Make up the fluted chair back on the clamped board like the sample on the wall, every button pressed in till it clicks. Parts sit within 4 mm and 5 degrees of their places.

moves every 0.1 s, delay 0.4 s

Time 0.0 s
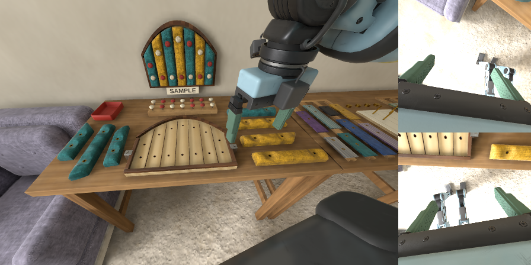C543 R532551304500600500595500533110e607513302 L374551253499600501594500533110e374507176 E480543

hold
B504500496
B515502487
B530503474
B544503463
B553504455
B557504451
B557504450
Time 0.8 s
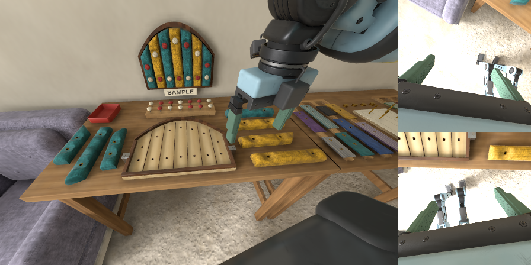C543 R532551304500600500595500533110e606514303 L374550253499600501594500533110e374508175 E480543

B553503453
B544503461
B532502472
B518502484
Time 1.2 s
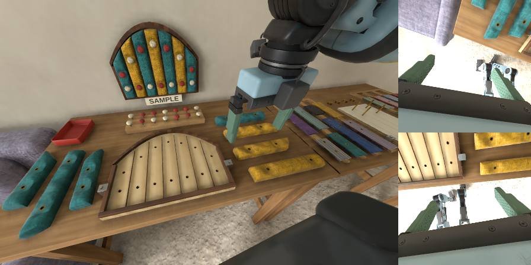C543 R532551304500600500595500533110e606513301 L374551253500600501594500533110e376507171 E480543

hold
hold
hold
hold
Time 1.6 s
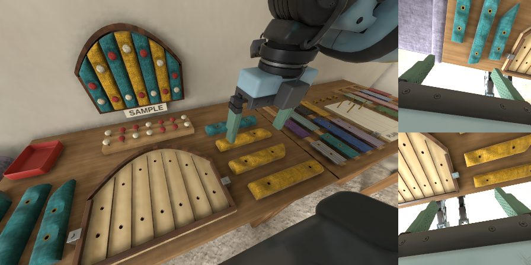C543 R532551304500600499595500533110e607513301 L374551253500600500594500533110e375507174 E480543

hold
hold
hold
E501500
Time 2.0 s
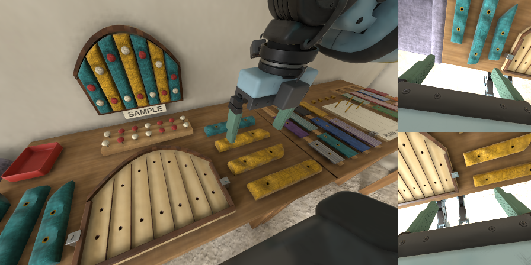C543 R532551304500600500595500533110e606513303 L374551253499600501594500533110e374507177 E480543

E516506
E542516
E567526
E575529
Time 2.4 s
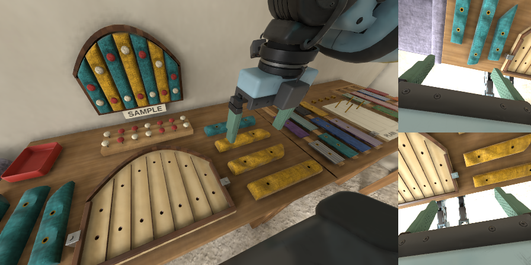C543 R532551304500600500595500533110e607513302 L374551253499600501594500533110e374507177 E480543

E559523
hold
hold
hold
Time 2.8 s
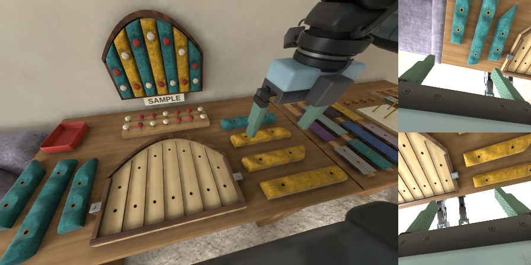C547 R545549298500600500599500515110e618512282 L380549277500600501599500515110e366506201 E491547

hold
hold
hold
hold
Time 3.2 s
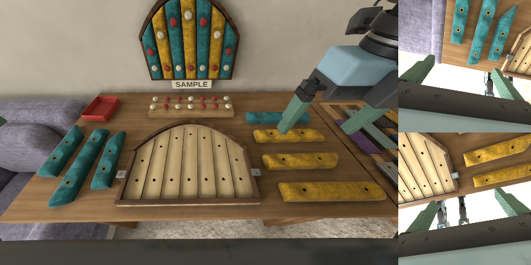C550 R555548290500600500600500499110e625511264 L389548296500600501600500499110e363505224 E500550

hold
L499500499
L498501499500499500500
L497502498
L496502497500498499500e499501495
L494502497501497499500e498503493
L493502496501497499500e497505493
L493504495500497499500e497506493
L493505495500496498500e497506492
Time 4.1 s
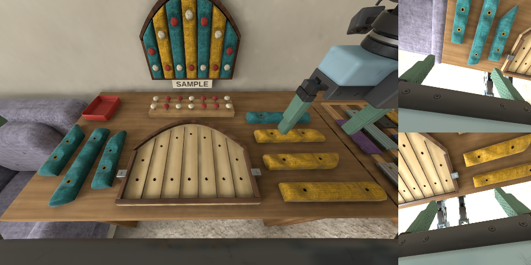C550 R555548290500600500600500499110e625511263 L388549296500600501600500500110e363506224 E500551

L493506494500496498500e496508491
L492507494501496498500e496509491
L492508494501496498500e496510491
L493509494500496497500e495512490
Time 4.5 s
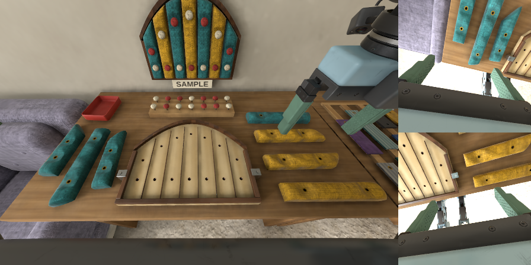C550 R555548290500600500600500499110e625511263 L386550294502600502600498504110e362507221 E500551

L494510494500496497500e495513492
L495511494500496497500
L496512495500497496500
L498513496500497496500e495518494
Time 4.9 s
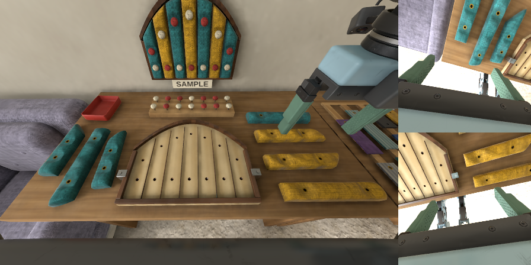C550 R555548290500600500600500499110e625511263 L383552292505600503599495510110e360511216 E500551

L500514497500497496500e495520496
L502514498500498496500e496518498
L503514499500498496500e496518499
L506514500500499496500e496519501
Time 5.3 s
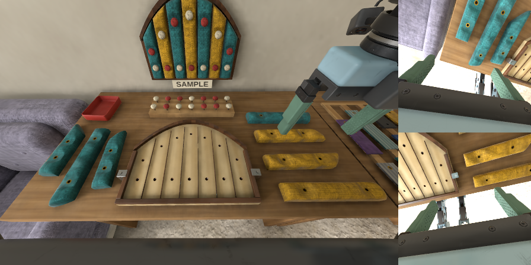C550 R555549290500600500600500499110e625511264 L380558289510599503598489516110e358517213 E500551

L508514501499500496500e497516504
L509514503499500496500e497517504
L511514504500501496500e498516508
L512513505500501497500e498515508
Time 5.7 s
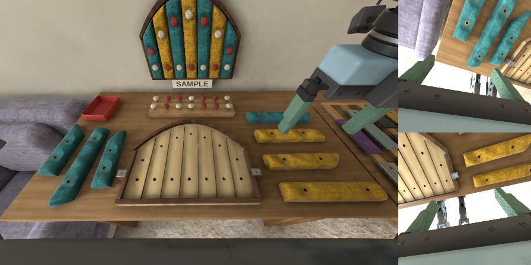C550 R555548290500600500600500499110e625511263 L380564288517599504596483520110e356526212 E500551

L513511506499502498500e498514511
L515510506499503498500e498512513
L515509507500503499500e499509512
L515507507500503500500e499507513
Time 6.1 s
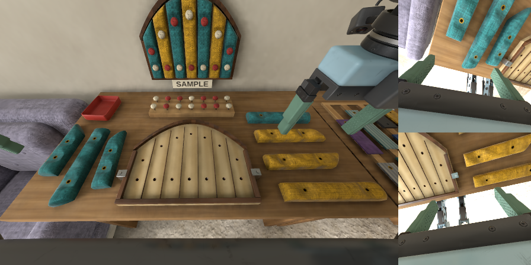C550 R555548290500600500600500499110e625511263 L384570289523597503595477520110e355533214 E500551

L516506507500503500500
L515505507500503500500
L514504507499504501500
Re500500499 L514503506499504502500e502500516
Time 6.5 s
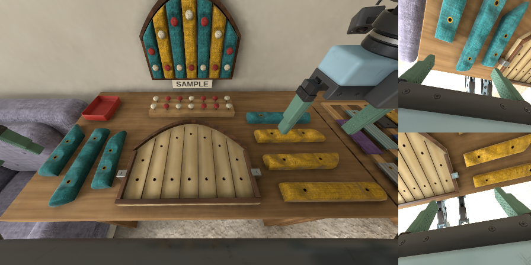C550 R555548290500600500600500499110e625511263 L390574291526597502595475517110e354538219 E500551

L513502506500504503500e502496514
Re500499499 L513501506501504504500e502493514
L511501505500503504500e502495513
Re500500499 L509499505500503504500e502493512
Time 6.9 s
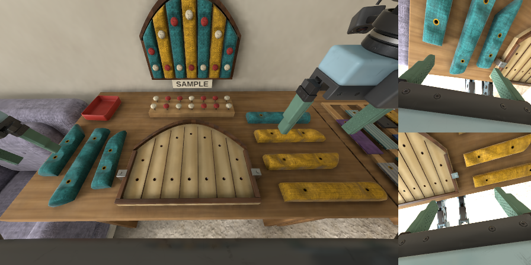C550 R555548290500600500600500499110e625511263 L396577294525597500596475513110e355541226 E500551

L507499504500503504500e504492511
L505498503501502504500e503493509
L505498503501502505500e503491508
Re500502501 L503498503500501505500e503490508
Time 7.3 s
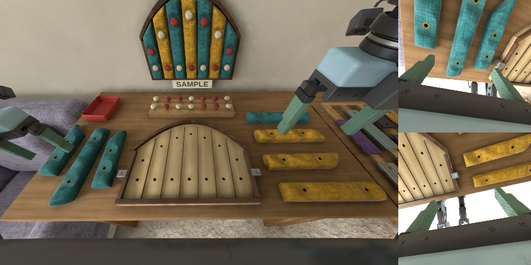C550 R555549290500600500600500499110e625511263 L402578297520598499598480507110e356539231 E500551

L502498503500501504500
L501497502501501504500e503491505
L501497501501501504500
L500498501500501504500e502490503
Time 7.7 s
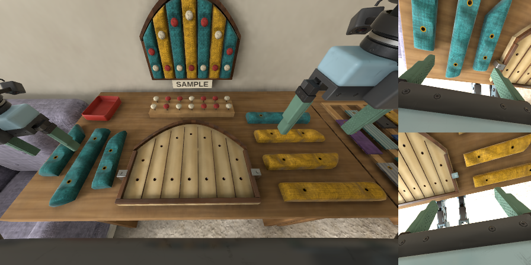C550 R555549290500600500600500499110e625510263 L405578299513599499599487503110e357536236 E500551

L499499501500500504500e502492503
L499497501501500503500e502493502
L499498501500500502500e501494501
L499499501500500502500e501494501
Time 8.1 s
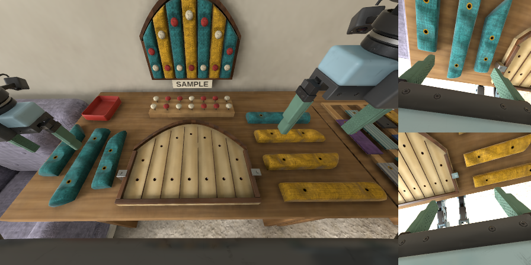C550 R555548290500600500600500499110e625511263 L406576300507600500600493501110e358532238 E500551

L499499500
L500499500500500501500
L500500500500500501500
hold
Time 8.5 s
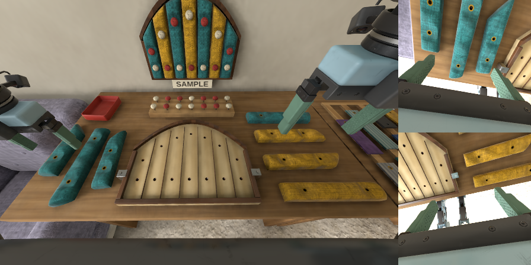C550 R555548290500600500600500499110e625511263 L406575300502600500600498501110e359528239 E500551

hold
R505504499500506500460
R511509497500513500460
R518515495500520500460
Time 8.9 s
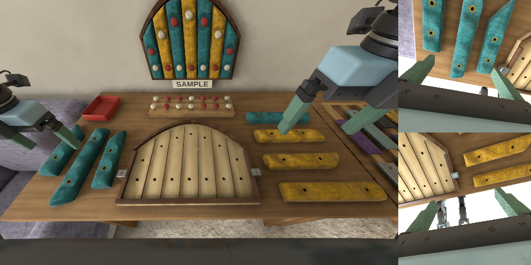C550 R555548290500600500600500499110e625511263 L405575300500600500600500501110e359527239 E500551

R522519493500525500472
R525521492501529500500
R526522492500531500500
R526522492500531500500
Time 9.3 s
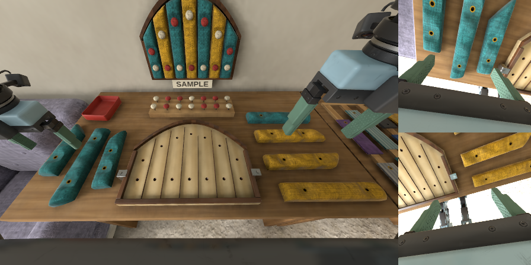C550 R557550290500600500599500489091e627512262 L405575300500600500600500501110e359527239 E500551

R526522492500530500500
R527522492500531500500
R527522492500531500500
R526522492500531500500
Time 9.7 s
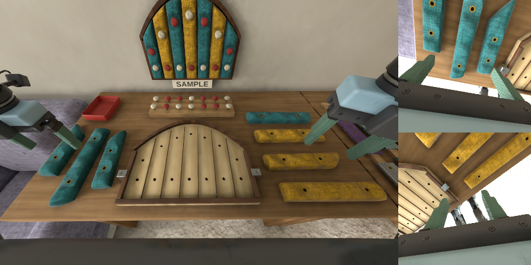C550 R568559286500600500586500449063e635520253 L405575300500600500600500501110e359527239 E500551

R526522492500531500500
R525521492500529500500
R523519493500526500500
R517514495500520499500
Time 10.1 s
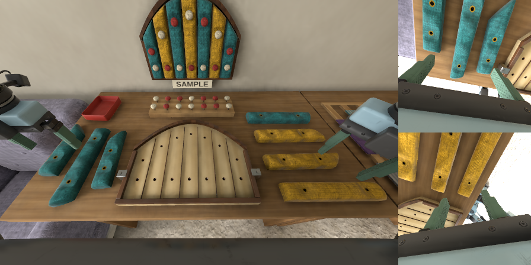C550 R578568283500600500558500419063e642529241 L405575300500600500600500501110e359527239 E500551

R511509497500512499500
R505504499500506500500
R501501500
hold
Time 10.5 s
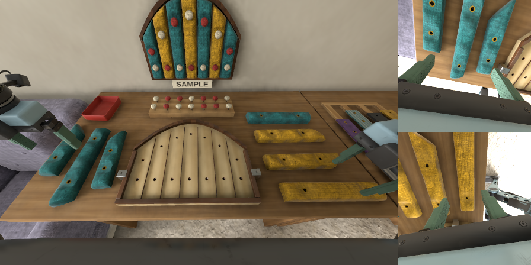C550 R590579279499600500511500401063e646537228 L405575300500600500600500501110e359527239 E500551

hold
R501507500
R503515500
R505524500
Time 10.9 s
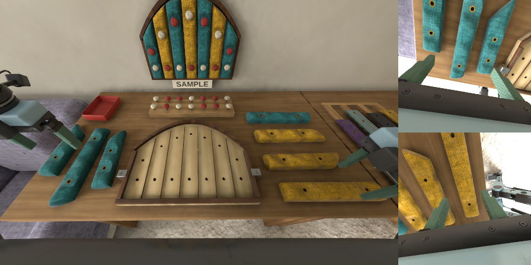C550 R593581278500600500499500400063e647539224 L405575300500600500600500501110e359527239 E500551

R505531500
R503532500
R502529500
R501522500
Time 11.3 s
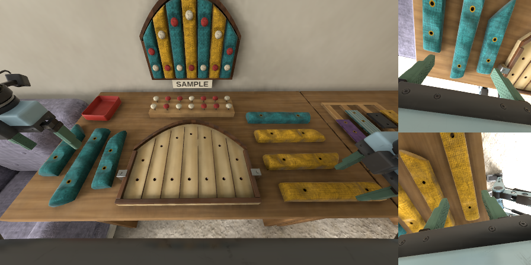C550 R594586278500600500500500400063e647540223 L405575300500600500600500501110e359527239 E500551

R500515500
R500508500
hold
hold
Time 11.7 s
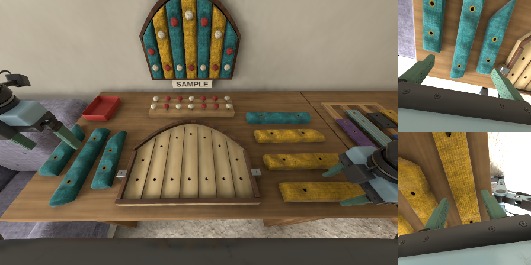C550 R596599278500600500500500400063e647542221 L405575300500600500600500501110e359527239 E500551

hold
R500500500500500500472
hold
hold
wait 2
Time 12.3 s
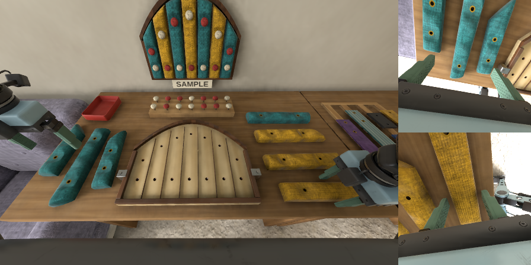C550 R596602278500600500500500400063e647543221 L405575300500600500600500501110e359527240 E500551

hold
R500495500
R500485500
R498473501500499500500
R495463501500498500500
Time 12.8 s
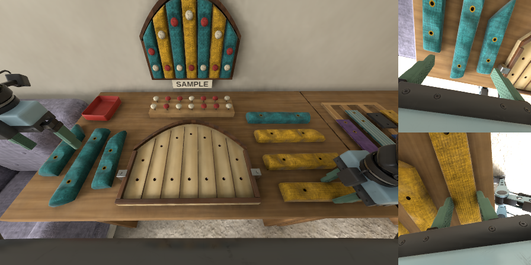C550 R596602278500600500500500400045e647543221 L405575300500600500600500501110e359527239 E500551

R484465504500493500500
R467477509500485500500e494482540 Le501500500
R455489512499480499500
R452496513500479500500
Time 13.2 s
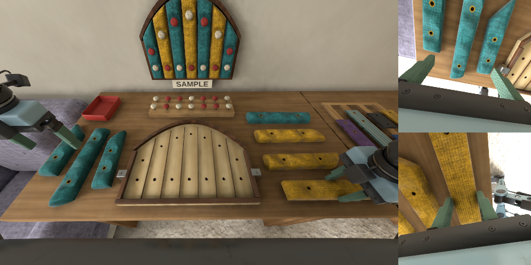C550 R596598278500600500500500400045e647542221 L405575300500600500600500501110e359527239 E500551

R451500513500478501500
R450501514500478501500
R450501514500478500500e467482553
R451501513500478500500
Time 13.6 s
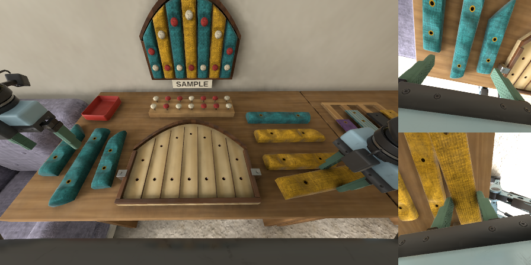C550 R585585281500600500516500401045e644535237 L405575300500600500600500501110e359527240 E500551

R450501513500478501500
R451501513500479501500
R451500513500479501500e456494537
R451500513500478500500e455494533
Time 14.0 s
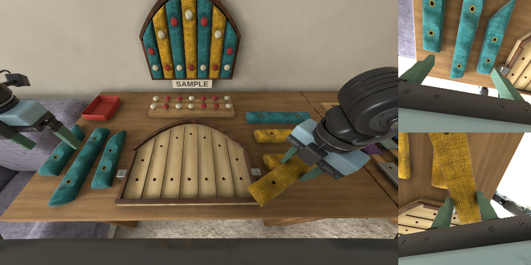C550 R561585288501600500551499414045e632527261 L405575300500600500600500501110e359527239 E500551

R451501513501478500500e454496529
R451501513501478501500e455500525
R451500513500479501500e454500521
R452500513500479500500
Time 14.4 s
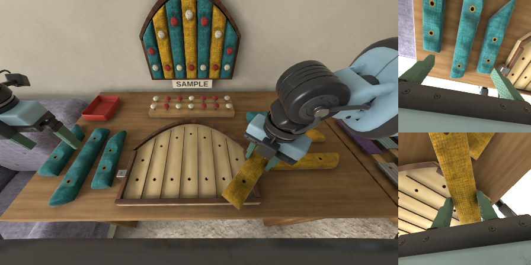C550 R542585293500600500574499433045e614524280 L405575300500600500600500501110e359527239 E500551

R452500513500479500500
R455500512500480501500
R463500510501483501500
R475500507501489500500
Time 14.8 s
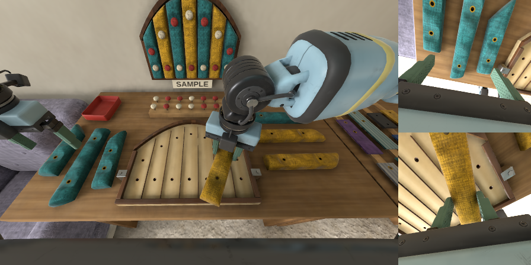C550 R520585299500600500592500461045e593523291 L405575300500600500600500501110e359527240 E500551

R485500504500494500500
R494500502
hold
hold
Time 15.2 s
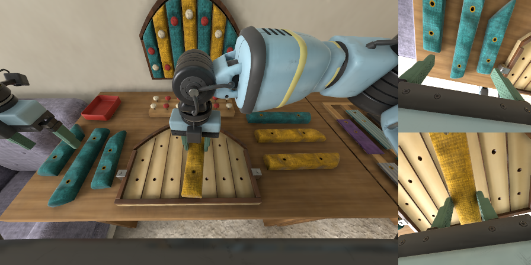C550 R500585305500600499600500491045e574525297 L405574300500600500600500501110e359527239 E500551

hold
hold
R501506502501499500500 L499508501500500500460
R501513504 L498517502500500500460
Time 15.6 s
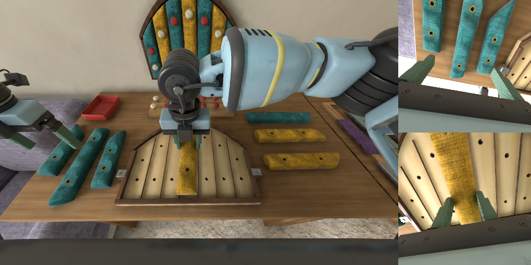C550 R494585307500600499600500500045e570525297 L405574300500600500600500501110e359527239 E500551

R500517503 L498523503500500500460e498511501
R500517501 L498524504500500500473e498514502
R500515500 L498526503e499511502
R500511499 L498526503e499508501
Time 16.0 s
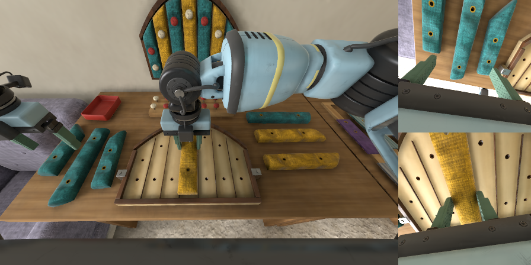C550 R495587307500600500600500500045e570526297 L405577300500600500600500501097e359527239 E500551

R500508499 L499525502e499505500
R500506499 L500525501
R500503499 L500523501
L500518500
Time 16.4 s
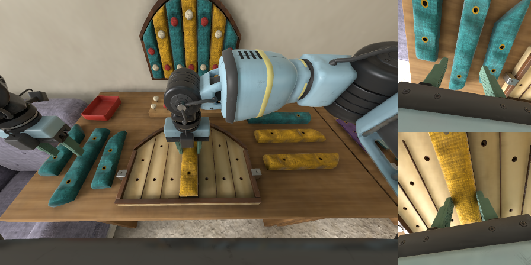C550 R495595308500600500600500500045e570530298 L404588302500600500600500501063e358533240 E500551

L500510500
hold
hold
hold
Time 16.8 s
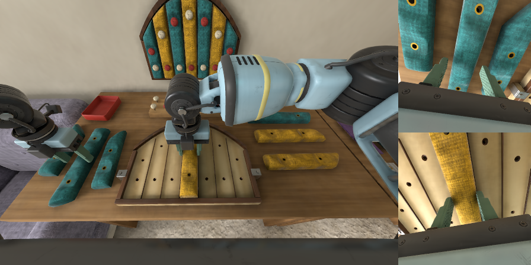C550 R495596307500600500600500500045e570531298 L404599303500600500600500501063e358535241 E500551

hold
R500500500
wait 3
R500500500500500500510 L500500500500500500473
R500500500500500500505
hold
hold
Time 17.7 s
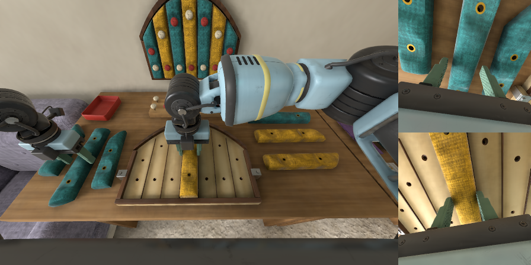C550 R495596307500600500600500500045e570531298 L404600303500600500600500501063e358536242 E500551

L500499500
R500495500 L500492500
R500489499 L500481500
R501481500500501500500 L503469500500497500500
R504475502500502500500 L507460501500492500500
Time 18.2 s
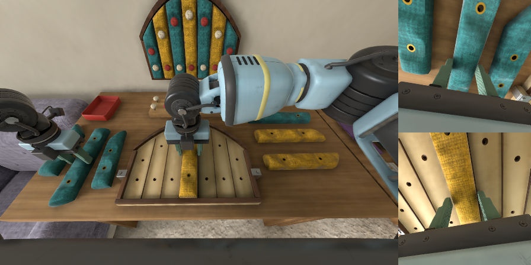C550 R495596307500600500600500500050e570531298 L404600303500600500600500501044e358536242 E500551

R513475508500506500500 L515468502500483500500
R524480513500511500500 L523483503500473500500
R531489517500515501500 L528495503500469500500e509488519
R534495518500517500500 L529500503500468500500e510486519
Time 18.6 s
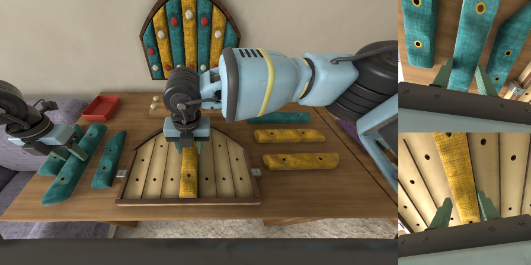C550 R495592307500600500600500500050e570529298 L404593303500600500600500503044e358534241 E500551

R535499519500518500500 L528501503500467500500
R534500519500517500500e525498493 L527500503500467500500
R535499519500517500500 L528500503500467500500
R535499519500517500500 L528501503500467500500
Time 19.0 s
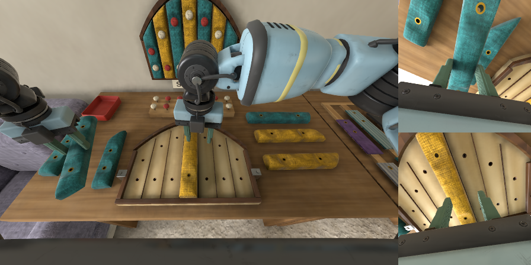C550 R504583312500600500599500485050e579525296 L413584304500600500593500538044e361530247 E500551

R534500518500517500500 L528501503500468500500
R534500518500517500500 L528500503501468500500
R534500519500517500500 L527500503501467500500e517490519
R535500519500518499500 L528500503500467500500e518489519
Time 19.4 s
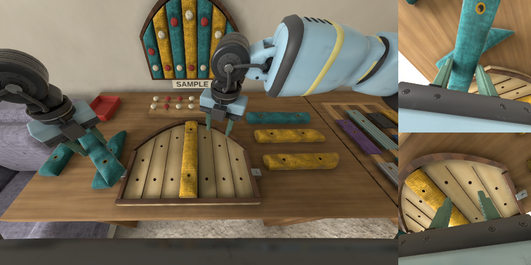C550 R517583319500600500593500462050e591525293 L424584305500600500568500574044e367524256 E500551

R534500518500517499500 L528500504500467500500e521489520
R534499519500517500500 L527500503500468500500e520490518
R535499519500517500500 L527500503500467500500e521492518
R534499518500517500500 L528500503500467500500e522491517
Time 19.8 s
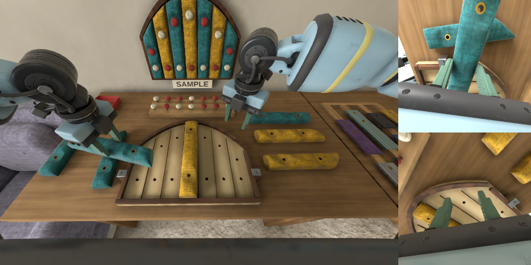C550 R535583329499600500577501437050e601526289 L438584306500600500518500598044e374521265 E500551

R534499518500517500500 L528500503500468500500e523490516
R534500519500517500500 L527500503501468500500e523492515
R534500519500517500500 L527500503501467500500e524492514
R534500519500517500500 L528501503500467500500e526491514
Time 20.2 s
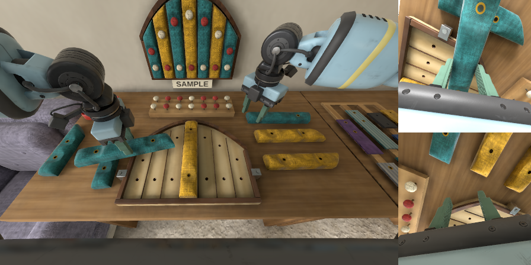C550 R548582336500600500560500420050e607526285 L449584307500600500475500597044e383516274 E500551

R534499518501517500500 L528500503500468500500e527491513
R533499518501517499500 L527500503500468500500e526492511
R531500517500516499500 L526500503500469500500e526493510
R526500514500513500500 L525500503500471500500e525494509
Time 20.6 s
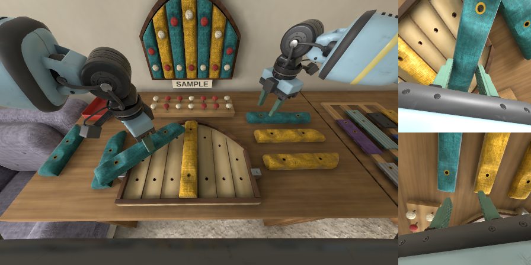C550 R565582345500600500534500406050e611527283 L463585309500600500427500568044e393512280 E500551

R519500510500510500500 L519500502500477500500e519495506
R513500507500507500500 L513500501500484500500e513496503
R506500504 L507500501500492500500
R502499502 L502500501500497500500
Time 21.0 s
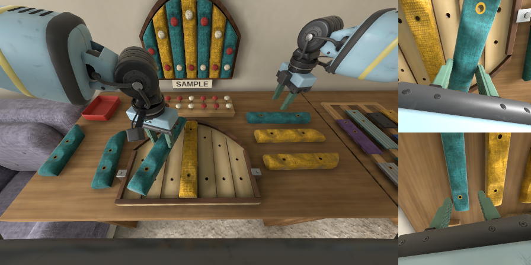C550 R580582352500600500509500400050e612528283 L475585310500600500404500526044e405509286 E500551

hold
hold
R501507499500500500513 L498507500
R503515499 L496514500
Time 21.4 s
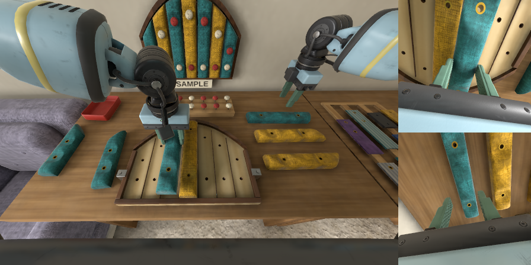C550 R586582355500600500498500400050e611528283 L481585311500600500400500501044e412507287 E500551

R504524500 L497517501
R504529500 L499517500
R504531499 L500513499
R503528500e501509500 L500509498
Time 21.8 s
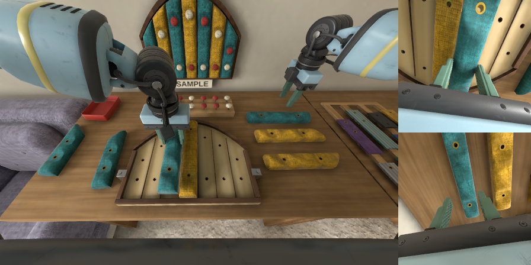C550 R587582356500600500499500400050e611529283 L481585311500600500400500500044e412507288 E500551

R501521500
R500514500 L500501499
R500508500
hold
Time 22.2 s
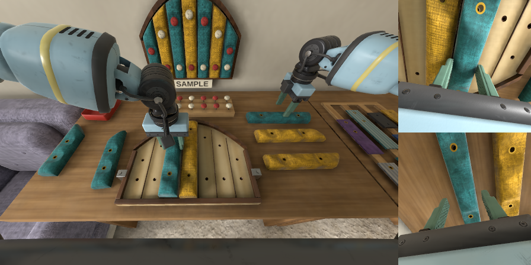C550 R588594355500600500498500400063e613534283 L480593311500600500400500500044e412511289 E500551

hold
hold
R500499500500501500473 L500500500500500500510
L500500500500500500505
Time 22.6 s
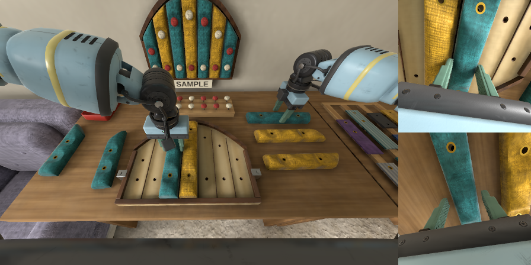C550 R589601355500600500498500400063e612537283 L480594311500600500400500500044e412512290 E500551

hold
hold
hold
hold
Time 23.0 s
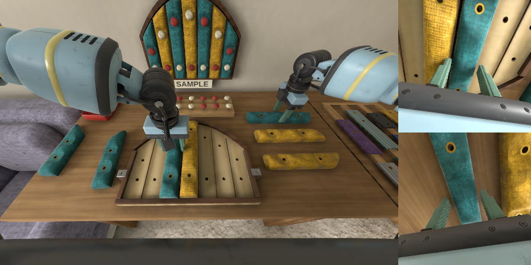C550 R589602356500600500498500400052e613537283 L480594311500600500400500500052e412512290 E500551

R500495500 L500497500
R500486500 L500491500
R499473499501499500500 L499484500
R496461497501497499500 L498478499
R486462491500491499500 L492475499
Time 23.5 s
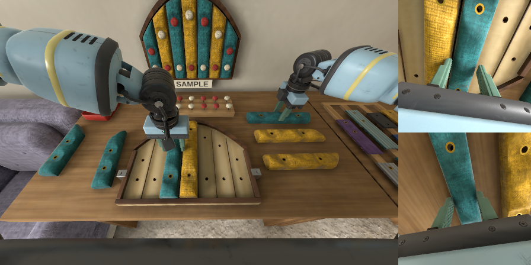C550 R589601355500600500498500400044e612537283 L480594310500600500400500500049e412511290 E500551

R471475482499483500500 L481477498500499500500
R460489476499478500500 L471485497500498500500
R456496474500476500500e500493499 L466492497500498500500e466508486
R456499473500476500500 L463497498500498500500
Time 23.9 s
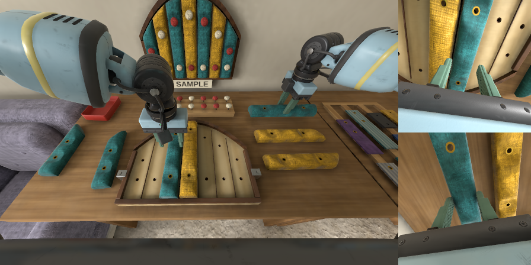C550 R587588355500600501501501400044e613532282 L480586310500600500400500500049e410509288 E500551

R456501473499475500500 L463500498500498500500
R456501473499475500500 L464501497500498500500e470511482
R457501473500476500500 L464500497500497500500e470517482
R456501473500476501500 L463500497e470515479
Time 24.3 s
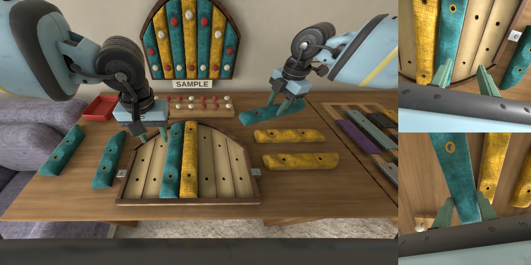C550 R572584346501600501530500405044e614528281 L469581309500600500400500498049e399508282 E500551

R456501474500476501500 L463500497500498500500e474512478
R456501473499475500500 L464500497499498501500e476511478
R457501473499475500500 L464500498499498501500
R457501474500476500500 L467500498500498500500e479515478
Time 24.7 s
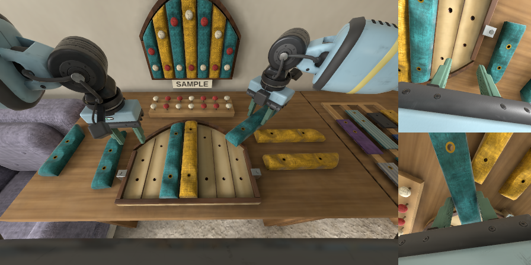C550 R550584333501600501567500425044e610527283 L450581308501600501400501494049e384514274 E500551

R457501474500476500500e472496512 L471500498500498500500e482517481
R458500474500476500500e470496511 L478500498500498500500e489509486
R460500475500478500500e470498510 L485500499e493504490
R467501480500482500500e475499508 L492500500
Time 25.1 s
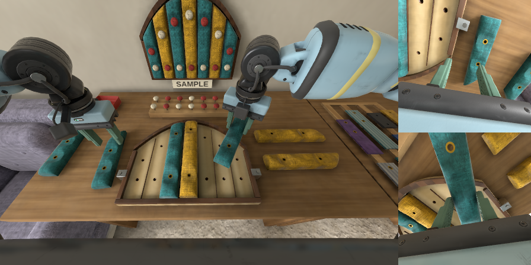C550 R533585322500600500588500452044e602526288 L436581307500600500400500491049e373519264 E500551

R477501486500487500500 L497500500
R487500492499492500500
R495500497
hold
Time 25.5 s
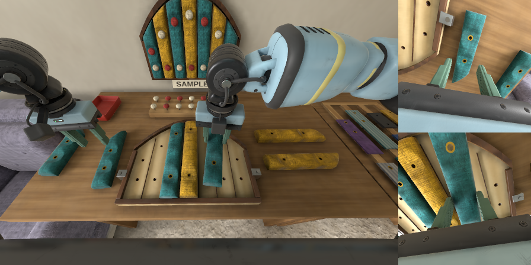C550 R513585310501600501599499490044e589525294 L426581307501600500401501489049e367524257 E500551

R500500500 L500500500
hold
R500504500 L500504500500500500514
R500511501500500501500 L500511500
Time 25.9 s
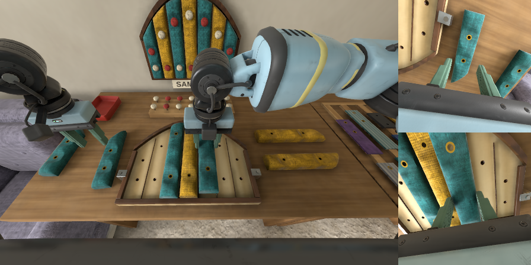C550 R508585307501600500600499500044e583525295 L425581307501600500401501489049e367524256 E500551

R500517502 L499519500
R500519501 L498527500500500501500
R500516500 L499531500
R500512499 L499530500
R500508498 L500525500
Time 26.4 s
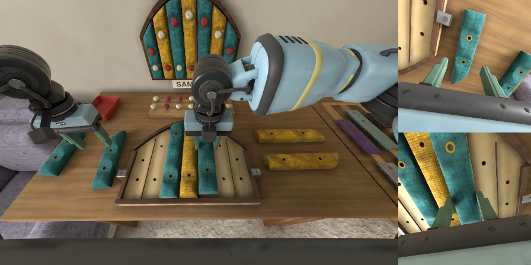C550 R507588307500600500600500500044e583527296 L425583307501600500401501489063e367525257 E500551

L500518499
L500510500
L500504500
hold
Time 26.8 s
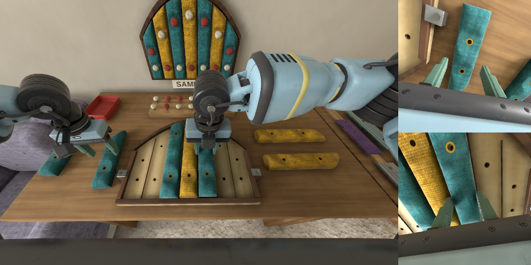C550 R508595307500600500600500500044e583531296 L425597307500600500401500489063e366530258 E500551

L500500500
hold
R500500500501500500510 L500500500500500500473
R500500500501500500505
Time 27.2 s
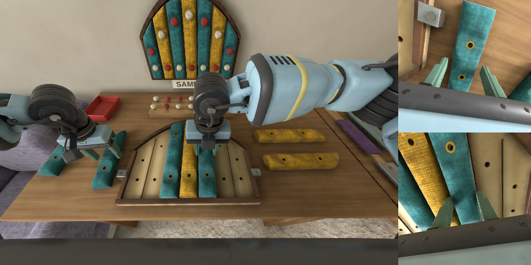C550 R507596307500600500600500500044e583531296 L425601307500600500401500489063e366532259 E500551

R500500500500500500500
hold
R499495500 L499495500
R499486500 L500485500e499493497
R504477502500503500500 L502473500e500487497
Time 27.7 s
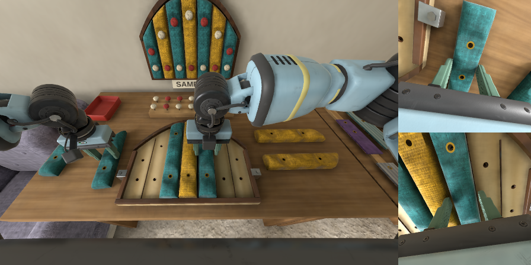C550 R508596307500600501600500500049e583531296 L425601307500600500401500489045e366532259 E500551

R513469504500507500500 L505462499500501500500e502484498
R526472508500514500500e523483490 L516463495500502500500
R539485511500521500500e533490487 L533477489500504500500
R546494514500525500500e538498485 L544491486500506500500
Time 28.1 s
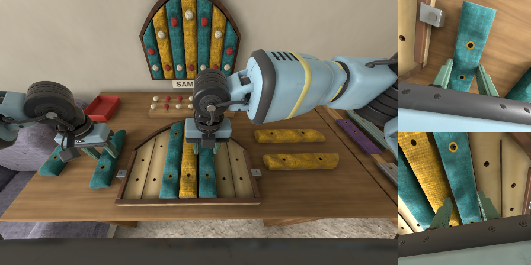C551 R507593307500600500600500500049e583530296 L425598307500600500401500489045e366530258 E500551

R548499515499526500500e539501483 L545499486499506500500
R548500515500526500500e535501482 L537501488499505500500
R547500515500526500500e533502481 L526501491500503499500
R547500514500526500500e531502480 L515501494500502499500
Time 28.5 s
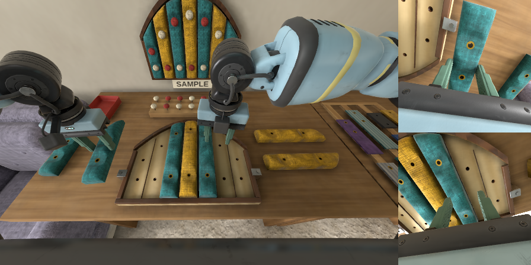C550 R518582310500600501598500479049e593524292 L432584304500600501400500492045e369523260 E500551

R547500514500526500500 L506501498
R547500515500527500500
R548500515500527499500
R548500515500526499500
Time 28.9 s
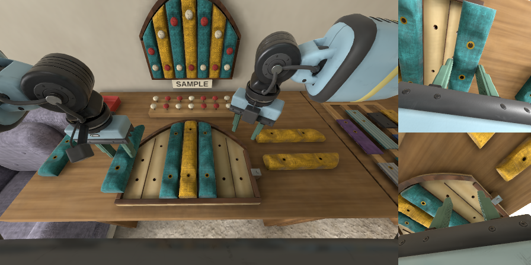C550 R539582316500600500582500442049e609524284 L448584299500600500400500500045e378519270 E500551

R547500514500526500500e518502482
R546500514500525500500e515501484
R544499514500524500500e512503487
R536500511500520500500e508502491
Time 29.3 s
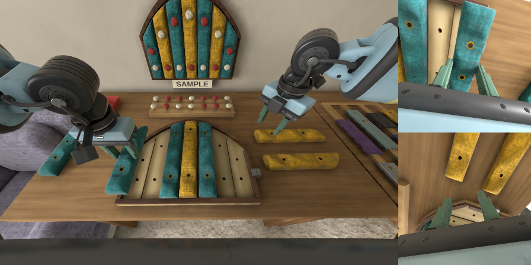C550 R561582323500600500552500414049e621526275 L450584298500600500400500500045e379519271 E500551

R525500507500514500500
R514500505501508499500 L500499500
R505500502
hold
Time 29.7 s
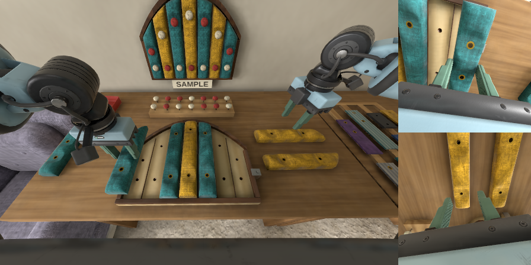C550 R579582328500600500520500402049e628528268 L450584298500600500400500500045e379519271 E500551

R500500500500500500500
hold
R500504500500500500513 L504503500
R500510499 L510508500500499500500
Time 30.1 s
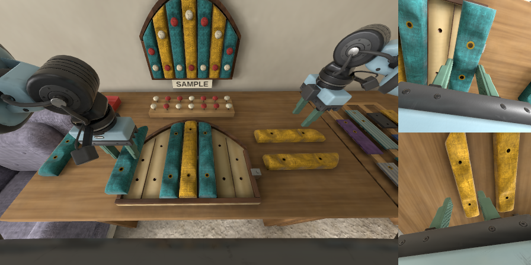C550 R588582331500600501501501400049e629528266 L450584298500600500400500500045e379519271 E500551

R500519499 L512514501
R501527499500501501500 L509518501
R501531500 L504518500
R500530500 L501515499
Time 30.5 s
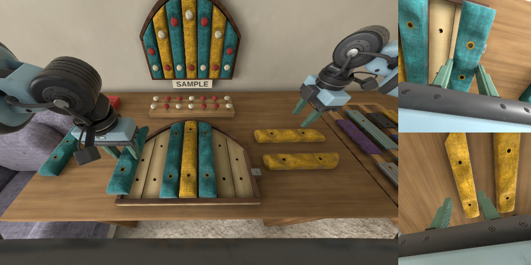C550 R588583331500600501501501400056e629528266 L451585298500600500400500500045e379519271 E500551

R500524500 L499512499
R500517499 L498508499
R500511500 L499505498
hold
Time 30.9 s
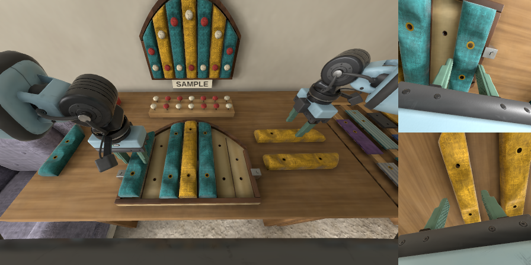C550 R589593330499600500500500400062e630533266 L454592298500600500400500500045e382521275 E500551

hold
L500500500
hold
R500500500500500500473 L500500500500500500510
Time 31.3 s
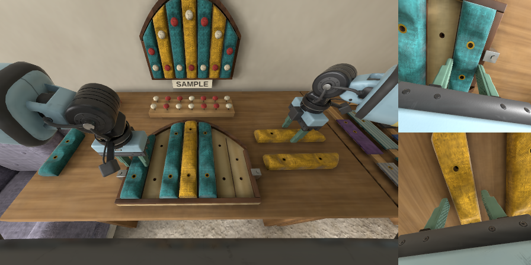C550 R589602330500600500500500400062e630536266 L454596298500600500400500500045e382524276 E500551

L500500500500500500505
hold
hold
R500494500 L500497500
R500484499e500491500 L500492500
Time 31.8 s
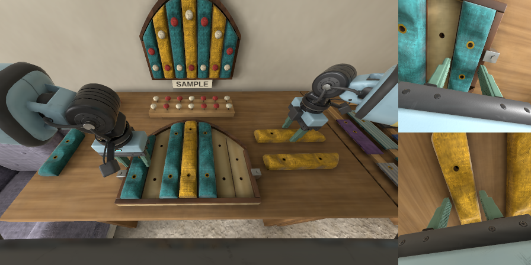C550 R589602330500600501500501400048e630536266 L454596298500600500400500500055e382524276 E500551

R497472499499499499500e498486499 L499485500
R493461498499497499500e496484502 L499479500
R481463495500493500500 L493477502
R464477491500487500500 L484477504
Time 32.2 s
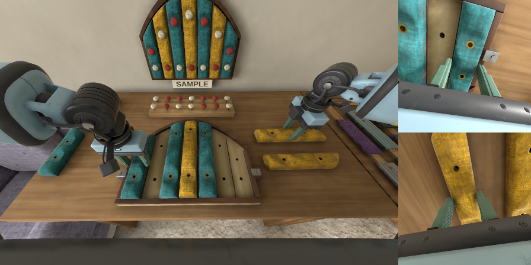C550 R589601330500600500500500400044e630536266 L454595298500600500400500500050e382524276 E500551

R452490488500482500500 L475482506
R448497487500481500500 L469490508
R447500487500481500500e479493520 L467496509e482504479
R447501486499481500500e476492521 L466499509
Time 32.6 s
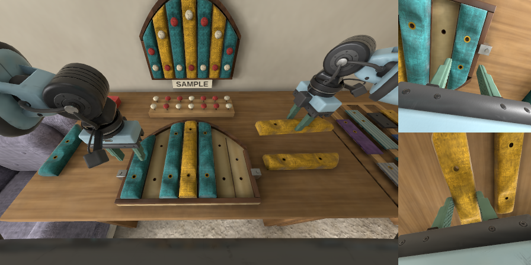C550 R582585329500600500509500400044e629529267 L452586298500600500400500500050e381520273 E500551

R449501486500481500500e473496522 L466500508
R448501487500481501500e470496522 L466500508
R448500487500480501500 L466499509
R448500487500480500500 L466499509
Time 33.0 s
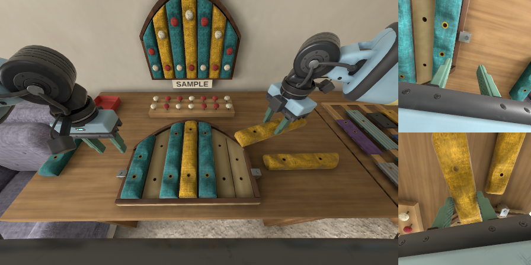C550 R559584323501600500537500407044e621527275 L438582302500600500400500500050e373521264 E500551

R448501487500481500500 L467500509
R448501487500481501500 L466500509
R448501486500481501500e457497516 L466500508
R449501486500481500500 L466499508
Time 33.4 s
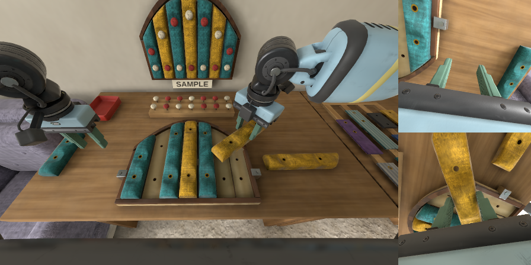C550 R536584318500600500563500423044e608525285 L423582306500600500400500500050e366525256 E500551

R448500487500481500500 L466499509e495503489
R448500487500481500500 L466500509e496500490
R449500487500481500500 L467500508e497503493
R449501487500480501500 L467499508e497503493
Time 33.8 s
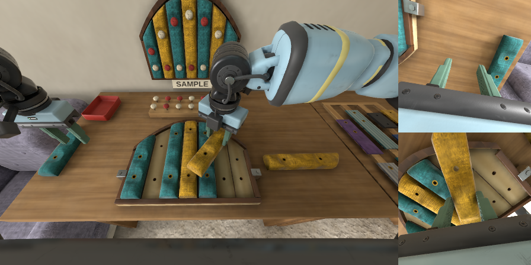C550 R513585312500600500583500444044e590524293 L408581309500600500400500500050e362529249 E500551

R449501487500481501500 L469499508e498504496
R451500488500482500500 L474499507e499501497
R459500490500485500500 L481500505e499502498
R472500492500489501500 L487499504e499502498
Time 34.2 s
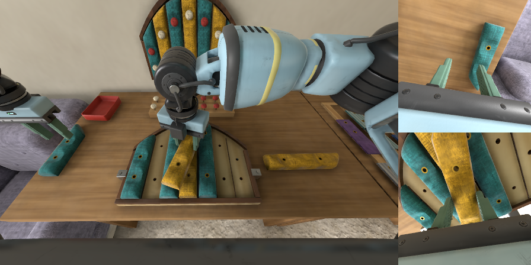C550 R490585307501600500596499471044e568524297 L393581313500600500400500500050e360530245 E500551

R484500496500494501500 L493500502e500500500
R494500499
L500500500
hold
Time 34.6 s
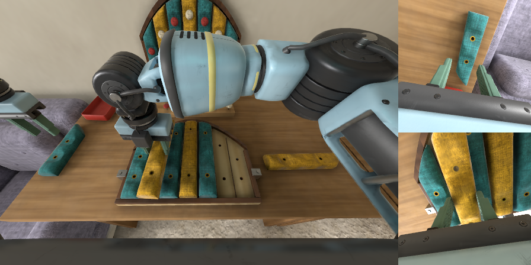C550 R472585302501600500600499494044e548526296 L383581316500600500400500500050e360531243 E500551

hold
R500504505 L499507500500500500513
R500509510501499500500 L499515500
R500513510 L498524500
R500515508 L498530499
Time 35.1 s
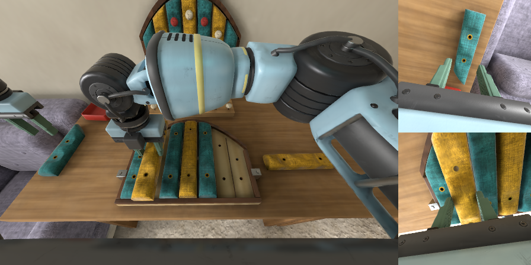C550 R468585301500600500600500499044e544526295 L381581317500600500400500500050e359531243 E500551

R500516504 L498531499
R500515501 L499528500
R500511499 L500521500
R500507498 L500515500
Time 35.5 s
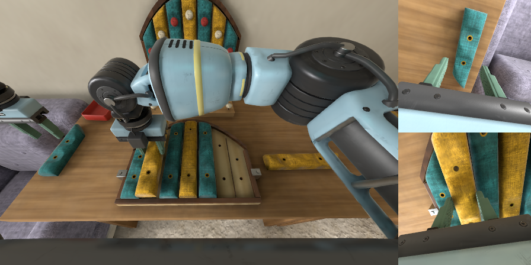C550 R468589304500600500600500500044e544529296 L381587317500600500400500500063e359533243 E500551

R500503498 L500507500
hold
R500501500
hold
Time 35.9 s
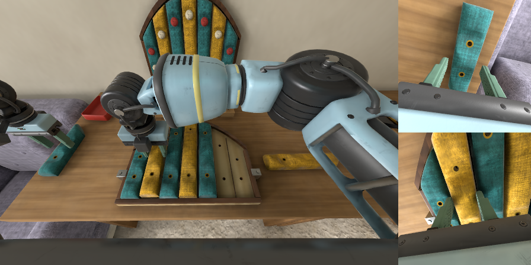C550 R468595305500600500600500500044e544532296 L380599316500600500400500499063e359536243 E500551

R500501500500500500510 L500500500500500500473
R500501500500500500504
hold
L501499500
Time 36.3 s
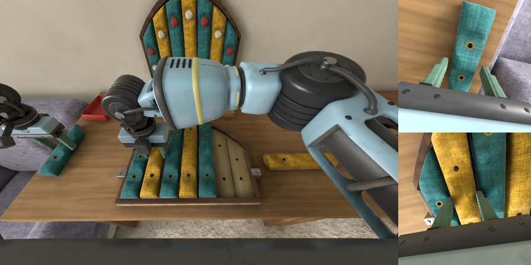C550 R468596305500600500600500500044e544532296 L380601316500600500400500500063e359536243 E500551

R502499500 L501498500
R502493500 L500489500
R502486500 L501479500
R503477500500501500500 L504466500e501490499
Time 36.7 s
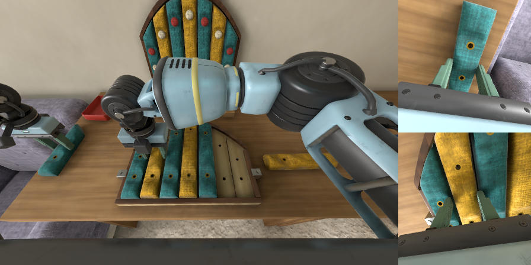C550 R467596305500600500600500500047e543533296 L380601316500600500400500500046e359536243 E500551

R508471500500503500500 L510460499e501487499
R521475500500508500500 L526468497
R533484500500512500500 L542483495
R540492501499514500500 L550493495
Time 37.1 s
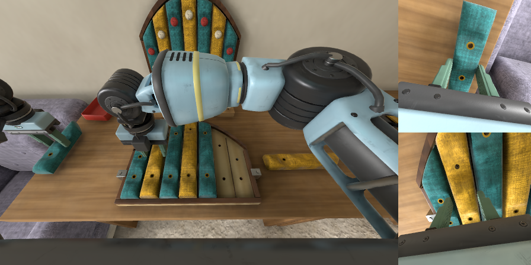C550 R468592305500600500600500500048e544531296 L381595316500600500400500499045e359536243 E500551

R542497500499515500500 L552499494
R541500500500515500500e540494499 L552501494e510489520
R541500500500516499500 L552500494e513488523
R542500500500516499500 L551500494e515487524
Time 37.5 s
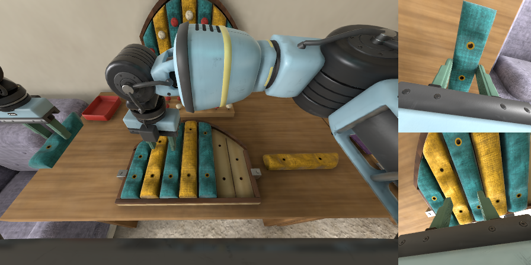C550 R479582305500600500599500486048e553525297 L394583315500600500400500500045e360531245 E500551

R542500500500515500500 L552501494
R541500500500515500500 L552500494
R541499500499515500500 L551500494
R541500500499515500500 L551500494
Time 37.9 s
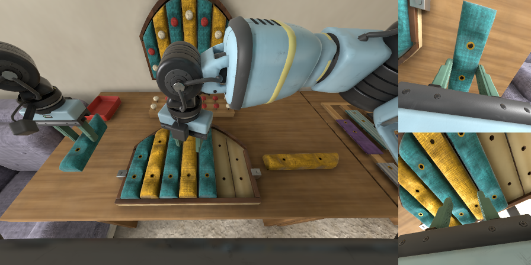C550 R495582305500600500594500466048e571523297 L414583312500600500400500500045e365527254 E500551

R542500500500516499500e538498485 L552500494e531488530
R541500500500515499500e536497483 L551501494e534488529
R541499500500515500500e537500481 L552500494e537489528
R541500500500515500500e536502479 L552500494e540491527
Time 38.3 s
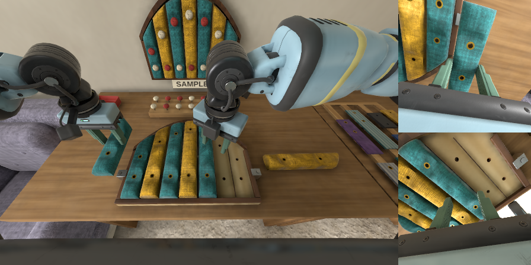C550 R515582304499600500582500443048e589522293 L440583309500600500400500499045e374522266 E500551

R542500500500515500500e534503477 L551500494
R542499500500516500500e533503475 L551500494
R542499500500516500500 L552500494
R541500500500515499500 L552501495
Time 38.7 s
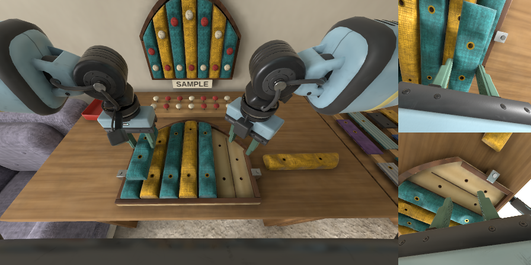C550 R531582304500600500568501427048e606522285 L460583307500600500400500500045e389517280 E500551

R541501500499515499500 L552501494
R541500500500515500500 L551500494501500500500
R542499500500515500500 L551500494
R542499500500515500500e521505470 L551500494e550499504
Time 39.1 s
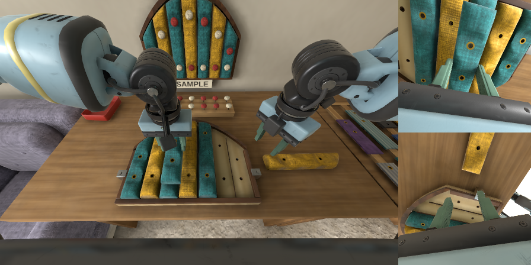C550 R552582304499600500546501411048e621524274 L486584304500600500400500500045e409514290 E500551

R540500500500515499500 L550500495e549501501
R536500500500514499500 L549500495e548502498
R532500500500512500500 L545501495
R524499500500508500500 L535500496
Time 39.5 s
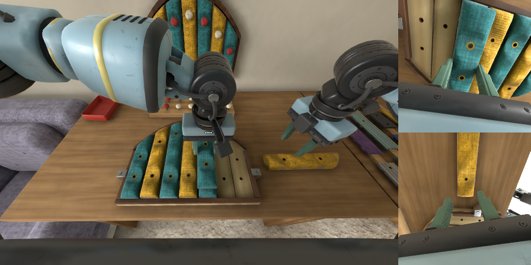C550 R568582303500600500528500404048e632528261 L506584301500600500400500500045e431515295 E500551

R515500500500505500500 L522500497
R506500500 L510500499
hold
hold
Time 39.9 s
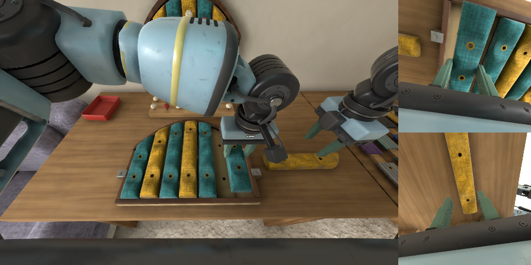C550 R584582303500600500507500400048e639531250 L527584299500600500400500500045e452515294 E500551

hold
R500507500500501500515 L499507502
R500515500 L498515504
R500524499500501500500 L498519504
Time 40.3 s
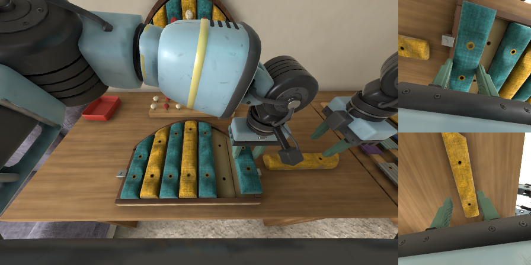C550 R588582303500600500502500400048e641532247 L533584298500600500400500500045e458516293 E500551

R501529499 L499518502
R501531499500501500500 L501515500
R500528499 L501512499
R500522500 L501509499
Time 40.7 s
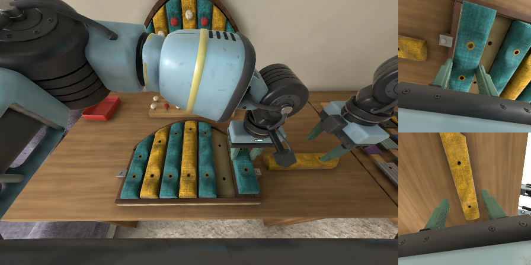C550 R588585303500600500501500400062e641533247 L533588299500600500400500500045e458518294 E500551

R500514500e500500502 L501506498
R500507500 L501503499
hold
hold
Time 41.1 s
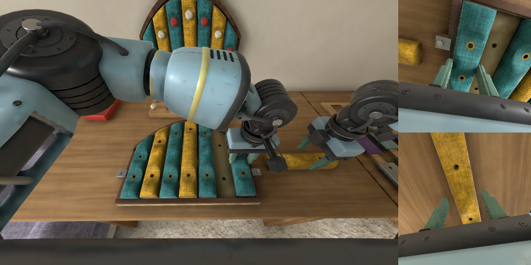C550 R589599302500600500500500400063e641537247 L533595299500600500400500500045e458522295 E500551

hold
R500500500500500500472 L500500500500500500510
L500500500500500500505
R500500500
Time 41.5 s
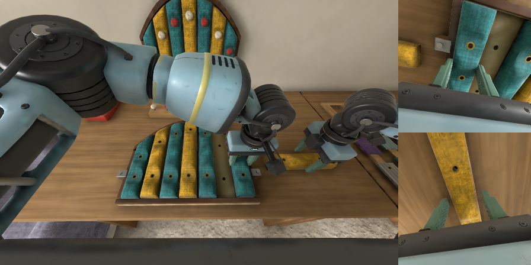C550 R589602303500600500500500400063e641537247 L533597299500600500400500500045e459523295 E500551

hold
R500494500 L500494500
R500485500 L500485500
R498473500500499500500 L496476502500504500500
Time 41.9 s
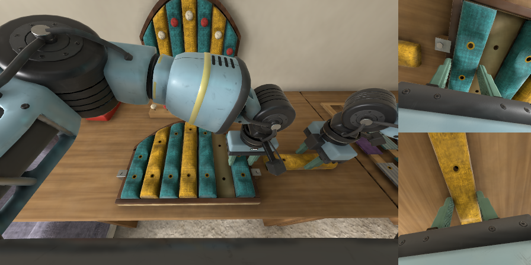C550 R589602303500600500500500400045e641537247 L533597299500600500400500500050e459523295 E500551

R495462500500497499500 L490469507500511500500
R484463500500490499500 L484473513500519500500
R467476500500479500500e488486522 L477486518500527500500
R456490501500471500500e482486531 L473496521499531500500
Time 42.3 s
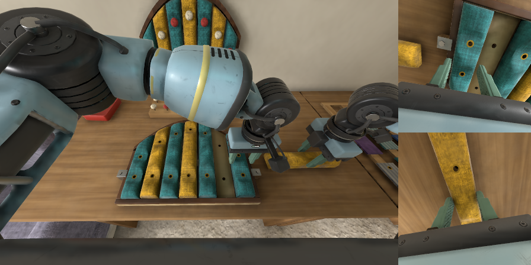C550 R589598303500600500500500400045e641537247 L533592299500600500400500500050e458522294 E500551

R451497502500468500500e478487535 L472500522499532500500
R451500502500468500500 L473501522500532500500
R452501501500468500500 L475501521500533500500
R452501501499468500500 L477500521500532500500
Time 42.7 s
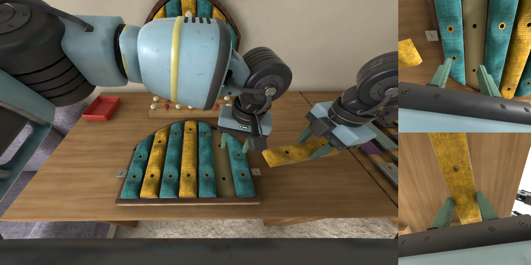C550 R578584303500600500523500403045e638531252 L525583305500600500406500533050e451518295 E500551

R452501501499468501500e467495533 L478501522500532500500
R452501501500468501500e465493530 L479501522500532500500
R452501501500468500500 L480501521500532500500
R453501501500469500500 L481500521500533500500
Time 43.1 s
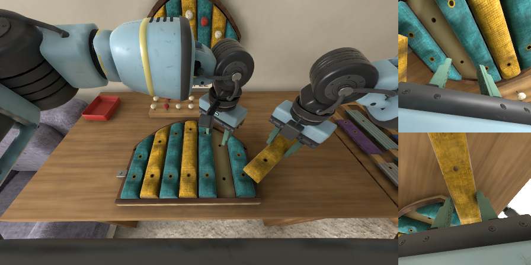C550 R557584304501600500566500425045e627527268 L514583315500600500432500574050e440521297 E500551

R456501501500471501500 L481501521500532500500
R464501500500476501500 L482501521500532500500
R474500500500483500500 L482501521500532500500e491502499
R485500501500490500500 L481500521500533500500
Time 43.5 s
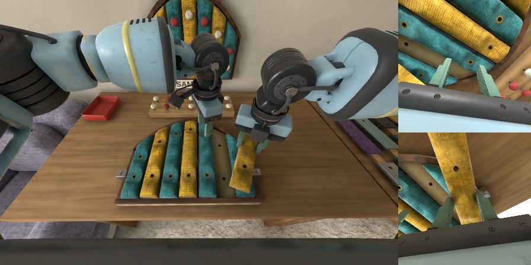C550 R536585304501600500594499466045e611525282 L504583324500600500475500597050e433525298 E500551

R494500500 L481500522500533500500
L482501522500532500500
L483500521500532500500
L484500521500533500500
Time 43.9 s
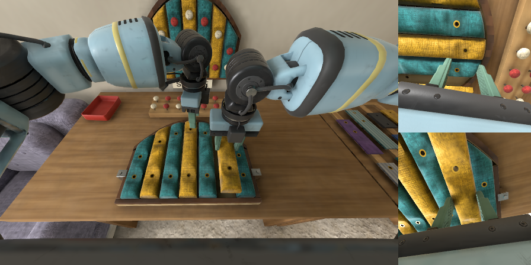C550 R521585305501600500600499498045e597525290 L496583334500600500524500597050e429527298 E500551

L486501521500533500500
L488501521500532500500
L489500522500532500500
L490500521500531500500
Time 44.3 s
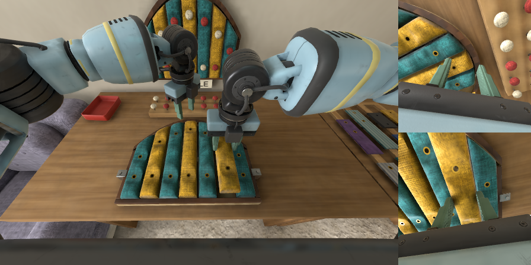C550 R521585305500600500600500499045e596526291 L488583343500600500567500575050e426529298 E500551

L491501519501530500500
L492501516501526500500
L495500512500518500500
L497500507500510500500
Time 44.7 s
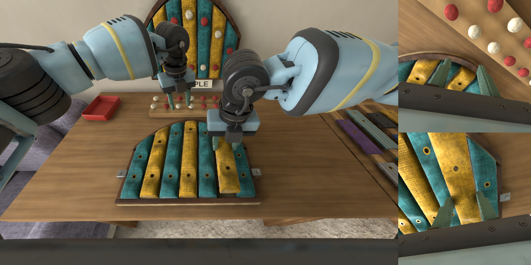C550 R521585305500600500600500499045e596525291 L483584353500600500594500534050e428532298 E500551

L499500502500504500500
R500500500
L500500500
hold
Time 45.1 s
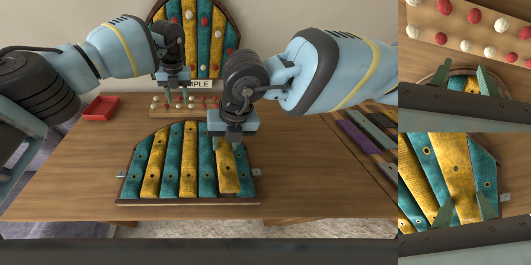C550 R521585305500600500600500499045e596525291 L480584359500600500600500502050e432533299 E500551

R500500499
R500500497 B502500500
R500500495 B505500500
R501500494e502495498 B508500500
R501500492 B509500500
R500499489 B511500501
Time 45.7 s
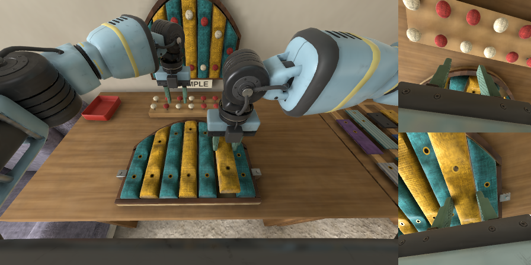C550 R521585305500600500600500499045e596526291 L480584359500600500600500500050e432533299 E500551

R500499487 B513500501
R500500486 B514500500
R501500487 B514500500
R501500485 B515500501
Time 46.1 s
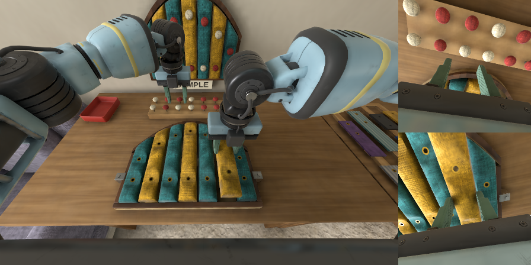C550 R521585302500600500600500499045e596524291 L480584359500600500600500500050e432533299 E500551

R500500484 B515500501
R500500486 B515500500
R500500487 B514500500
R500500487 B512500500
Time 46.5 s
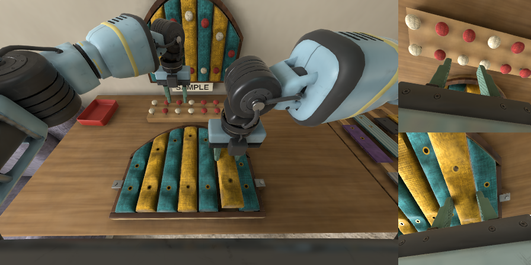C551 R521584296500600500600500499045e597523290 L480583359500600500600500500050e432533299 E500551

R500499488 B511500501
R500499490 B509500501
R500500494 B507500500
R500500495 B505500500
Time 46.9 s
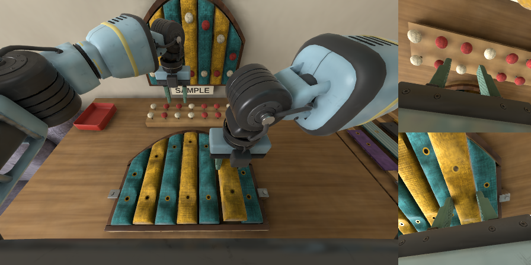C551 R521585289500600500600500499045e597523290 L480583359500600500600500500050e432533299 E500551

hold
hold
hold
hold
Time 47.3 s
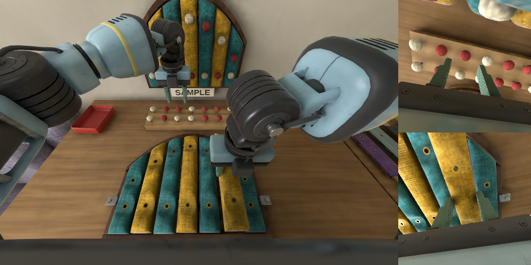C551 R521585285500600500600500499045e597523290 L480583359500600500600500500050e432533299 E500551

hold
R500508501 L500506501500500500489
R500516502500499500500 L500513501
R500520502 L501519501
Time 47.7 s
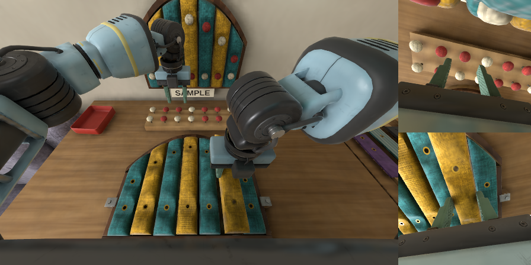C550 R521584284500600500600500499045e597523290 L480583359500600500600500500050e432533299 E500551

R500519501 L501521501
R500515499 L500517500
R500510498 L500513500
R500505498 L500507500
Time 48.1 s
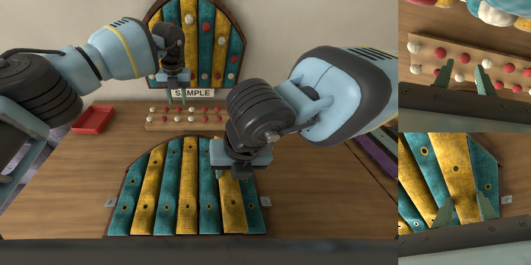C550 R521588285500600500600500500045e597525290 L480586360500600500600500500039e432534299 E500551

hold
R500501500500500500500
hold
R500500500
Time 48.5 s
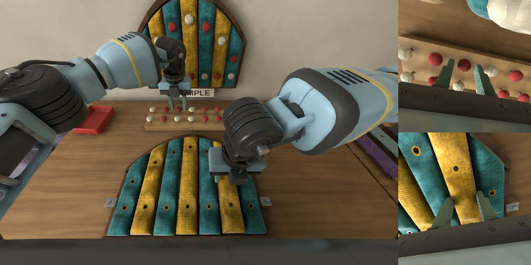C550 R521595285500600500600500500045e597529291 L480594360500600500600500500039e432538299 E500551

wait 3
R500500500500500500510 L500500500500501500479
R500500500500500500505
hold
hold
L499499500
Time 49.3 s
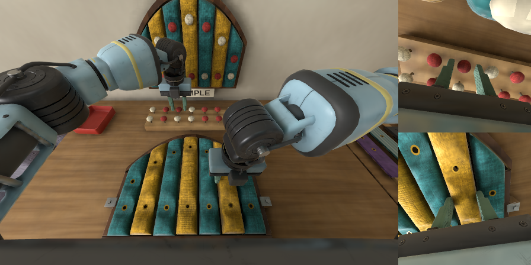C550 R521595285500600500600500500045e597529291 L480594360500600500600500500039e432538299 E500551

R500493500 L500492500
R500484501 L500482500500500500490
R500475508 L500470496
R500469518 L500463489
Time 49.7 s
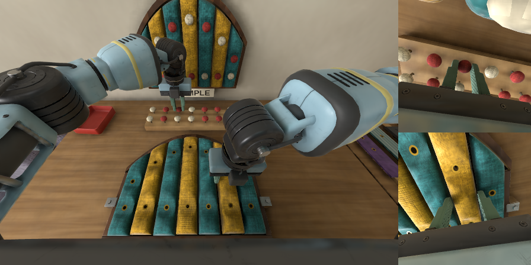C550 R521595285500600500600500500049e597529291 L480594360500600500600500499025e432538299 E500551

R500476531 L500471476
R500490542e498497500 L500487461
R500499548e497502502 L500498452
R500501550e493504504 L501501448
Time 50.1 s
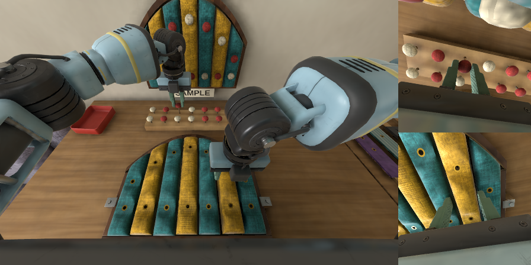C550 R521590285500600500600500500050e597526290 L480589360500600500600500499024e432535299 E500551

R501502551 L501501447
R500502552 L501501447
R500503551 L501501449e482496493
R500503551 L501501453e486496494
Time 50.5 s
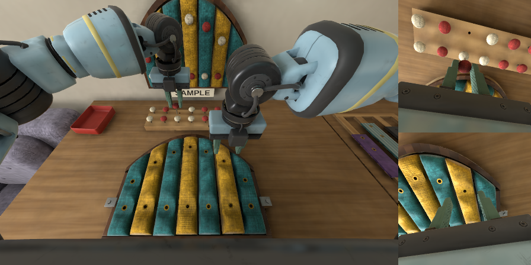C550 R521582303500600500600500500050e597524290 L480579344500600501600500499024e419530297 E500551

R500503552 L501501462e491498496
R500503551 L501501474e493498497
R500502550 L501500485
R500503546
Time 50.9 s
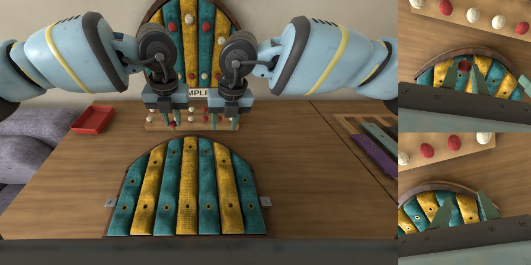C550 R522583323500600499600500500050e591527293 L480579324500600501600500499024e409528293 E500551

R499503537
R499501525
R500501513
R500501505
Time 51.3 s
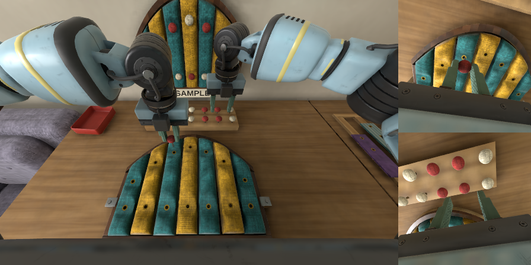C550 R522584345500600499600500500050e579530297 L481580310500600500600500499024e406528292 E500551

hold
hold
R500504500500500500489 L499505497
R501508500 L499510495
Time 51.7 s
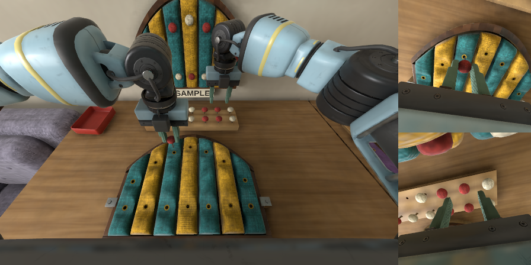C550 R523585359500600500600500500050e569532298 L481580309500600500600500499024e406528292 E500551

R501513501 L499515497
R501515501 L499518499
R500516500500501500500 L499519500
R500514500 L500518501
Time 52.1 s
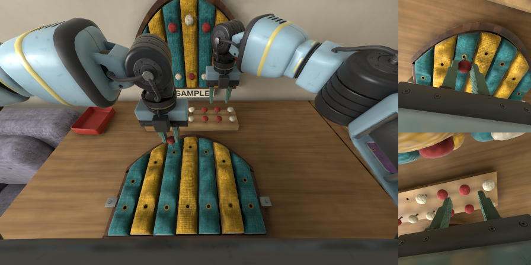C550 R522586360500600500600500500047e569532298 L481581308500600500600500499024e406528292 E500551

R500511500 L501516500
R500508500 L501513500
L500507500
hold
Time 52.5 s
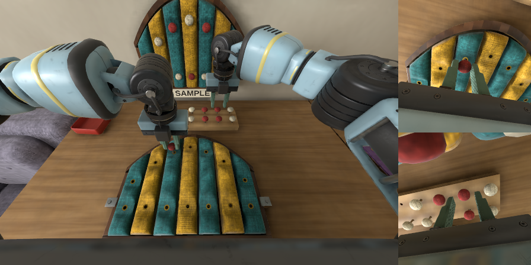C550 R523591360500600500600500500039e569536299 L480587308500600500600500499024e405532292 E500551

L500500500
L500500500500500500500
L500501500
L500506500
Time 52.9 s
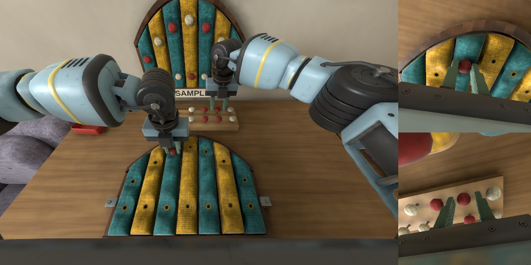C550 R523595360500600500600500499039e569537299 L480593308500600500600500499024e405535293 E500551

L499510500
L499509500
hold
L499504501
L499501501
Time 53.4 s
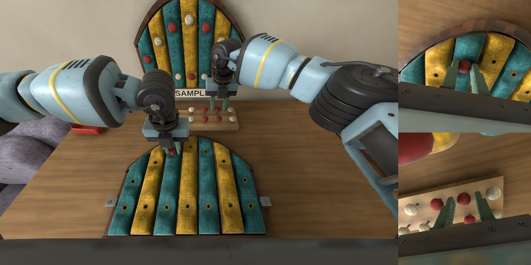C550 R523595360500600500600500499039e569537299 L481594308500600500600500499024e405536293 E500551

L499500501
R500500500
hold
hold
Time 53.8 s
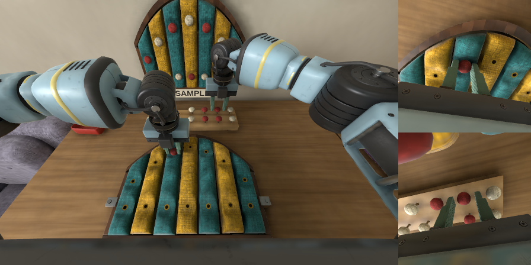C550 R523595360500600500600500499039e569538299 L481594308500600500600500499024e405536293 E500551

R500500500500500500480 L499500501500500500515
hold
hold
hold
R500499500 L500499500
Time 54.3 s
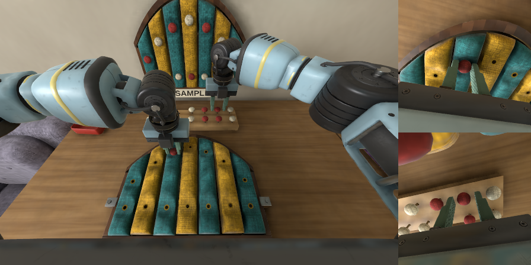C550 R523595360500600500600500499039e569537299 L481594308500600500600500499024e405536293 E500551

R500490500 L500494500
R500480499500500500490 L501488501
R501469494 L502482506
R502464486 L504480514
R505474472 L506485523e510490503
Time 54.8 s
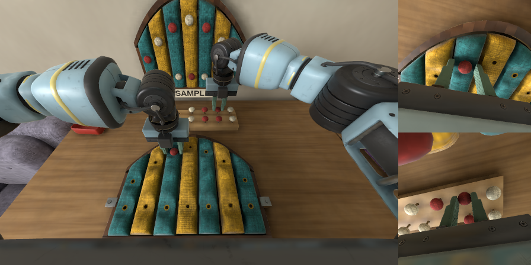C550 R523595360500600500600500499024e569537299 L480594308500600500600500499039e405536293 E500551

R507490460 L508493530
R509498452e542492489 L509497534
R509501449e538492488 L509499535
R509501448e534496488 L508499536
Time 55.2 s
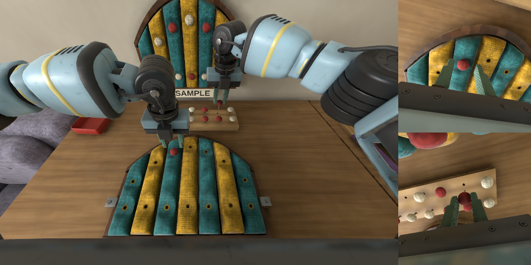C550 R523583357500600500600500499024e573531298 L481587311500600500600500499039e406533293 E500551

R509501448e530497488 L509499537
R509501448 L509500537
R509501448 L509499537
R508502448 L509499537
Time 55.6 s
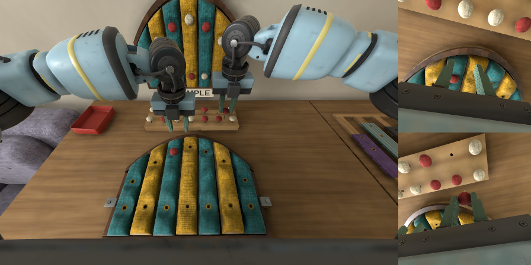C550 R526580340500600501600500499024e589526293 L484585323500600499600500499039e414532295 E500551

R508501448e520496488 L509499537
R508501450e516494489 L508500533501499500500
R508501453 L507500528
R506501463 L505499521
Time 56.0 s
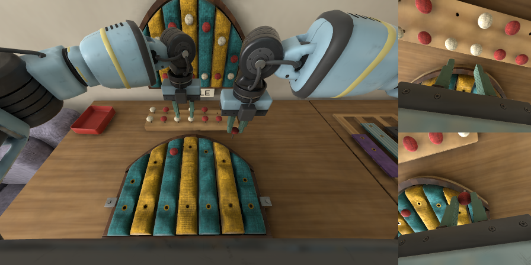C550 R530580314500600501600500499024e602525288 L489584341500600499600500499039e425533298 E500551

R504501475 L503500514
R502500487 L501500508
hold
hold
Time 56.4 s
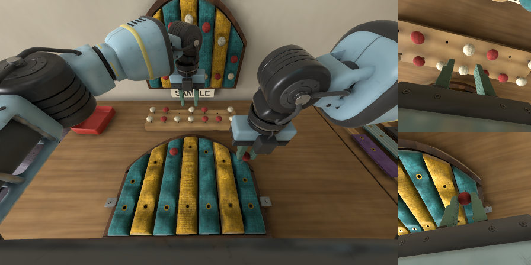C550 R533581292500600501600500499024e609524283 L492584356500600499600500500039e441534299 E500551

R499504498 L501504500
R499509496 L501509500
R499514498 L501513500
R500517500 L500515500
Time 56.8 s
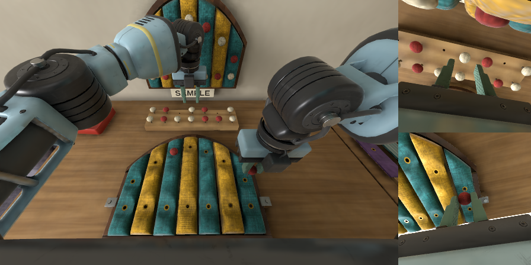C550 R534581286500600500600500499024e611524282 L493584360500600500600500500039e447534299 E500551

R500519500e498506502 L500516500
R500519499e499507502 L500515500
R500516499 L500511500
R500513499 L500507500
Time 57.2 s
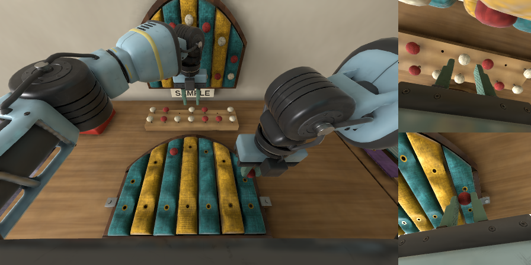C550 R534584285500600500600500499024e611526283 L494587360500600500600500500039e446536299 E500551

R500512500 L500505500
R500512500
R500509501
R500508501
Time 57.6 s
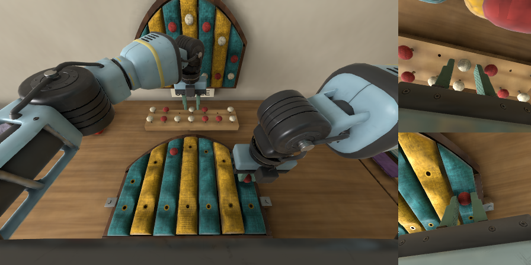C550 R534592284500600500600500499024e610529284 L494593360500600500600500500039e446539299 E500551

R500504501500500500500
R500501501
R499500501
hold
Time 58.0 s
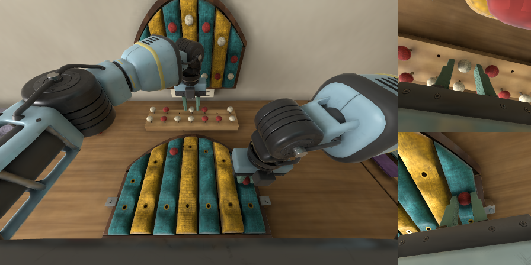C550 R534595284500600500600500499024e610531285 L494594360500600500600500500039e446539300 E500551

hold
R499500501500500500515 L500500500500500500479
hold
hold
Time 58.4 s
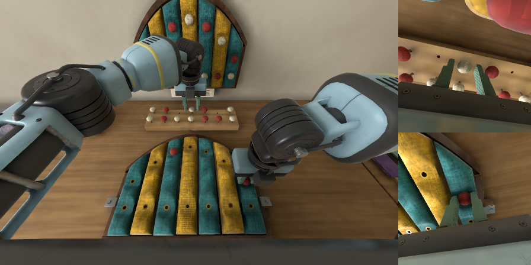C550 R534595284500600500600500499024e610531284 L494594360500600500600500500039e446539299 E500551

hold
R500498501 L500498500
R500491501 L500491500
R501483503 L500482500501500500490
R501480515 L500471497
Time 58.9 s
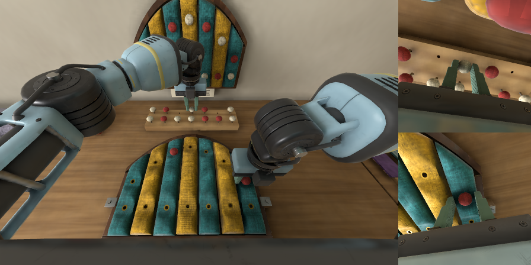C550 R534595284500600500600500499039e610531284 L494594360500600500600500500025e446539299 E500551

R501481530e501491498 L500464491
R500489538e497494501 L500475479499500500500
R500496541e496498503 L500489467
R500500543 L500496459
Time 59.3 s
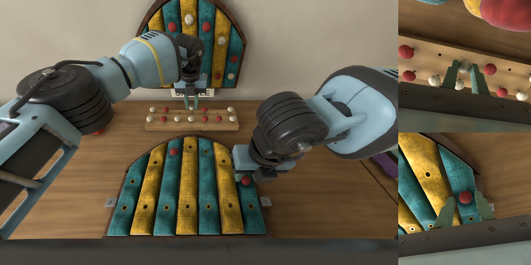C550 R534591285500600500600500499039e610529284 L494590360500600500600500500024e446537299 E500551

R501500546 L500499453e468493498
R501499548 L500501451
R500499549 L500501451
R500499549 L500501454
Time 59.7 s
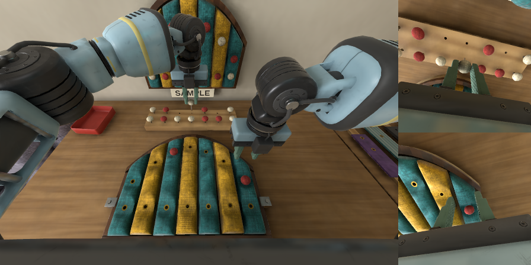C550 R534586298500600500600500499039e609527284 L494580353500600501600500500024e437531299 E500551

R500500549e480500510 L500502457
R500500549 L501501464
R500499549 L501501475
R500500547 L500501486
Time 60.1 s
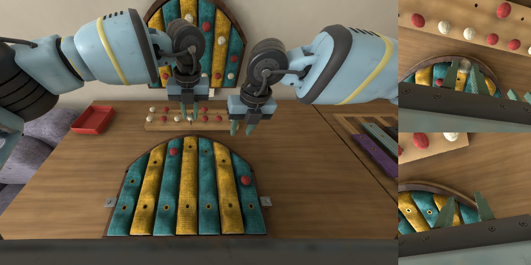C550 R535585318500600499600500499039e604528288 L494579333500600501600500500024e424528297 E500551

R500499544
R500500536
R500500525
R500500514
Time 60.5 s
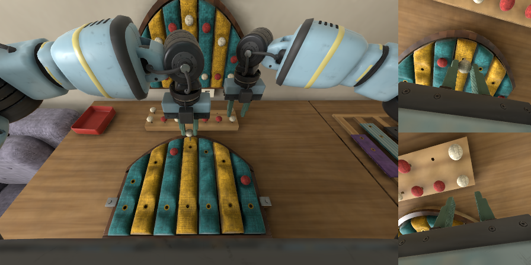C550 R536585343500600499600500499039e593530293 L494580315500600501600500500024e419528296 E500551

hold
R500500501
hold
hold
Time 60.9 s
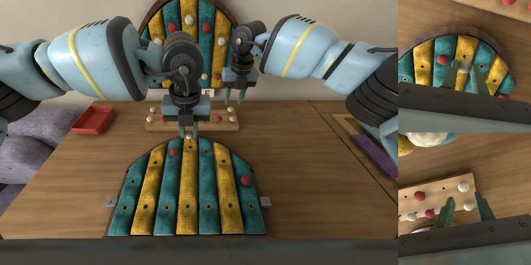C550 R536585358500600499600500499039e581532297 L494580313500600500600500500024e419528296 E500551

R499502500 L500503499
R500506500 L500507498
R500511500 L500512498
R501515501 L500516499
R501516501 L500518500
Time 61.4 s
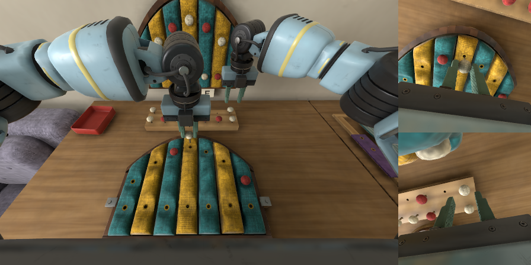C550 R536585360500600500600500499039e580532297 L494580314500600500600500500024e419528296 E500551

R500516500 L500519500
R500513500 L500518499
R500509500 L500514499
R500505500 L500513499
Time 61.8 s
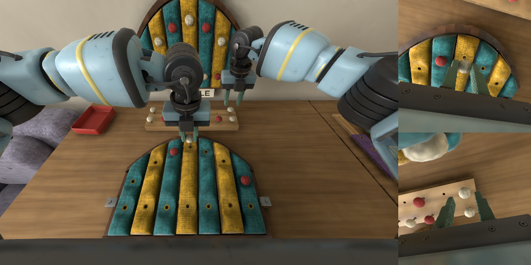C550 R536589360500600500600500499039e580534297 L494585313500600500600500500024e418531297 E500551

L500513500
L500510500
R500501501500499501500
L499506501
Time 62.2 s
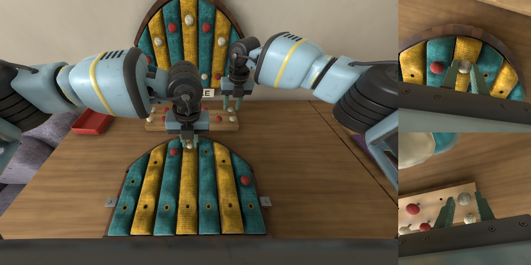C550 R536595360500600500600500499039e580537297 L494593313500600500600500500024e418535297 E500551

R500501501500500500500 L499502501
L499500501
hold
hold
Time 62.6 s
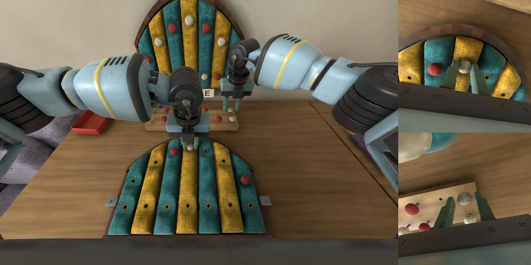C550 R536596360500600500600500500039e581537298 L494594313500600501600500500024e419536298 E500551

R500500500500500500479 L500500501500500500515
hold
hold
hold
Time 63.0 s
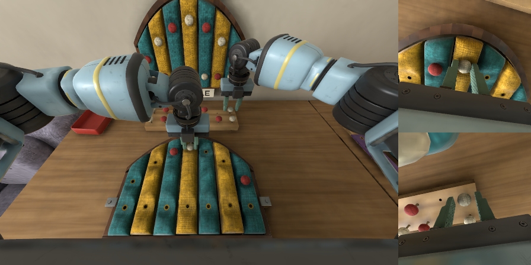C550 R536596360500600500600500500039e581537297 L494594312500600500600500500024e418536297 E500551

R500497500 L500498500
R500489500 L500490500
R500479499500500500490 L497482503
R499468494 L488480513
R496464486 L479482523
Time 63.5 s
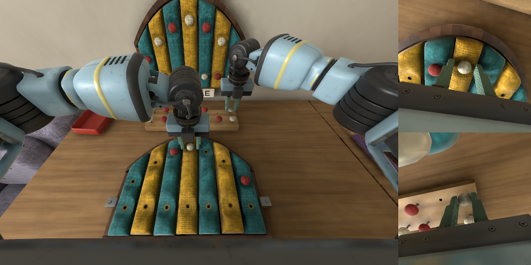C550 R536596360500600500600500500024e581537297 L494594313500600500600500500039e419536297 E500551

R492476470e518483493 L473489530e492497498
R489491456e525488491 L470495535e486496495
R489499451 L469499536
R489500450 L468499537
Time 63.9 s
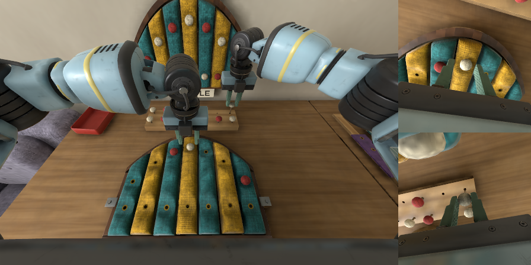C550 R536587359500600501600500500024e581533297 L492588315500600500600500499039e417533297 E500551

R488502449 L468500536
R488501450 L469499536
R488501449e508493495 L468499537
R488501451 L469499536
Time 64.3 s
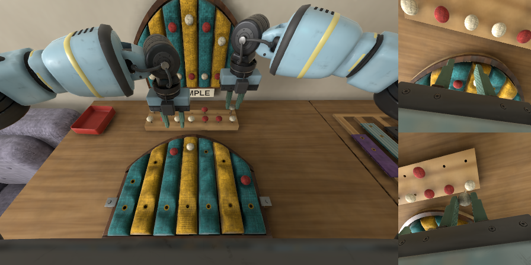C550 R532580345500600501600500500024e591527293 L481584327500600500600500500039e410531294 E500551

R488501452 L470499534
R489501458 L475499529
R492501468 L482499522
R495501479 L489499514
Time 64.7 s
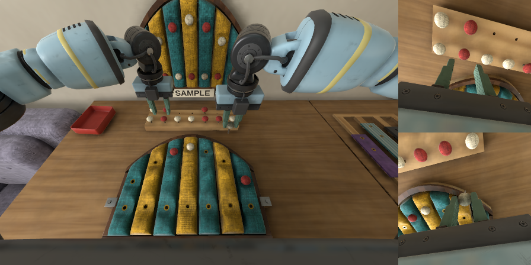C550 R526580320500600501600500500024e597525290 L465584346500600500600500499039e408533294 E500551

R498500490 L494500507
R499500497
hold
hold
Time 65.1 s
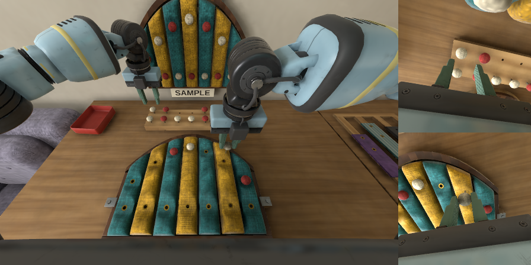C550 R522580302500600501600500500024e597523290 L454583358500600500600500499039e411533295 E500551

R499504500 L501504500
R498509499 L501508500
R499514500 L501512499
R500517500e498507502 L500515499
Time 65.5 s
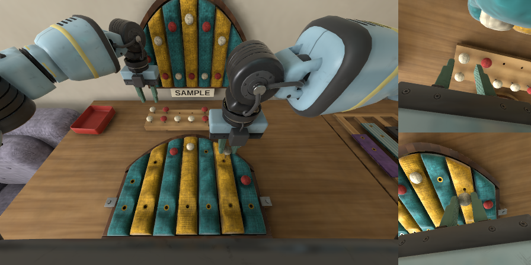C550 R521580300500600500600500500024e597523290 L452583360500600500600500499039e411534295 E500551

R501519499e500505501 L500516499
R500518499e501506501 L500514500
R501516498e500510502 L500511500
R501512498e501508501 L500507500
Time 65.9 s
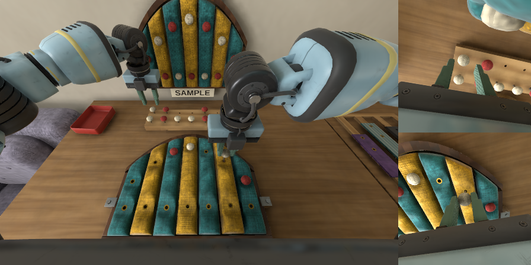C550 R521585300500600500600500500024e597525291 L453588360500600500600500500039e411535295 E500551

R501507499
hold
hold
L500500500
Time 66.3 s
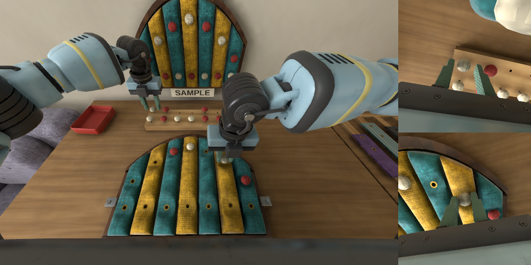C550 R521593299500600500600500500024e597529291 L453593360500600500600500500039e411539295 E500551

R500501500
R500506500
R500511500
R500512500
R500511500
R500507500
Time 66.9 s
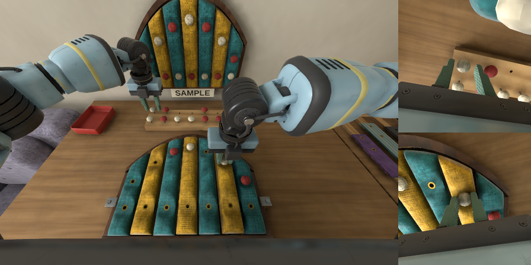C550 R521594299500600500600500500024e597530291 L453594360500600500600500500039e411539295 E500551

R500504500
R500503500
hold
hold
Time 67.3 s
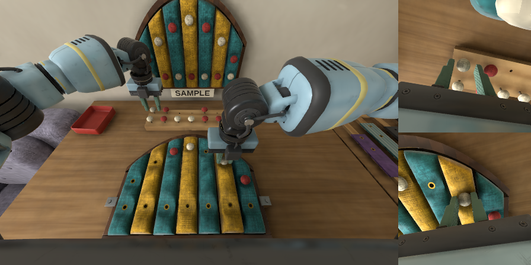C550 R521594299500600501600500500024e597530292 L453594360500600500600500500039e411539296 E500551

R500507500
R501511499
R501512499
R501511499
R501507499
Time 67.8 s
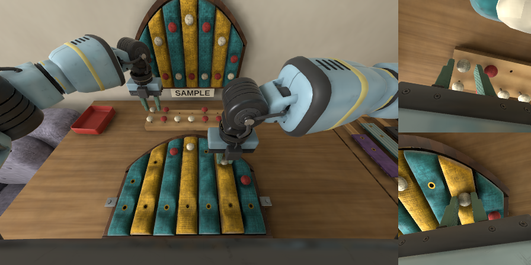C550 R521594299500600501600500500024e597530291 L453594360500600500600500500039e411539295 E500551

R501504499 L500501501
R501503499
hold
R500503499
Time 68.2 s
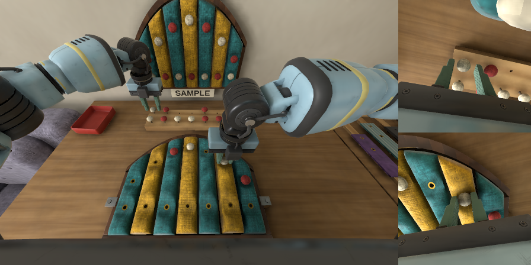C550 R521594299499600501600501499024e598531291 L453594360500600500600500500039e411539295 E500551

hold
hold
R500505500
R500508500
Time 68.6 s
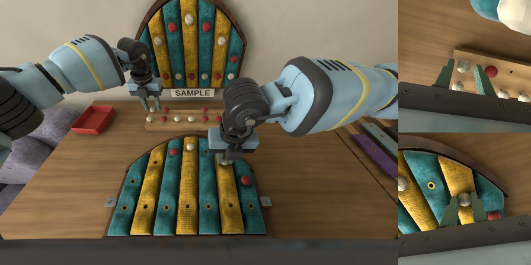C550 R521594299499600501600501500024e598530291 L453594360500600500600500500039e411539295 E500551

R501512500
R501515500
R501516500
R500514500
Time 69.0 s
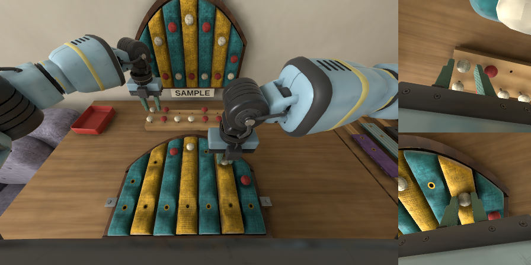C550 R521594299499600501600501500024e597531291 L453594360500600500600500500039e411539295 E500551

R499508500
R500503500
R500502500
hold
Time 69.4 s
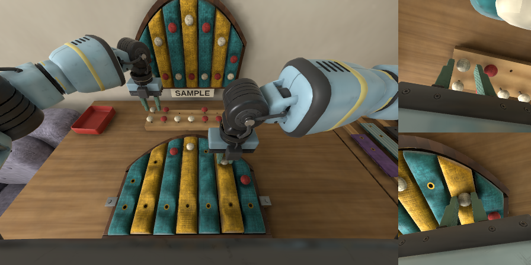C550 R521594299499600501600501500024e597531292 L453594360500600500600500500039e411539296 E500551

hold
hold
R500505500e500498500
R500509500
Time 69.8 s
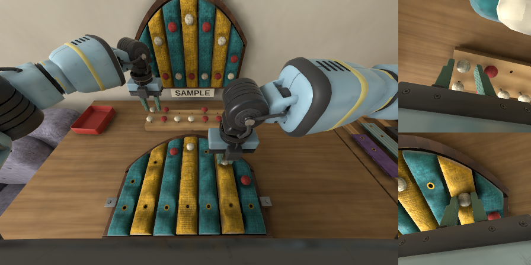C550 R521594299500600500600500500024e597531291 L453594360500600500600500500039e411539295 E500551

R500514500
R500518500
R500519500
R500518500
R500511500
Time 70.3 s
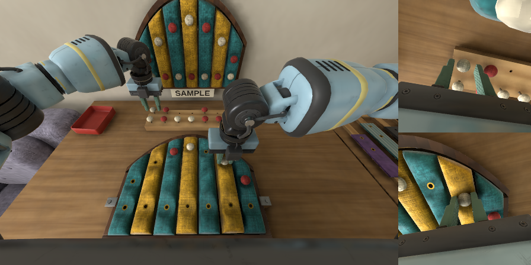C550 R521595299499600501600501500024e597530292 L453594360500600500600500500039e411539295 E500551

R500503500
R500502500
hold
R500502500
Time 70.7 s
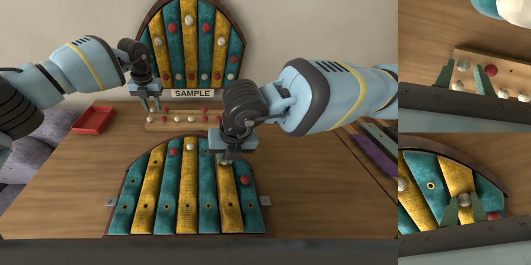C550 R521595299499600501600501500024e597531292 L453594360500600500600500500039e411539296 E500551

hold
R500500500
hold
hold
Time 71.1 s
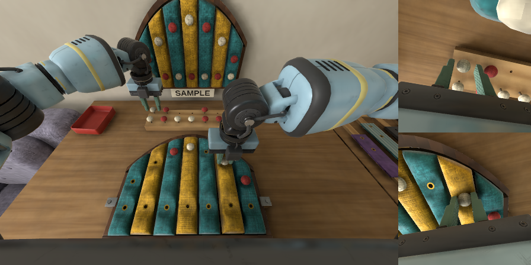C550 R521595299500600500600500500024e597530291 L453594360500600500600500500039e411539295 E500551

hold
R500500500500500500515
hold
hold
hold
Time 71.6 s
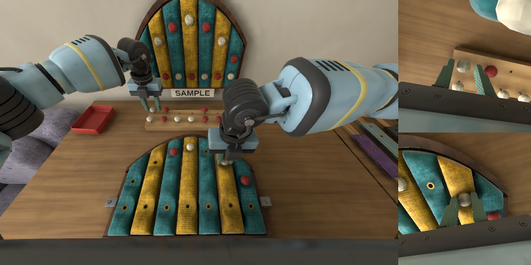C550 R521595299500600500600500500024e597530291 L453594360500600500600500500039e411539295 E500551

hold
R500496500
R500491500
R500485500
R500481500
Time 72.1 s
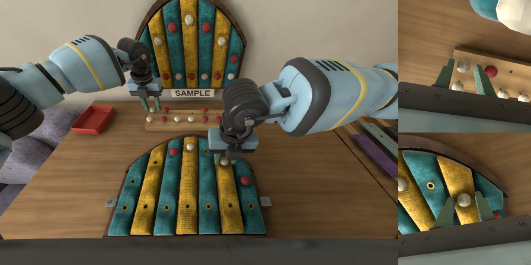C550 R521594299500600500600500500039e597530291 L453594360500600500600500500039e411539295 E500551

R499482500
R499488499
R499494499
hold
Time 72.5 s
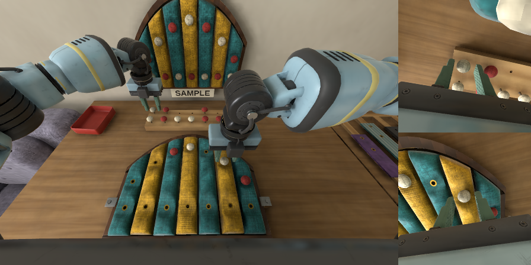C550 R521589299500600500600500500039e597529291 L453594360500600500600500500039e411539295 E500551

R500500500
hold
R500500500500500500473
hold
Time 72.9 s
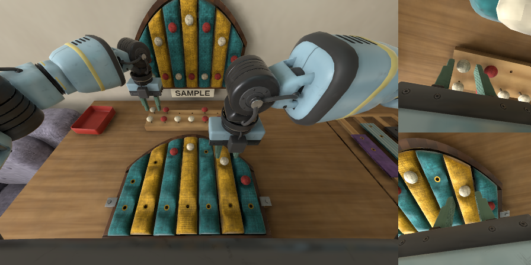C550 R521585298500600500600500500039e597526290 L453594360500600500600500500039e411539295 E500551

hold
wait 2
R500504500
R500508500
R500509500
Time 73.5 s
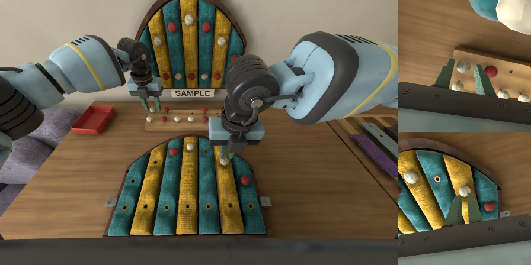C550 R521585298500600500600500500012e597526290 L453594360500600500600500500039e411539295 E500551

R500508500
R500505500
R500502500
hold
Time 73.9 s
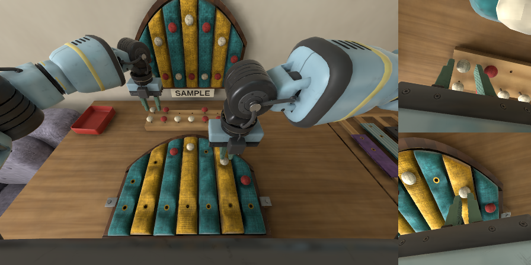C550 R521587298500600500600500500012e597527291 L453594360500600500600500500039e411539295 E500551

hold
R500501500
R500503500
R500505500
R500506500
R500506500
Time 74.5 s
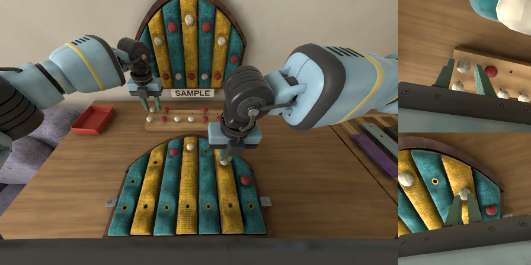C550 R521589298500600500600500500012e597528291 L453594360500600500600500500039e411539295 E500551

R500505500
R500505500
R500506500
R500508500
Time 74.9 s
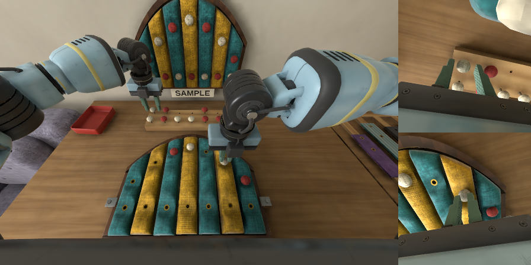C550 R521590298500600500600500500012e597529291 L453594360500600500600500500039e411539295 E500551

R500510500e498501501
R500500501e500500500
R499500500
hold
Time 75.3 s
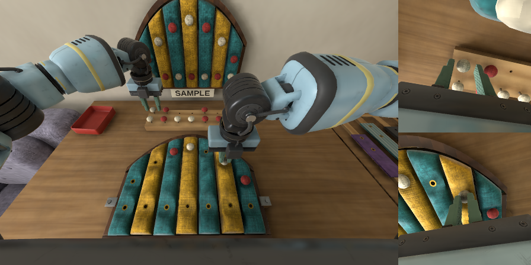C550 R521592299500600501600500500012e597530291 L453594360500600500600500500039e411539295 E500551

hold
hold
hold
hold
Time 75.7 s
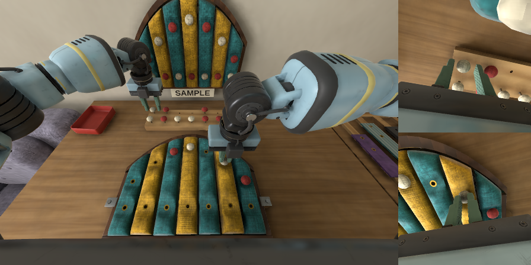C551 R521592299500600500600500500013e597530291 L453594360500600500600500500039e411539295 E500551

R500502499499500500500
R500504498
R500506498
R500508498
R500510498
R500512498
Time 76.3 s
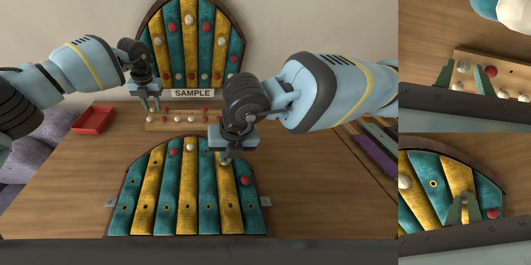C550 R521592299500600500600500500012e597530291 L453594360500600500600500500039e411539295 E500551

R499514498
R499516498
R500500500500500500500
R500500499499500500500
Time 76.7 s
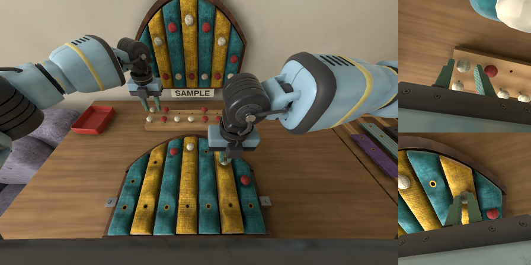C550 R521592299500600501600500500012e597530291 L453594360500600500600500500039e411539295 E500551

R499501500
hold
hold
hold
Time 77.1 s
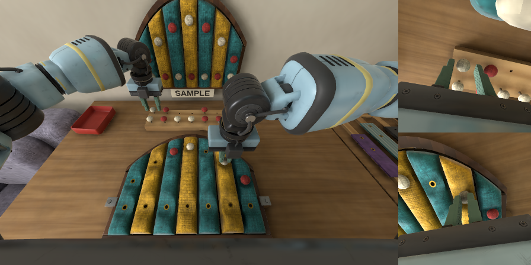C550 R521592299500600501600500500012e597530291 L453594360500600500600500500039e411539295 E500551

R500502498499500500500
R500504497
R500506496
R500508496498499500500
R500511496
R500513496
R500515496
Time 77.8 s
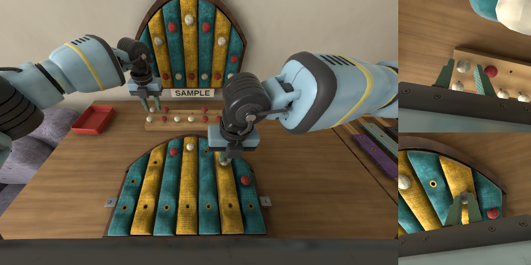C550 R521592299500600500600500499012e597530291 L453594360500600500600500500039e411539295 E500551

R500518496
R500520496
R500501501500500500500
hold
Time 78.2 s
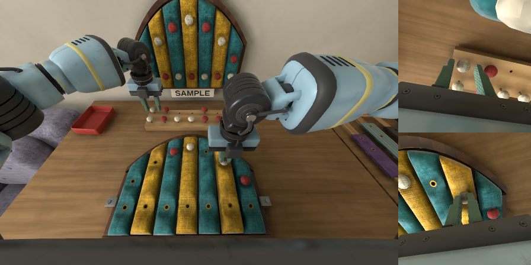C550 R521592299499600500600501500012e597531291 L453594360500600500600500500039e411539295 E500551

hold
hold
hold
hold
R500493498499500500525
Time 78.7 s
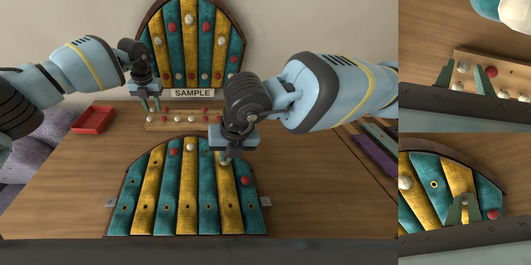C550 R521591299499600501600501499012e598531291 L453594360500600500600500500039e411539295 E500551

R500486495497500499500
R500485483495500499500
R501490467493500500500
R501496457492500500500e501498499
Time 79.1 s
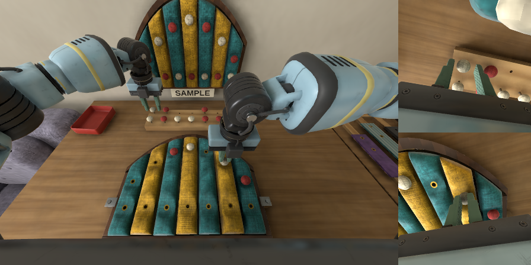C550 R521592299499600501600501499012e598531291 L453594360500600500600500500039e411539295 E500551

R501500454491500500500e499498499
R501502452491500500500
R501503452491500500500
R501504457492500500500
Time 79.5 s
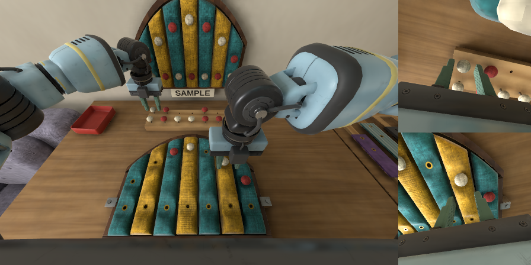C550 R521587289500600493600500499038e598529291 L453594360500600500600500500039e411539295 E500551

R501506462493500500500
R500507474495500500500e495502503
R500508484e495502502 Le500504501
R500504493
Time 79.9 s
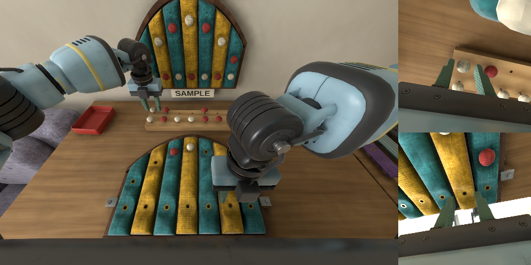C550 R521588268500598480600500499038e597530291 L453594360500600500600500500039e411539295 E500551

R500501498
hold
hold
hold
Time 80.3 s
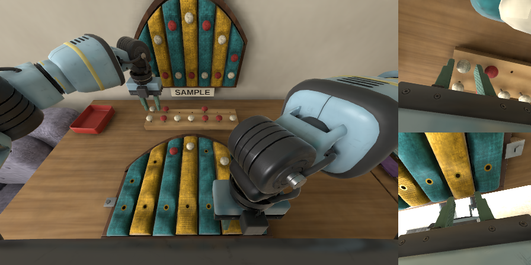C551 R521589258500597475600500499038e595531292 L453593359500600500600500500039e411539295 E500551

R499502500
R499505501
R499506501
R500505500
R500504499
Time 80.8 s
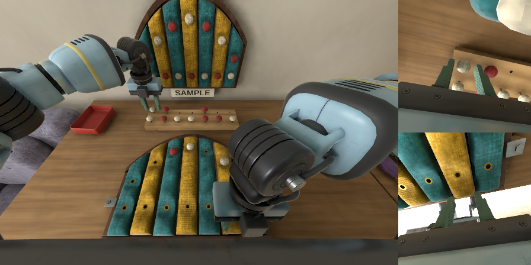C550 R521590257500597474600500499038e595531292 L453594360500600500600500500039e411539295 E500551

R500503500
R500503500
R500504500
R500500500
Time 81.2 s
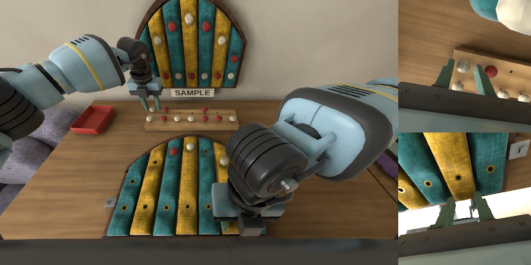C550 R521592258500597474600500499038e595533293 L453594360500600500600500500039e411539295 E500551

hold
hold
hold
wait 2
R500501500501500500500
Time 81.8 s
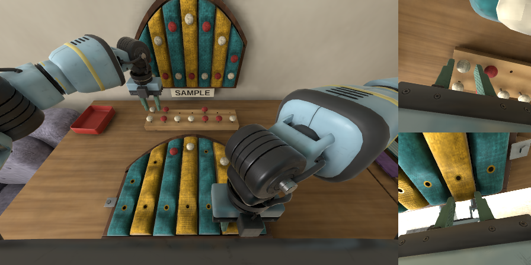C550 R521593257500597474600500499038e594533293 L453594360500600500600500500039e411539295 E500551

R499501501
R498502501
hold
R499502500
R499502499
R499503499
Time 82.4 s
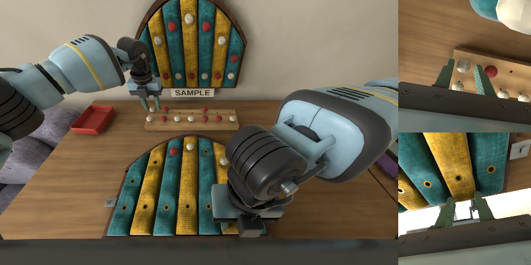C550 R521593257500597475600500499038e594533293 L453594360500600500600500500039e411539295 E500551

hold
R500504500
R500505500
hold
R500505500500500501500
hold
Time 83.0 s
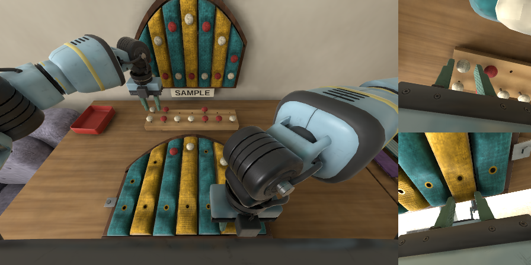C550 R520594258500597476600500499038e594534293 L453594360500600500600500500039e411539295 E500551

hold
R500497500
R500491502
R500489513503500500500
R500492526506500500500
R501496533508500500500e506491496
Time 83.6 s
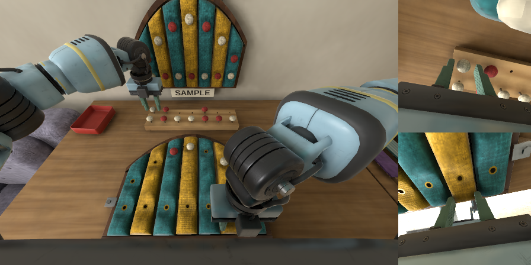C550 R520594258500597476600500499038e594534293 L453594360500600500600500500039e411539295 E500551

R501499537508500500500e506493497
R500501538509500500500e505496498
R500501538509500500500e503499499
R500502536508500500500e502499499
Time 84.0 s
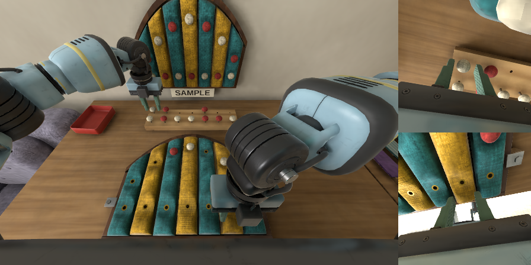C550 R521590262500598479600500500038e595531292 L453593360500600500600500500039e411539295 E500551

R500504532507500500500e502501500
R500507521505500500500e501502501
R500510509503500500500
R500509501
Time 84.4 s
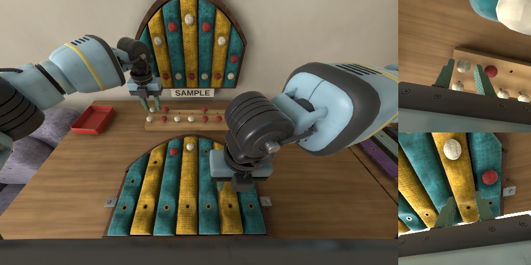C550 R521590278500600491600500500038e597530291 L453594360500600500600500500039e411539295 E500551

R501505499
R501502500
R502503500
hold
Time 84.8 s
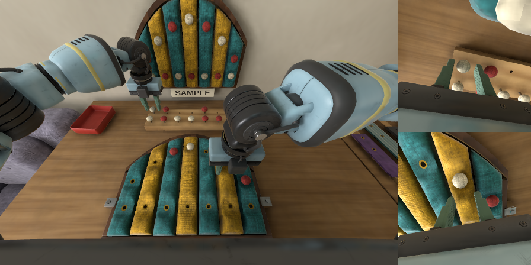C550 R521593290500600500600500499038e598530291 L453594360500600500600500500039e411539295 E500551

R503503500
hold
hold
R500503500
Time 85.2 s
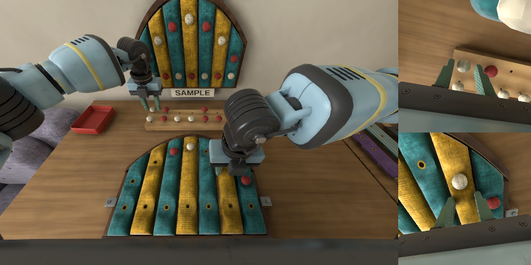C550 R521594290499600501600501500038e598531291 L453594360500600500600500500039e411539295 E500551

R499504500
R499504500
R499504500
R499504500
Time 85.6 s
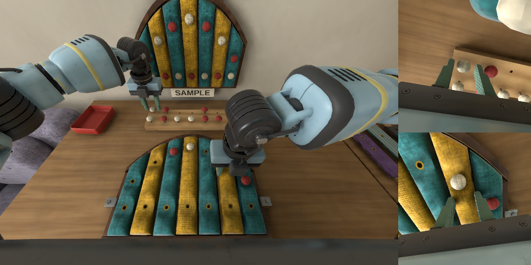C550 R522594290499600500600501500038e598531291 L453594360500600500600500500039e411539295 E500551

hold
hold
R500495500
R500488502
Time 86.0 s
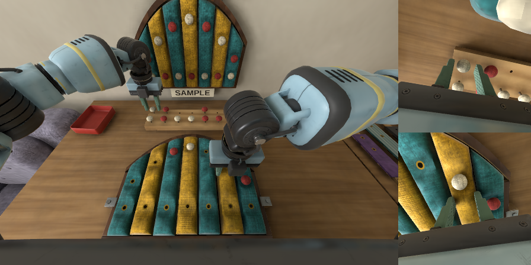C550 R521595290500600500600500500038e598532291 L453594360500600500600500500039e411539295 E500551

R500485510
R500489517
R499494519
R499499517
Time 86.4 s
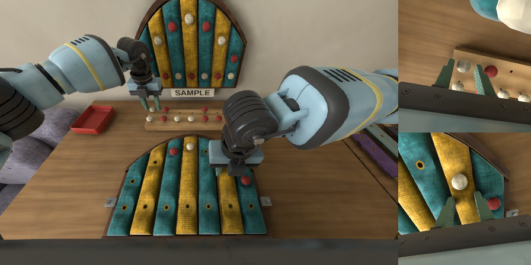C550 R521595290500600500600500499038e597531291 L453594360500600500600500500039e411539295 E500551

R500500510
R500500503
hold
hold
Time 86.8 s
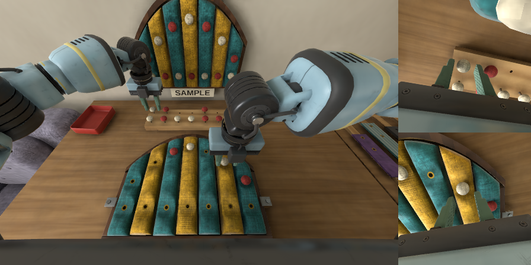C550 R521589295500600500600500499038e598529291 L453594360500600500600500500039e411539295 E500551

R500500500500500500474
hold
hold
hold
hold
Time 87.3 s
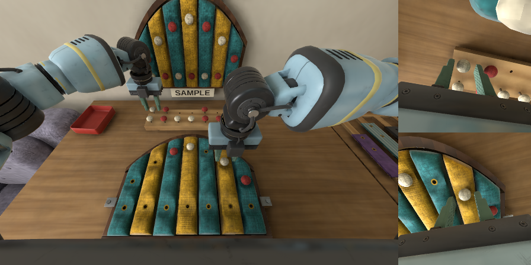C550 R521589298500600500600500499038e597530291 L453594360500600500600500500039e411539295 E500551

hold
R500502500
R500505500
R500506500
R500505500
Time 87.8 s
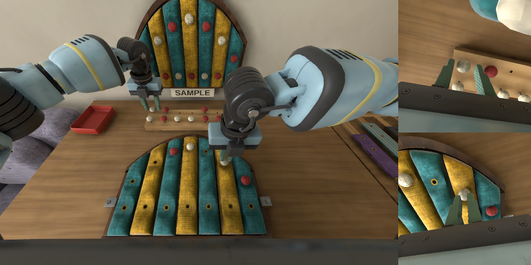C550 R521589298500600500600500499012e597530291 L453594360500600500600500500039e411539295 E500551

R499505500
R499505500
R500504500
R500506500
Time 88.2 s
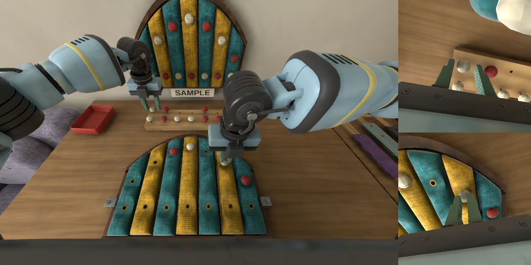C550 R521591298500600500600500499012e597531291 L453594360500600500600500500039e411539295 E500551

R500507500e501500500
R500508500
hold
hold
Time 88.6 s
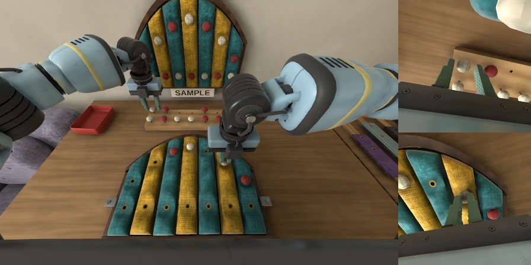C550 R521592298500600501600500499012e597531292 L453594360500600500600500500039e411539295 E500551

R500506500
R500502500
R500500500
hold
hold
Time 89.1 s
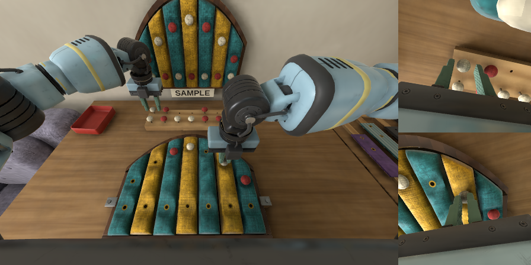C550 R521593299500600501600500499012e597531292 L453594360500600500600500500039e411539295 E500551

R500501500500500500527 L500500500500500500479
hold
hold
L500500500
hold
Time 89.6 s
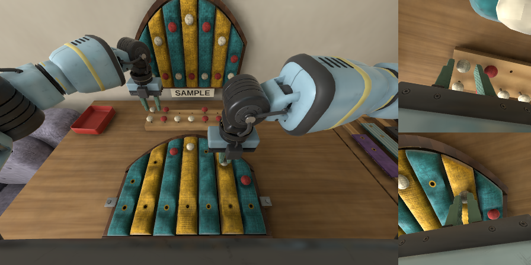C550 R521592298500600500600500499012e597531291 L453594360500600500600500500039e411539295 E500551

hold
R500495500 L500495500500500500490
R500487501 L500486500
R498482510 L501474497
R495483524 L503464492
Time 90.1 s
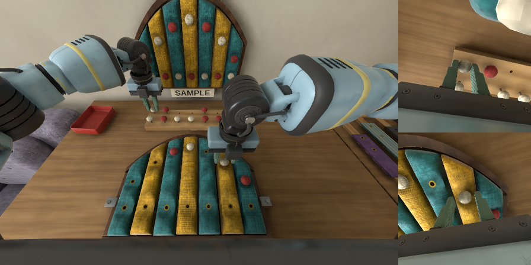C550 R521593298500600500600500500039e597531291 L453594360500600500600500500024e411539295 E500551

R492488535 L505469480
R490495543 L509483464
R490499545e480501507 L511496454
R490500547e478501507 L512499450
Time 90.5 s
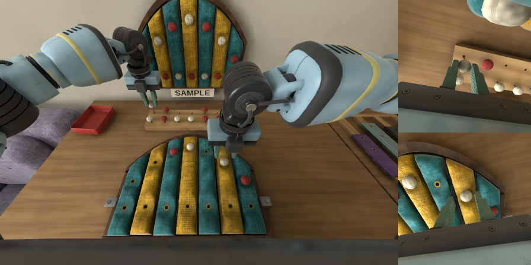C550 R520587302500600500600500499039e597529291 L453586359500600500600500500024e411536295 E500551

R490499546e476502507 L512501450
R490500546e473503507 L513501449
R490500546e469504507 L513501450
R490501547e465504506 L513501449
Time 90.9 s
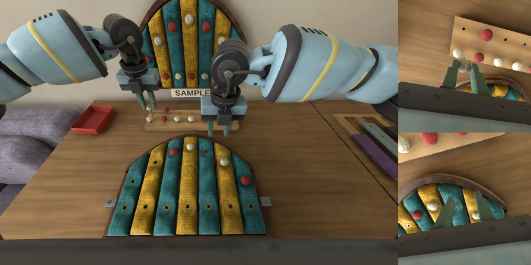C550 R517585318500600500600500499039e590529294 L457579345500600501600500499024e402532291 E500551

R490501546 L512501450
R491500542 L511501454
R492500534 L510501462e498496498
R495500524 L508500472
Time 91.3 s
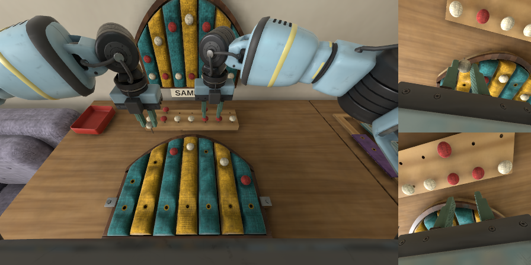C550 R513584338500600500600500499039e578530297 L462579323500600501600500500024e394532287 E500551

R497501514 L504500484
R499501506 L502501494
hold
hold
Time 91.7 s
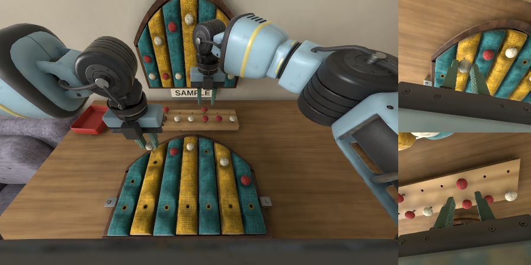C550 R510584356500600500600500499039e560532298 L466579304500600501600500500024e392530285 E500551

L500500500
R500502500 L500502499
R500505501 L500505498
R501510501 L500510498
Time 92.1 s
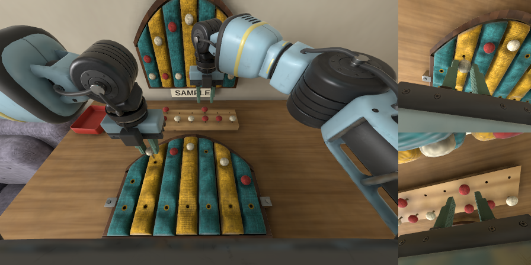C550 R509584360500600500600500500039e555533298 L468579299500600500600500500024e392530285 E500551

R501514501 L500515499
R501516500 L500518500
R500516500 L500519500
R500513500 L500518499
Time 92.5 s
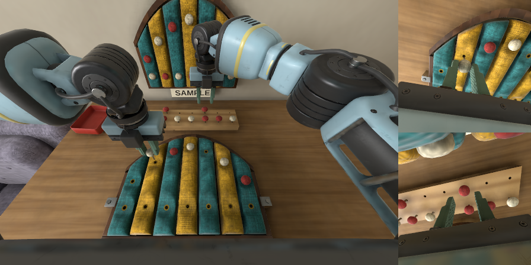C550 R509585360500600500600500499039e555533298 L468580299500600500600500500024e392531285 E500551

R500509500500500501500 L500515498
R500506500 L500513499
L500513499
L500510500e499503500
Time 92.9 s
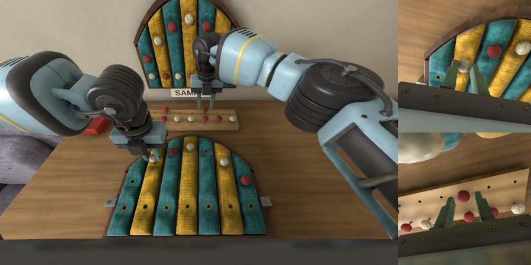C550 R509593360500600500600500499039e556536299 L468589299500600500600500500024e392535285 E500551

hold
L501506500
L501501500
L501499500
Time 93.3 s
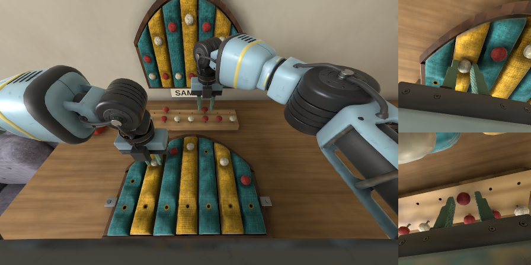C550 R509595360499600500600501499039e556538299 L467593298500600501600500500024e392538286 E500551

hold
hold
L500500500
hold
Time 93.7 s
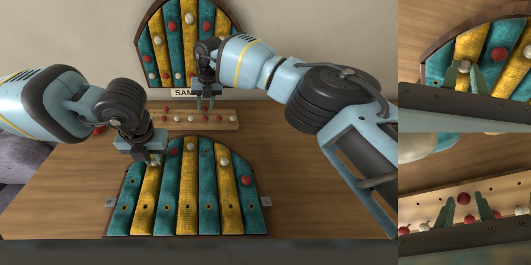C550 R509594360499600500600501499039e556538299 L467593298500600500600500500024e392537285 E500551

hold
hold
R500500500500500500480 L500500500500500500515
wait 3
R500497500 L500496500
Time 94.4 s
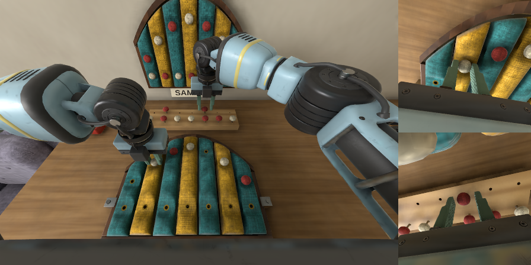C550 R509594360499600500600501499039e556538299 L467593298500600500600500500024e391537285 E500551

R500488500 L501486501
R500476498500500499490 L501479510
R500465493 L500479527
R499466484 L498485540
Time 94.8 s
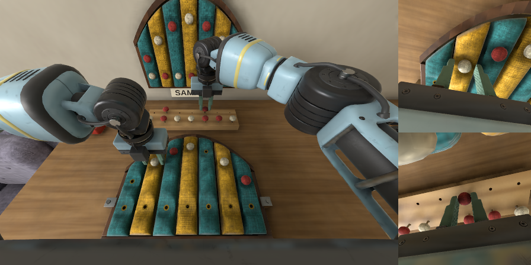C550 R509594360499600500600501499024e556538299 L467593298500600500600500500039e391537285 E500551

R500480472 L498493544
R501493462 L499498544e514497508
R501498456 L500500546
R500500451 L499499551
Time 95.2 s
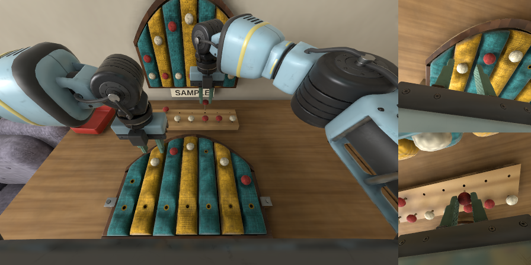C550 R509582358500600501600500499024e557533298 L467585306500600500600500500039e393534286 E500551

R499501448 L498500554
R499502448e521495496 L499500554
R500501450e517495496 L499499551
R500501453e514494496 L499499549
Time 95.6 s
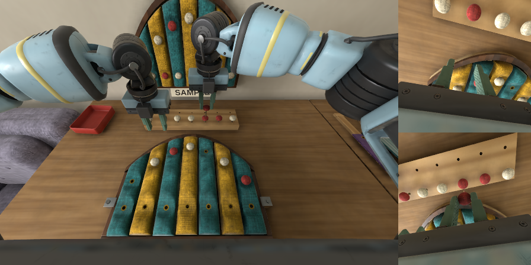C550 R509579340500600501600500499024e571528298 L467583326500600500600500500039e398533289 E500551

R499502464e510496497 L499501539
R499501475e504500499 L499500527
R500501486e501502500 L499501514
Re500500500
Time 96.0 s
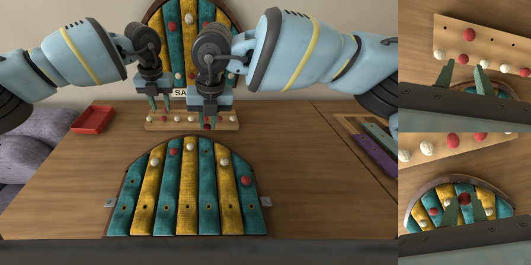C550 R509579321500600501600500499024e581526296 L466583347500600500600500500039e410534294 E500551

L500500501
hold
hold
R500500500
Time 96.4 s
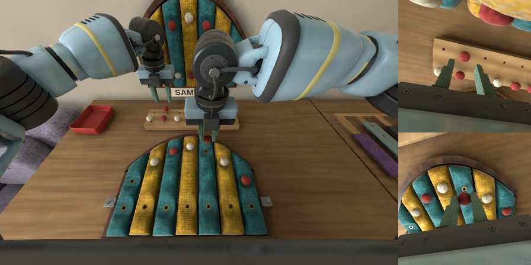C551 R508579309500600500600500499024e583525295 L466582359500600500600500500039e421534297 E500551

R499501499 L500501500
R499505497 L501505500
R499511497 L501510500
R499516499 L501514500
R499518500 L500515501
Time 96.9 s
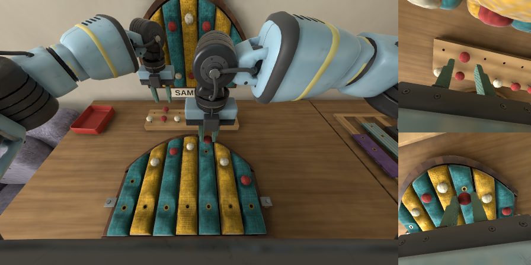C550 R508580309500600500600500499024e584525295 L466583359500600500600500500039e421534297 E500551

R500519499 L500516500
R501518499 L500514500
R501516500 L500510500
R501513500 L500506500
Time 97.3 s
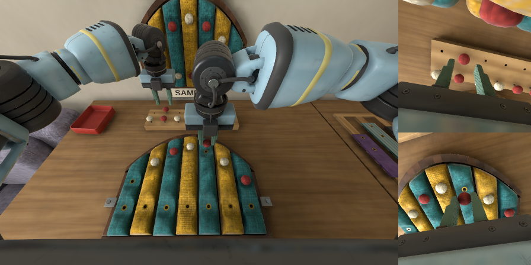C550 R508583308500600500600500499024e583528296 L466586359500600500600500500039e421536298 E500551

R500513500 L500504500
R500511500
hold
R500507501
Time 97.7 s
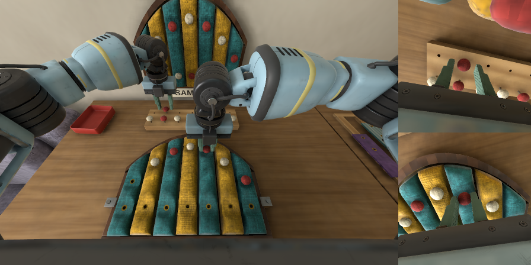C550 R508592308500600500600500499024e583532296 L466593360500600500600500500039e420539298 E500551

R500503501
R500500501
hold
L500499500
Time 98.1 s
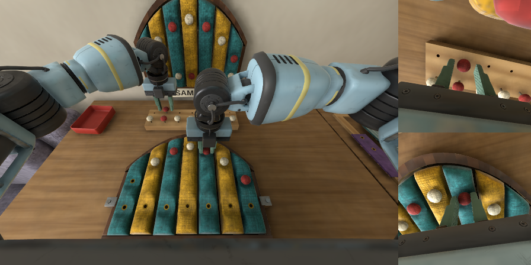C550 R508594308500600501600500499024e583534297 L466594360500600500600500500039e420540298 E500551

hold
L500500500
R500500501500500500515 L500500500500500500479
hold
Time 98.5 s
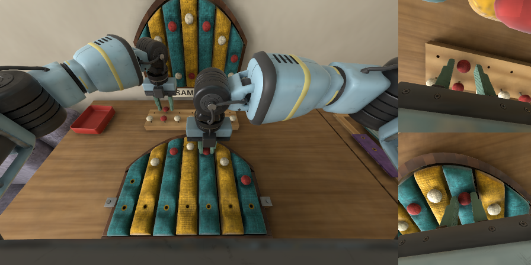C550 R508594308500600500600500499024e583533296 L466594360500600500600500500039e420539298 E500551

hold
hold
R500498499 L500497500
R500494499e501492499 L500488500
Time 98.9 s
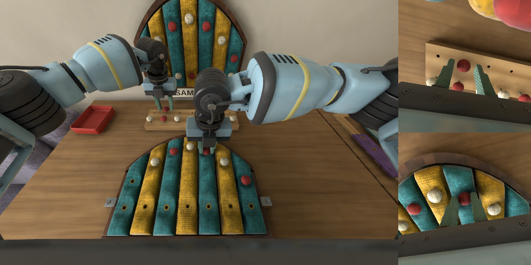C550 R508594308500600500600500499029e583533296 L466593360500600500600500500035e420539298 E500551

R500489501 L500476498500500500490
R499484503 L499465492
R497483508 L497466482
R494486516 L495480466
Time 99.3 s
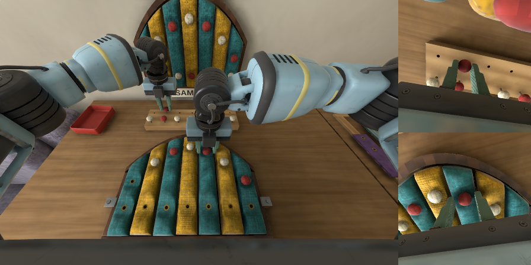C550 R508594308500600500600500499039e583533296 L466593360500600500600500500024e420539298 E500551

R491490523 L492494455499500500500
R489494527 L491499450e461496484
R489498529 L491500448
R490500529 L492501447
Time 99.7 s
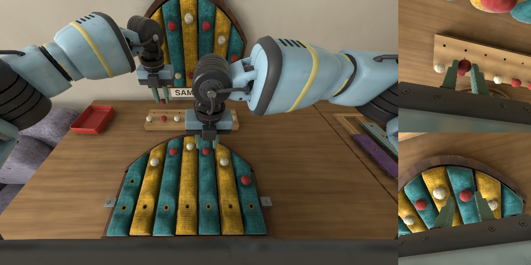C550 R508588309500600500600500499039e583529296 L466581357500600501600500500024e417533296 E500551

R490500529 L492501448
R489499529 L492501448
R489499529 L492501448
R490499528 L491500449e478498484
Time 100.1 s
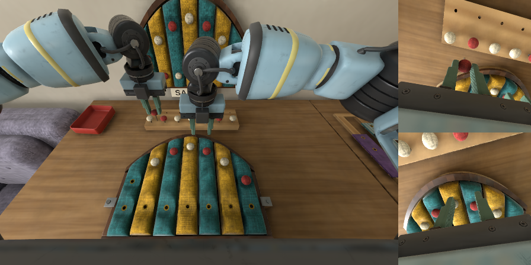C550 R503584321500600500600500499039e576529297 L462578334500600501600500500024e400531290 E500551

R491499526 L492500449e481496483
R492499522 L493501450e482498484
R494500517 L493501456e486498486
R496500513 L495500468
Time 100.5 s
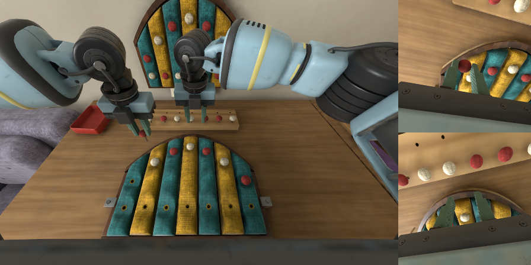C550 R499584334500600500600500499039e566530298 L459579312500600501600500500024e388532282 E500551

R498500508 L497500480
L499500491
R500500501
hold
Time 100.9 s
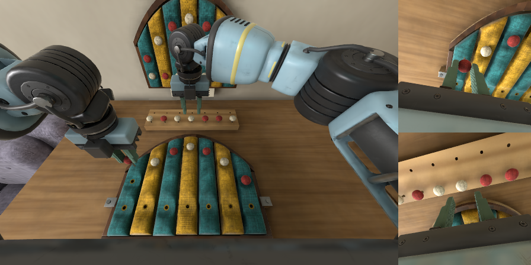C550 R496584344500600500600500499039e557531298 L455579290500600501600500500024e380531275 E500551

hold
R500504500 L501504498
R500509500500500501500 L501508495
R501513500 L501513496
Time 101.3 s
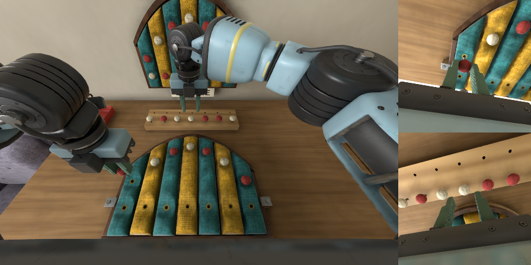C550 R495584346500600500600500499039e555531298 L454579285500600500600500500024e378530273 E500551

R501515501 L500517499
R500516500 L500519501
R500515500 L499519501
R500512500 L500517499
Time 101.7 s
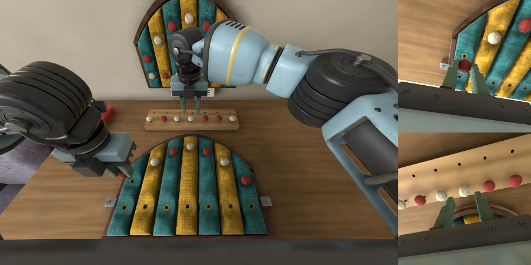C550 R495586346500600500600500499039e555532298 L454581284500600500600500499024e378531274 E500551

R500507500 L500513499
R500504500 L500512499
L500512500
L500508500
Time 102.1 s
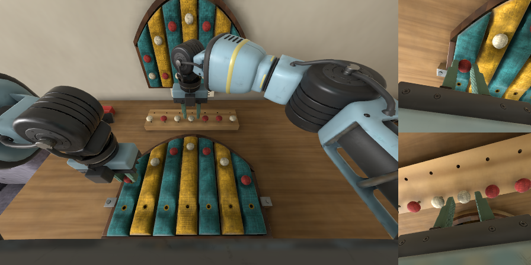C550 R495593346500600500600500499039e556536298 L454590284500600500600500500024e378536274 E500551

hold
L500503500
L500499500e500496500
hold
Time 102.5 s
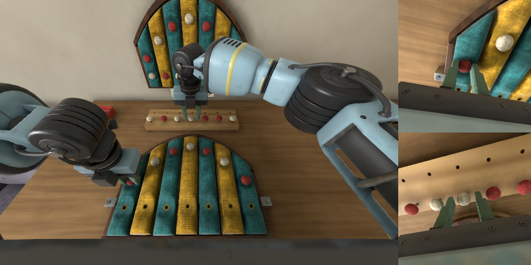C550 R495595346500600500600500499039e556537299 L454593284500600501600500500024e378539274 E500551

L500498500
hold
hold
L500500500
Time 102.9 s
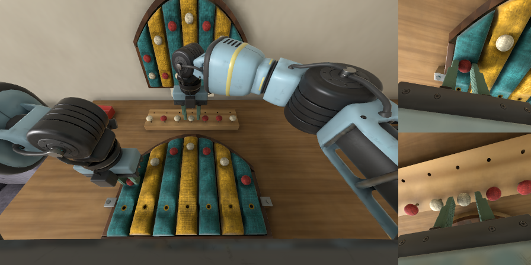C551 R495594346500600500600500500039e556537298 L454593284500600500600500500024e378538274 E500551

hold
hold
hold
R500500500500500500479 L500500500500500500515
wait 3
R500496500 L500496500
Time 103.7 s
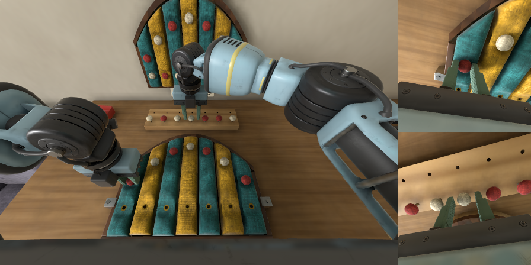C550 R495594346500600500600500500039e556537299 L454593284500600500600500500024e378538274 E500551

R500487500 L500487501
R500476498500500500490 L500480507
R502466492 L499479522
R504466482 L499484536
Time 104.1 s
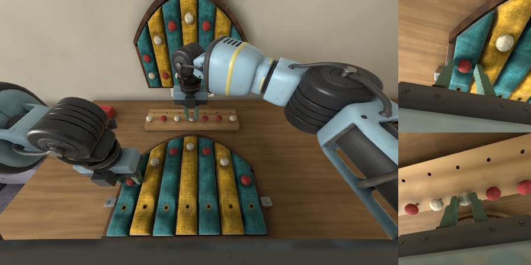C550 R495594346500600500600500500024e556537299 L454593284500600500600500500039e378538274 E500551

R507479467e525481499 L499492545e510497509
R511493455e533485498 L499498549e511497510
R512500449 L499500549
R511501448 L499500550
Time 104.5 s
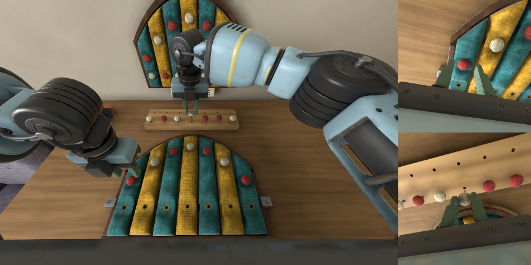C550 R496585345499600500600501500024e557532298 L454586288500600500600500500039e378535274 E500551

R511501449 L499500550
R511501449 L499500550
R511501449499500499500e515494496 L499500550
R510501450e513493496 L499500550
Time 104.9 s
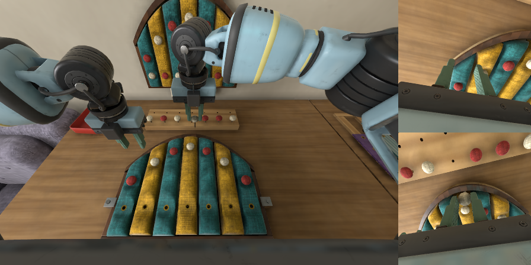C550 R499579326499600501600501500024e570525297 L453583309500600499600500500039e383534279 E500551

R510501452e511493496 L499500550
R509501458 L499500549
R506501469 L499500547
R503501481 L499500540
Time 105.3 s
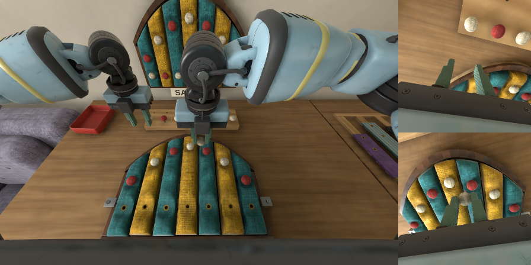C550 R504579304500600501600500500024e580523295 L453583331500600499600500500039e392535285 E500551

R502500492 L499501529
L500501518
R500500500 L500500508
hold
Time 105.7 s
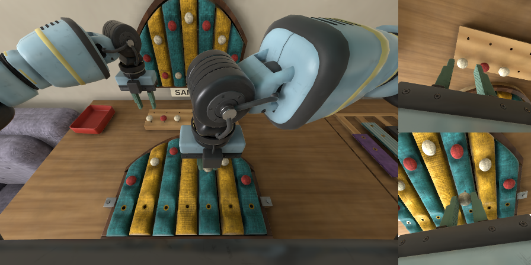C550 R507579286500600500600500499024e583521294 L453583352500600499600500500039e405535292 E500551

hold
hold
B497500500
B486500500
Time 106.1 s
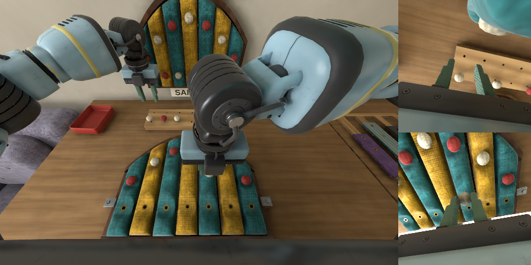C550 R508579284500600500600500499024e584521294 L452583360500600499600500500039e413535295 E500551

B472501499
B464501499
B468501500
B482501500
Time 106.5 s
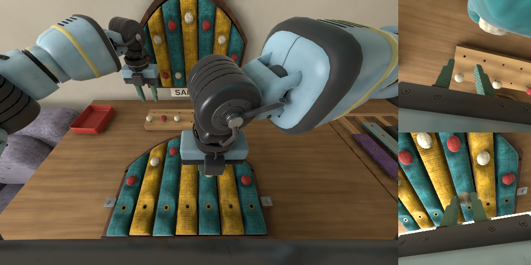C551 R508580284500600500600500499024e584521293 L452583360500600500600500500039e412535295 E500551

hold
hold
hold
hold
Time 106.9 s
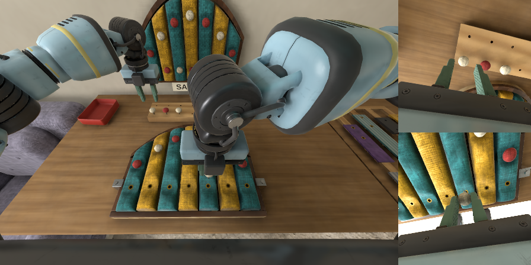C550 R508579284500600500600500500024e584521293 L452582361500600500600500500039e412535294 E500551

hold
hold
L500501501
hold
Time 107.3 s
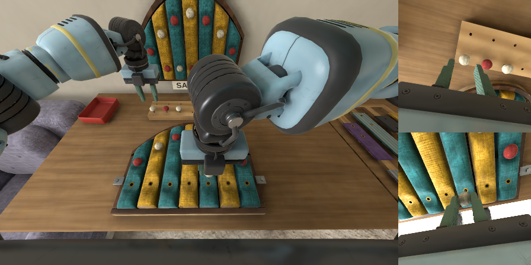C551 R508580284500600500600500500024e584521293 L452583360500600500600500500039e412535295 E500551

hold
R500504497 L500504499
R501508494 L500508499
R501513495 L500512498
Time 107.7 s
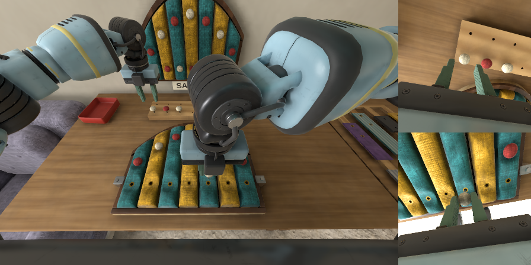C551 R508579284500600500600500500024e584521294 L452583361500600500600500500039e412535295 E500551

R500517498 L501514498
R500519499 L501516499
R500519500 L500515499
R500516500 L500511499
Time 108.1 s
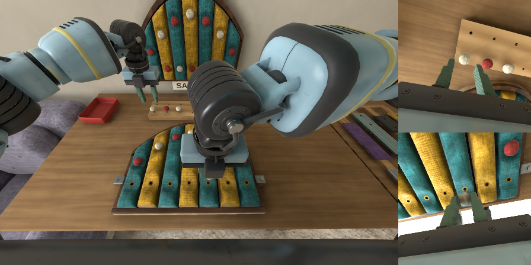C550 R508581283500600500600500500024e584522294 L452584360500600500600500500039e412536295 E500551

R500513500 L500507500
R500513500 L500504500
R500512500
R501508500
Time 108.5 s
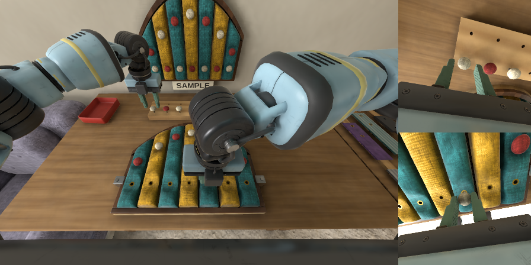C550 R508589282500600500600500500024e583526295 L453591360500600500600500500039e411539295 E500551

R500507500
R500503500
R500500500
R500499500
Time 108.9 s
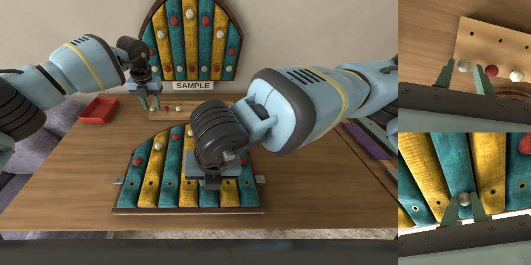C550 R508594282500600500600500500024e583529296 L453593360500600500600500500039e411540295 E500551

hold
hold
R500499500500500500515 L500500500500500500479
hold
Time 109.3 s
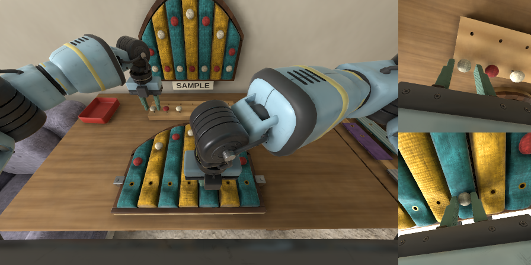C550 R508594282500600500600500500024e583529296 L453593360500600500600500500039e411540295 E500551

hold
hold
R500498500 L500498500
R500491500e501491498 L500490500e500500500
R500483504 L500479499500500500490e500490500
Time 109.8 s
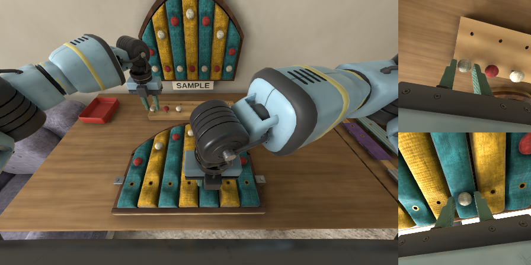C550 R508593282500600500600500500039e583529296 L453593360500600500600500500025e411540295 E500551

R500480518 L500469493e495482497
R500481533 L500463485e488479493
R501489543 L500475468e476487489
R500496548 L501490454
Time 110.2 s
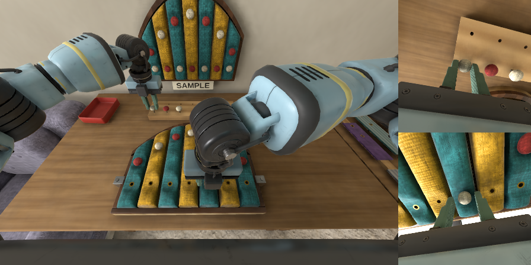C550 R508591282500600500600500500039e583527295 L453591360500600500600500500024e411539295 E500551

R499501550 L501500447
R499500550 L502502447
R500499550 L502501447
R500499550 L502501447
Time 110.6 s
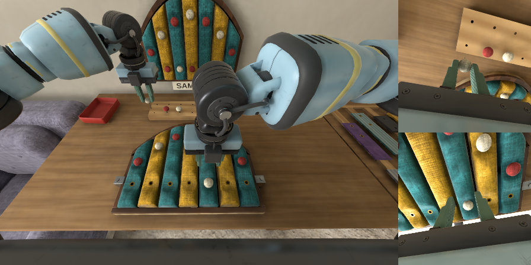C550 R508585295500600500600500500039e585525295 L453579352500600501600500500024e405533292 E500551

R500500550 L502501446e480498485
R499500550 L502501446e481498485
R499499550 L501501446e484498486
R499499549 L501501448e486497487
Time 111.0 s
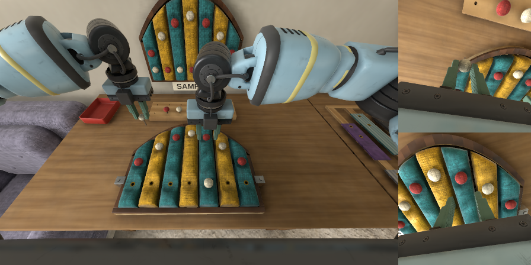C550 R509585317500600499600500500039e582528296 L453579329500600501600500500024e391534285 E500551

R499500546 L502501450
R499500542 L502501455
R499500533 L501500465
R499500523 L501500475
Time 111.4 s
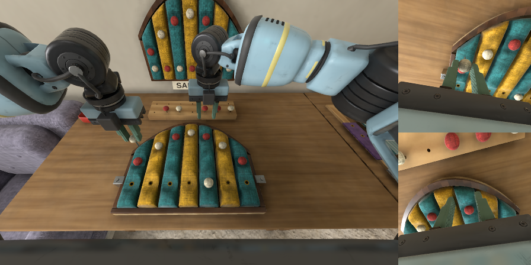C550 R509584336500600499600500500039e573530298 L454578309500600501600500500024e383532278 E500551

R499500513 L501501486
hold
L501500500
R500500500
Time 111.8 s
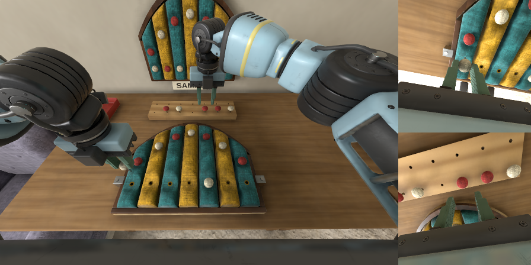C550 R509583357500600499600500500039e558532298 L454578287500600501600500500024e379532274 E500551

L500500500
hold
R500501500 L500501499
R501505500 L500505496
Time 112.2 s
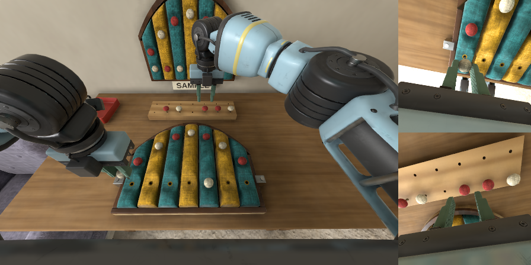C550 R509583360500600500600500500039e554532298 L454578283500600500600500500024e378532274 E500551

R501510500 L500510495
R501514500 L500515497e499505499
R501515500 L499518499e499506499
R501516500500500501500 L499520500e498508499
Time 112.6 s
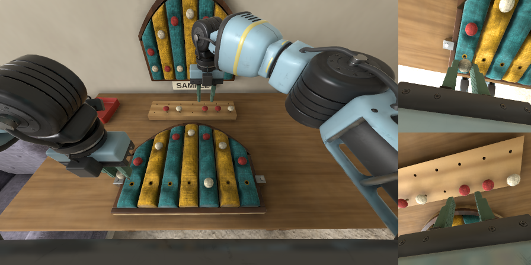C550 R509584360500600500600500500039e554532298 L454579283500600500600500500024e378532274 E500551

R500515499 L500519500
R500509500 L501514500
R500506500 L501513499
L500513499
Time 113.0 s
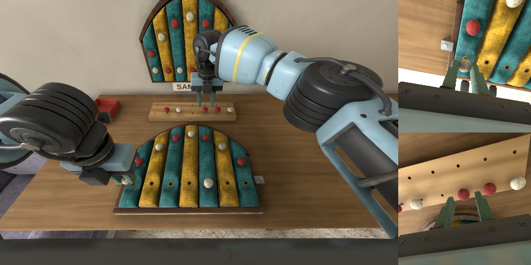C550 R510592361500600500600500500039e555536299 L454588282500600500600500500024e378536274 E500551

L500511499
L500508499
R500501501 L500506499
L500502499
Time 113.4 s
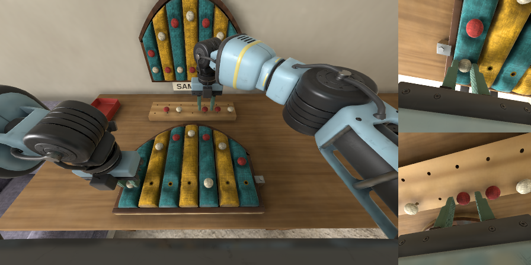C550 R510595360500600500600500500039e556538299 L454594282500600500600500500024e378539274 E500551

L500499499
hold
hold
hold
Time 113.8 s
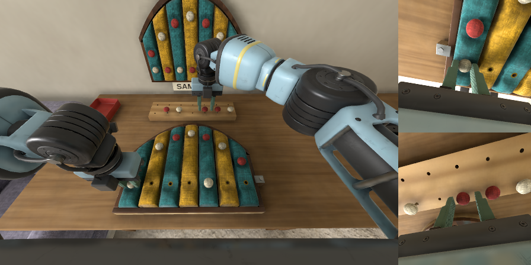C550 R510595361500600500600500500039e556539299 L454594282500600501600500500024e378540275 E500551

R500500500500500500479 L500499499500500500515
hold
hold
hold
R500499500 L500499501
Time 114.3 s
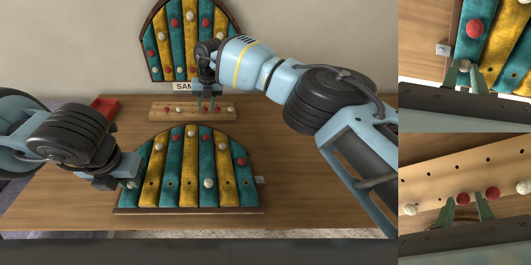C550 R510595361500600500600500500039e556539299 L455594282500600500600500500024e378540274 E500551

R500491500 L500492501
R500481499500500500490 L500483503
R501470494 L502480515
R503464487 L505482530
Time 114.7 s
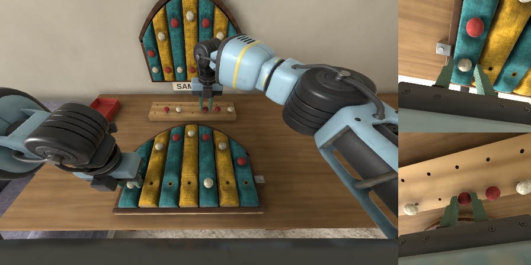C550 R510595361500600500600500500024e555539299 L455594282500600500600500500039e378540274 E500551

R504473477 L506489538e511492510
R506489467 L506496538
R507498460 L506499538
R508500454 L506500543
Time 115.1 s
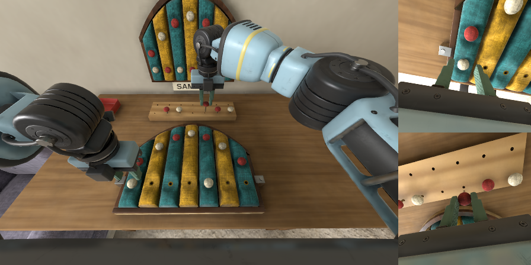C550 R510585359500600500600500500024e557534299 L455587287500600500600500500039e379537275 E500551

R508500449 L506499549
R509501447 L507500550
R509501446e529495492 L508500550e525498517
R509501446e524494492 L508500551e526495516
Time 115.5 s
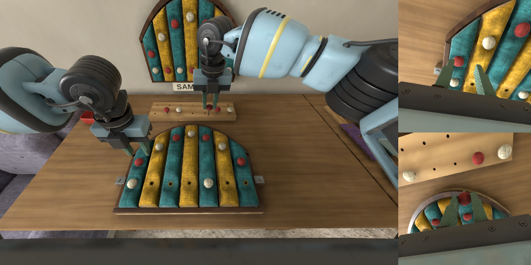C550 R512581344500600501600500500024e572529298 L458585304500600500600500500039e384536280 E500551

R509501447e521495492 L508499551e530498517
R508501447 L507499551e531500516
R508502447 L507500550e535500516
R508501449 L507499548
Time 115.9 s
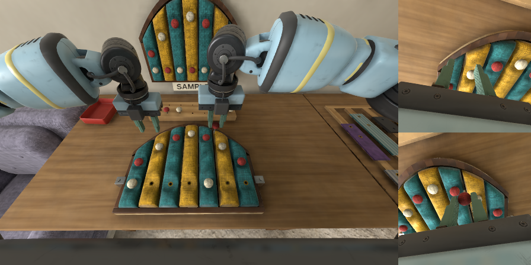C550 R516581320500600501600500500024e587527295 L461585326500600499600500500039e393536287 E500551

R508501454 L507499543
R506501465 L505500532
R503501478 L503500521
R501501489 L501500510
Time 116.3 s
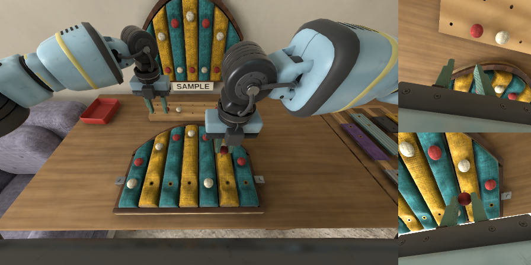C551 R519581300500600501600500500024e595525291 L464584345500600499600500500039e407536294 E500551

L500500503
hold
R499500500
R500501500500500499500 L501501500
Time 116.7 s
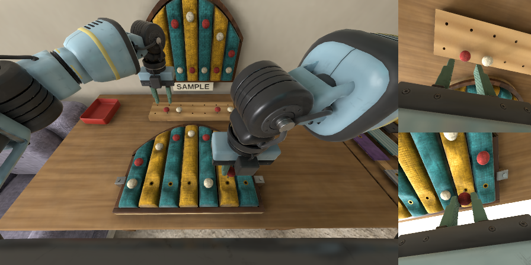C550 R522581284499600500600501500024e598525290 L466584360500600499600500500039e421536298 E500551

R501504498 L501505500
R501508497 L501509500
R500514498 L501513500
R500517499 L501515500
R499519500e499507502 L501516501
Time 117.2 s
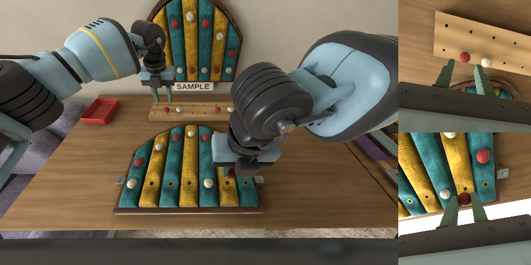C550 R522582284500600500600500500024e598525290 L466584360500600500600500500039e422536298 E500551

R499519500 L500515501
R499515499 L500512500
R500512498 L500507500
R500513499
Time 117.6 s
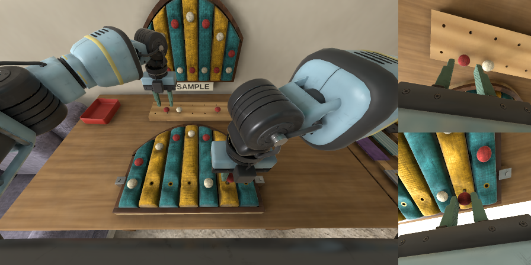C550 R522587283500600500600500500024e598528291 L467590360500600500600500500039e422538298 E500551

R500513500
R500509500
R500507500
R500503500
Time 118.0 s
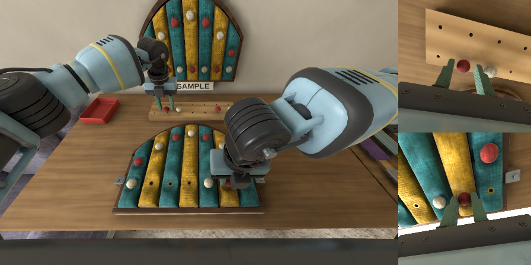C550 R522593282501600500600499500024e597530291 L467594360500600500600500500039e422541298 E500551

R500500500
R500499500 L500500500
hold
hold
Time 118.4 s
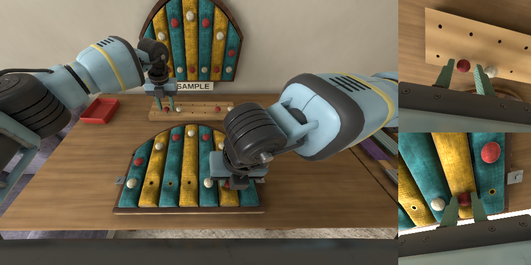C550 R521595283501600500600499500024e597531292 L467594361500600500600500500039e422541298 E500551

hold
R500499500500500501515 L500500500500500500479
hold
hold
hold
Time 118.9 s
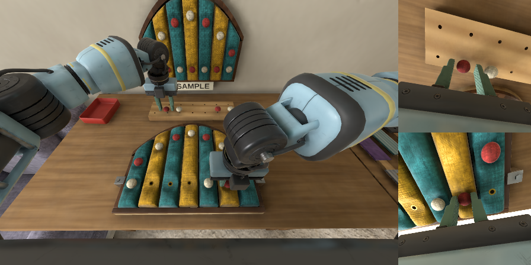C550 R521595282501600500600499500024e597531292 L467594360500600500600500500039e421541298 E500551

hold
R500494500 L500494500
R500485501 L500484500500500500490
R502480512 L500472495
R505481528 L500463488
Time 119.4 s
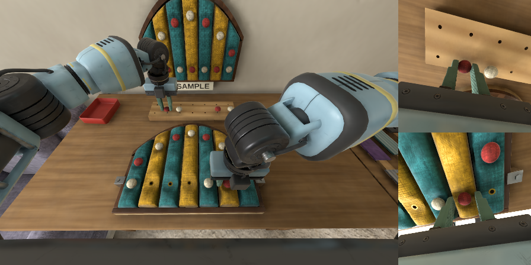C550 R521595282500600500600500500039e597531291 L467594360500600500600500500025e421541298 E500551

R507487540e508494495 L500470475
R509494547e505498497 L501485459e468491490
R509498549e502503499 L500497450e464495487
R509499550e500505501 L500500447
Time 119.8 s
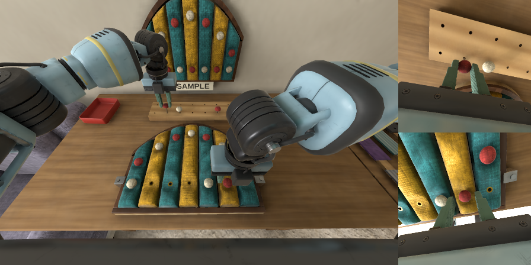C550 R522589284500600500600500500039e598529291 L467587359500600500600500500024e421537298 E500551

R509500550e496502502 L501502446
R509500550 L501501447
R509499550 L501501446
R508499549 L501500447
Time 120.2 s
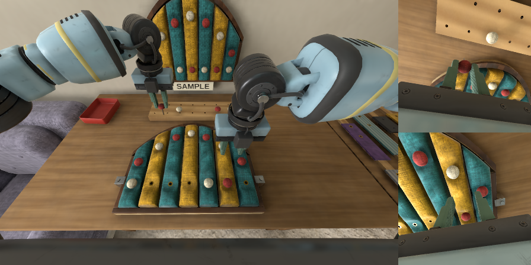C550 R526586304500600500600500500039e601529289 L467579344500600501600500500024e408533294 E500551

R509499551 L500501446
R509500550 L500501446e489496492
R508500548 L501501448e490495493
R508500546 L501501450e493496495
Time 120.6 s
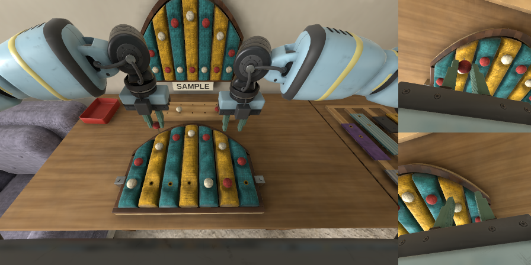C550 R530585323500600499600500500039e598530291 L467580323500600501600500500024e397533289 E500551

R506500537 L501501459
R504500526 L501501471
R502499515 L501500484
R500500506
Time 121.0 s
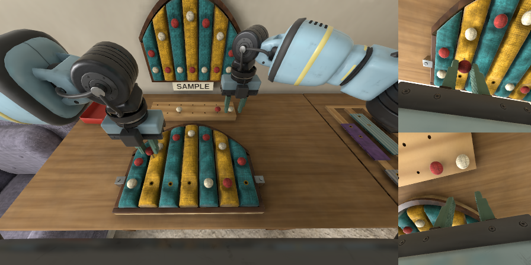C550 R534585348500600499600500500039e589532295 L467580297500600501600500500024e392532285 E500551

L500500499
hold
hold
R500503500 L501503499
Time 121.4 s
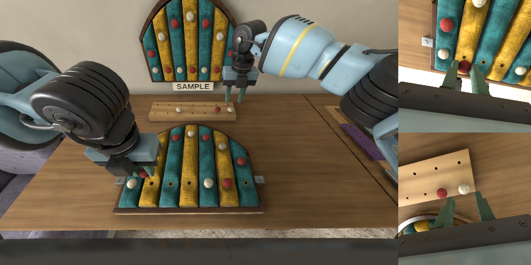C550 R537585360500600500600500500039e580533297 L468581284500600501600500500024e391532285 E500551

R500507500 L501506498
R501511500 L500511498
R501514500 L500516499
R500517500 L500519500
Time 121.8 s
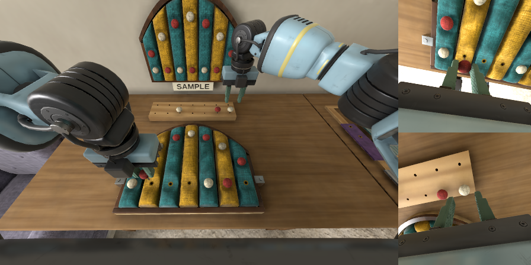C550 R537585360500600500600500500039e580533297 L467581284500600500600500500024e391532284 E500551

R500517500 L500519499
R500513500 L500517499
R500509500 L500514499
R500506500 L500513499
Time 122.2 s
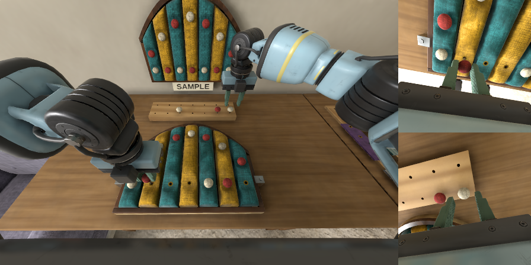C550 R537590360500600500600500500039e581535297 L468585283500600500600500500024e391535285 E500551

L500513499e499504500
L500510499
hold
L499505500
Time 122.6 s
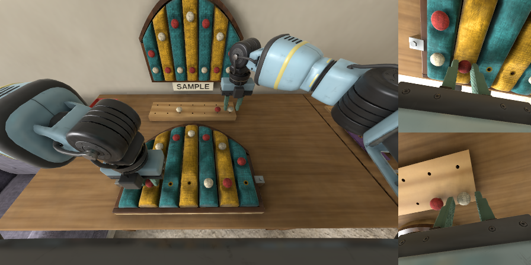C550 R537596360500600500600500500039e581538297 L468593283500600500600500500024e391539285 E500551

L499501500
L499499500
hold
hold
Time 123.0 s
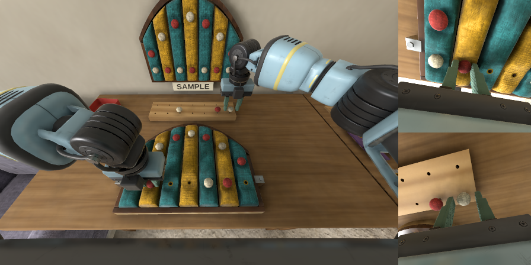C550 R537596360500600500600500500039e581538298 L468595283500600501600500500024e391540285 E500551

R500500500500500500479 L500499500499500501515
hold
R500500500
hold
R500498500 L500498500
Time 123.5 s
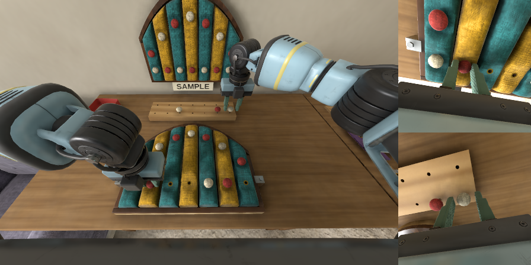C550 R537596360500600500600500500038e581538297 L468595283500600501600500500025e391540285 E500551

R500489500 L500490500
R500478498500500500490 L501482505
R500467492 L503480520
R500464484 L505483535
R500476468 L507490544e510494506
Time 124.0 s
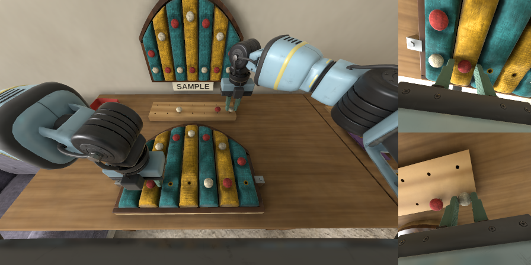C550 R537596360500600500600500500024e581538297 L468594282500600500600500500039e391539285 E500551

R499492453e534490488 L508497548e513498508
R499499447 L508499550e515500509
R499500446499500500500 L508500550e518500510
R499501446 L508500550
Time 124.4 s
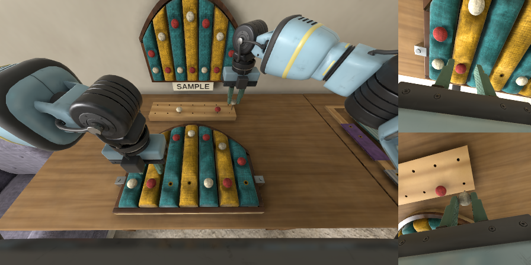C550 R537583357500600501600500500024e584532296 L469586291500600500600500500039e393536286 E500551

R499501446 L508500551
R499501446 L508500551
R499501447 L508500550
R499502447e512495491 L507500550
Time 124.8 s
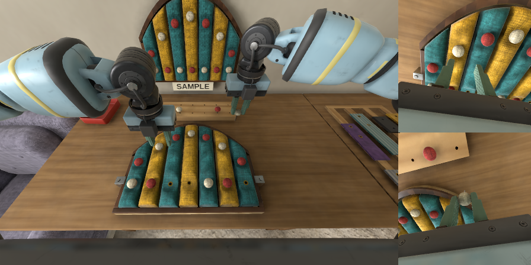C550 R536581338500600501600500500024e598528290 L472585309500600499600500500039e399535290 E500551

R498502448 L507500549
R499501449 L507500547
R499501454 L507500543
R499501465 L506500532
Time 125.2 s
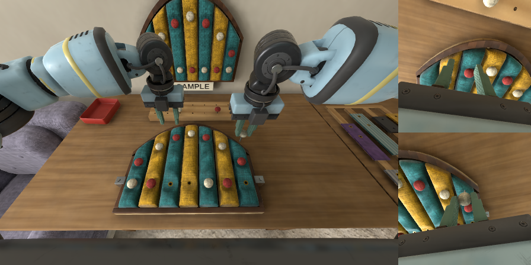C550 R536581314500600501600500500024e608528285 L476585332500600499600500500039e411536295 E500551

R499500478 L504500521
R499500489e499495499 L501500510
Re499495499 L500500503
L500501500501500500500
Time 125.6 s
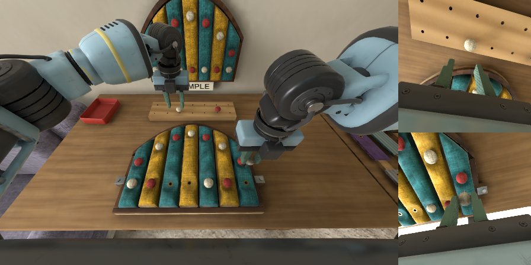C550 R535581290500600501600500500024e611526283 L479584355500600499600500500039e427536299 E500551

L500501500
hold
R500501500
R500504498 L500504500
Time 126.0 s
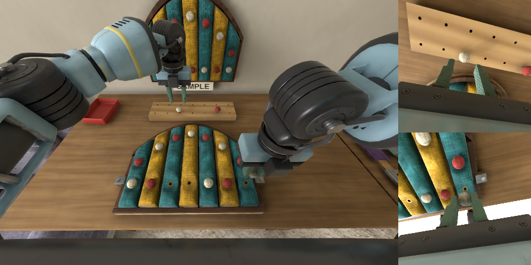C550 R535581284500600500600500500024e611524282 L480584360500600499600500500039e434535299 E500551

R500509497 L501509501
R500514498 L501513501
R500518499 L501515500
R500519500 L500515500
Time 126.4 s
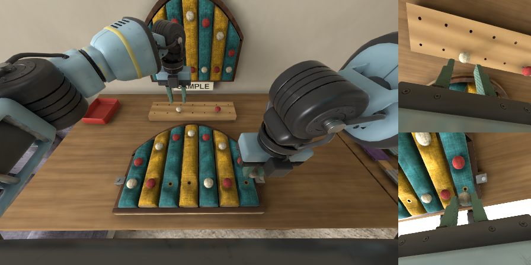C550 R535581284500600500600500500024e611524282 L480584360500600500600500500039e433535299 E500551

R500518500 L500514500
R500515499 L500511500
R500513498 L500508500
R500513499
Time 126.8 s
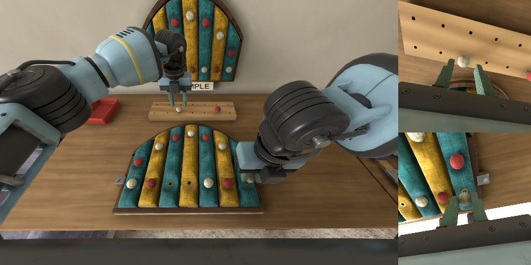C550 R535587283500600500600500500024e611528283 L480589360500600500600500500039e434538299 E500551

R500512500
R500508500
hold
R500503500
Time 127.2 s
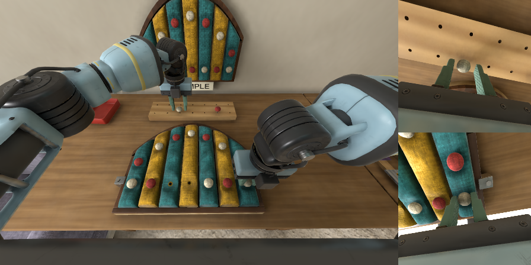C550 R535595282500600500600500500024e611532284 L480594360500600500600500500039e433541300 E500551

R500500500
hold
R500499501
hold
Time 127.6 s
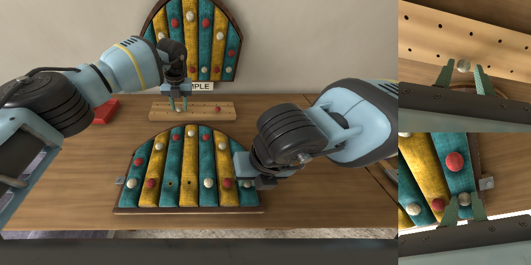C550 R535595282500600500600500500024e611533284 L480594360500600500600500500039e433541300 E500551

hold
R500499500500500500515 L500500500500500500479
hold
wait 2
R500498501 L500498500
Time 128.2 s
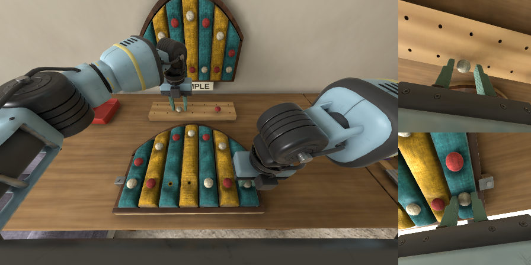C550 R535595282500600500600500500024e611533284 L481594360500600500600500500039e433541300 E500551

R500490501 L500489500
R499482505e499486499 L500478498500500500490e499495500
R497480519 L500468492e493480498
R494483533 L500467483e485476497
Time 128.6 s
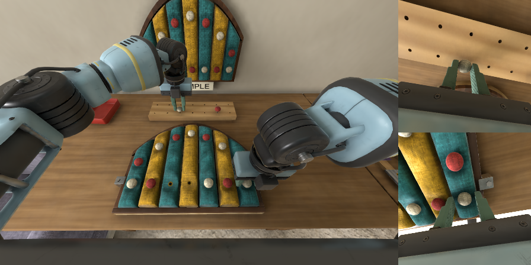C550 R535595282500600500600500500039e611533284 L481594360500600500600500500025e433541300 E500551

R493490542 L500477469
R493497545 L500493457
R492500547 L500499451
R492499549 L500500447
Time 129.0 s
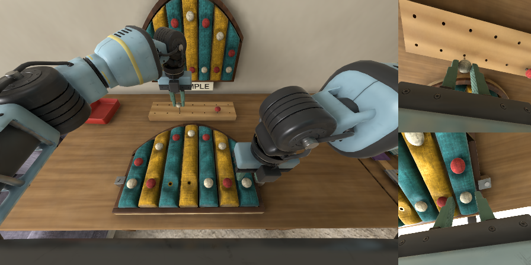C550 R534589286500600500600500500039e611529284 L481586359500600500600500500024e432537299 E500551

R492499550 L500501446
R491499550e477500511 L500501446e476498492
R491500550e475498511 L501501447
R492499551 L501501446
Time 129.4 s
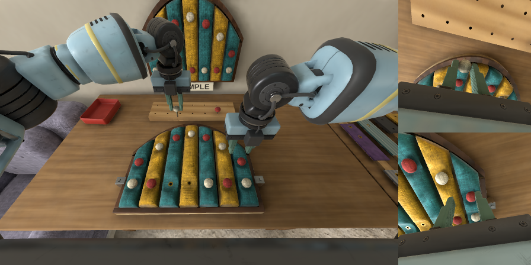C550 R531587306500600499600500500039e605530287 L481580342500600501600500500024e418533297 E500551

R492499551 L501500447
R491500550 L501501447
R492500548 L501501449
R493499544 L501501452e497497499
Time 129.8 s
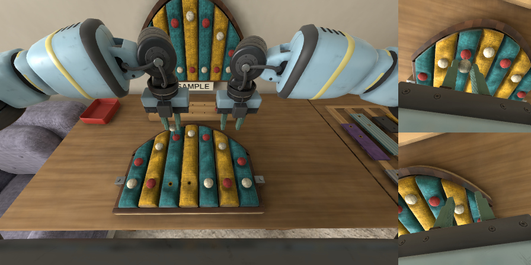C550 R528586328500600499600500500039e595530292 L480580318500600501600500500024e408532294 E500551

R494500534 L501500462e498494499
R496500523 L500500475
R498499512 L501500488
R499501504 L501501495
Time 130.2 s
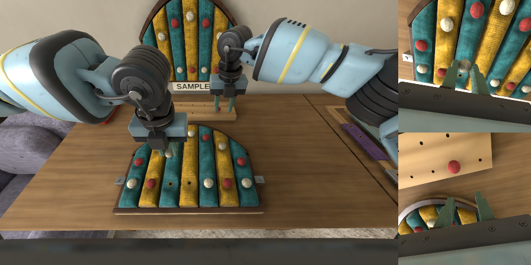C550 R525586347500600499600500500039e580532297 L481581298500600501600500500024e404532292 E500551

hold
hold
R501504500 L501503498
R501508501 L501507496
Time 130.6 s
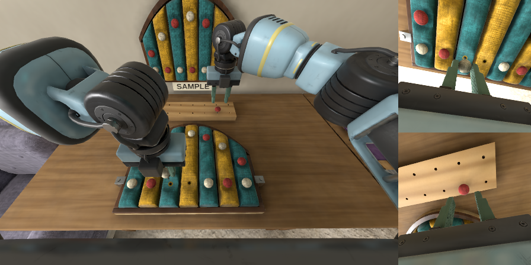C550 R523585360500600500600500500039e568533299 L481581284500600500600500500024e404530292 E500551

R501513501 L501512497
R500515501 L500517500
R501516500 L500519501
R501514500 L500519501
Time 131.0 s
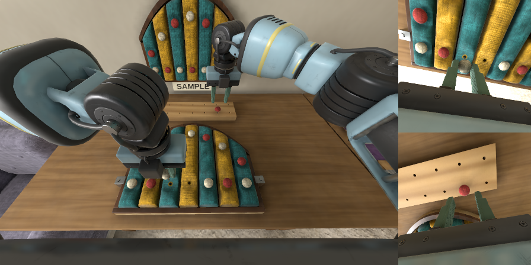C550 R523586360500600500600500500039e569533299 L481581283500600500600500500024e405531292 E500551

R500511500 L500516500
R499508500 L500513499
L500512499
R500501500 L500513499
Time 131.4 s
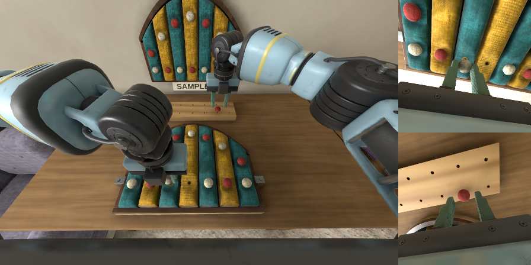C550 R523592361500600500600500500039e569536299 L481588282500600500600500500024e405535293 E500551

L500509499
L499508500
L499504500
L499501500
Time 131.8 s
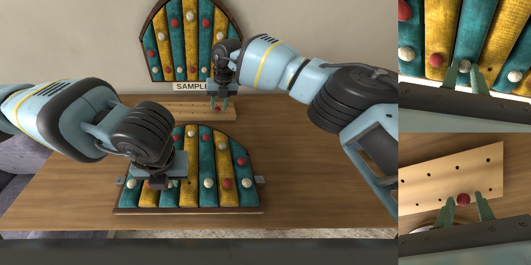C550 R523596361500600500600500500039e569538299 L481594282500600500600500500024e405539293 E500551

L500500500
hold
hold
R500500500500500500479 L500500500500500500515
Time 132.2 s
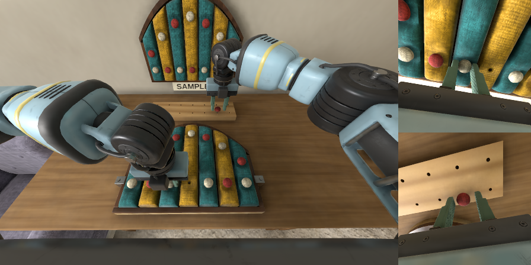C550 R523596361500600500600500500039e569538299 L481594282500600501600500500024e405539293 E500551

hold
hold
hold
R500498500 L500499500
R500491500 L500494500
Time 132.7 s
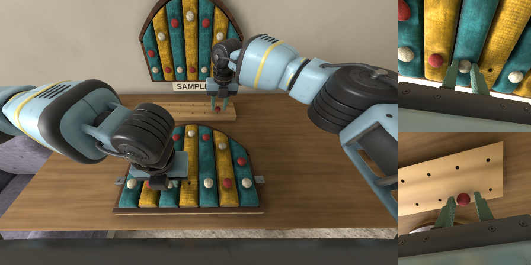C550 R523596361500600500600500500029e569538299 L481594282500600500600500500031e405539293 E500551

R500481499500500500490 L499488500
R499470496 L495483500e495488497
R496464490 L490479500e489485494
R490473474 L481480500e479488489
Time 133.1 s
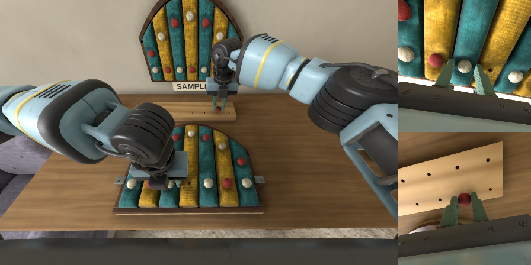C550 R523595361500600500600500500024e569538299 L481594282500600500600500500039e405539293 E500551

R486488460 L473484500e471492484
R484497454 L468487500e467495480
R483500453 L466489500e465496477
R483501452 L466490500
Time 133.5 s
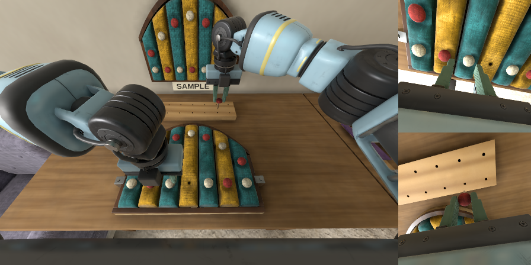C551 R523583359500600500600500500024e570532298 L479587282500600500600500500039e402534291 E500551

R483501452e508494497 L466490500
R483501452 L466490501
R483501452 L466490501
R483501453 L466490500
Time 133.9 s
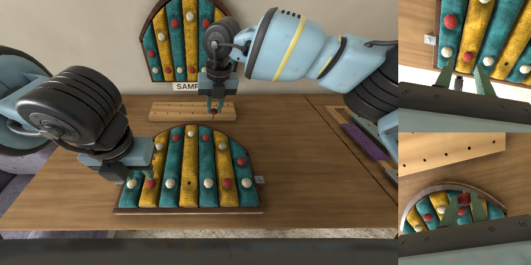C550 R515581340500600501600500500024e579529297 L465581282500600500600500500039e388532283 E500551

R483501454 L467490500
R483501453 L467491500
R483501453e486493501 L468491500e481499468
R484501456e485493501 L472492500
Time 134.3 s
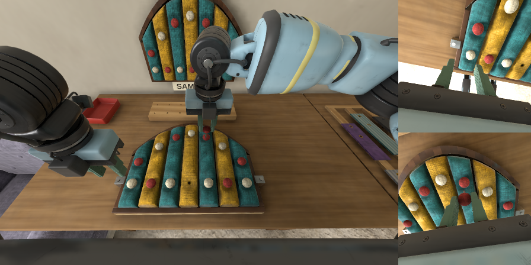C550 R507580316500600501600500500024e581526296 L448576282500600500600500500039e375532270 E500551

R486500460e483495501 L477493500
R489501469e487497501 L483495501
R493500480e489497500 L489497501
R497500491 L495499501
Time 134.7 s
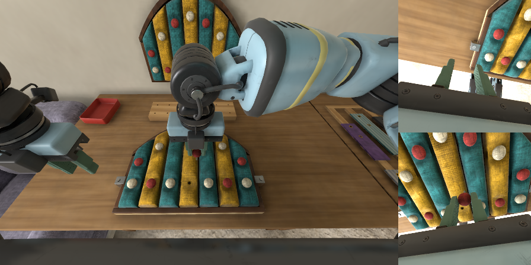C550 R500581298500600501600500500024e577524296 L436572282500600500600500500039e365533256 E500551

L498500500
R500500500
hold
R500501500
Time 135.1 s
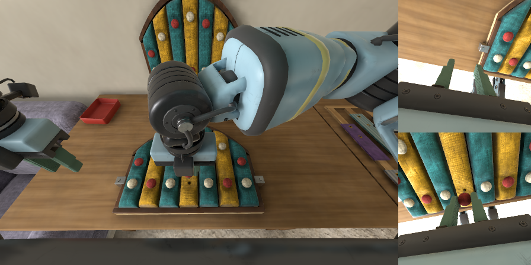C550 R495581285500600500600500500024e571522297 L428570283500600500600500500039e361534249 E500551

R500504499
R500508498
R500513498
R500517499
R500519500
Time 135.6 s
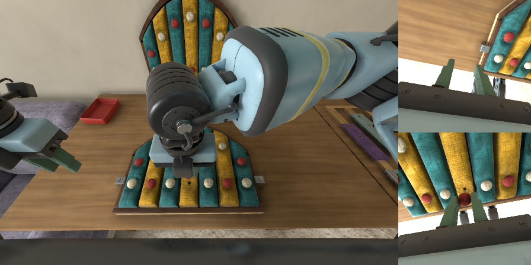C550 R495582284500600500600500500024e570522297 L427570283500600500600500500039e361534248 E500551

R500518500
R500516499
R500514498
R500513499
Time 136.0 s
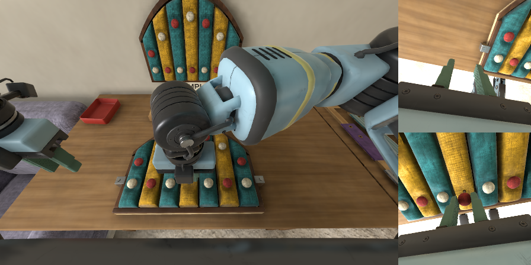C550 R495587283500600500600500500024e570525297 L427570283500600500600500500039e361534248 E500551

R499512500
R499508500 L500500500
hold
R500503500
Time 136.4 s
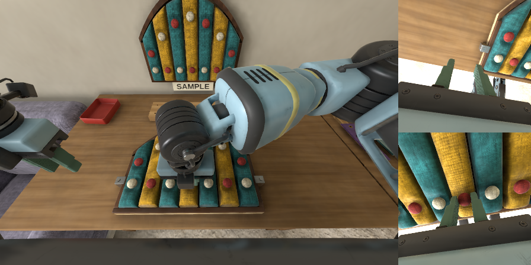C550 R495595283500600500600500500024e569530298 L427570283500600500600500500039e361534248 E500551

R500500500
R500499500
hold
hold
R500499500499500500515
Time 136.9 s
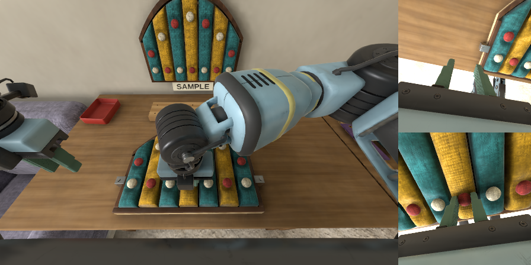C550 R495596283500600500600500500024e569531298 L427570283500600500600500500039e361534248 E500551

hold
R500499500
hold
R500495500
R501485500e502488498 Le500500500
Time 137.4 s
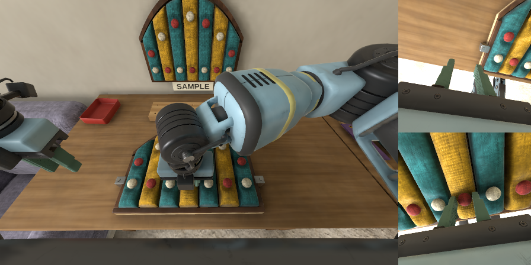C550 R495595283501600500600499500037e569531298 L427570283500600500600500500039e361534248 E500551

R510478500
R525475500
R539477501
R546482501
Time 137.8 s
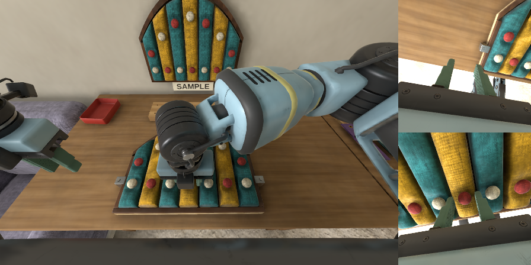C550 R495594283500600499600500500039e569530298 L427570283500600500600500500039e361534248 E500551

R549487501500500500500e552493483
R551488501
R551487500
R551487500
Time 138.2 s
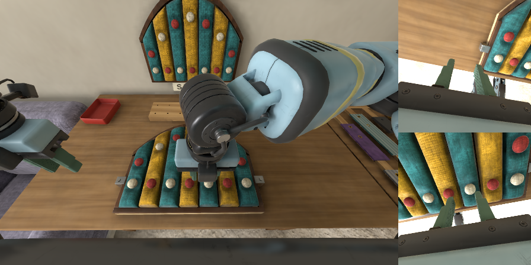C550 R507584283500600500600500500039e580525296 L427570283500600500600500500039e361534248 E500551

R551488501e549502467
R551488501500500499500e547502463
R549488501e542503461
R547489500
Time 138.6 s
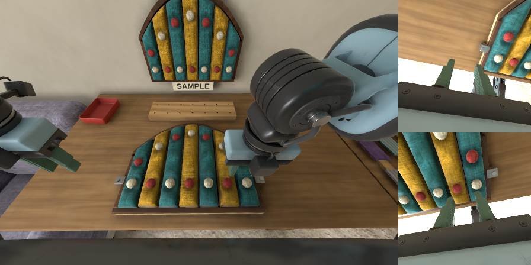C550 R527578283500600500600500500039e604522286 L427569282500600500600500500039e361534248 E500551

R539490500
R527493500
R515496501
R506498501
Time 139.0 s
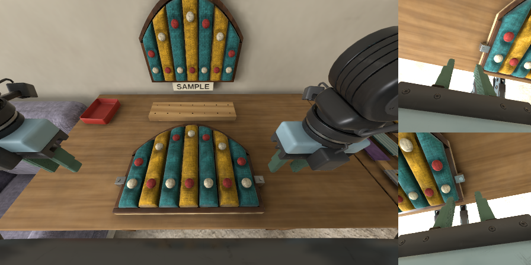C550 R552572283500600500600500500039e625524270 L427570283500600500600500500039e361534248 E500551

hold
hold
hold
hold
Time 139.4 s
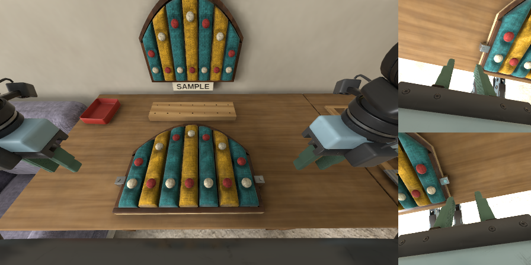C550 R562570283500600500600500500039e634527259 L427570283500600500600500500039e361534248 E500551

hold
hold
hold
hold
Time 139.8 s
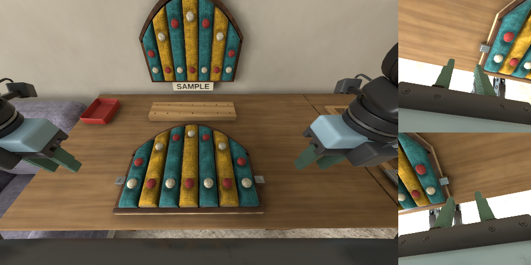C550 R562569283500600500600500500039e634527259 L427570283500600500600500500039e361534248 E500551

hold
hold
hold
hold
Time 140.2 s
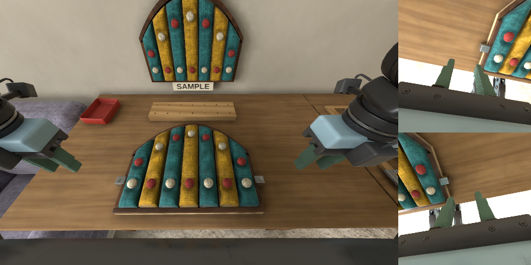C550 R562569283500600500600500500039e634527259 L427570283500600500600500500039e361534248 E500551

done
